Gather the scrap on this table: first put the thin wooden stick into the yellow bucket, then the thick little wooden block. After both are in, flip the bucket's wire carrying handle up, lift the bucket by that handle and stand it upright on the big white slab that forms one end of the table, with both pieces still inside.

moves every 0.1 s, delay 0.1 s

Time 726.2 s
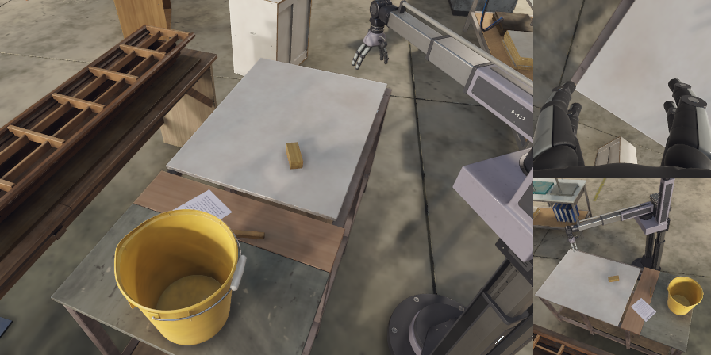C545 R616724660500600500406500467126t518426647i518574647m482574647r482426647e625662636

hold
R497500495t500506500i500494500m500494500r500506500
R492500488499498501500t500512500i500489500m500489500r500511500
R486500480498497501500t500511500i500489500m500489500r500511500
R482500474497497501500t500509499i500490499m500490499r500510499
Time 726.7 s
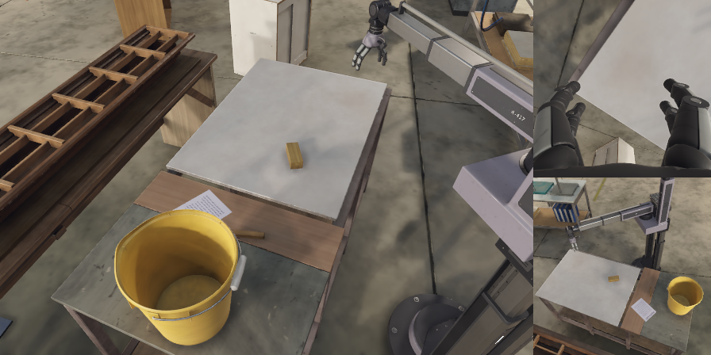C545 R613724655499600499406499465110t518437647i518563647m482563647r482437647e622662632

R479500467496496502500t500506500i500489500m500489500r500511500
R476499463496495502500t500505500i500489500m500489500r500511500
R473499459497494502500t500505500i500488500m500488500r500512500
R472499457497494502500t500507500i500489500m500489500r500511500
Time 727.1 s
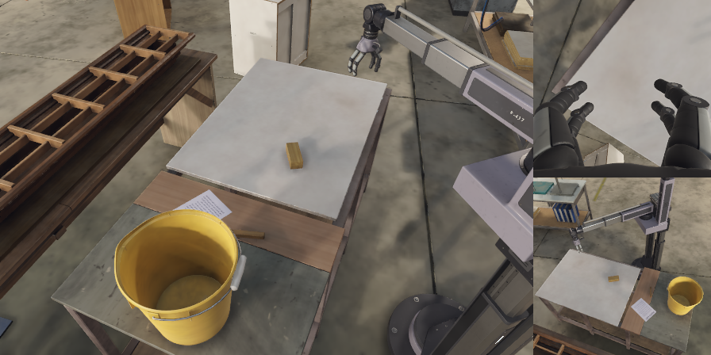C545 R602724639497600493409494458089t518445647i518550647m482550647r482450647e615662620

R471499455497494501500t500508500i500489500m500489500r500511500
R470499454497493501500t500508500i500488500m500488500r500512500
R470500455498493501500t500509500i500488500m500488500r500512500
R470500454499493500500t500509500i500488500m500488500r500512500
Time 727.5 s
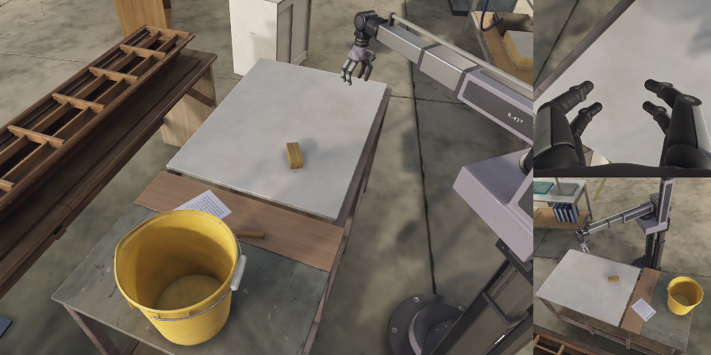C545 R590724618496599489414492449065t518455647i518536647m482536647r482464647e604662603

R470500454499493499500t500509500i500495500m500495500r500505500
R469500453500492499500t500511500i500495500m500495500r500505500
R470500454500492500500t500505500i500498500m500498500r500502500
R471500454500492499500t500507499i500486497m500486497r500514497
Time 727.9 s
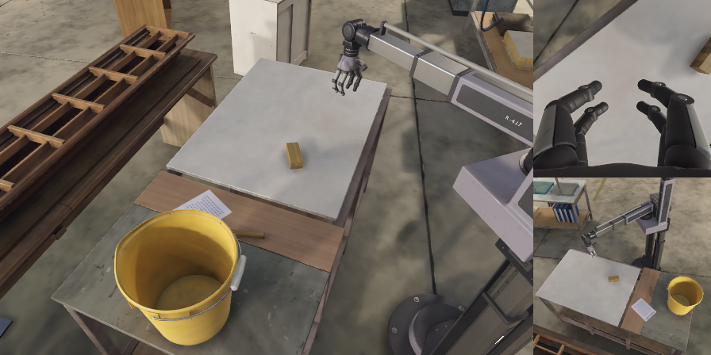C545 R578724600499599489420493441047t518466647i518529647m482529647r482471647e595662589

R470500454501492499500t500503500i500499500m500499500r500501500
R470500455501493499500t500504499i500496499m500496499r500504499
R470500454501492499500t500503500i500505501m500505501r500495501
R469500453502492498500t500502500
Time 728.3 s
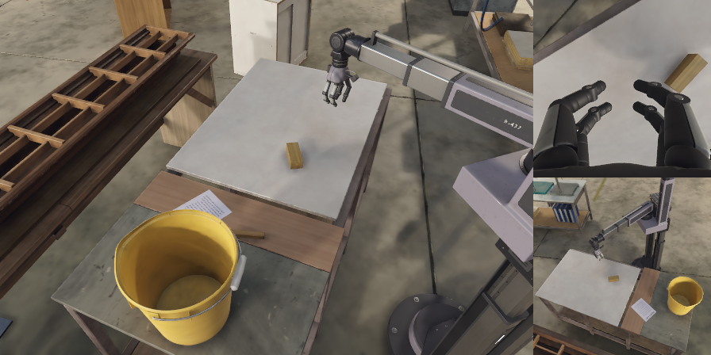C545 R566724580502600491427495432037t518471646i518524646m482524646r482476646e583662570

R469500453502492498500
R470500455502492499500i500502500m500502500r500498500
R470500454502491499500
R469500453502491499500
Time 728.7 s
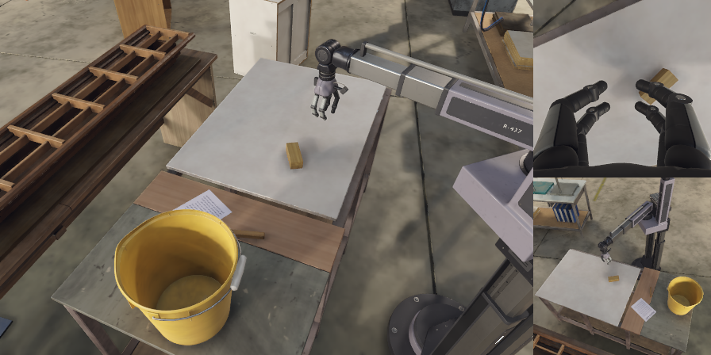C545 R553724560506600495436500423039t518472646i518527647m482527647r482473646e570662550

R469500453502492499500
R469500454502492499500
R469500454502491498500
R469500454502491499500
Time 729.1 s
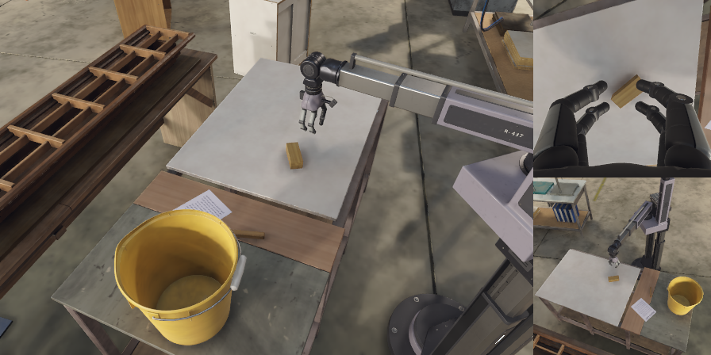C545 R539724539508600500447504416040t518472646i518528646m482528646r482472646e558662529

R469500453502492499500
R470500454502492499500
R469500454501492499500
R469500455501492500500
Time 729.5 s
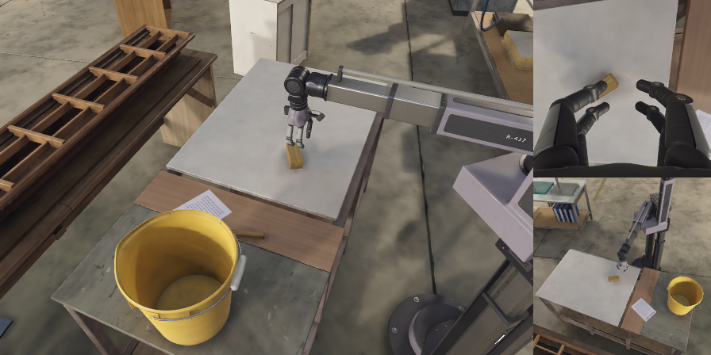C545 R526724519510599504458508410040t518472646i518528646m482528646r482472646e545662509

R470500455501492500500
R470500454501492500500
R469500454500492500500
R469500454500493501500
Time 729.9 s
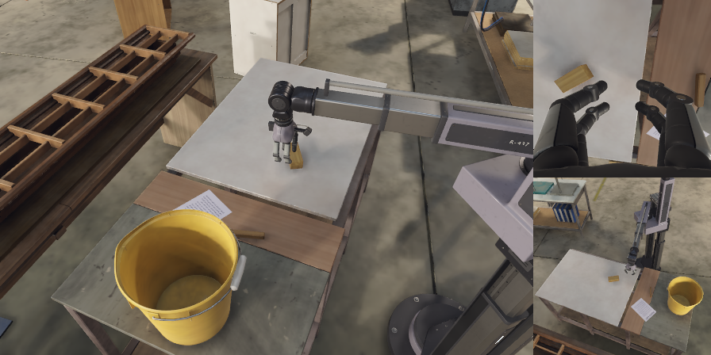C545 R513724499510599508469510405040t518472646i518528646m482528646r482472646e533662490

R469500455499493501500
R469500455499493502500
R469501454498493502500
R471501455497493502500
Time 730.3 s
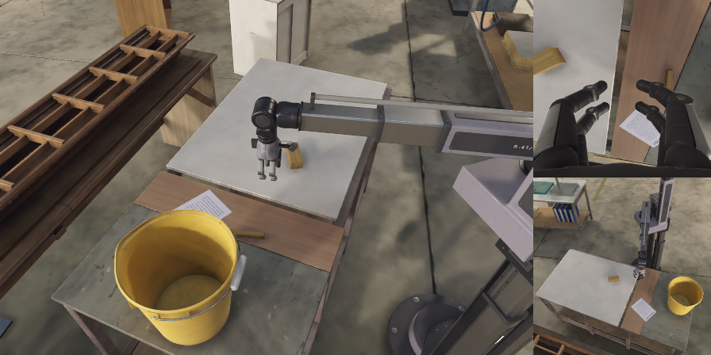C545 R498724476507599508481509402040t518472646i518528646m482528646r482472646e519662468

R471501457497493503500
R473501460497494503500
R476500463497495502500
R478500467497496502500
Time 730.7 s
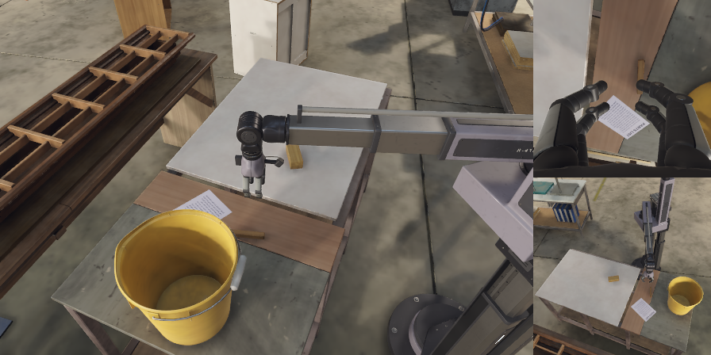C545 R487724459503600504489505401040t518472646i518528646m482528646r482472646e512662457

R482500472497496502500
R486500478497497502500
R491500487
R496500494499499501500
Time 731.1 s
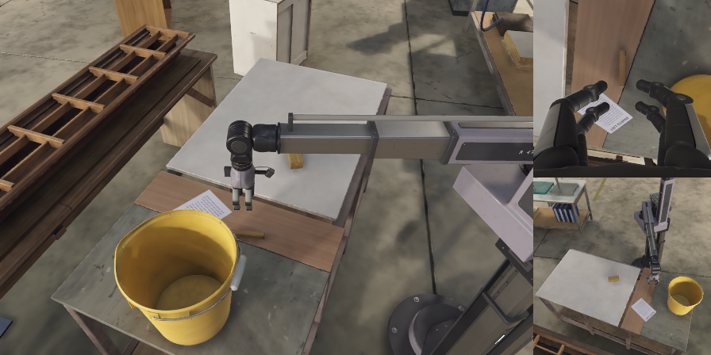C545 R480724448501600501494501400040t518472646i518528646m482528646r482472646e505662448

hold
hold
hold
R502500502500501500500
R505500503500502500500
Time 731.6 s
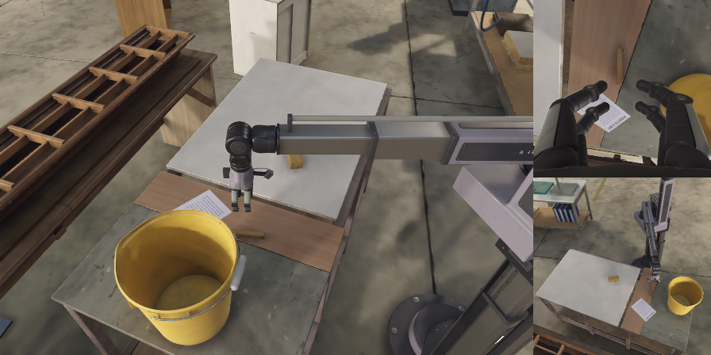C545 R480724447500600500495500400040t518472646i518528646m482528646r482472646e505662447

R506500503500503500500
R506500502500503500500
hold
R501500501
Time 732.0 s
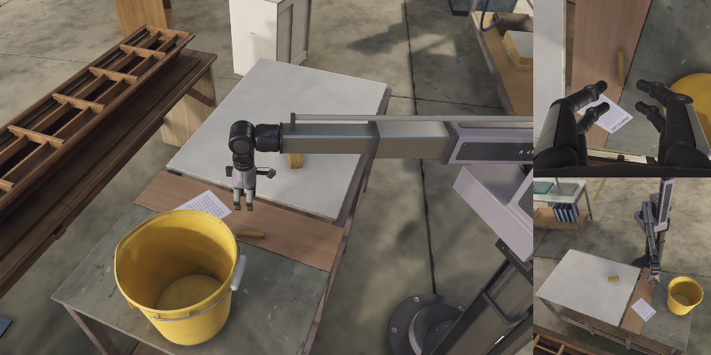C545 R482724449500600500491500400040t518472646i518528646m482528646r482472646e507662448

hold
hold
hold
R500504500e500504500
R500510500e500510500
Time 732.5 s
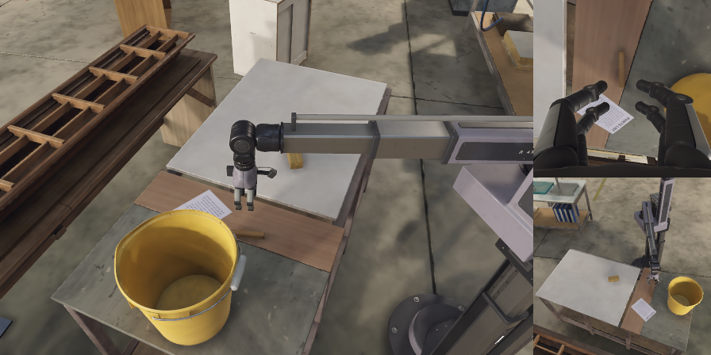C545 R482724449500600500491500400040t518472646i518528646m482528646r482472646e507663448

R500518500e500517500
R500524500e500521500
R500529500e500523500
R500530500e500522500
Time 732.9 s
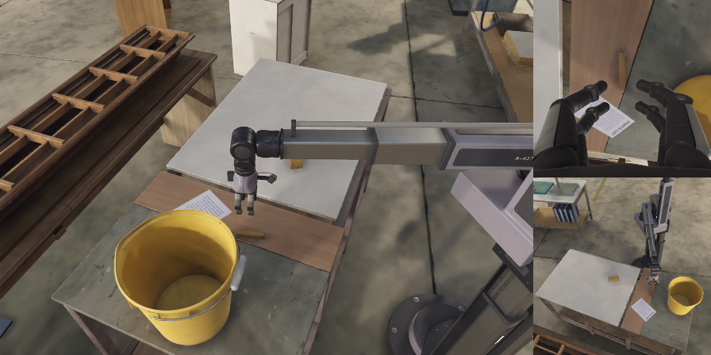C545 R482731449500600500491500400040t518472646i518528646m482528646r482472646e507669448

R500528500e500522500
R500528500e500522500
R500528500e500522500
R500528500e500522500
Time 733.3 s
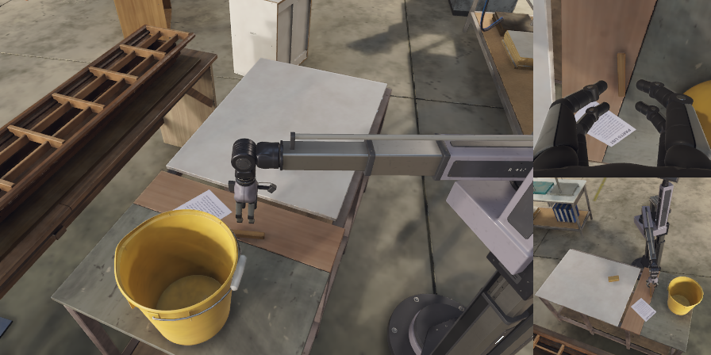C545 R482742449500600500491500400040t518472646i518528646m482528646r482472646e507682448

R500528500e500522500
R500528500e500522500
R500524500e500522500
R500517500e500517500
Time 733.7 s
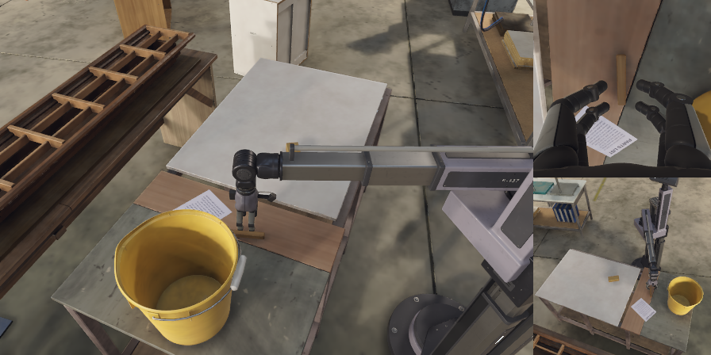C545 R482752449500600500491500400040t518472646i518528646m482528646r482472646e507692448

hold
hold
hold
R500503500e500503500
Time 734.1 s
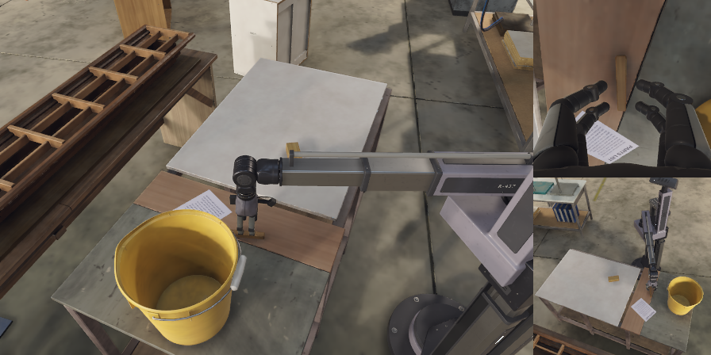C545 R482755449500600500491500400040t518472646i518528646m482528646r482472646e507694448

R500510500e500510500
R500518500e500517500
R500524500e500521500
R500525500e500523500
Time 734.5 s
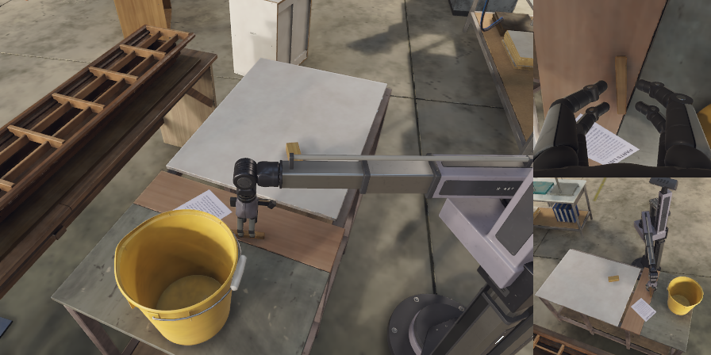C545 R482759449500600500491500400040t518472646i518528646m482528646r482472646e507698448

R500523500e500522500
R500516500e500516500
hold
hold
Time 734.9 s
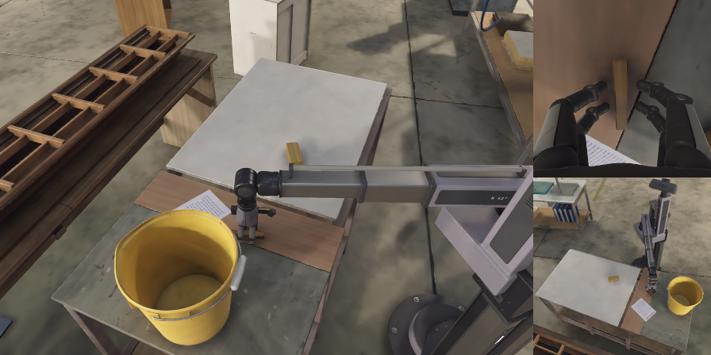C545 R482768449500600500491500400040t518472646i518528646m482528646r482472646e507707448

hold
hold
R499500500i500499500m500499500r500501500
Rt500504500i500495500m500495500r500505500
R499500500
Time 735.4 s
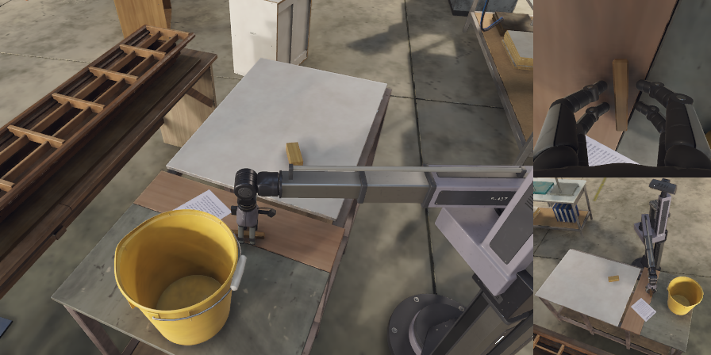C545 R482768449500600500491500400039t518472646i518527646m482527646r482473646e507707448

R499500500t500504500i500495500m500495500r500505500
R499500500t500504500i500495500m500495500r500505500
R498500500t500504500i500496500m500496500r500504500
Rt500504500i500495500m500495500r500505500
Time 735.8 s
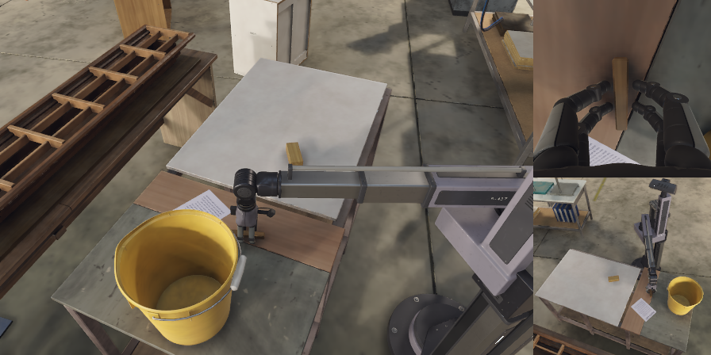C545 R482768449500600500491500400027t518478646i518521646m482521646r482479646e507707448

R499500500t500504500i500496500m500495500r500505500
Rt500504500i500496500m500495500r500505500
Rt500504500i500495500m500495500r500505500
Rt500504500m500501500r500499500
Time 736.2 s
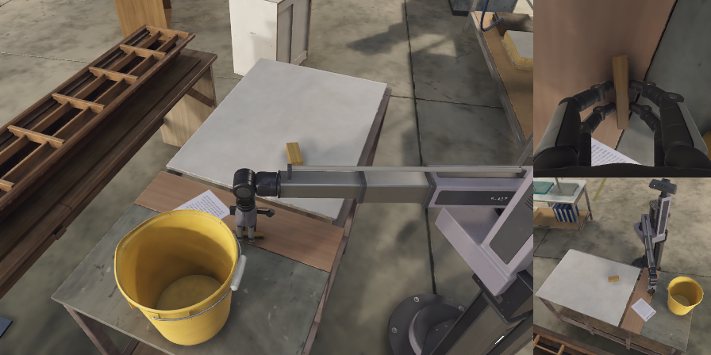C545 R481768449500600500491500400019t518482646i518517646m482517647r482483647e506707448

Rt500501500i500497499m500496499r500504499
Rt500505498i500492497m500491497r500510497
R500498500r500510497
R500492500e500492500
R500486500m500491497r500508497e500486500
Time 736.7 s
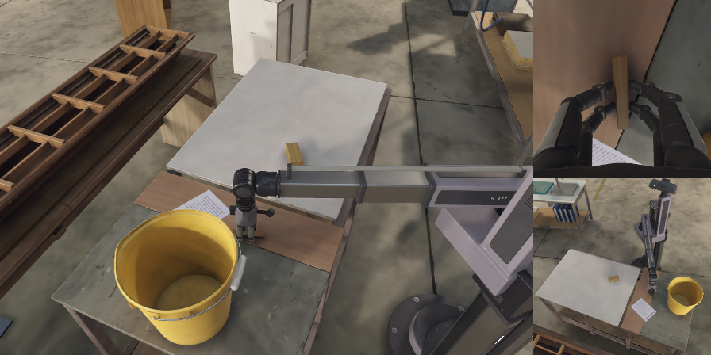C545 R481767449500600500491500400016t518484646i518516647m482516647r482484647e506705448

R500481500e500482500
R500477500e500479500
R500472500e500478500
R500471500e500478500
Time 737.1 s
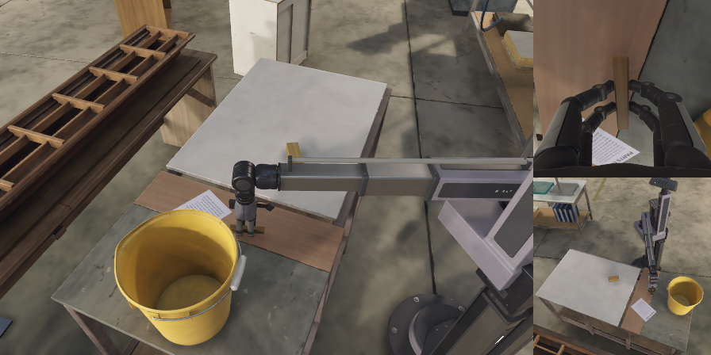C545 R481759449500600500491500400016t518484646i518516647m482516647r482484647e506699448

R500472500e500479500
R500471500e500478500
R500471500e500478500
R500471500e500478500
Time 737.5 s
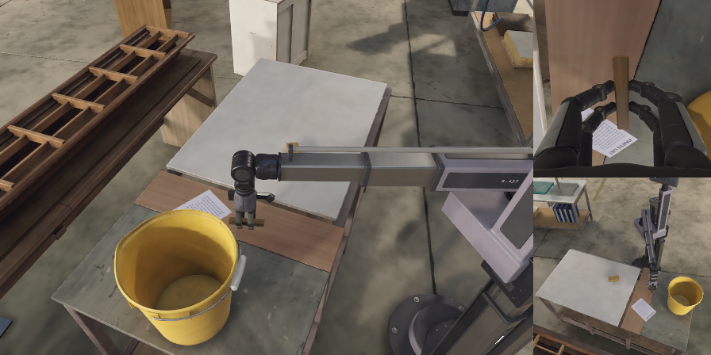C545 R481748449500600500491500400016t518484646i518516647m482516647r482484647e506686448

R500471500e500478500
R500471500e500478500
R500470500e500478500
R500472500e500478500
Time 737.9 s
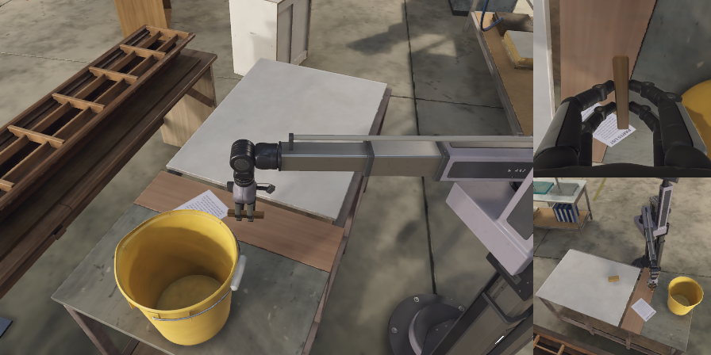C545 R481738449500600500491500400016t518484646i518516647m482516647r482484647e506676448

R500472500e500478500
R500471500e500479500
R500471500e500478500
R500471500e500478500
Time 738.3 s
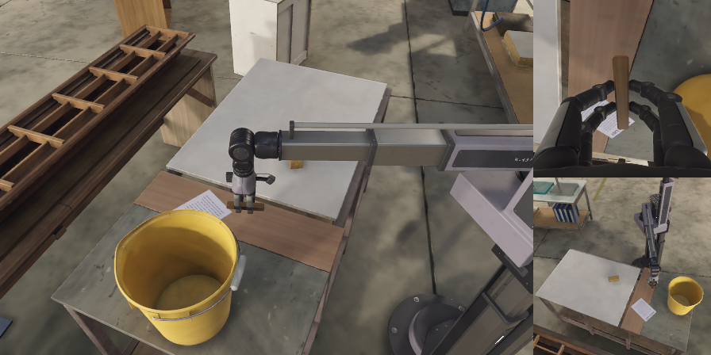C545 R481728449500600500491500400016t518484646i518516647m482516647r482484647e506666448

R500473500e500478500
R500477500e500478500
R500482500e500482500
R500491500e500491500
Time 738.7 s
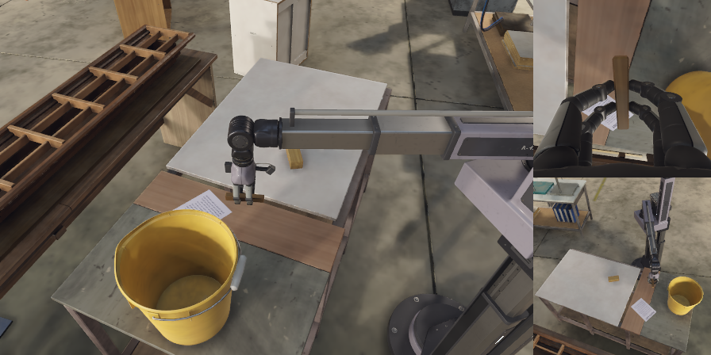C545 R481719449500600500491500400016t518484646i518516647m482516647r482484647e506659448

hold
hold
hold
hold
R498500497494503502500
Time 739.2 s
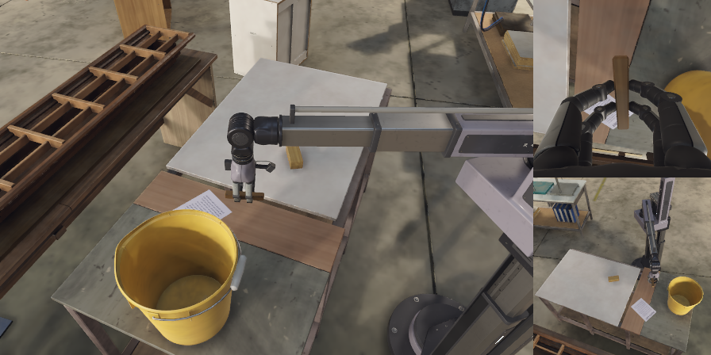C545 R481718449500600500491500400016t518484646i518516647m482516647r482484647e506657448

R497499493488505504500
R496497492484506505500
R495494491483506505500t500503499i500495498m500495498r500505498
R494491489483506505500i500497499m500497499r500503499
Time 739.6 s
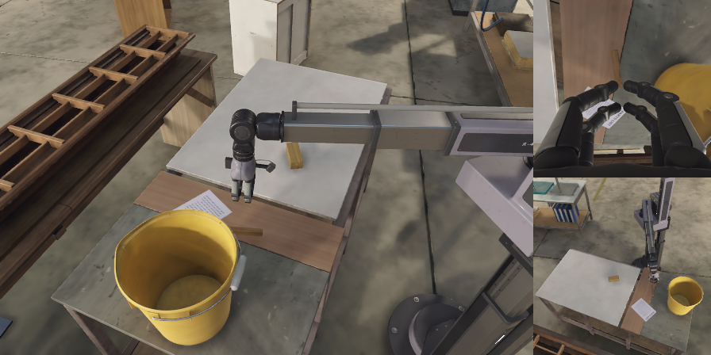C545 R480717446494598482484482403005t518488645i518509644m482508644r482492644e509657456

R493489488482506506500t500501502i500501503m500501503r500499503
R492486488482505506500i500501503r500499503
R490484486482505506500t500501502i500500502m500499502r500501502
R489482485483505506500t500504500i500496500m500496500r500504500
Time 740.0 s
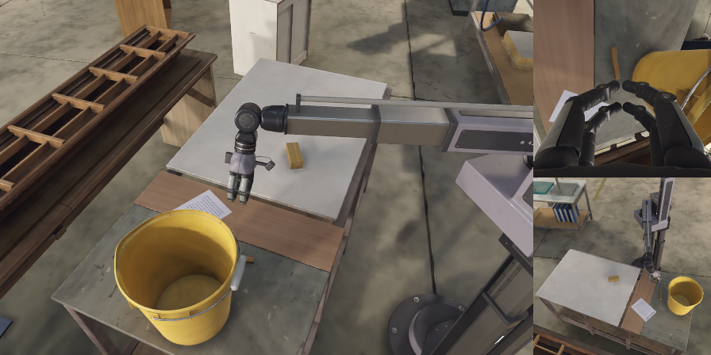C545 R476712439484589458479456413003t518489646i518509646m482508646r482491646e511657463

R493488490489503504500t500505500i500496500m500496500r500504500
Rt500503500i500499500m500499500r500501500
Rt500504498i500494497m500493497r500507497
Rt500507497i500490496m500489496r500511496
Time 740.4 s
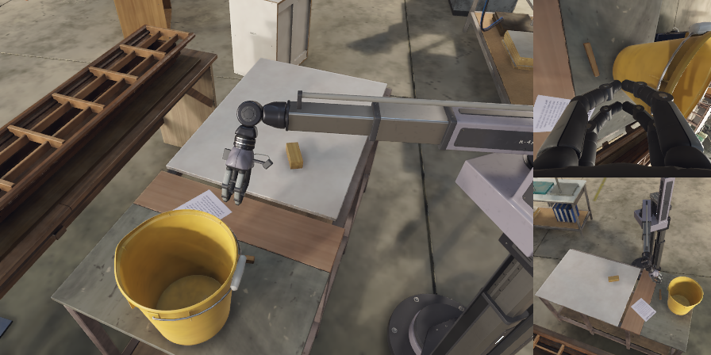C545 R474708436478582448478444420000t518493647i518507647m482507647r482493647e512657465

R501504498503499499500t500502498i500495497m500494497r500506497
R503509496508497497500t500491500i500507500m500507499r500493499
R505513493512496496500t500482501i500519501m500518500r500482500
R506515493515495495500t500482500i500521501m500520500r500480500
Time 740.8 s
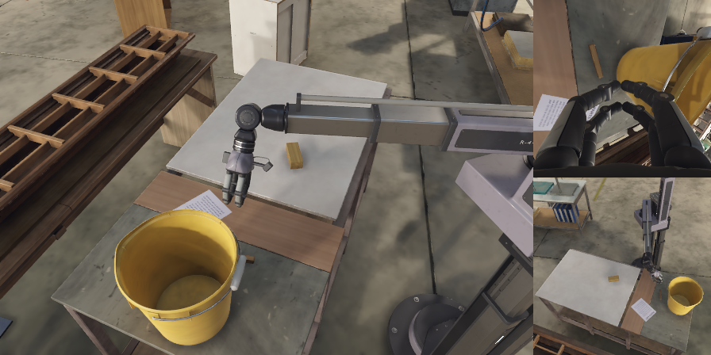C545 R475710435482587454479451416004t518489646i518508646m482508646r482491646e511657462

R507515492517495494500t500488500
R506513491518496494500r500493500
R507510491518496494500
R506508493518496494500
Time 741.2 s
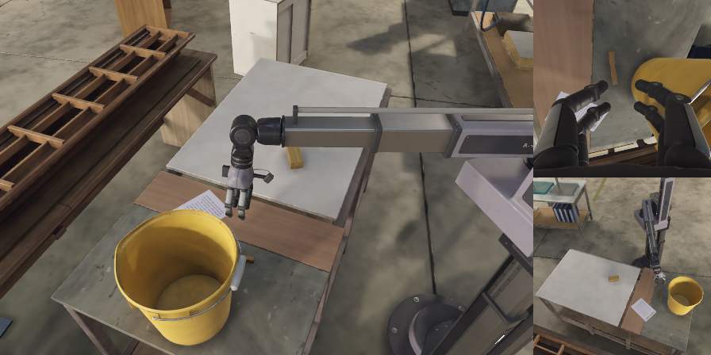C545 R478717431493598480483479404038t518473647i518527647m482526646r482474646e507657444

R505505494516496495500
R504503495513496496500
R503500498509498497500
R501500499
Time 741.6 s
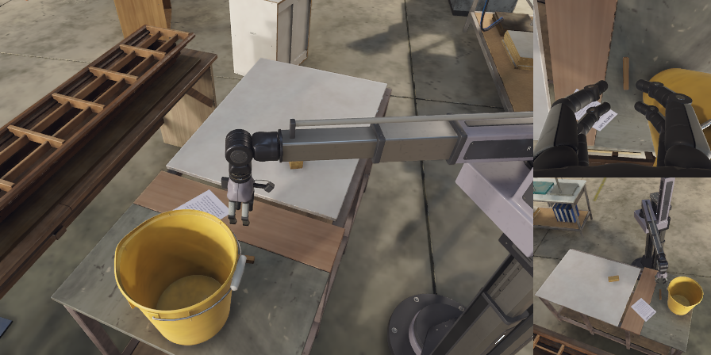C545 R480718430500600499487499401038t518473647i518527647m482527646r482473646e505657432

hold
R500500500
hold
R500502500
R500507500e500506500
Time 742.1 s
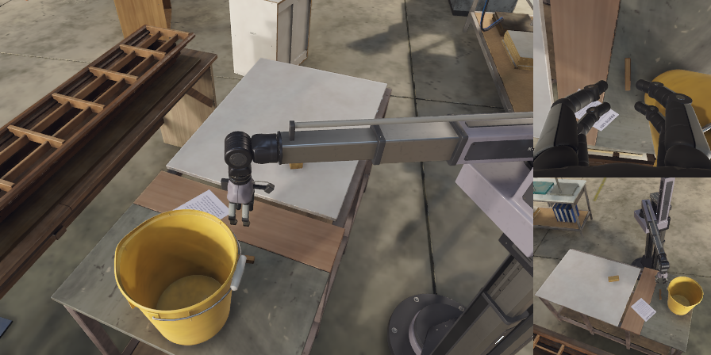C545 R480718430500600500487500401038t518473647i518527647m482527646r482473646e505657432

R500513500e500513500
R500519500e500518500
R500524500e500521500
R500528500e500523500
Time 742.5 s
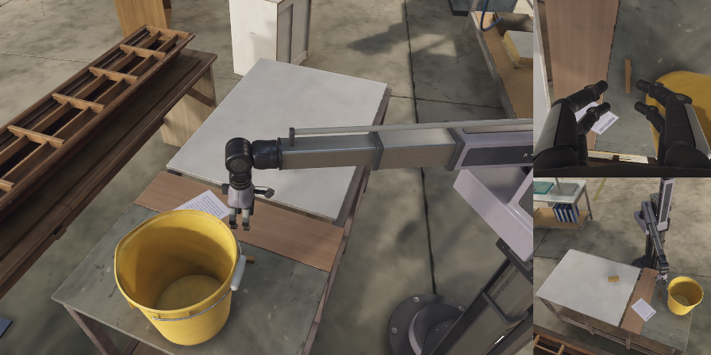C545 R480726430500600500487500401038t518473647i518527647m482527646r482473646e505664432

R500530500e500522499
R500528500e500522499
R500529500e500522500
R500529500e500522500
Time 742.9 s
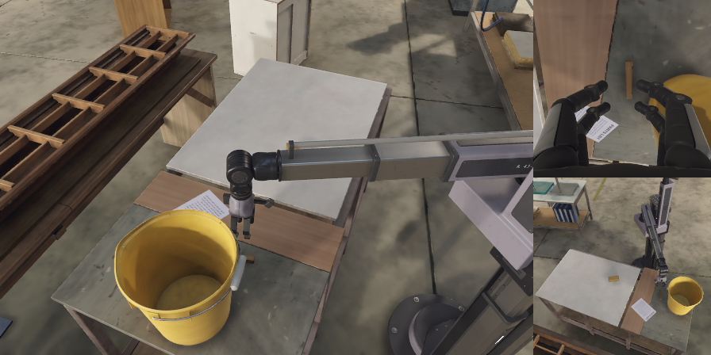C545 R480736430500600500487500401038t518473647i518527647m482527646r482473646e505675432

R500529500e500522500
R500528500e500522500
R500529500e500522500
R500529500e500522500
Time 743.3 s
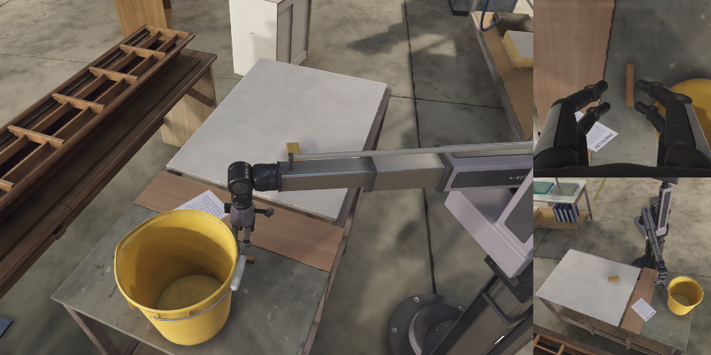C545 R480746430500600500487500401038t518473647i518527647m482527646r482473646e505684432

R500529500e500522500
R500529500e500522500
R500528500e500522500
R500525500e500522500
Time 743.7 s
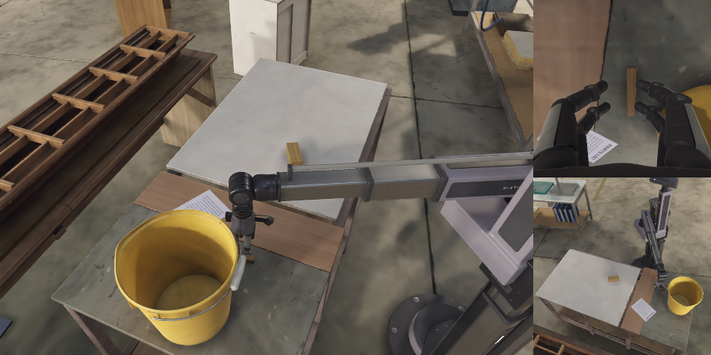C545 R480756430500600500487500401038t518473647i518527647m482527646r482473646e505695432

R500520500e500520500
R500512500e500512500
hold
hold
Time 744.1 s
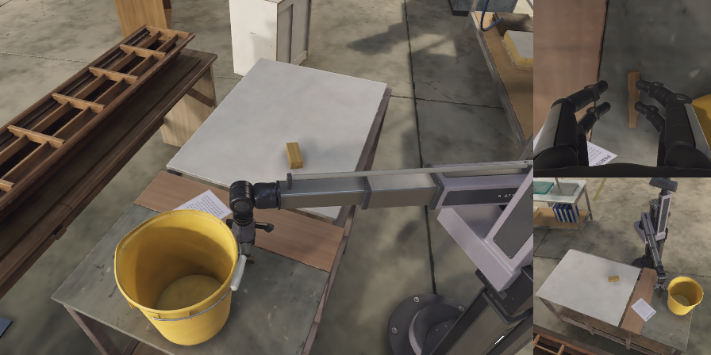C545 R480762430500600500487500401038t518473647i518527647m482527646r482473646e505700432

hold
hold
R496500496499500501500
R493500491497500503500
R492500489495500504500
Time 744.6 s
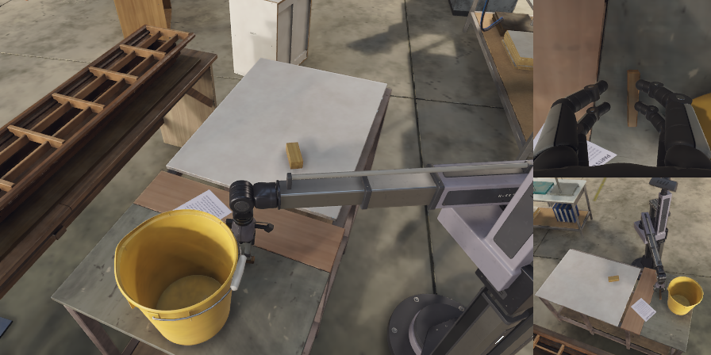C545 R479762429499600498487498401038t518473647i518527647m482527646r482473646e505700431

R492499490495500504500
hold
R498500498
hold
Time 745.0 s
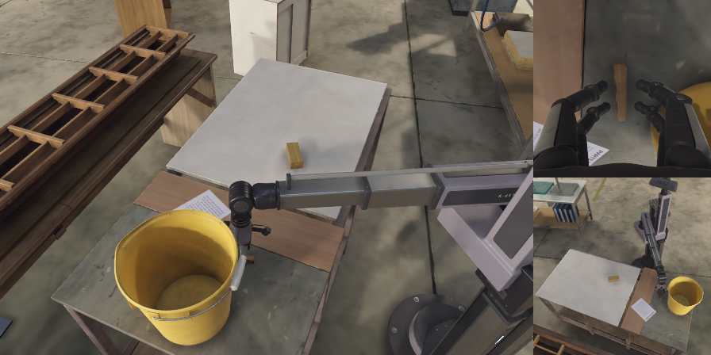C545 R477761425495600493487493401038t518473647i518527647m482527646r482473646e505700431

R500500500
hold
R500505500e500505500
R500512500e500512500
R500518500e500517500
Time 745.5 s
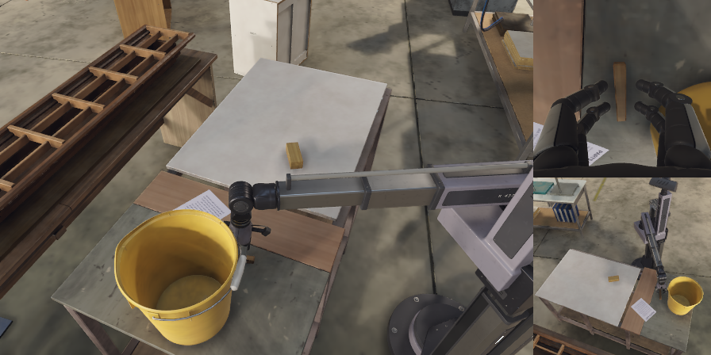C545 R477762425494600493487492401038t518473647i518527647m482527646r482473646e505701431

R500516500e500516500
R500509500e500509500
hold
hold
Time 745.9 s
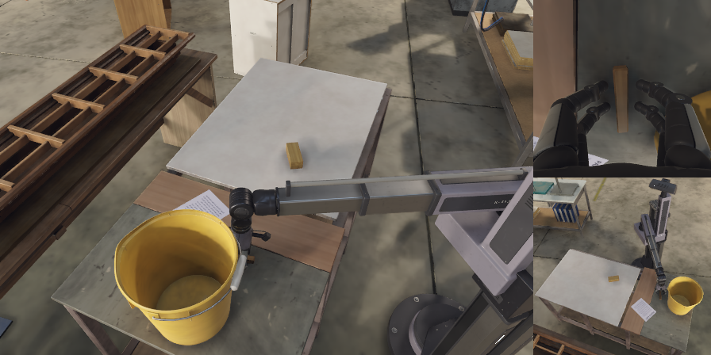C545 R477768425495600493487493401038t518473646i518527647m482527646r482473646e505707431

Rt500501500i500498500m500499500r500501500
R499500500t500504500i500495500m500496500r500505500
R498500500i500495500
Rt500504500i500495500m500496500r500505500
R499500500t500504500i500495500m500496500r500505500
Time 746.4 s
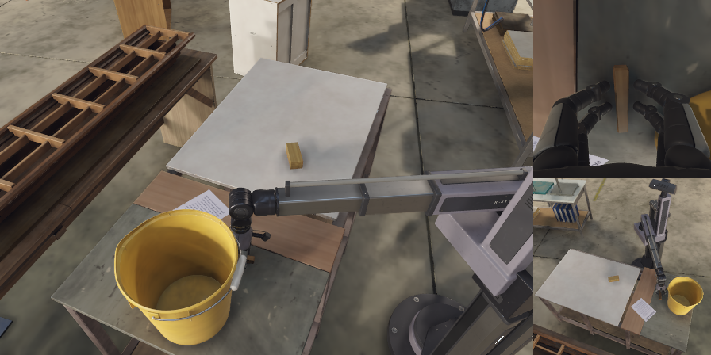C545 R476768425495600493487493401031t518476646i518524647m482524646r482477646e504707431

R499500500t500504500i500495500m500496500r500505500
R498500500t500504500i500495500m500496500r500505500
Rt500504500i500495500m500496500r500505500
Rt500504500i500495500m500496500r500505500
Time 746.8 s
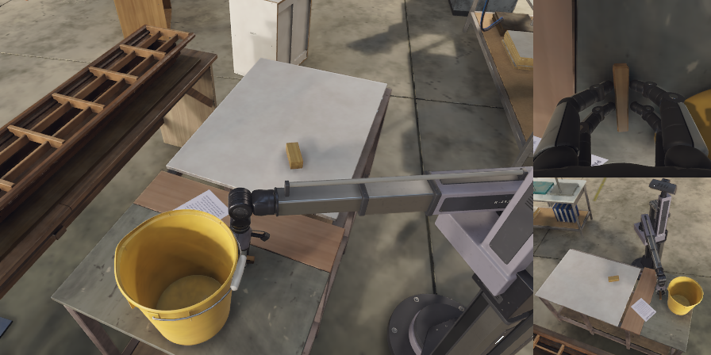C545 R476768425495600493487492401019t518482646i518517647m482519646r482483647e504707431

Rt500504500i500498500m500496500r500505500
Rt500501499i500496498m500497499r500503498
Rt500504498i500491496m500492497r500508496
R500500500t500508497i500486494m500487495r500512495
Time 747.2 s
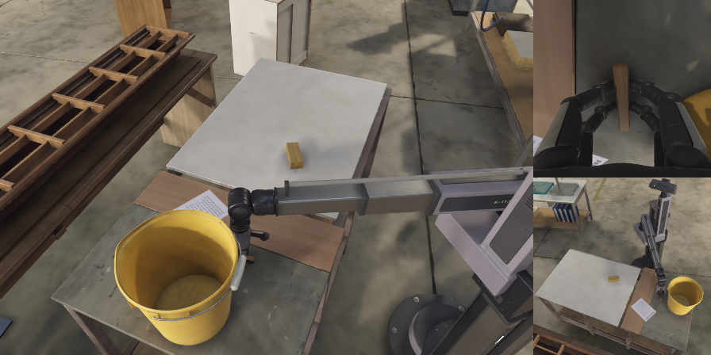C545 R476768425495600493487492401017t518483646i518516647m482517647r482485647e504707431

R500497500r500513495e500497500
R500492500t500508497e500492500
R500486500e500486500
R500481500e500481500
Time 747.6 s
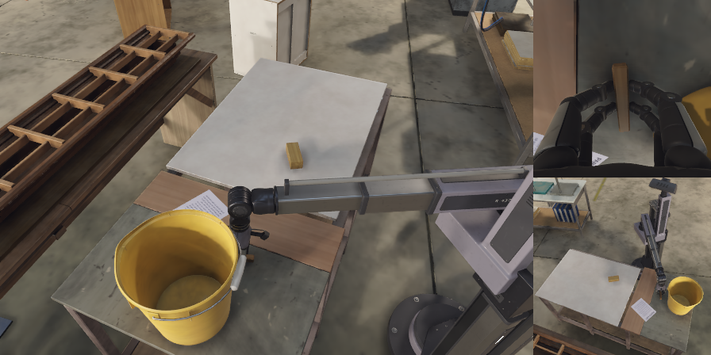C545 R476765425495600493487492401015t518484646i518515646m482516646r482485646e504704431

R500476500e500479501
R500472500e501478501
R500471500e501478501
R500472500e500478501
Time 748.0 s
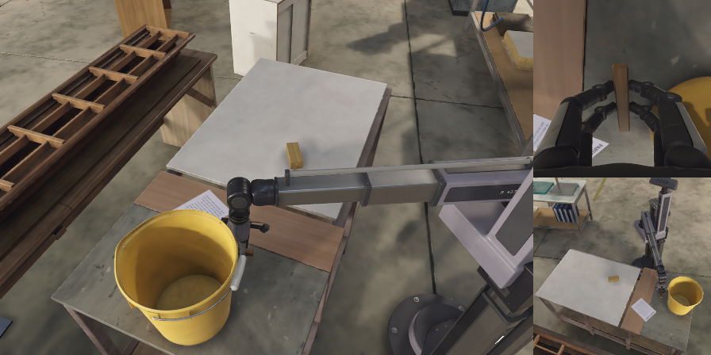C545 R475755425494600493487492401015t518484646i518515646m482516646r482485646e504694431

R500471500e500479501
R500472500e500479500
R500472500e500478500
R500471500e500478500
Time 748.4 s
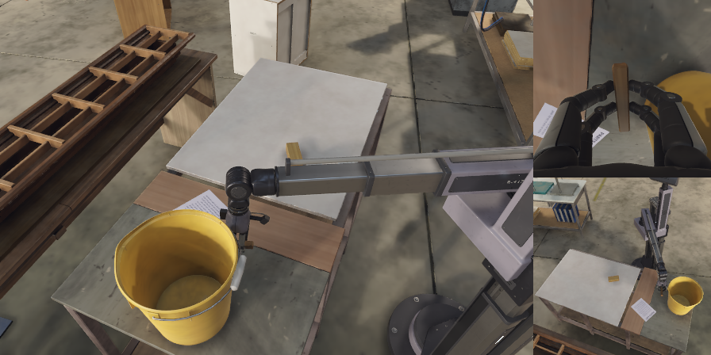C545 R475745425494600493487492401015t518484646i518515646m482516646r482485646e504684431

R500472500e500478501
R500472500e500478500
R500472500e500478501
R500472500e500478501
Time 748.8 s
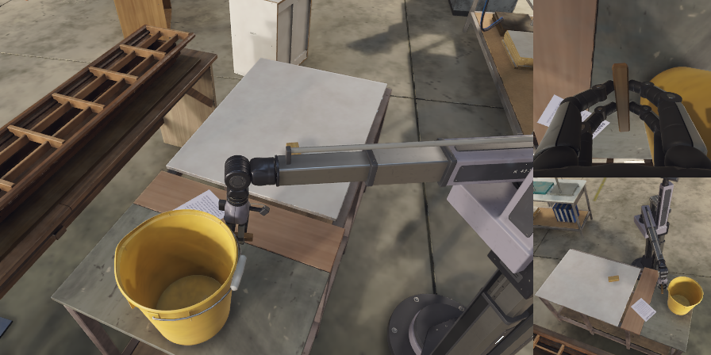C545 R475736425494600493487492401015t518484646i518515646m482516646r482485646e504676431

R500471500e500478501
R500471500e500478501
R500472500e500479500
R500473500e500478500
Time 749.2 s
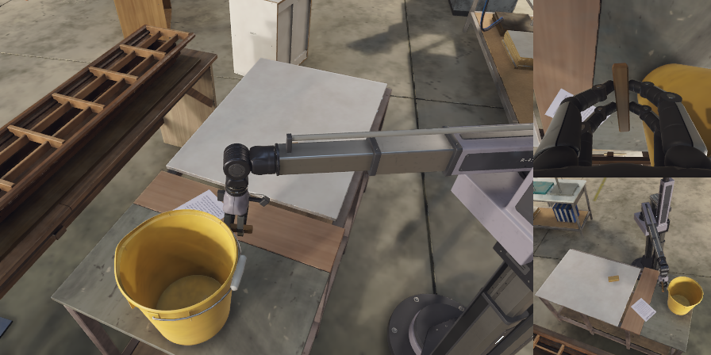C545 R475726425494600493487492401015t518484646i518515646m482516646r482485646e504666432

R500476500e499478500
R500483500e499483499
R500491500e500491500
hold
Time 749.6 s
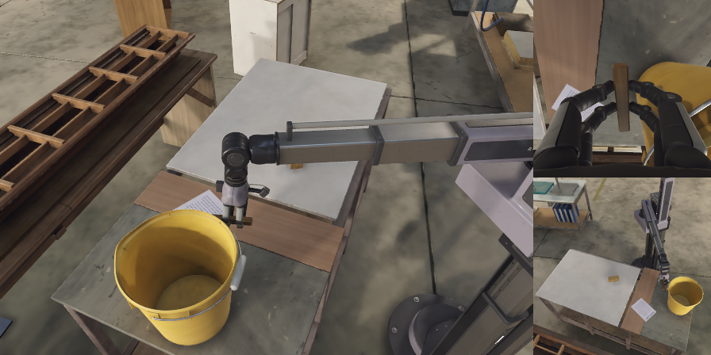C545 R476718425495600493487492401015t518484646i518515646m482516646r482485646e504657431

hold
hold
hold
R502498501494503502500
R503496503488507505500
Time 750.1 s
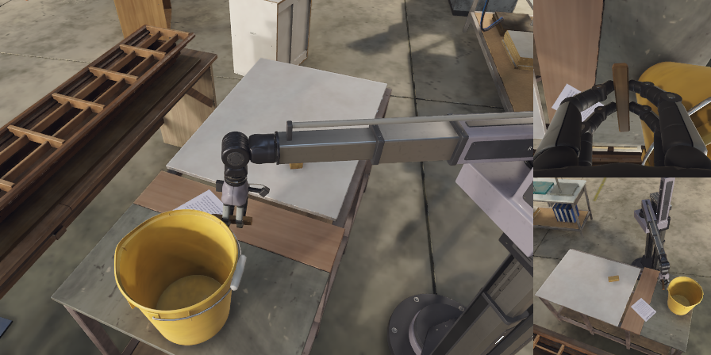C545 R475718425494600492486491401015t518484646i518515646m482516646r482485646e504657431

R505493505484508506500
R506491505483507506500
R505489505483506507500
R504486504483506508500
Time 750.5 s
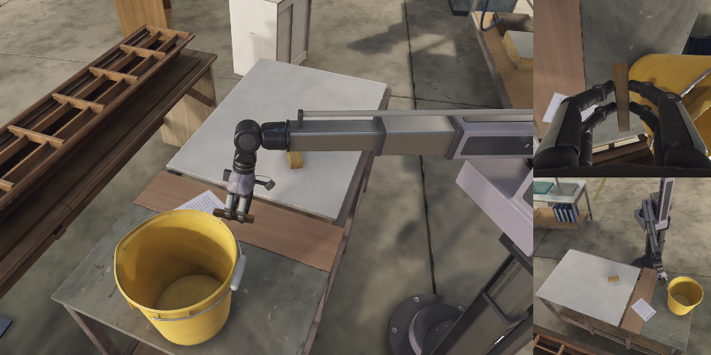C545 R477714426484594470477467408015t518484646i518515646m482516646r482485646e511656443

R502484502484505507500
R500481499483505507500
R496479495483506508500
R493477491483506508500
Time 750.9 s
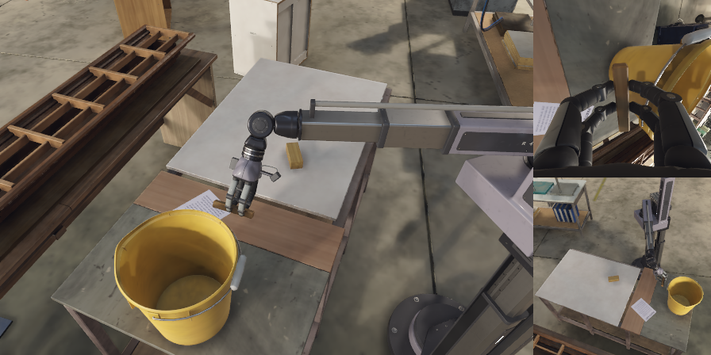C545 R477707426471581450475443422015t518484646i518515646m482516646r482485646e519657455

R489476487484506507500
R485475483484507506500t500508496i500488496
R481475478483509504500
R479477475484510501500
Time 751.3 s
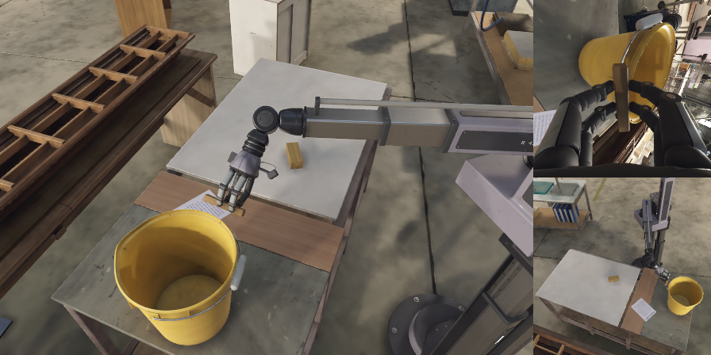C545 R470694418457561434473421444015t518484645i518515646m482516646r482485646e522657457

R475481472485510498500
R473486469486511495500
R472493468489511491500
R472500468491511488500
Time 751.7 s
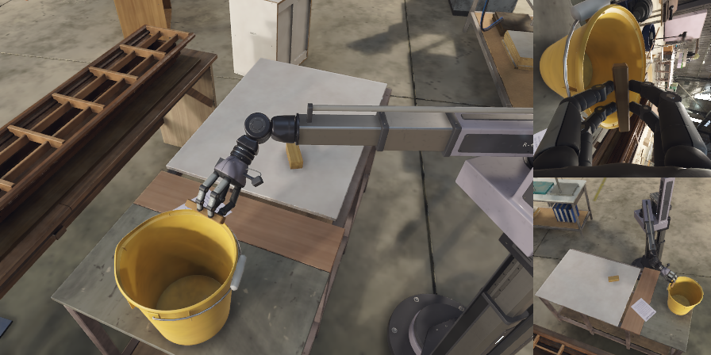C545 R460688406450552431462415464015t518484645i518515646m482516646r482485646e517657450

R472509468495510486500
R473516470500510484500
R476521473504509485500
R477524476508507485500
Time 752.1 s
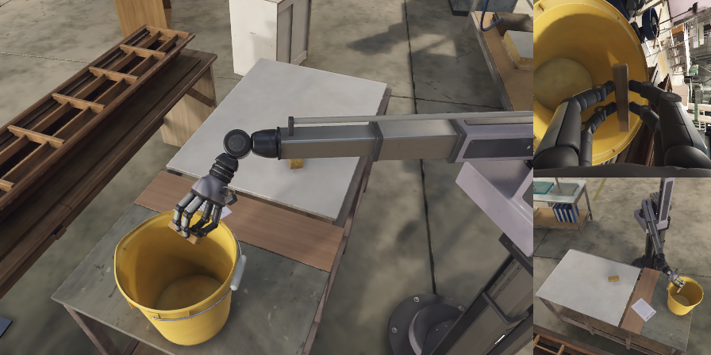C545 R447695391453562437437426475015t518484645i518515646m482516646r482485646e502657432

R479526479510506485500
R481526482512506486500
R484524485513505487500
R486522486513505487500
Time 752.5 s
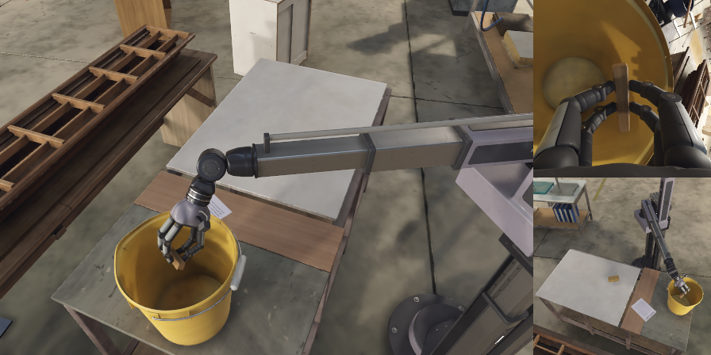C545 R440705384461578451423444471015t518484645i518515646m482516646r482485646e491657420

R488520489513505487500
R489518491513505487500
R491515493513505487500
R494513494513505487500
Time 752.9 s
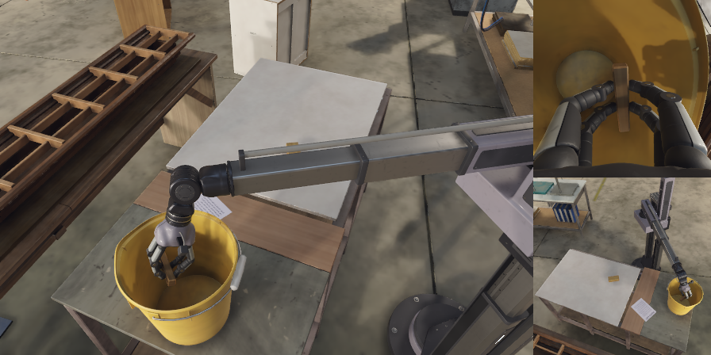C545 R435713380475592470412466468015t518484645i518515646m482516646r482485646e477657405

R496511497513506487500
R498508499513506487500
R500505501513506487500
R501503503512506489500
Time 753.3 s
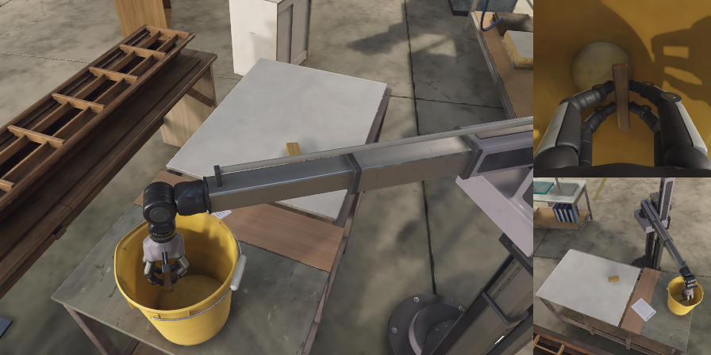C545 R435718380492599491405490472015t518484645i518515646m482516646r482485646e465657392

R501501502507504493500
hold
hold
hold
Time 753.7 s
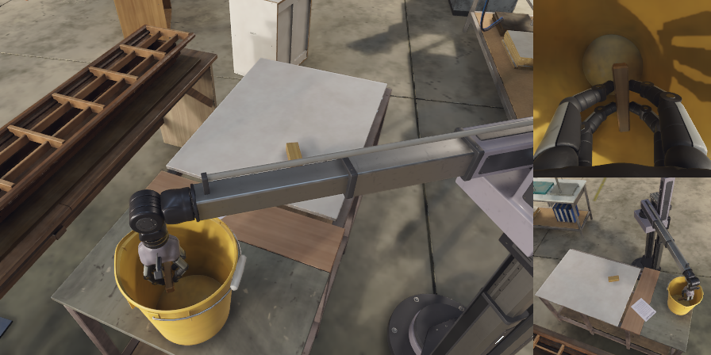C545 R435718381500600500403500476015t518484645i518515646m482516646r482485646e459657387

hold
R500503500e501503500
R500509500e501510500
R500517500e501517499
R500523500e500521499
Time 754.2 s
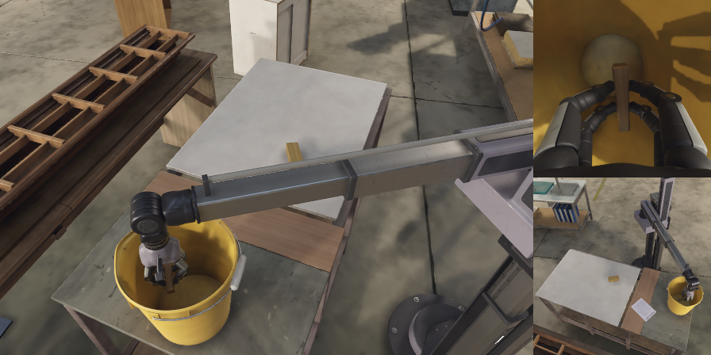C545 R435722381500600500403500476015t518484645i518515646m482516646r482485646e459660387

R500528500e500523499
R500528500e500522499
R500528500e500522499
R500528500e500522499
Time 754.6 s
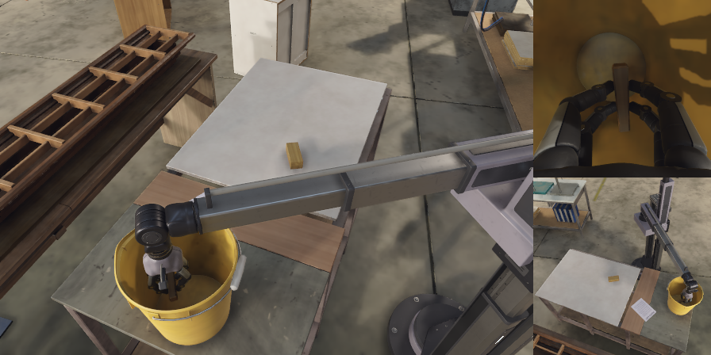C545 R435732381500600500403500476015t518484645i518515646m482516646r482485646e459670387

R500528500e500522499
R500529500e500522499
R500529500e500522499
R500529500e500522499
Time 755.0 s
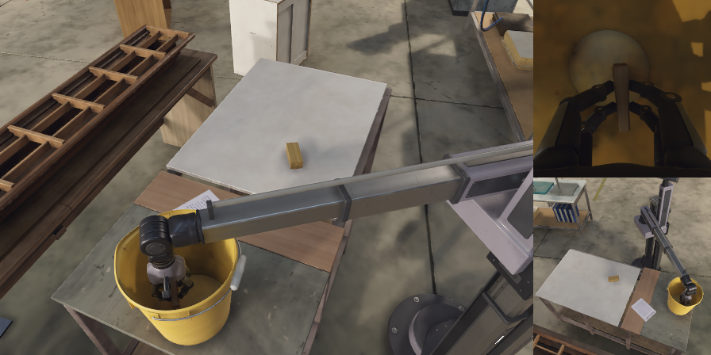C545 R435742381500600500403500476015t518484645i518515646m482516646r482485646e459680387

R500528500e500522500
R500528500e500522500
R500524500t500508498i500489496m500488495r500513495e500522500
R500518500e500519499
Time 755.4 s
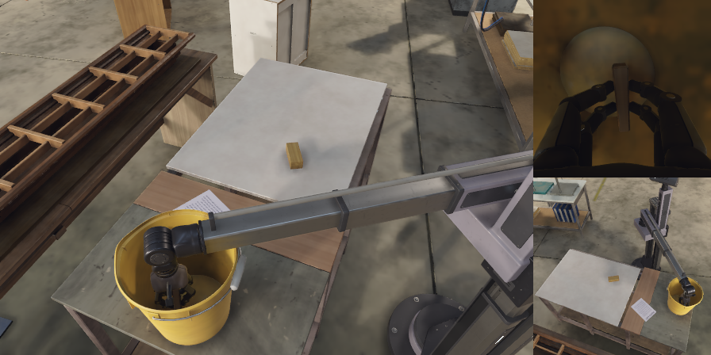C545 R435752381500600500403500476015t518484645i518515646m482516646r482485646e459690387

R500510500e500510499
hold
hold
hold
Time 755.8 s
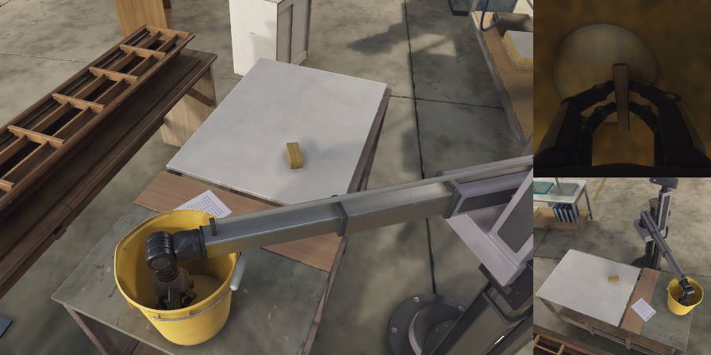C545 R435754381500600500403500476015t518484646i518515646m482516646r482485646e459693387

hold
R500500501t500505498i500493498m500492497r500509497
Rt500501499i500498499m500498499r500502499
R499500501t500499500i500501500m500501500r500499500
R499500501t500499500i500501500m500501500r500499500
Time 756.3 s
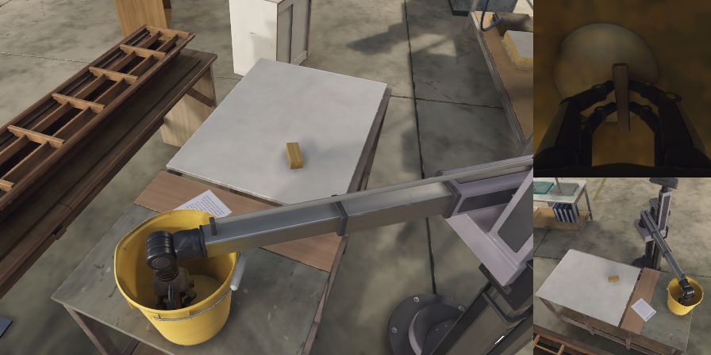C545 R435754381500600500403500476017t518483646i518516646m482517646r482484646e459693387

Rt500498500i500502500m500502500r500498500
Rt500497500i500502500m500502500r500498500
Rt500495500i500507500m500505500r500494500
Rr500494500
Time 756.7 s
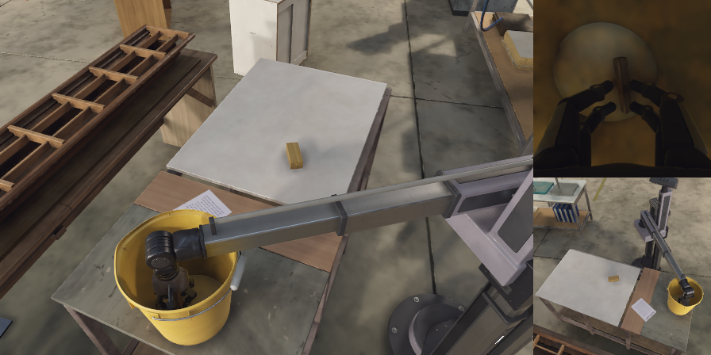C545 R435754381500600500403500476024t518479646i518519647m482520646r482481646e459693387

Rt500497500
R500499500m500502500
R500494500e501494499
R500487500r500499500e501487499
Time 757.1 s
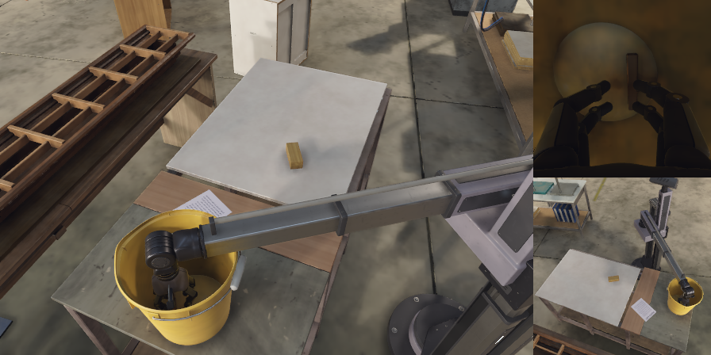C545 R435753381500600500403500476031t518476646i518524647m482523646r482477646e459692387

R501480500e501481499
R500474500e501478500
R500470500e500478500
R500472500e500478500
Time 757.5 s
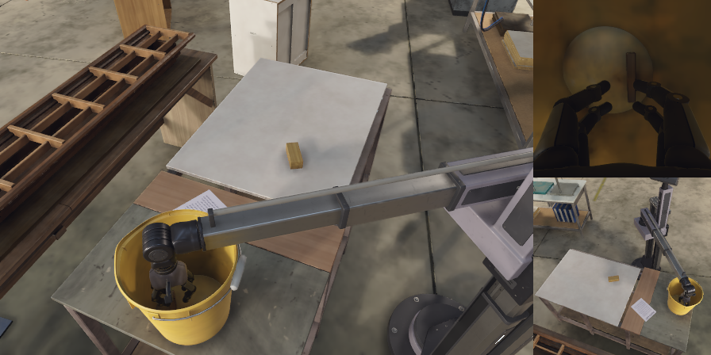C545 R435745381500600500403500476031t518476646i518524647m482524646r482476647e459685387

R500472500e501478500
R500472500e500479499
R500471500e500478499
R500471500e500478499
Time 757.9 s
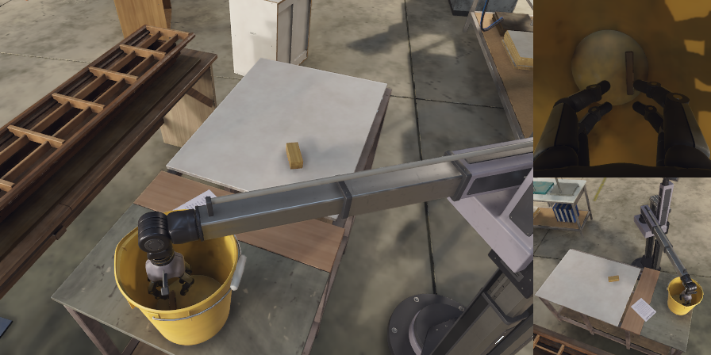C545 R435734381500600500403500476031t518476646i518524647m482524646r482476647e459673387

R500472500e500478500
R500472500e500478500
R500472500e500478500
R500475500e500478500
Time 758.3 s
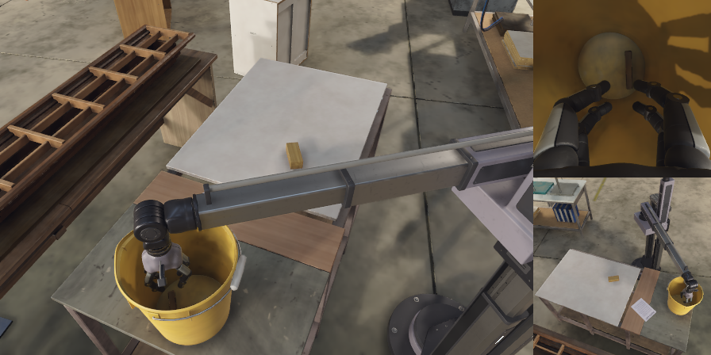C545 R435724381500600500403500476031t518476646i518524647m482524646r482476647e459663387

R500482500e500482499
R500491500e500491499
hold
hold
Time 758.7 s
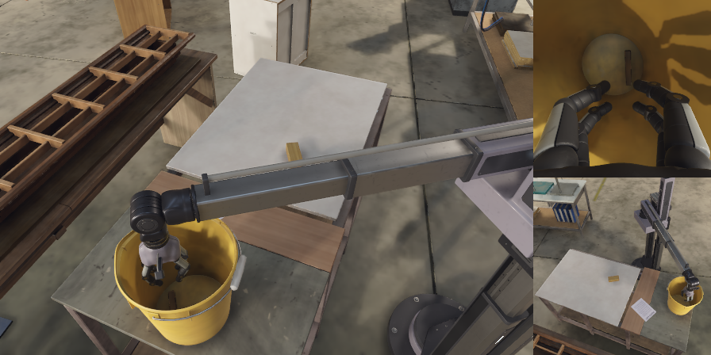C545 R435719381500600500403500476031t518476646i518524647m482524646r482476647e459658387

hold
hold
R501500500496501498500t500495500i500505500m500505500r500495500
R503499500491503496500t500489500i500511500m500511500r500490500
R505498501486504494500t500485500i500515500m500515500r500485500
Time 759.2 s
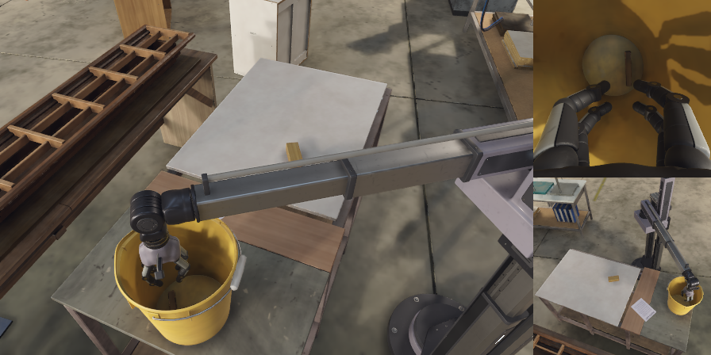C545 R435719381502600496403501477037t518473646i518526647m482526646r482474647e458658390

R506495502484504493500t500484500i500517500m500517500r500483500
R506492505483504492500
R507489506483503492500
R509486510482503493500
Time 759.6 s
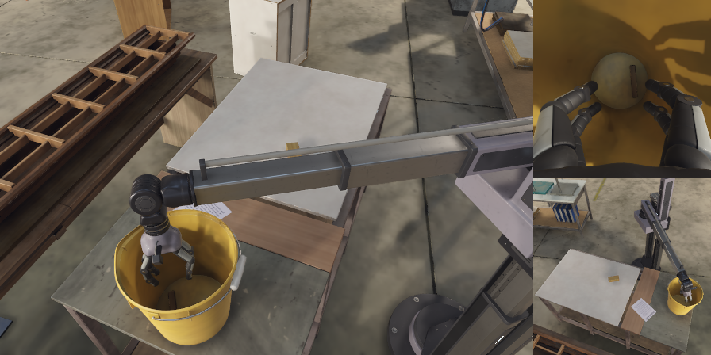C545 R438717381510596475402506482070t518457646i518542647m482542646r482458647e456658401

R510484512482502493500
R511481516483502493500
R512479519482502493500
R514476522481502493500
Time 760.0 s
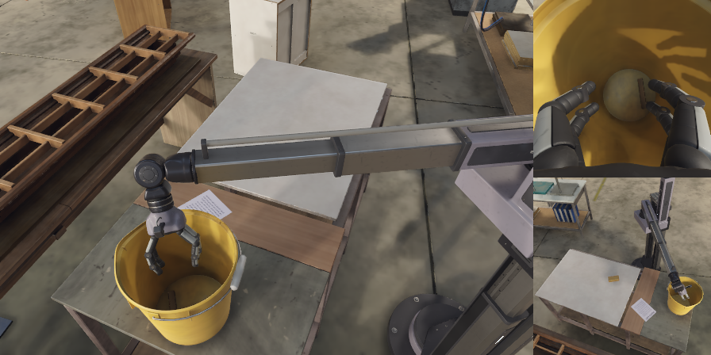C545 R442710386519585451402512483074t518455646i518545647m482545646r482455647e455658418

R515475526482501493500
R517474529483500495500
R519475532484500496500
R521478536486500497500
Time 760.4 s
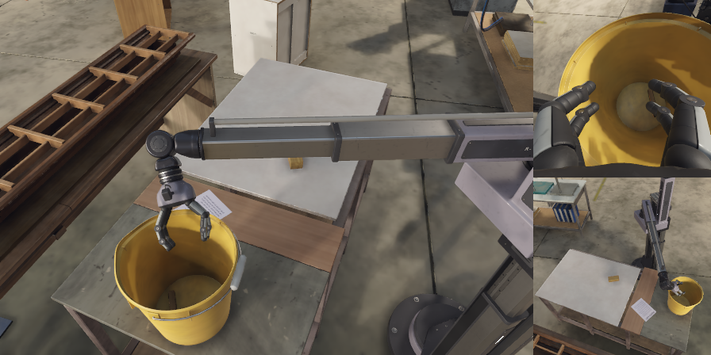C545 R450698398526564428403517480074t518455646i518545647m482545646r482455647e460658445

R522481540489499499500
R524486543491499501500
R526491546494499502500
R527496547497500502500
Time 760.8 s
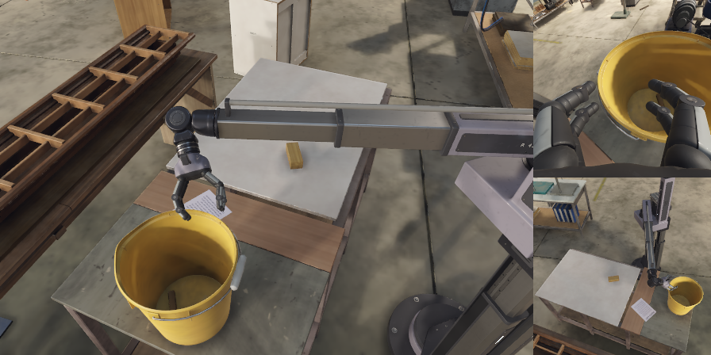C545 R458691413527553420404515477074t518455646i518545647m482545646r482455647e467658461

R526500547500501502500
R526504548502501503500
R526507549503501504500
R526510548505501504500
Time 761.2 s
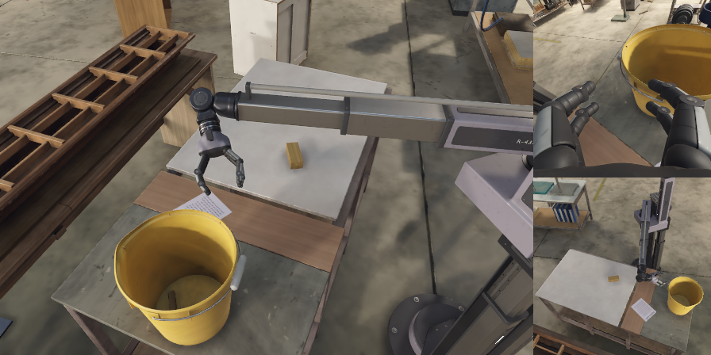C545 R470690434524553418403511478074t518455646i518545647m482545646r482455647e480658480

R526512548506502504500
R525513547507502505500
R525515547508502505500
R525516546510502505500
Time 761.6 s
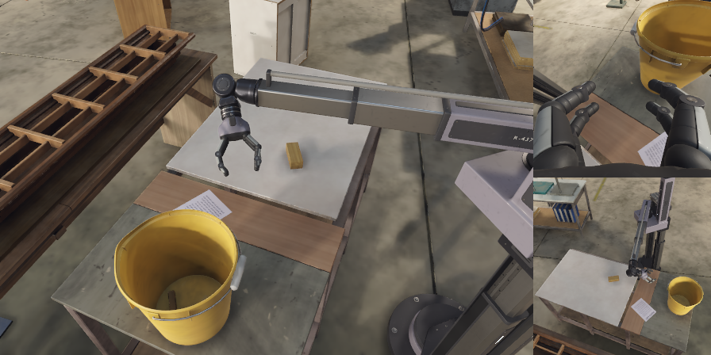C545 R480695455518560422402505482074t518455646i518545647m482545646r482455647e494658497

R525516546510502504500
R525517547511503504500
R524517545512502505500
R524517545512501505500
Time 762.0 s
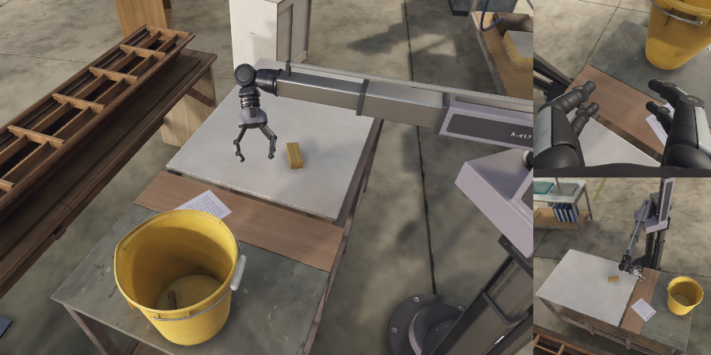C545 R491702476510572431401501486074t518455646i518545647m482545646r482455647e508658510

R524516546513502504500
R524516545514502503500
R525516546514501503500
R524515546515501503500
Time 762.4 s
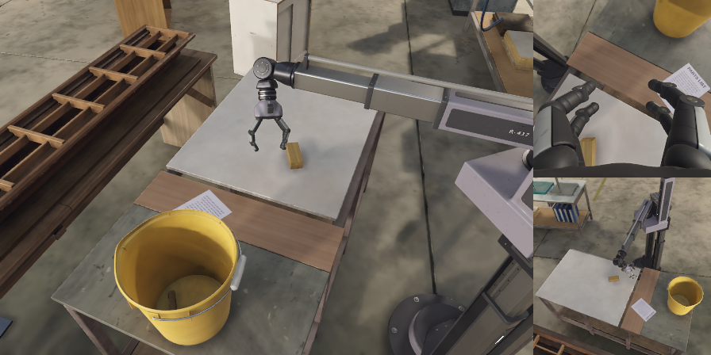C545 R501710496504584446401497488074t518455646i518545647m482545646r482455647e522658520

R524514547516501502500
R524512546516500502500
R524511547516500501500
R523509545516500500500
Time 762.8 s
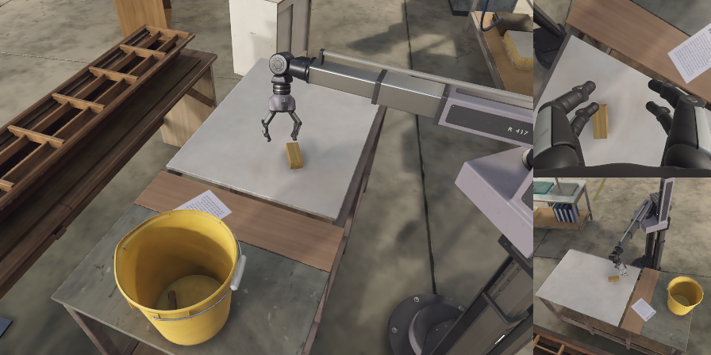C545 R511716518499594466401495488074t518455646i518545647m482545646r482455647e534658528

R522507543516500500500
R519505538515500500500
R517503535513499499500
R514502527511499499500
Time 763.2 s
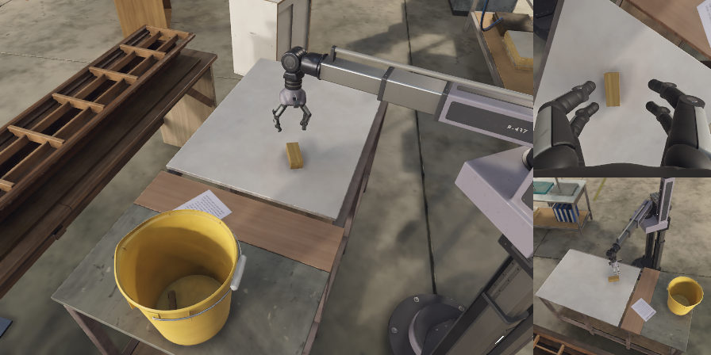C545 R522719539499599490401497487074t518455646i518545647m482545646r482455647e544658533

R510501520509500499500
R506500511
hold
hold
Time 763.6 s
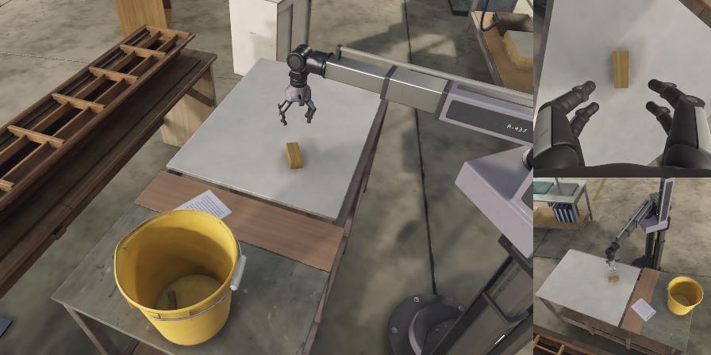C545 R525719547500600500401500486074t518455646i518545647m482545646r482455647e547658534

hold
hold
hold
R500504500e500504499
R500510500e500510499
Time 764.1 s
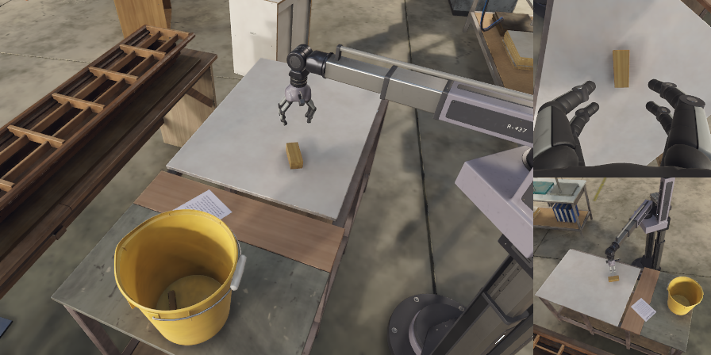C545 R525720547500600500401500486074t518455646i518545647m482545646r482455647e547658534

R500517500e500517499
R500522500e500520499
R500527500e500522499
R500529500e500523500
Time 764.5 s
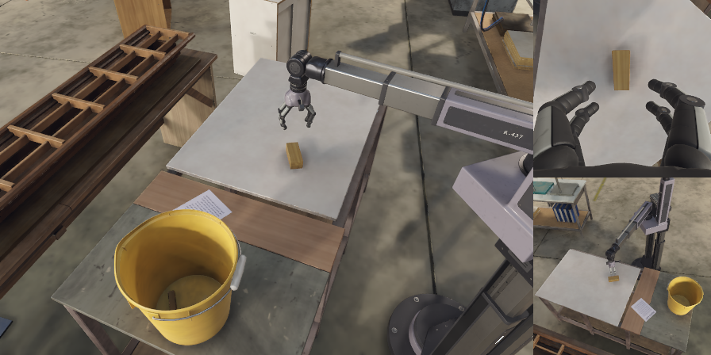C545 R525727547500600500401500486074t518455646i518545647m482545646r482455647e547667534

R500529500e500522500
R500529500e500522500
R500528500e500521500
R500528500e500522499
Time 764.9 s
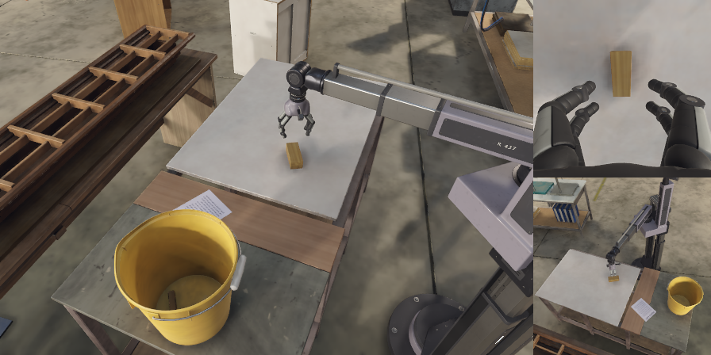C545 R525736547500600500401500486074t518455646i518545647m482545646r482455647e547675534

R500529500e500522499
R500529500e500522500
R500528500e500522500
R500526500e500522500
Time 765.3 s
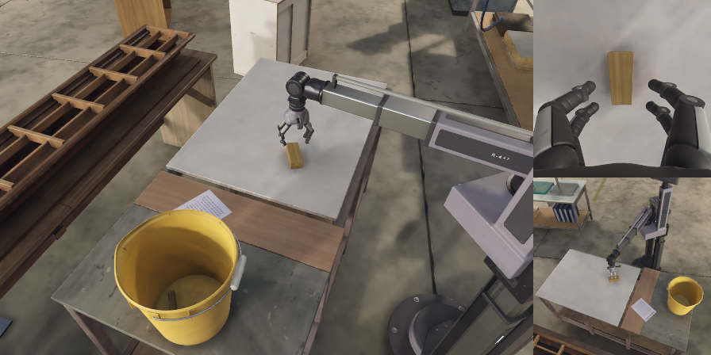C545 R525747547500600500401500486074t518455646i518545647m482545646r482455647e547687534

R500521500e500521500
R500513500e500513500
hold
hold
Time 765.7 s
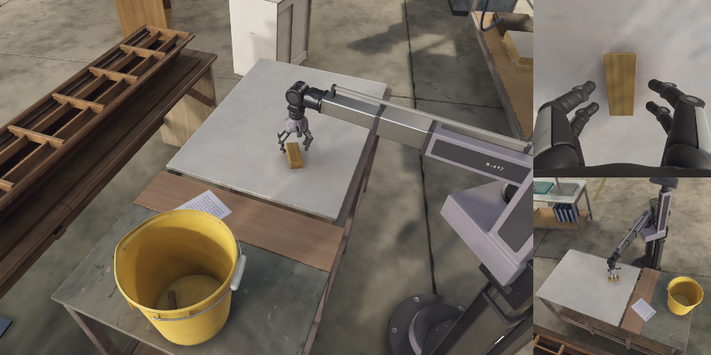C545 R525755547500600500401500486074t518455646i518545647m482545646r482455647e547693534

hold
R500505500e500505500
R500513500e500513500
R500519500e500519500
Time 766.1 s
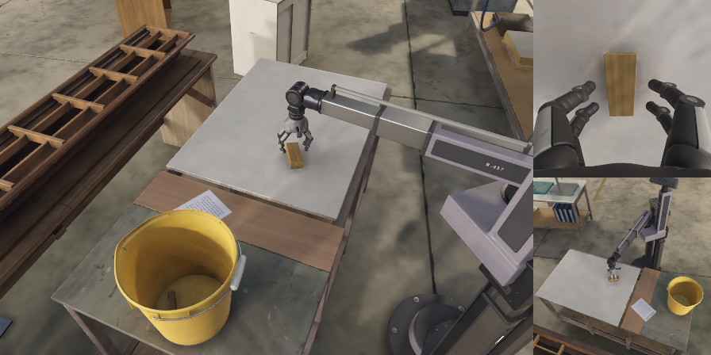C545 R525756547500600500401500486074t518455646i518545647m482545646r482455647e547695534

R500520500e500520500
R500517500e500517500
R500509500e500509500
hold
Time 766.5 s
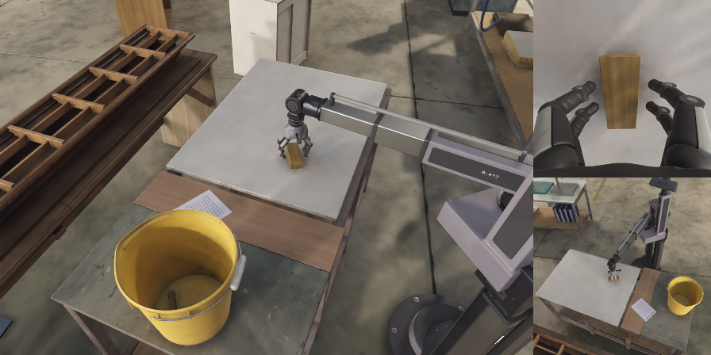C545 R525764547500600500401500486074t518455646i518545647m482545646r482455647e547702534

hold
hold
hold
R500500501t500505500i500496500m500495500r500504500
Ri500495500r500505500
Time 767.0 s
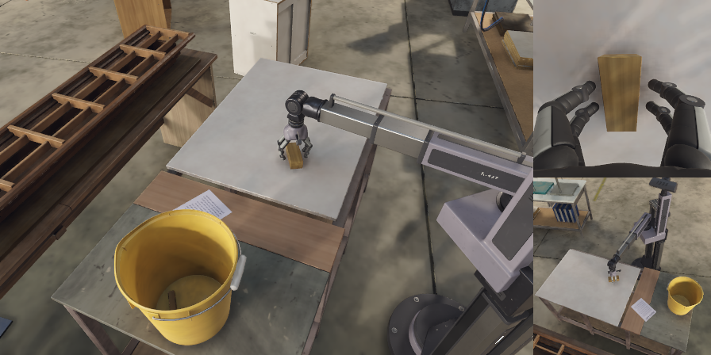C545 R525764547500600500401500486073t518455646i518545647m482545646r482455647e547702534

R500500501t500505500m500495500r500505500
R500500501t500505500i500495500m500495500r500505500
R499500502t500505500i500495500m500495500r500505500
Rt500505500i500495500m500495500r500505500
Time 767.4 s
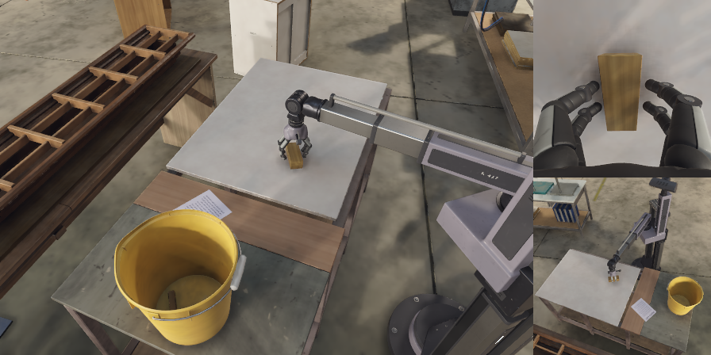C545 R525764547500600500401500486061t518462646i518539647m482538646r482461647e547702535

R500500501t500505500i500495500m500495500r500505500
Rt500505500i500495500m500495500r500505500
R500500501t500505500i500495500m500495500r500505500
Rt500505500i500495500m500495500r500505500
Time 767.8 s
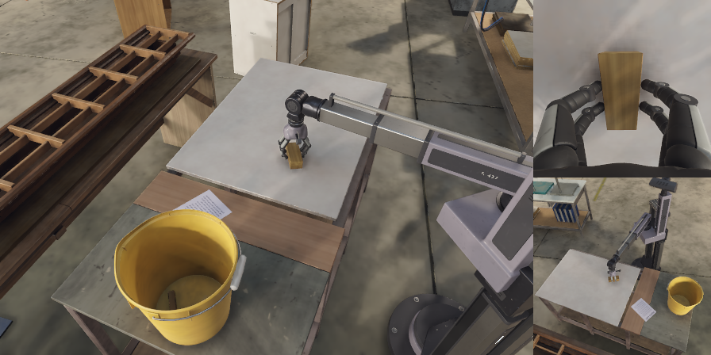C545 R525764548500600500401500486049t518468647i518533647m482533646r482467647e547702535

Rt500499500i500499500m500499500r500505500
Rt500503499i500494499m500495499r500505499
Rt500508498i500488497m500489497r500511497
R500497500t500512497i500483496m500484496r500515496e500497499
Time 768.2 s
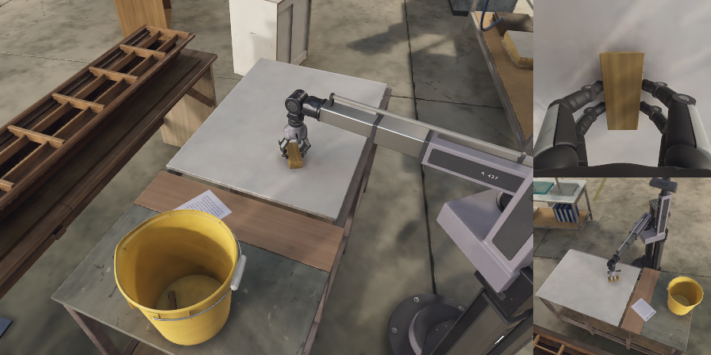C545 R525764548500600500401500486047t518469646i518532647m482532646r482469647e546702535

R500492500r500515496e500492499
R500485500e500485499
R500480500e500481499
R500475500e500479499
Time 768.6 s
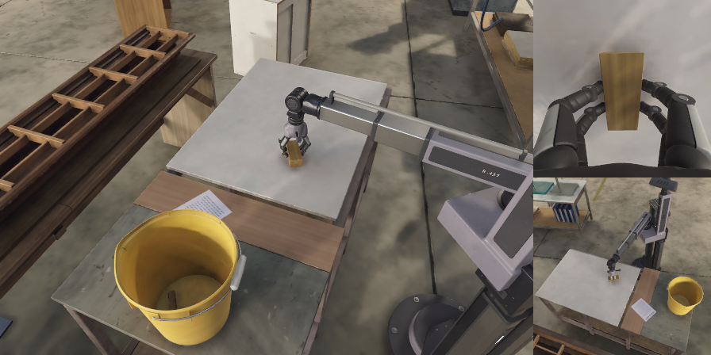C545 R525760548500600500401500486045t518470646i518531647m482531646r482470646e546699535

R500470500e501478499
R500470500e501478499
R500471500e501478499
R500471500e501478499
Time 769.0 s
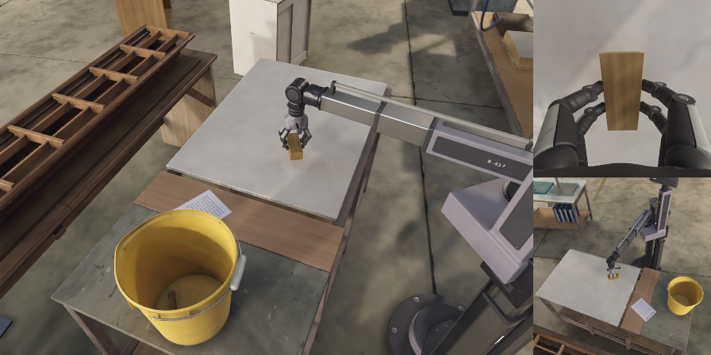C545 R525749548500600500401500486045t518470646i518531647m482531646r482470646e546686535

R501471500e501478499
R501470500e501478499
R500471500e500478499
R500470500e500478499
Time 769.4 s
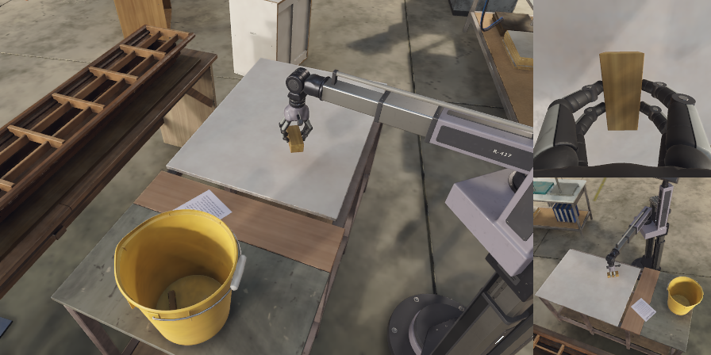C545 R525739548500600500401500486045t518470646i518531647m482531646r482470646e547676535

R500470500e500478499
R500470500e500478499
R500470500e500478499
R500471500e500479499
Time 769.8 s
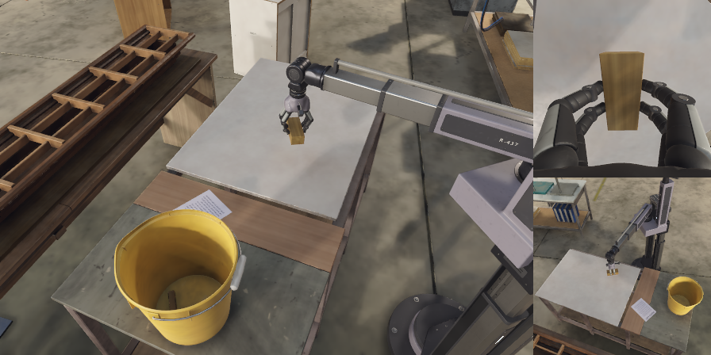C545 R525729548500600500401500486045t518470646i518531647m482531646r482470646e546666535

R500472500e500478499
R500475500e500478499
R500481500e500482499
R500490500
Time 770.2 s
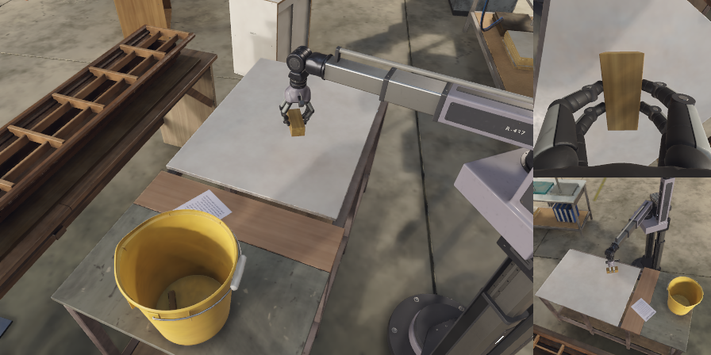C545 R525720548500600500401500486045t518470646i518531647m482531646r482470646e546659535

hold
hold
R496500492500500503500
R491500484499499506500
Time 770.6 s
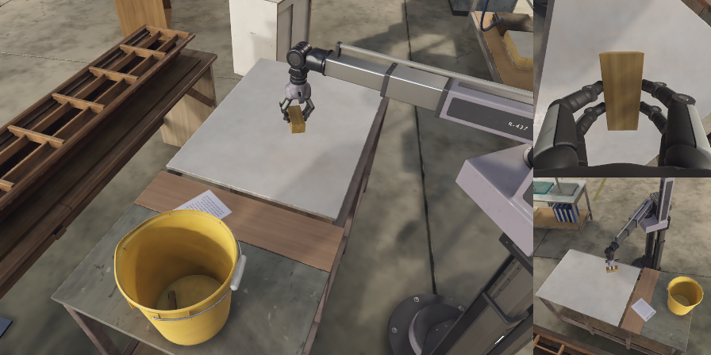C545 R525718548499600500401499486045t518470646i518531647m482531646r482470646e547656534

R487499476498498508500
R483498471498498510500
R480497465498499512500
R478495461497499514500
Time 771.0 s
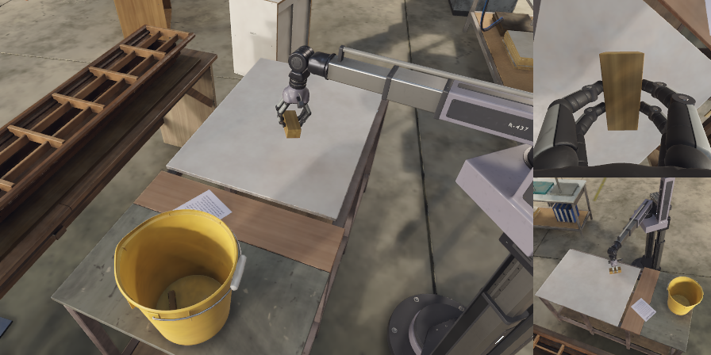C545 R519717538489599497402488484045t518470646i518531647m482531646r482470646e548656528

R477493458497498514500
R476492455498498515500
R475490454498499515500
R475488453498499515500
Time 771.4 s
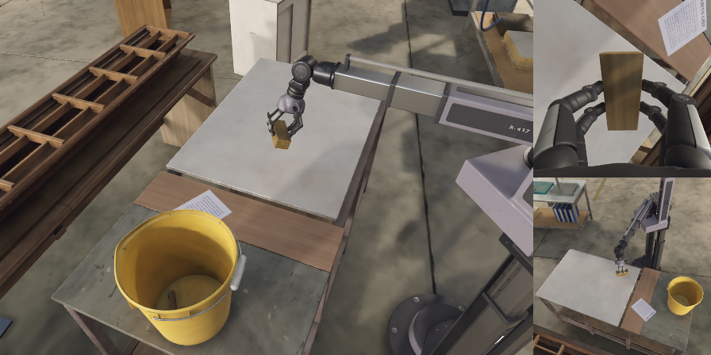C545 R509715520468595493407468483045t518470646i518531647m482531646r482470646e551656513

R476486454499499515500
R477485454499499515500
R476484453499499514500
R476484453500500514500
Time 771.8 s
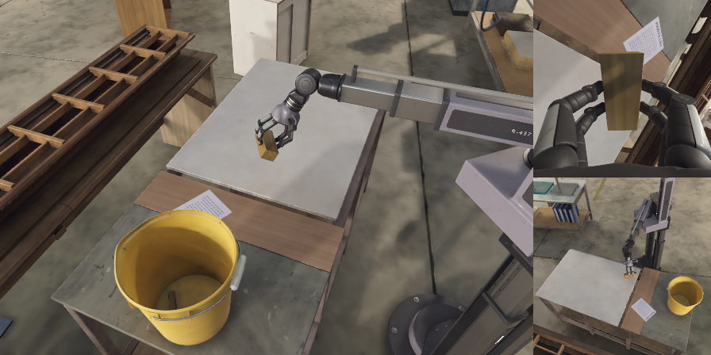C545 R498709500448585491417448483045t518470646i518531647m482531646r482470646e553656497

R477484454500500513500
R477483453500499513500
R477482454501499513500
R478482453501499512500
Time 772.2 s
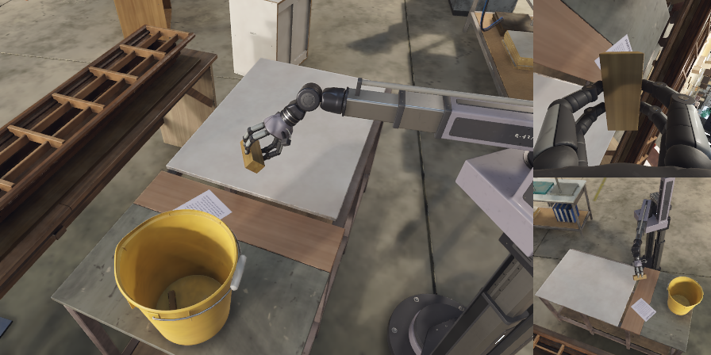C545 R486701476431572491430431482045t518470646i518531647m482531646r482470646e552656474

R478483453500498511500
R477483453500498511500
R477484454501498510500
R477485452501498509500
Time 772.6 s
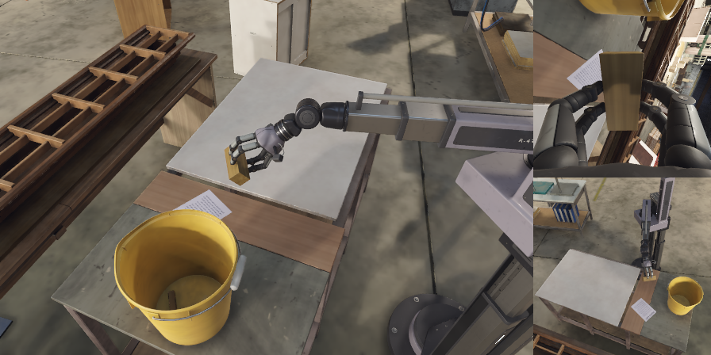C545 R477694458422561490441421481045t518470646i518531647m482531646r482470646e550656462

R478486453500497508500
R477487452500497507500
R476490452501497506500
R476493452501496504500
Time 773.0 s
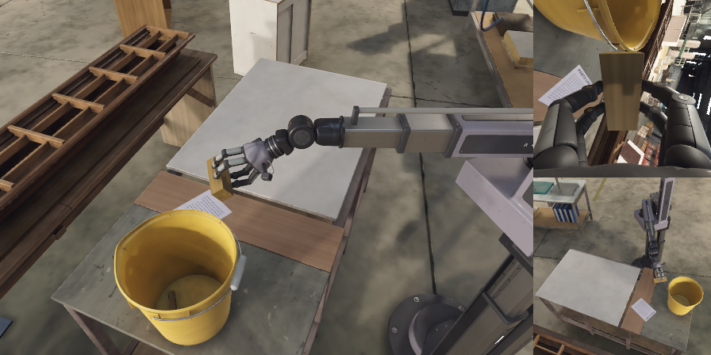C545 R466688434415550487453415477045t518470646i518531647m482531646r482470646e542656441

R476496452500496502500
R477499452500496500500
R477504453500496498500
R478508456500497495500
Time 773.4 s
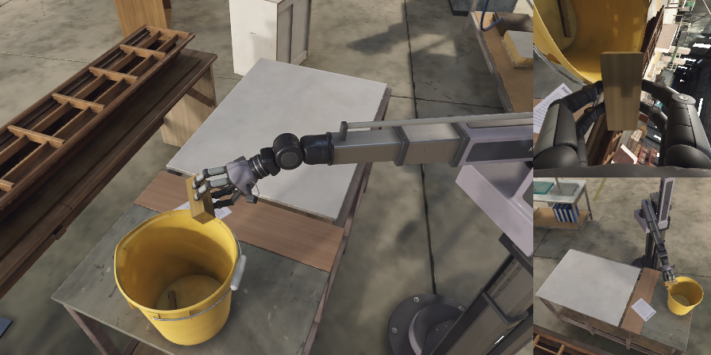C545 R457686416414548483456414475045t518470646i518531647m482531646r482470646e534656428

R480514462501498492500
R482518465501498489500
R484522470501499486500
R486525474501500483500
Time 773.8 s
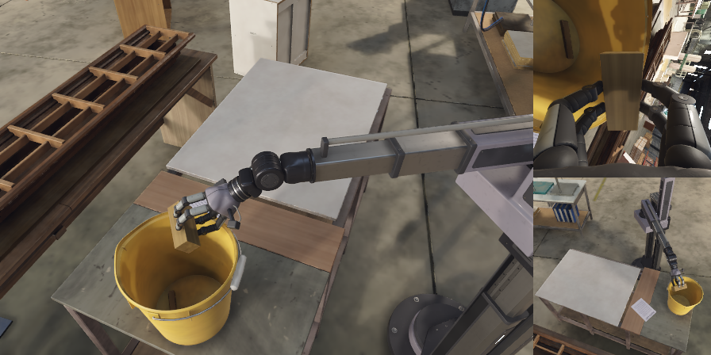C545 R447694396422560481445421472045t518470646i518531647m482531646r482470646e518656411

R488526480501501482500
R490526483502501481500
R492524486503502482500
R493522489503503481500
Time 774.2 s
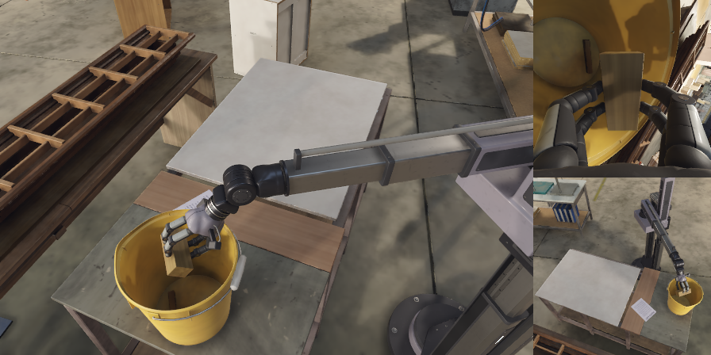C545 R443704388439577484428437471045t518470646i518531647m482531646r482470646e505656404

R495520493503503481500
R497517495503502482500
R499515497503503482500
R500512498504503482500
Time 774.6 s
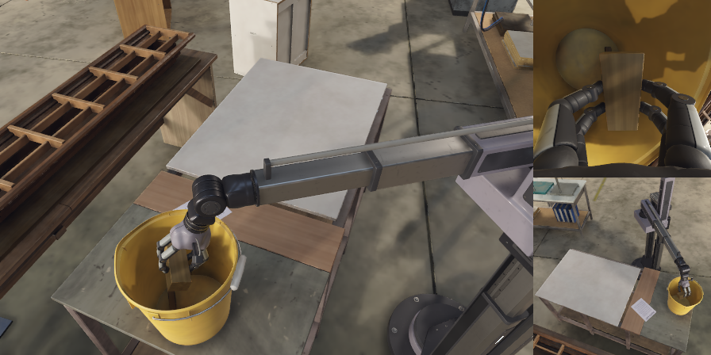C545 R442714385465593491411464472045t518470646i518531647m482531646r482470646e486656395

R501509499504503482500
R503507500504504482500
R504504501503504484500
R503502501502502487500
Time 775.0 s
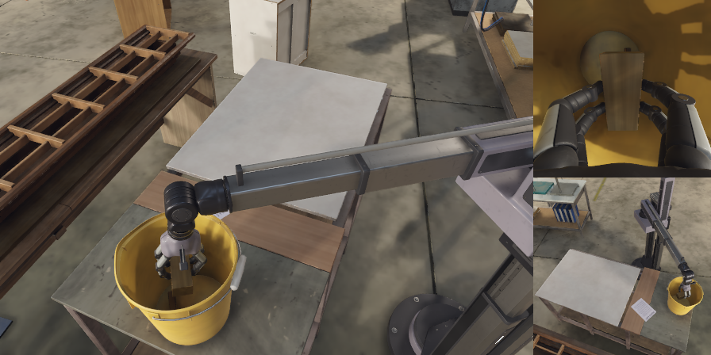C545 R443717385488599497404487475045t518470646i518531647m482531646r482470646e475656392

R502500501501501493500
hold
hold
hold
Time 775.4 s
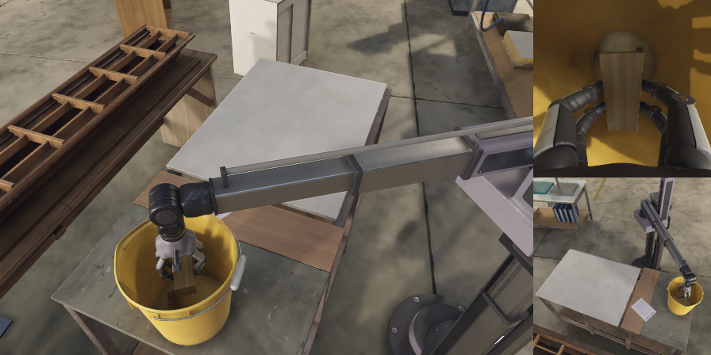C545 R444718385500600500403500477045t518470646i518531647m482531646r482470646e469656391

hold
R500503500e500504499
R500509500e500510499
R500517500e500517499
R500523500e500521500
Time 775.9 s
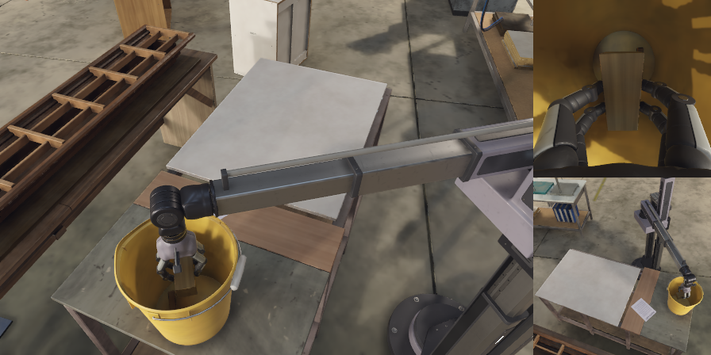C545 R444722385500600500403500477045t518470646i518531647m482531646r482470646e469660391

R500527500e500522500
R500528500e499522500
R500528500e499522499
R500528500e500522499
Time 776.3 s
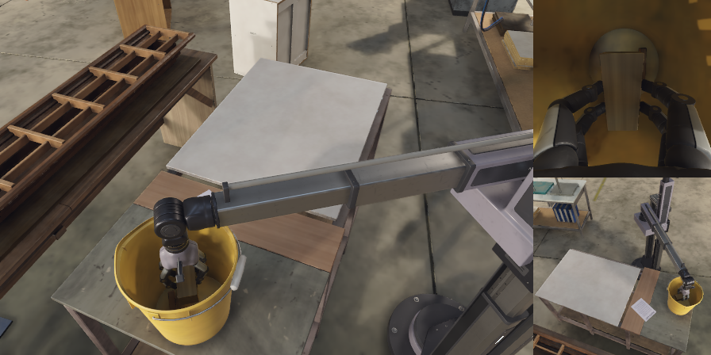C545 R444732385500600500403500477045t518470646i518531647m482531646r482470646e469670391

R500527500e500521499
R500528500e500522500
R500528500e500522500
R500527500e500521500
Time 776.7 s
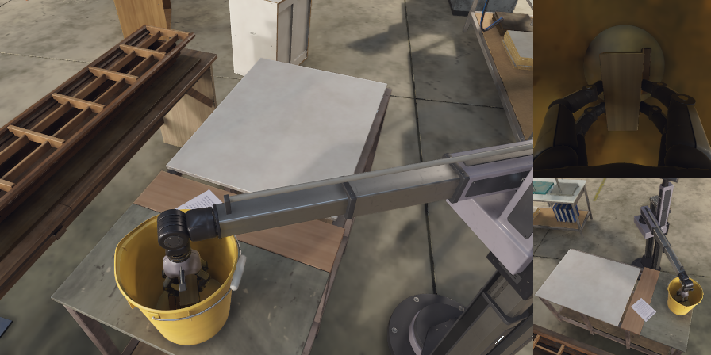C545 R444742385500600500403500477045t518470646i518531647m482531646r482470646e469680391

R500527500e500522500
R500528500e500522500
R500526500e500522500
R500520500e500521500
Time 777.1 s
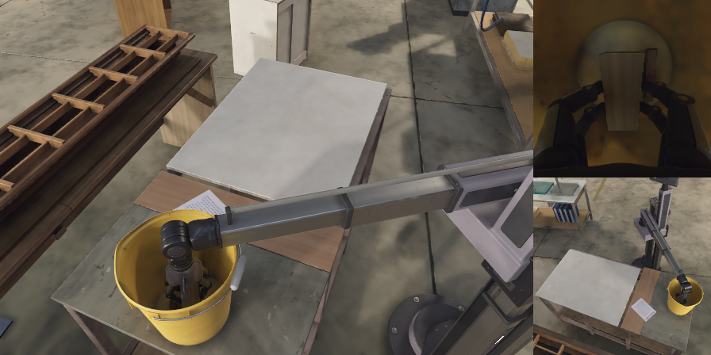C545 R444752385500600500403500477045t518470646i518531647m482531646r482470646e469690391

R500513500e500514500
hold
hold
R500499501t500509498i500487497m500488498r500512497
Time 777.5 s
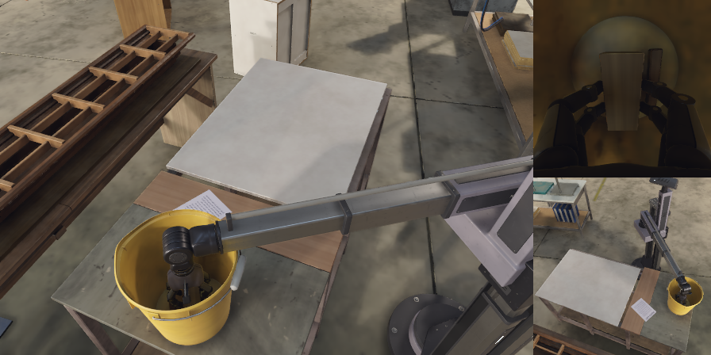C545 R444755385500600500403500477045t518470646i518531647m482531646r482470646e469694391

Rt500504499i500494499m500495499r500505499
R500500502t500499500i500501500m500501500r500499500
Rt500499500i500501500r500499500
Rt500498500i500502500m500501500r500499500
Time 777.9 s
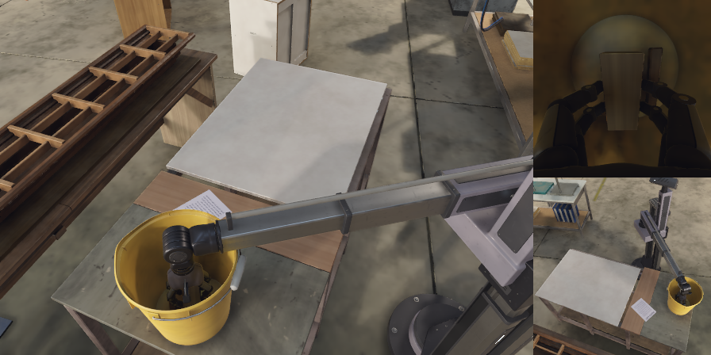C545 R444755386500600500403500477048t518469646i518532647m482532646r482468646e469693391

Rt500498500i500502500m500502500r500498500
Rt500495500i500505500m500505500r500495500
Rt500494500i500506500m500506500r500494500
Ri500504500r500495500
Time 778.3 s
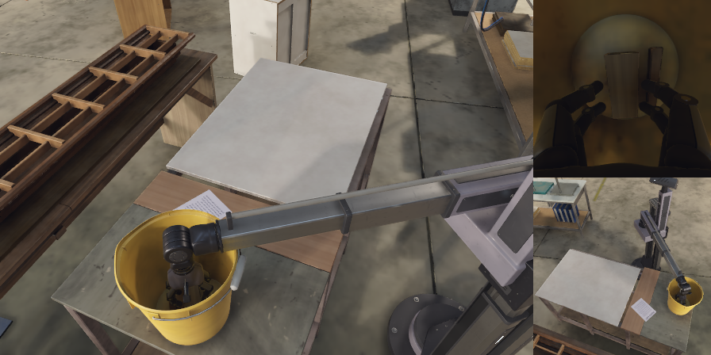C545 R444755386500600500403500477057t518464646i518537647m482536646r482464647e469693392

R500499500t500497500
R500495500i500501500e500495499
R500488500e500488499
R500481500e500482499
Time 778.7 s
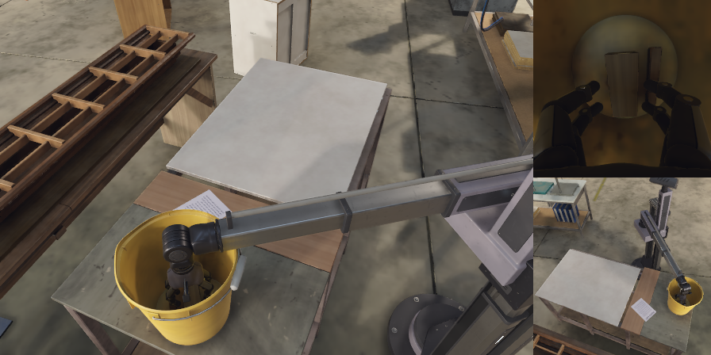C545 R444753386500600500403500477062t518461646i518539647m482538646r482462646e469691392

R500475500e500478499
R500471500e500478499
R500471500e500478499
R500471500e500479499
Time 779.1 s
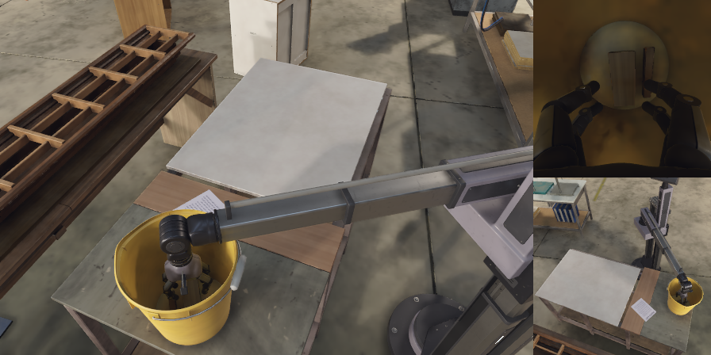C545 R444743386500600500403500477062t518461646i518539647m482538646r482461646e469681391

R500472500e500478499
R500472500e500478499
R500471500e500478499
R500471500e500478499
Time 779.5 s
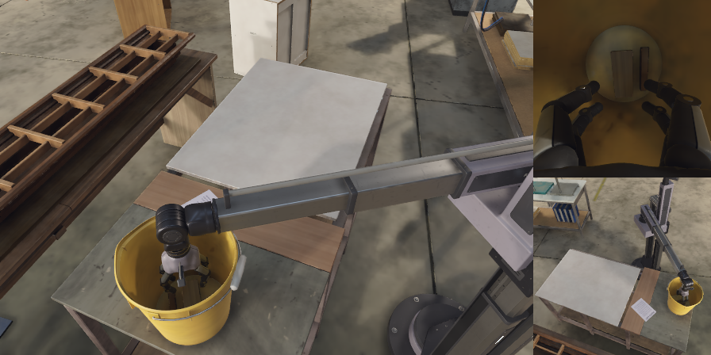C545 R444733386500600500403500477062t518461646i518539647m482538646r482461646e469671391

R500472500e500478500
R500472500e500478500
R500475500e500478500
R500481500e500481499
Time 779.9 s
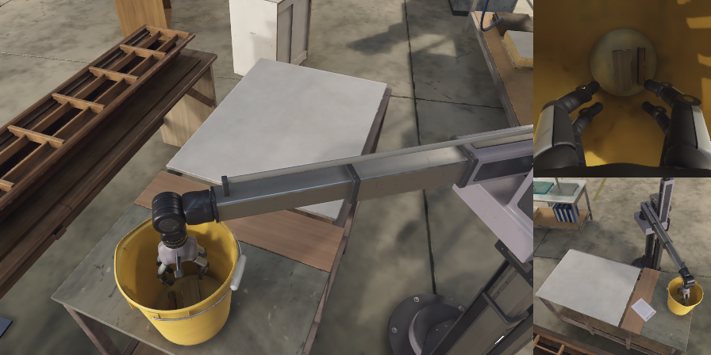C545 R444723386500600500403500477062t518461646i518539647m482538646r482461646e469661391

R500490500
hold
hold
R498500500501501506500t500501500i500499500r500501500
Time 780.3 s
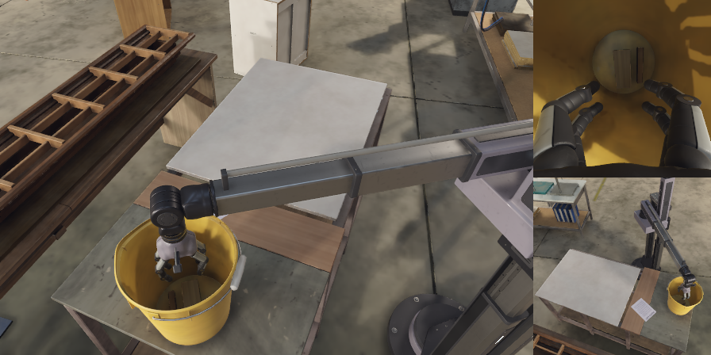C545 R444720386500600500403500477062t518461646i518539647m482538646r482461646e469659391

R496498500501503512500
R497496500501503517500
R497494500501503518500
R499491499501503519500
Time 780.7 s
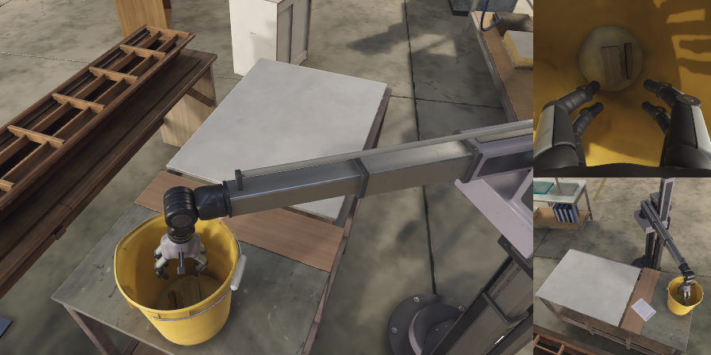C545 R442719386478598501404479481060t518462646i518538647m482538646r482462646e480659391

R501488498501503519500
R504485498501502519500
R506482498501502520500
R509480497500502519500
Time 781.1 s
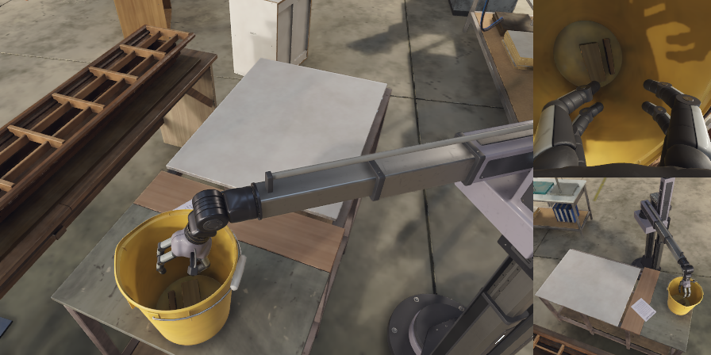C545 R442713385454589503412455483060t518462646i518538647m482538646r482462646e492659390

R511478496500502519500
R514476496500501519500
R517474496499501519500
R521472495498501519500
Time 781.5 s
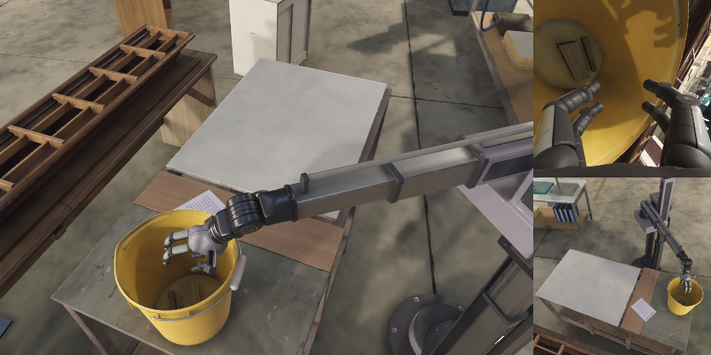C545 R447703384431572504428432486060t518462646i518538647m482538646r482462646e510659388

R524471493497500519500
R528473492497499516500
R531477492496500514500
R534482492496500510500
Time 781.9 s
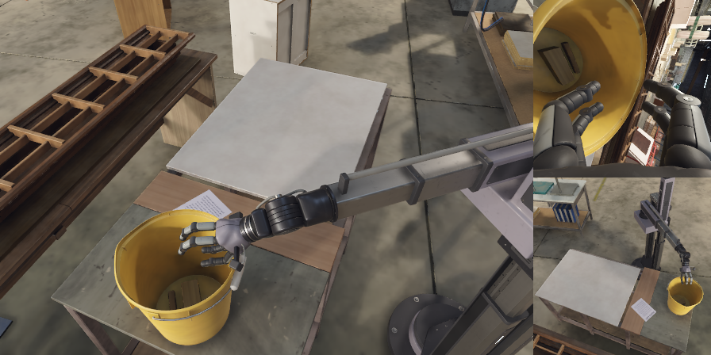C545 R459690380414550501450414491060t518462646i518538647m482538646r482462646e536659388

R535488492495501506500
R535496493495502502500
R534503493495503498500
R531509494494505495500
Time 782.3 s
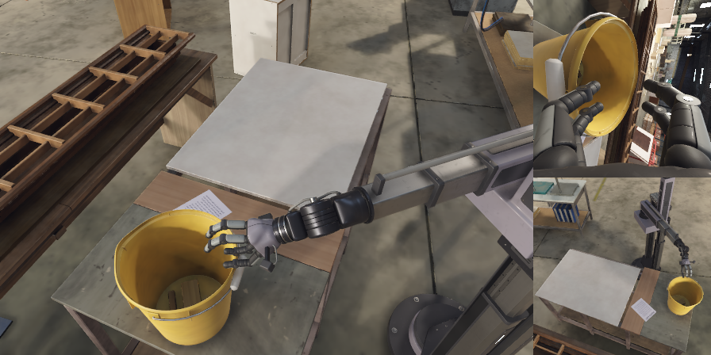C545 R475687377412547500453412498060t518462646i518538647m482538646r482462646e552659386

R526513495494506492500
R521515496495506491500
R516515497496506492500
R508510499497504495500
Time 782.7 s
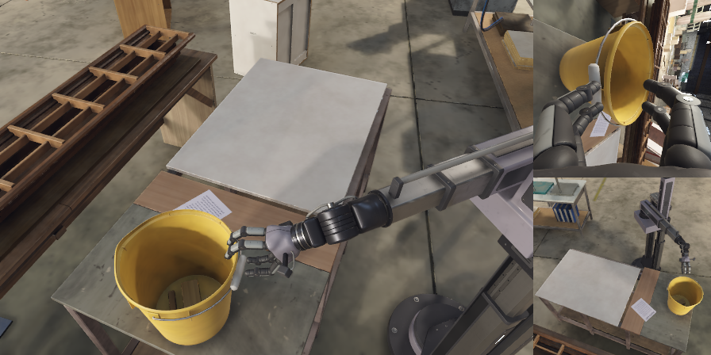C545 R485693375418557504444418510060t518462646i518538647m482538646r482462646e558659383

R502504500
hold
hold
R499502500500500499500
R498504500501501497500
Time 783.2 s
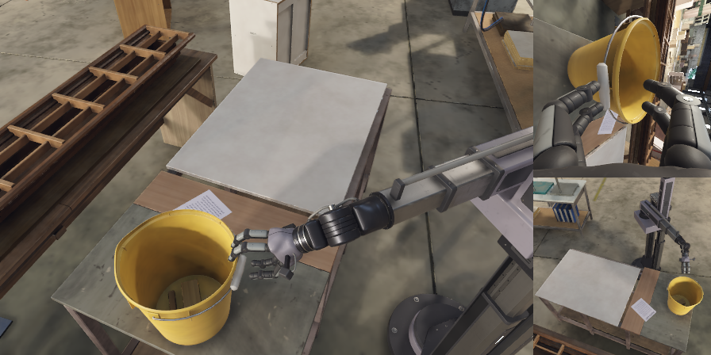C545 R485695375419558504443419511060t518462646i518538647m482538646r482462646e558659383

R496509500501503494500
R494513501501504492500
R492515502502504490500
R490517502502504488500
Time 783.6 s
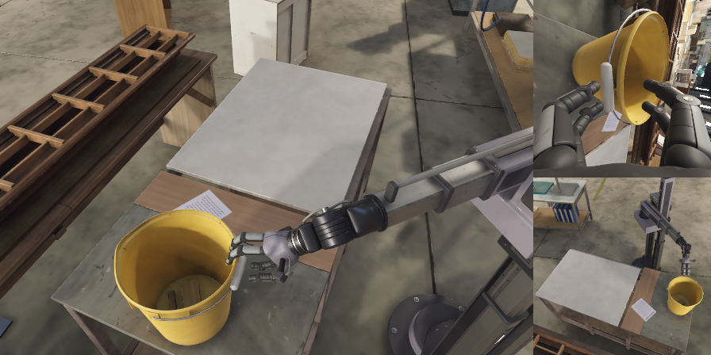C545 R484699376425565508436424513060t518462646i518538647m482538646r482462646e551659380

R486517502501503487500
R484514502500502489500
R488504502500501497500
R493493501501501506500
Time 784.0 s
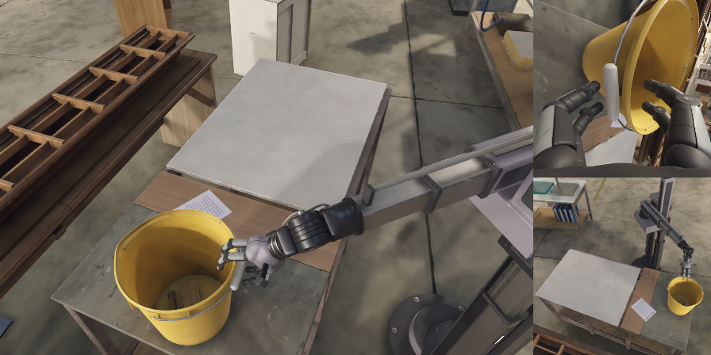C545 R478705377437576512425435514060t518462646i518538647m482538646r482462646e540658379

R500485500502500511500
R503481499503500513500r500501500
R504479500502498513500
R504479500500497513500
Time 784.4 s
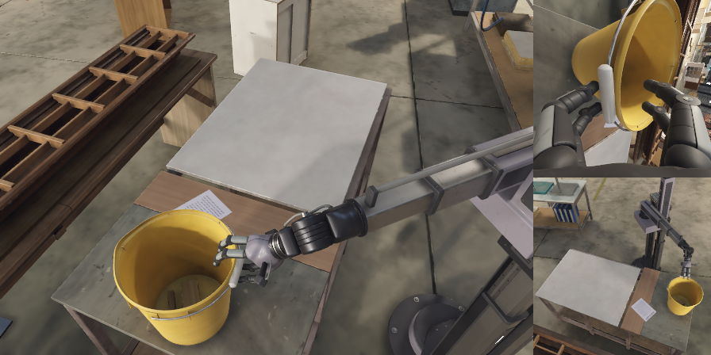C545 R477700377427567514434426513061t518461646i518538647m482538646r482461647e545659378

R503479501499496513500
R501478501500496513500r500502500
R499477501501497513500
R496476500501498513500
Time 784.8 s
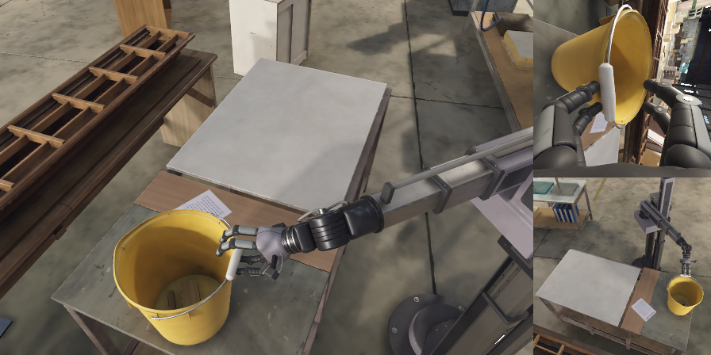C545 R478690377415551510449414510061t518461646i518538647m482538646r482461647e553659381

R493476501502498513500
R491476502503499512500
R490477502503501512500r500502500
R488476503503502512500
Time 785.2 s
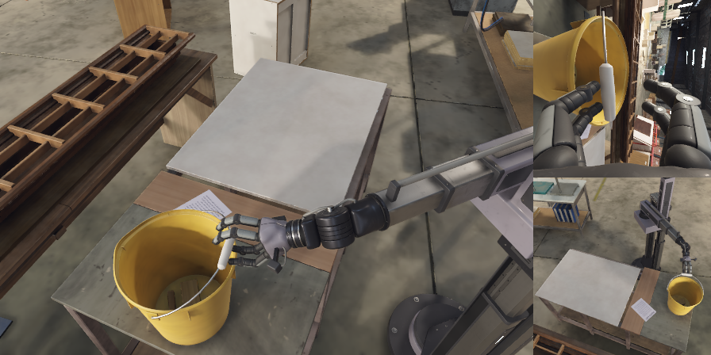C545 R475679378406532509468405506060t518462646i518538647m482538646r482462647e555659382

R486478503503503511500
R484480503503504510500
R482481502503504509500
R480482502502504508500
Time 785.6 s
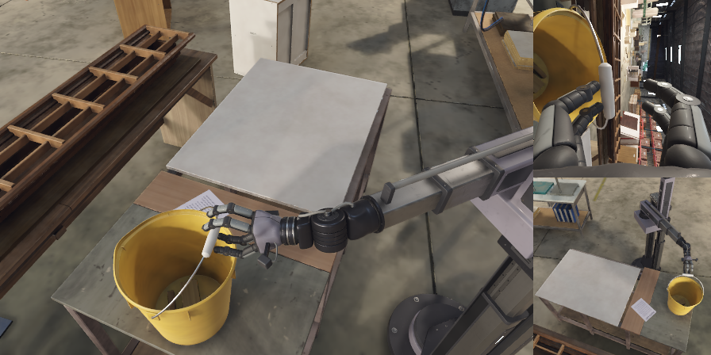C545 R469670379403519514482402504060t518462646i518538647m482538646r482462647e552659380

R479484504502503507500
R478487505502502506500
R477488505501501505500
R476490505501501505500
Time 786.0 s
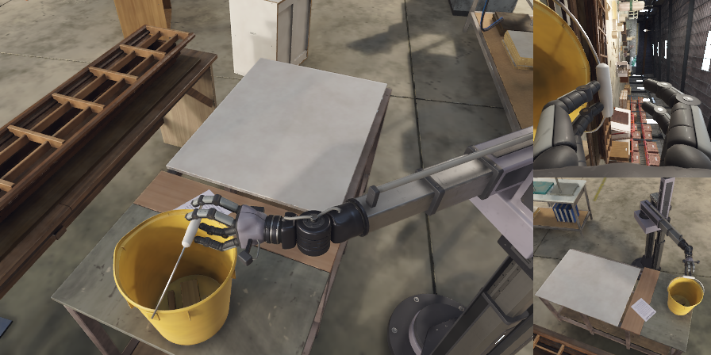C545 R459663380402507519493400501060t518462646i518538647m482538646r482462647e541659379

R478492505501500504500
R481494504r500499500
R486496503500500501500
R492499502
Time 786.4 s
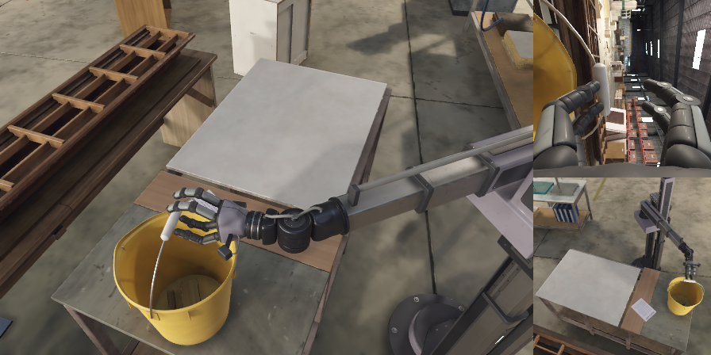C545 R450660382402502519498400500060t518462646i518538647m482538646r482462647e533659380

R496502501
R497505501500500498500
R494510502499500495500
R489512502498500494500
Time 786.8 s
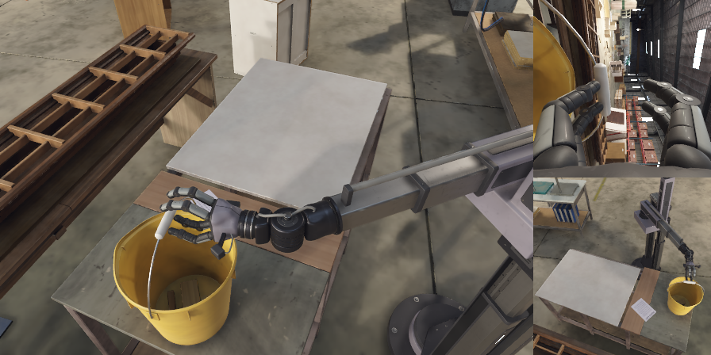C545 R448661383402504519496400501060t518462646i518538647m482538646r482462647e531659380

R483512503499500495500
R478508504500500496500
R476503505500500499500
R475498505500500501500
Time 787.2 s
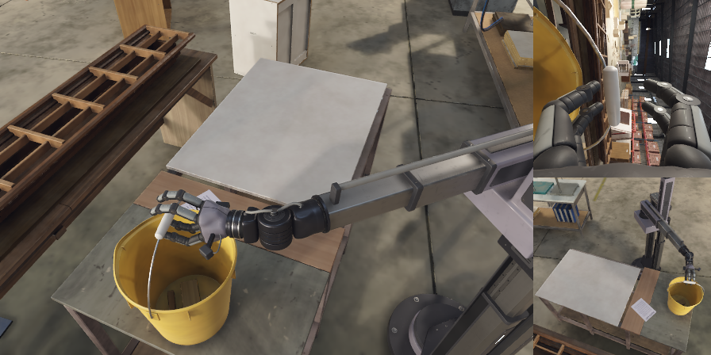C545 R441665384402511519489401502060t518462646i518538647m482538646r482462647e525659381

R478495505500500503500
R481494505500500503500
R487495503501500502500
R493497501501500502500
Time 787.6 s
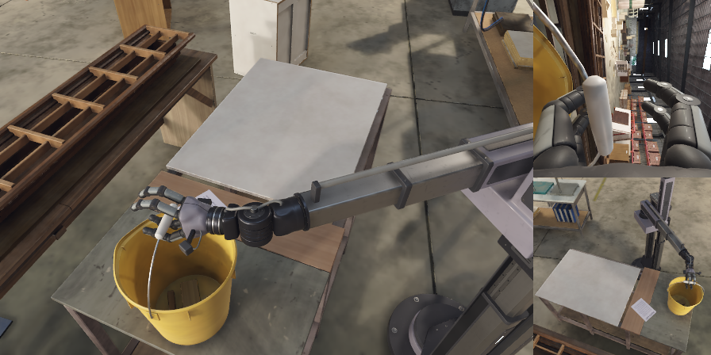C545 R430663386402508519492400502060t518462646i518538647m482538646r482462647e514659382

R497498500
hold
hold
hold
Ri500489500m500490501
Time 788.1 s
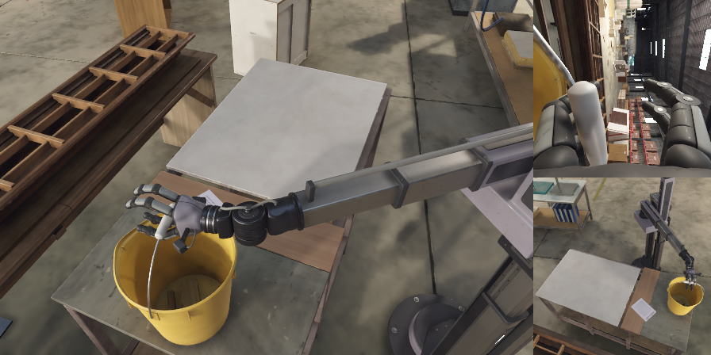C545 R429663386402507519494400501060t518462646i518538647m482538646r482462647e513659382

Ri500486499m500487499
Ri500485497m500485497
Ri500485496m500485496
Ri500485495m500485495
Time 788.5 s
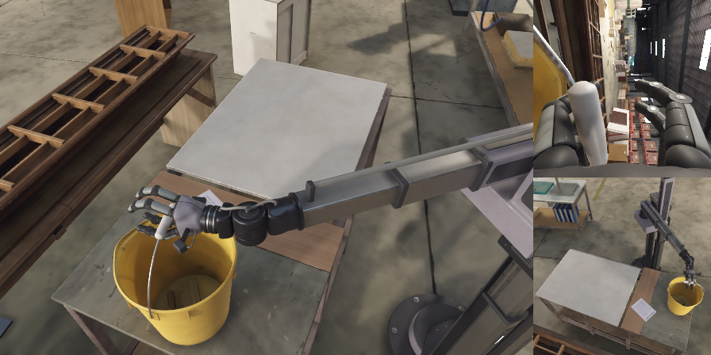C545 R429663386402507519494400501044t518462646i518521644m482522644r482462647e513659382

Ri500486495m500486495
Ri500486494m500486494
Ri500487493m500487493
Ri500487493m500487493
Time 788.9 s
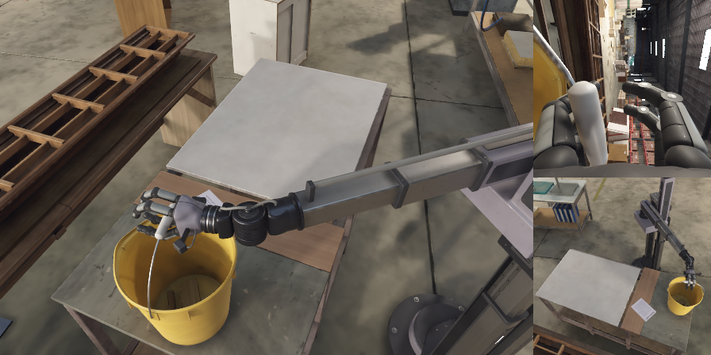C545 R429663386402507519494400501028t518462646i518506638m482507638r482462647e513659382

Ri500488492m500488492
Ri500488491m500488491
Ri500489491m500489491
Ri500490490m500490490
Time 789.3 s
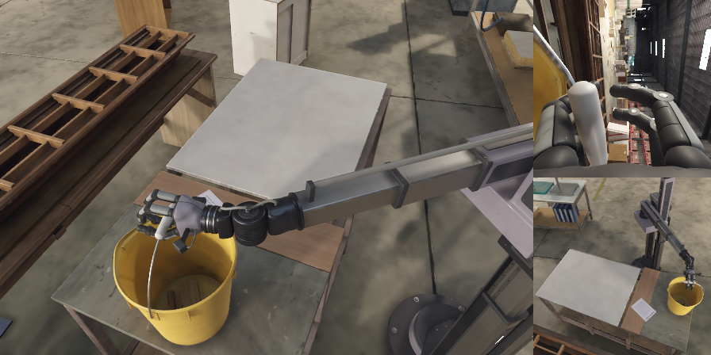C545 R429663386402507519494400501011t518462646i518489627m482490627r482462647e513659382

R500499500i500490490m500490490
R500499500500500501500i500491490m500491490
R500499500i500494491m500493490
R500499500i500497493m500496492
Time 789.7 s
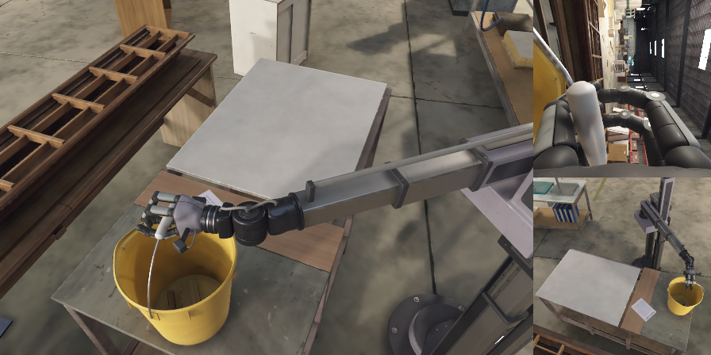C545 R429662386402506519494400501001t518462646i518479616m482480616r482462647e513659382

Ri500499494m500498493
R500499500i500499494m500499494
R500499500500500501500i500500495m500500495
Ri500500495m500500495
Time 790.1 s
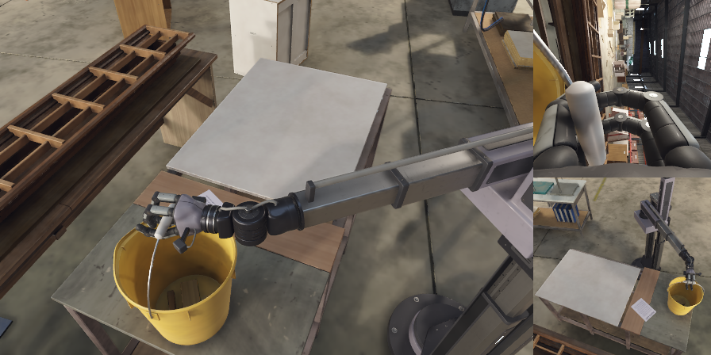C545 R429662386402505519495400501000t518462646i518477607m482477606r482462647e513659382

Ri500500495m500500495
Ri500500495m500500495
Ri500500495m500500495
Ri500500495m500500494r500501500
R501500500i500500494m500500494
R501495500i500500494m500499493e500495500
R500487500e500487500
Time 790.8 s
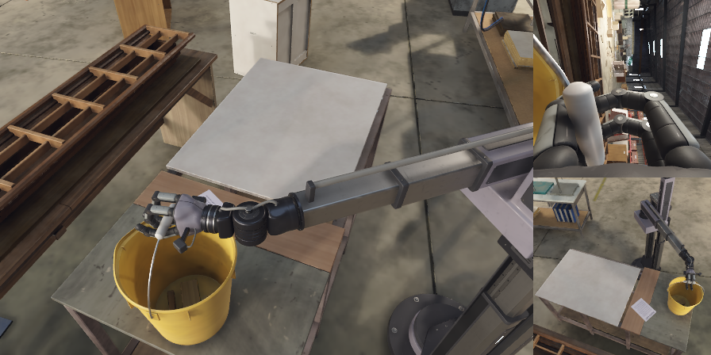C545 R429661386402504519496400501001t518461646i518479601m482479601r482461646e513658382

R500480500e500481500
R501476500500500499500e500478500
R501480500m500500496e500480500
R501488500i500499493m500499493e500488500
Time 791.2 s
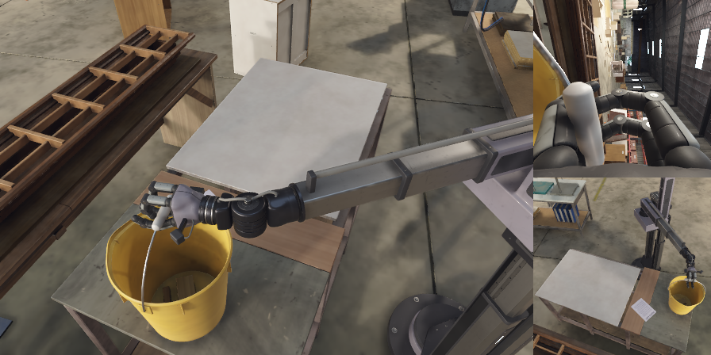C545 R429652386402504519496400501002t518461646i518479601m482479600r482460646e513649382

Ri500498492e500497500
Ri500498491m500498492
Ri500497490m500497491
Ri500496489m500497489
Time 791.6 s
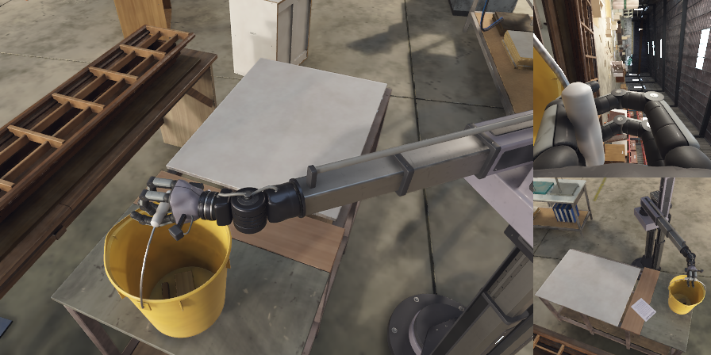C545 R429651386402504519496400501002t518461646i518479599m482479599r482460646e513648382

hold
R501501501500500498500
R502501504
R503501508
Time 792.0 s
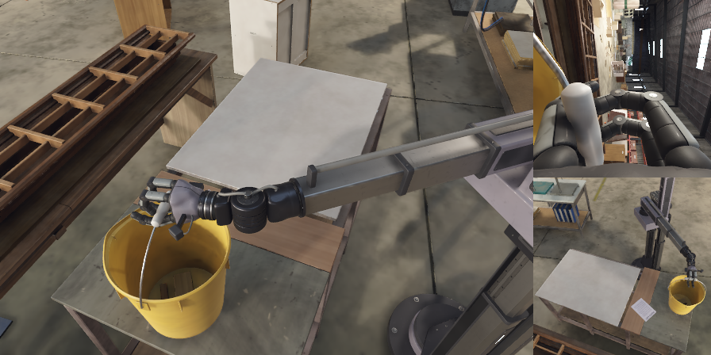C545 R429651387402505519495400501002t518460646i518478599m482479598r482459646e513647383

R505502512500501499500
R507502517500502499500
R509501522500502500500
R510501527500503500500
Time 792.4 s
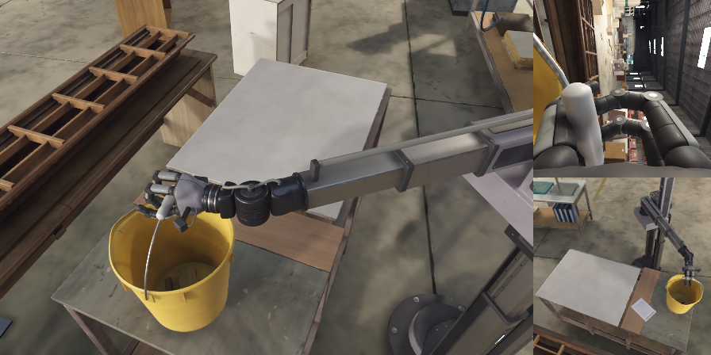C545 R431651392402505521495400501002t518460646i518478599m482479598r482459646e515647386

R512501531500503499500
R514502536500503499500e512504527
R516501542500504499500e514504530
R517501546500505499500e515504532
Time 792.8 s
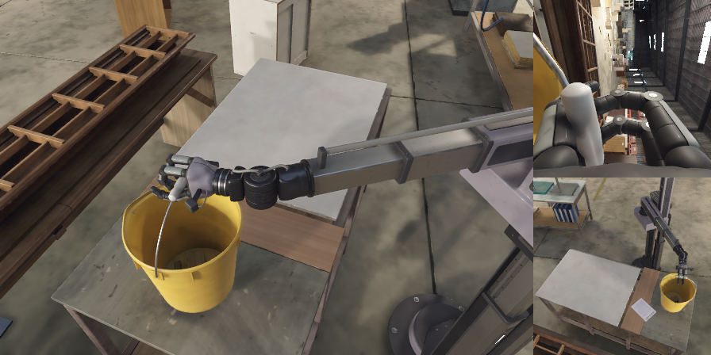C545 R437651410404505526495400501002t518460646i518478599m482479598r482459646e521648400

R518500548500505499500e515503534
R519501550500506499500e516503535
R519501550499506499500e515503534
R519501551499506499500e515503535
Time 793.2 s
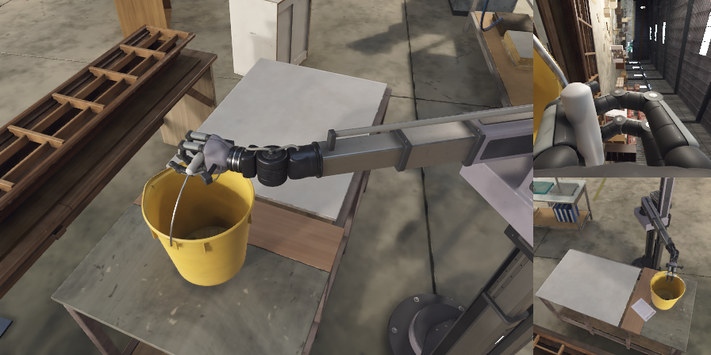C545 R445651431406505534496400502002t518460646i518478599m482479598r482459646e527648415

R519501550500506499500e515503535
R519501550500506499500e514503535
R519501549500506499500e514503534
R520501551499506499500e514503535
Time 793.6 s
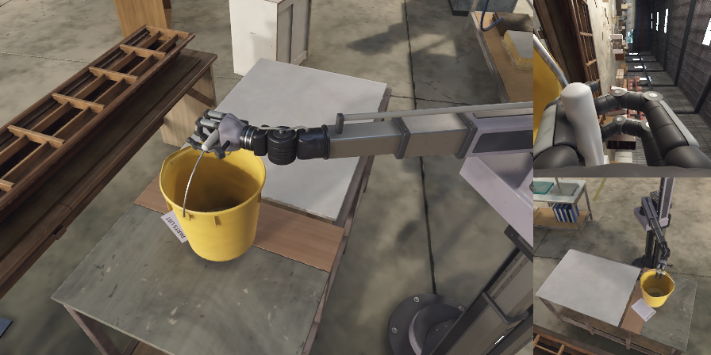C545 R453651454409505542496400502002t518460646i518478599m482479598r482459646e534648430

R520501551499506499500e513503534
R519501550500507499500e513503534
R519501549500507499500e511503532
R520501551499507499500e512503534
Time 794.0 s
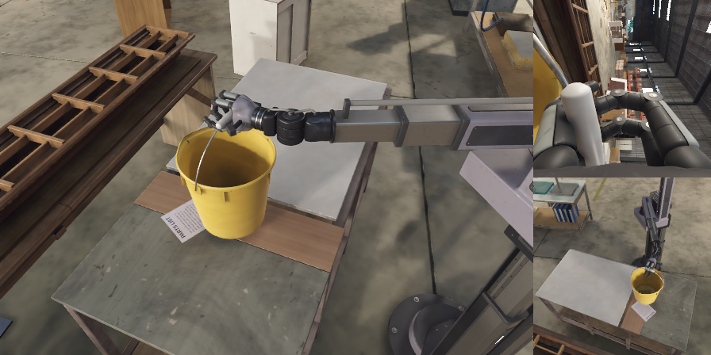C545 R460651473413505549496400502002t518460646i518478599m482479598r482459646e538648442

R520501551499507499500e512502534
R519501550500507499500e511503533
R519501549500507499500e510503533
R519501549499507499500e511502533
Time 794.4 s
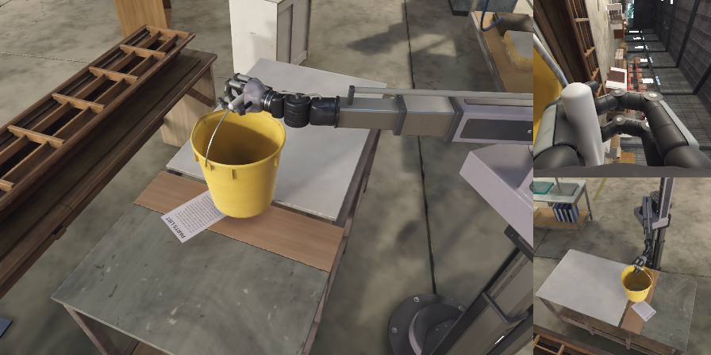C545 R469651499419504558496400502002t518460646i518478599m482479598r482459646e544648460

R520501550499507499500e510502534
R520501549499507499500e510503534
R520501549500507499500e510503533
R520501550500507499500e509503534
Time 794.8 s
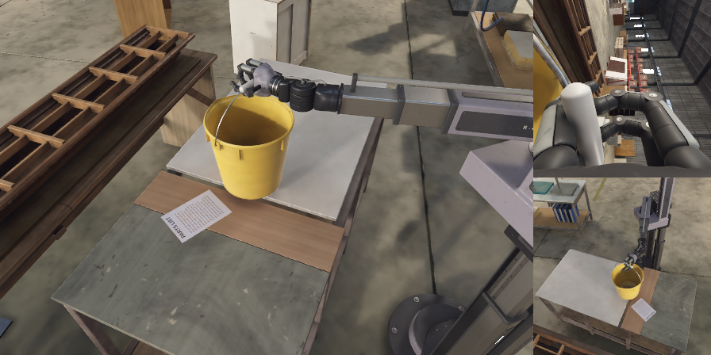C545 R477651521425505566496400503002t518460646i518478599m482479598r482459646e548648475

R520501551499507499500e509503535
R520501549499507499500e508502534
R520501549499507499500e508503534
R520501549499507499500e507503534
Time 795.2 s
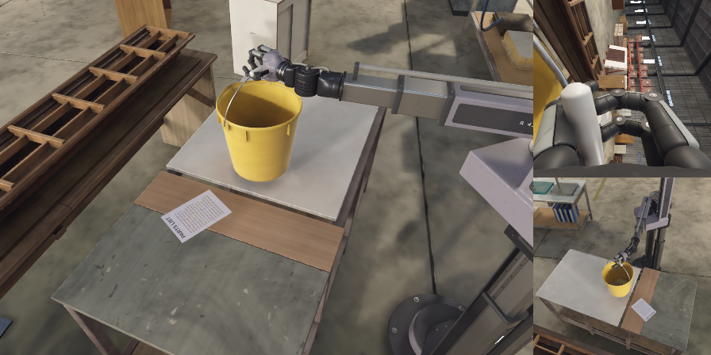C545 R485651540431505572496400503002t518460646i518478599m482479598r482459646e551648487

R520501549499507499500e507503535
R520501548500507499500e506503534
R520501549500507500500e506502535
R520501549499507500500e506503536
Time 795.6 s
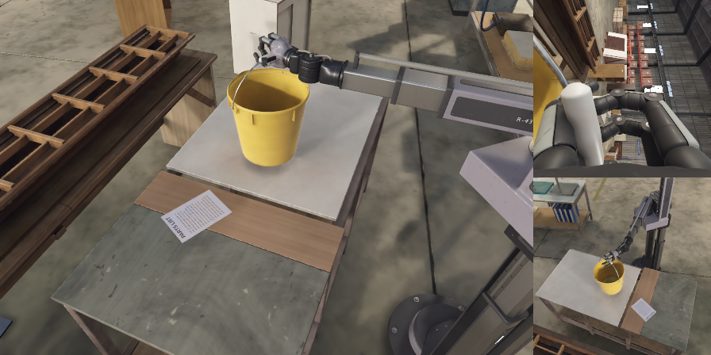C545 R494651565440504580497400503002t518460646i518478599m482479598r482459646e554648506

R520501549499507499500e505502536
R520501548499507499500e505502536
R520501548499507500500e505503536
R520501548499507500500e505503537
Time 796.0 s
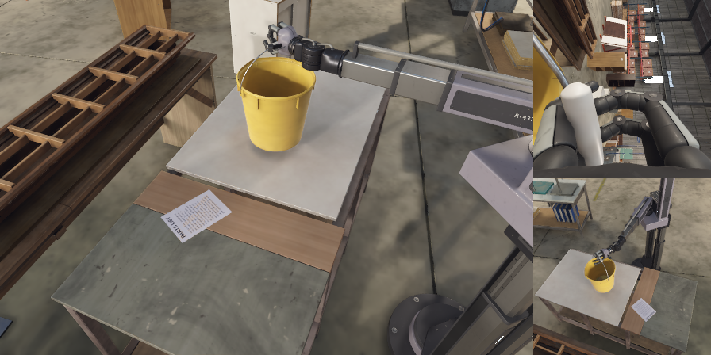C545 R503651587448504585497400504002t518460646i518478599m482479598r482459646e557648523

R519501546499507499500e505502536
R517501542499506499500e504502533
R516501537499505499500e504503530
R514501532499504500500e504503526
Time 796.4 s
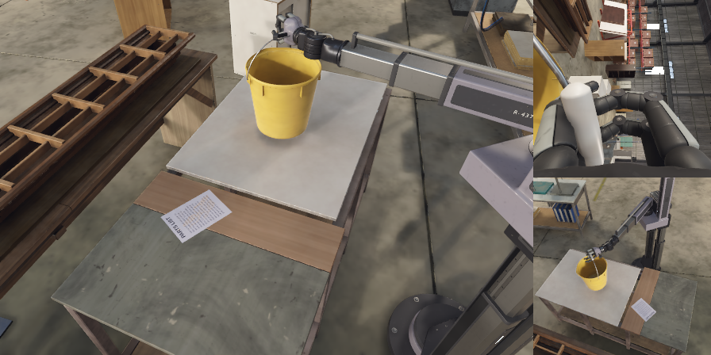C545 R509651604455505589497400504002t518460646i518478599m482479598r482459646e558648534

R512501527499504500500e503503522
R510501522499503499500e502502518
R507501517499502499500i500500498m500500499e502502515
R506501512499502500500i500501497m500500498e501503510
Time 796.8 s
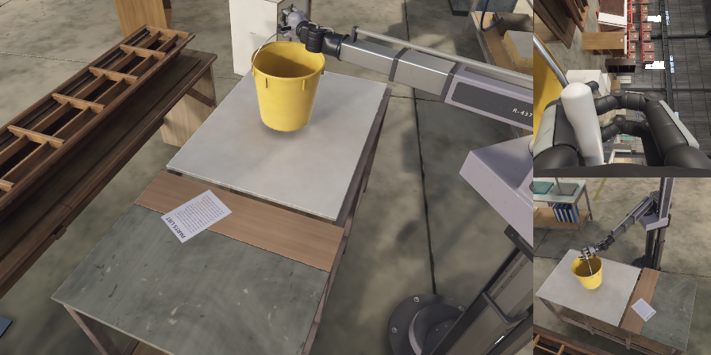C545 R514651617459505591497400504003t518460646i518479599m482479599r482459646e559648546

R504501508i500501495m500499497e501503507
R502501504i500499493m500498494e500502504
Ri500498492m500497492e500501501
Ri500497490m500497490
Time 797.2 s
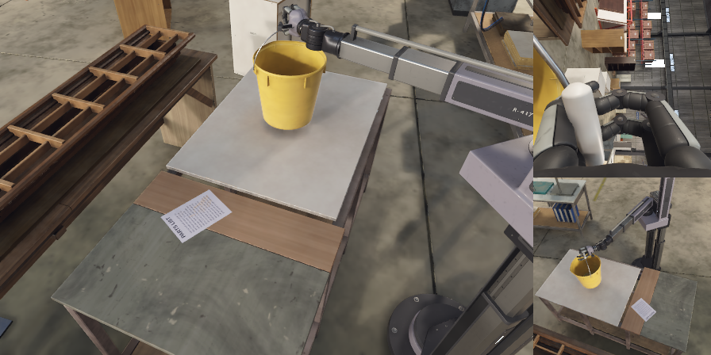C545 R515651619461505592498400504004t518460646i518480599m482479599r482460646e560648548

hold
hold
Ri500498498m500499498
Ri500497498m500499497
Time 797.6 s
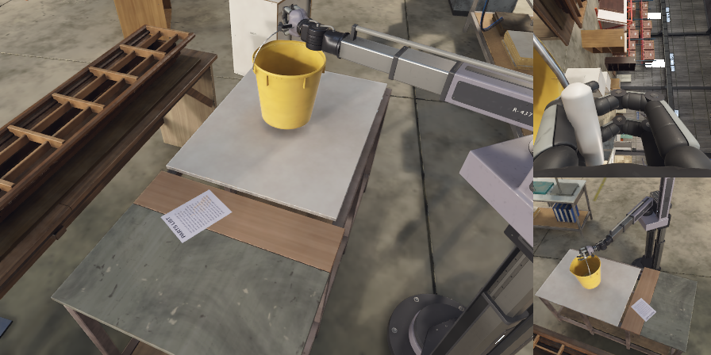C545 R515651619461505592498400504003t518460646i518480598m482479599r482459646e560648548

R501501499498500500500i500496496m500499495
R501502498i500496494m500499493
Ri500496491m500498491
Ri500496489
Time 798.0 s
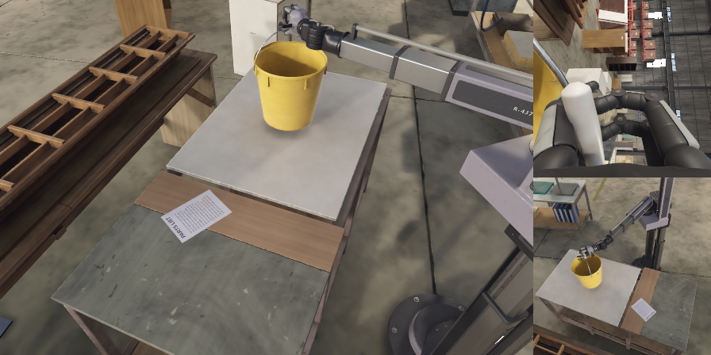C545 R515651619461506592498400505002t518460646i518478600m482479599r482459646e560647548

hold
hold
R500504500i500500498m500499498e500506500
R500510500i500501497m500499497e500513500
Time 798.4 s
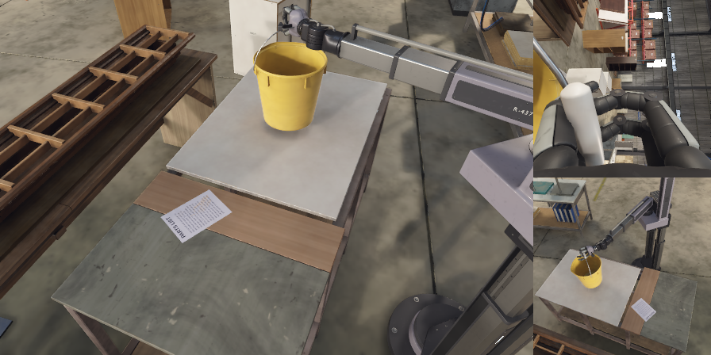C545 R515651619461505592498400505003t518460646i518479599m482479599r482459646e560648548

R501518500i500501495m500498496e500517500
R501524499i500499493m500498493e500520500
R501524499i500498491m500497491e500522500
R500519500i500496490m500497490e500521500
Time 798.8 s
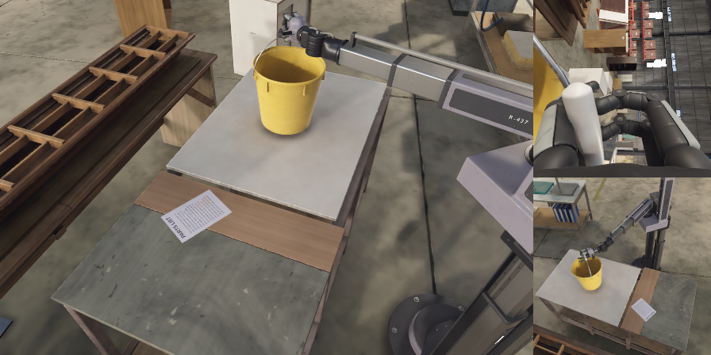C545 R515660619461505592498400505004t518460646i518480599m482479599r482459646e560656548

R500511500e500513500
Re500505500
Ri500498501m500499500
Ri500496502m500498501
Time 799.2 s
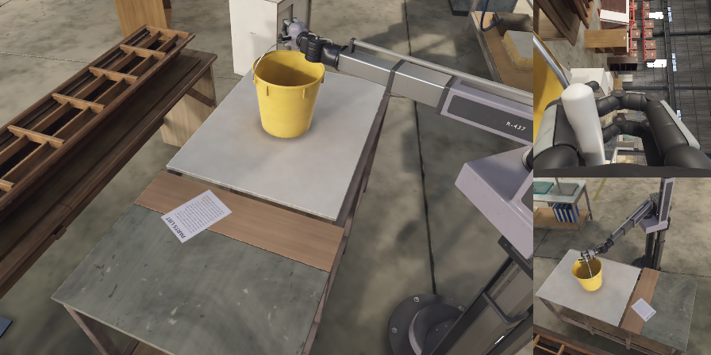C545 R515662618461506592498400506004t518461646i518480597m482480597r482460646e559659547

Ri500495501m500497501
Ri500496499m500497499r500501500
Ri500498504m500499504
Ri500505510m500505510
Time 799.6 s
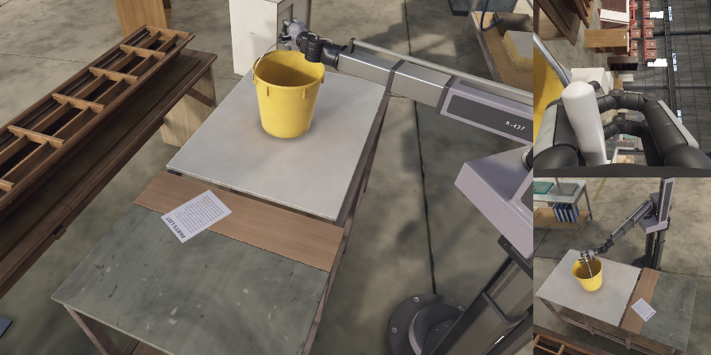C545 R515662619461506592498400506000t518461646i518476600m482478600r482461646e559659548

Ri500506511m500506511
Ri500507511m500507511
R500501500501500500500i500508510m500508510
Ri500508510m500508510
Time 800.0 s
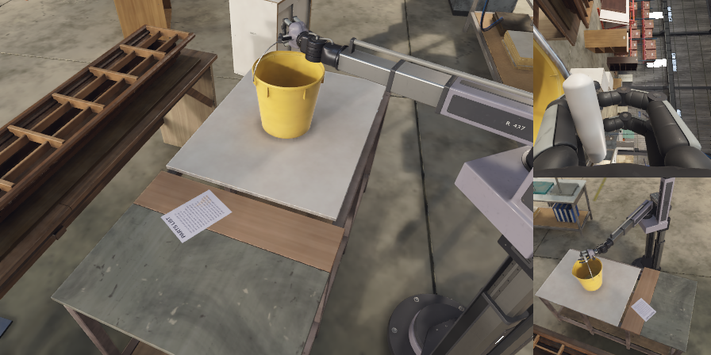C545 R515662619461506592498400505004t518462646i518482613m482484612r482462647e560659548

R500501500500500500500i500509510m500509510
Ri500510509m500510509
Ri500510509m500510509
Ri500511508m500511508
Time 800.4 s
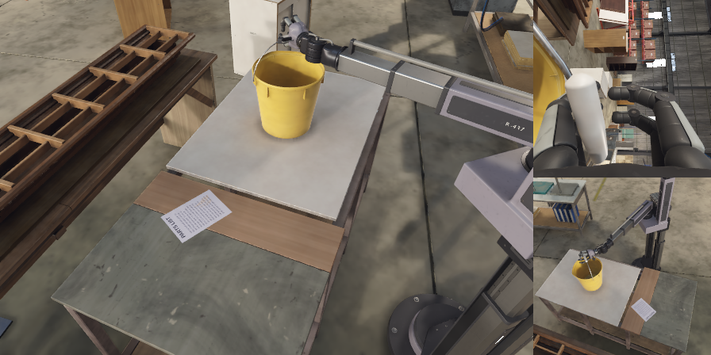C545 R515663619461505592498400505015t518462646i518493625m482495624r482462647e560659548

Ri500512508m500512508
Ri500512507m500512507
Ri500513507m500513507
Ri500513506m500513506
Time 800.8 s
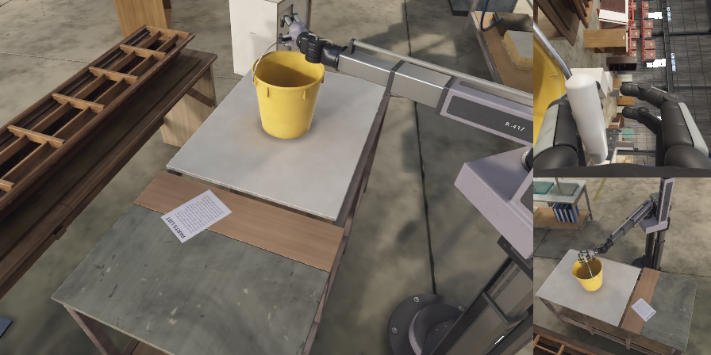C545 R515663619461505592498400505029t518462646i518507634m482509634r482462647e560659548

Rt500499499i500514505m500514505
Ri500514504m500514504
R500499500i500514504m500514504
Ri500515503m500513503
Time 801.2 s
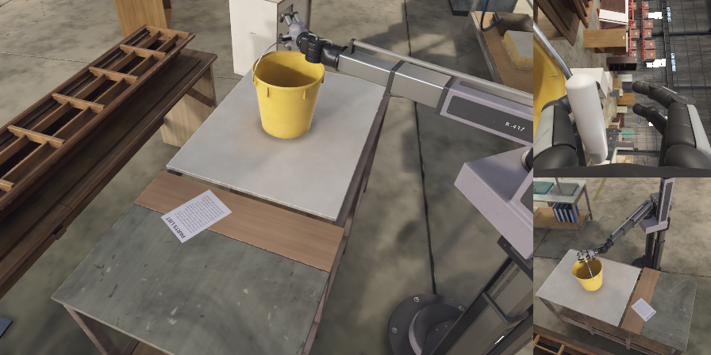C545 R515663619461505592498400505046t518462646i518524641m482525641r482462647e560659548

Ri500512502m500510502
Ri500509502m500508502
Ri500506502m500506502
Rt500499501i500505503m500505503r500497500
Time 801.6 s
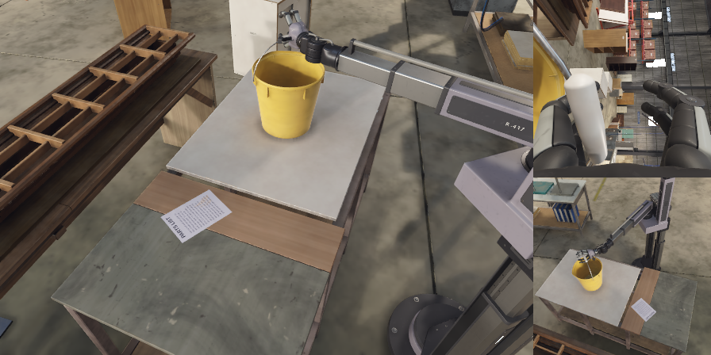C545 R515662619461505592498400505060t518461646i518538644m482538644r482462647e560659548

R500502500t500491501i500509502m500509502r500491500
R500504500498500499500t500489500i500510501m500509501r500489500
R500507499497500498500i500507500
R501509498496500498500t500496500m500504500
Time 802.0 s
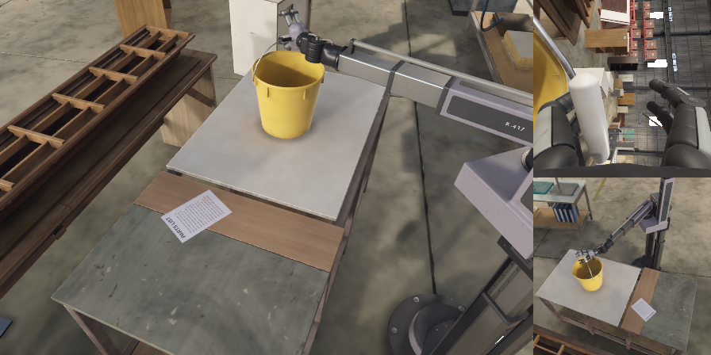C545 R515664619461507592497400506079t518452647i518548647m482547646r482453647e560659548

R502510495495500498500
R504510491495500498500
R506508484496500499500
R508505479497500499500
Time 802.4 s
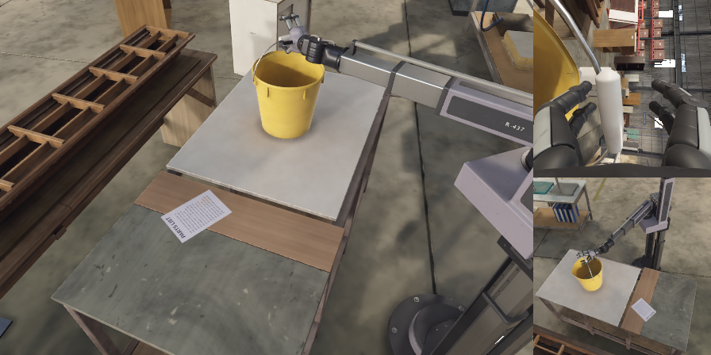C545 R517668615461514591495401513084t518450647i518549646m482550647r482451647e561659544

R511503474
R513501471
R513498470500500500500
R512497470501500501500
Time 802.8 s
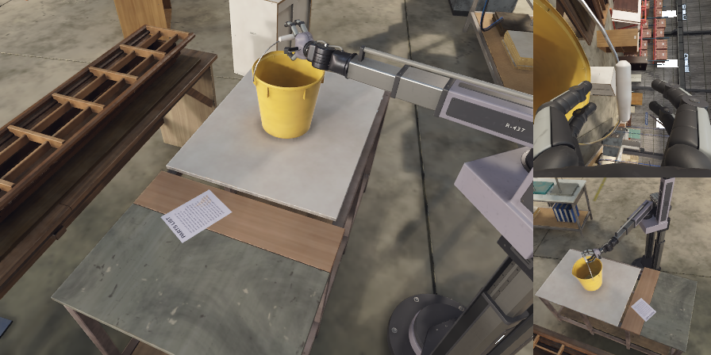C545 R522669604461516591494401514084t518450647i518549646m482550647r482451647e566659536

R511497473502500501500
R509498477
R507498484
R505498489
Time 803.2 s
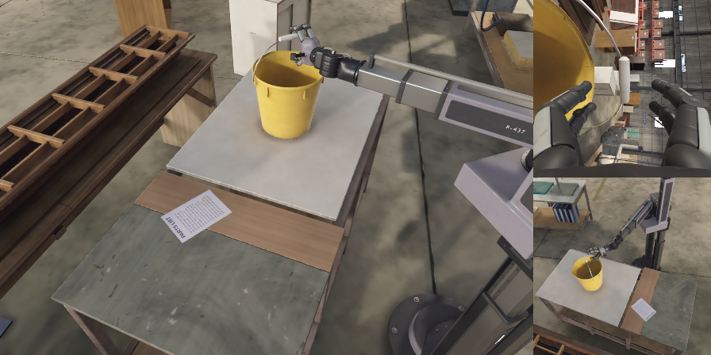C545 R527668593461513591495401512084t518450647i518549646m482550647r482451647e572659523

hold
R500500498
R500500500
hold
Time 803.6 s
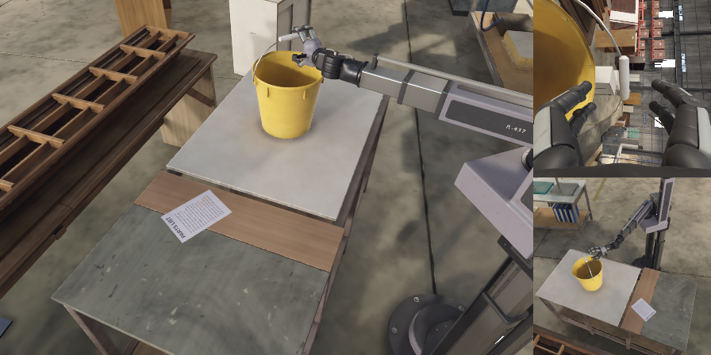C545 R527667591461514591495401512084t518450647i518549646m482550647r482451647e573659522

hold
hold
hold
hold
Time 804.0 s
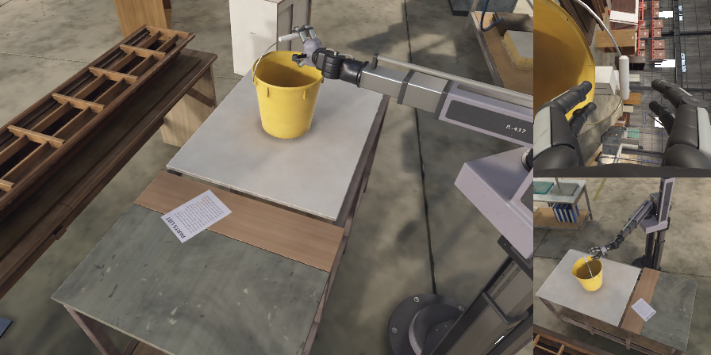C545 R527667591461514591495401512084t518450647i518549646m482550647r482451647e573659522

hold
hold
hold
hold
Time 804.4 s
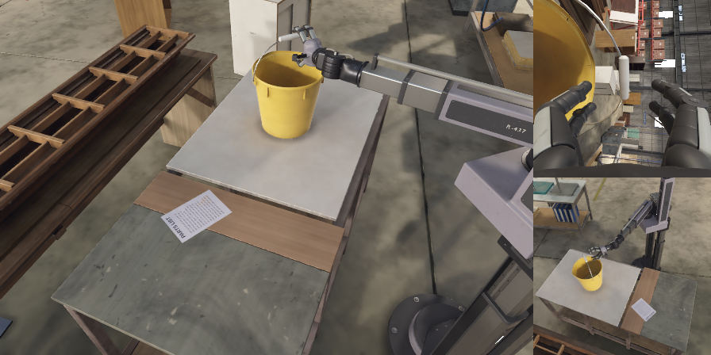C545 R527667591461514591495401512084t518450647i518549646m482550647r482451647e573659522

done
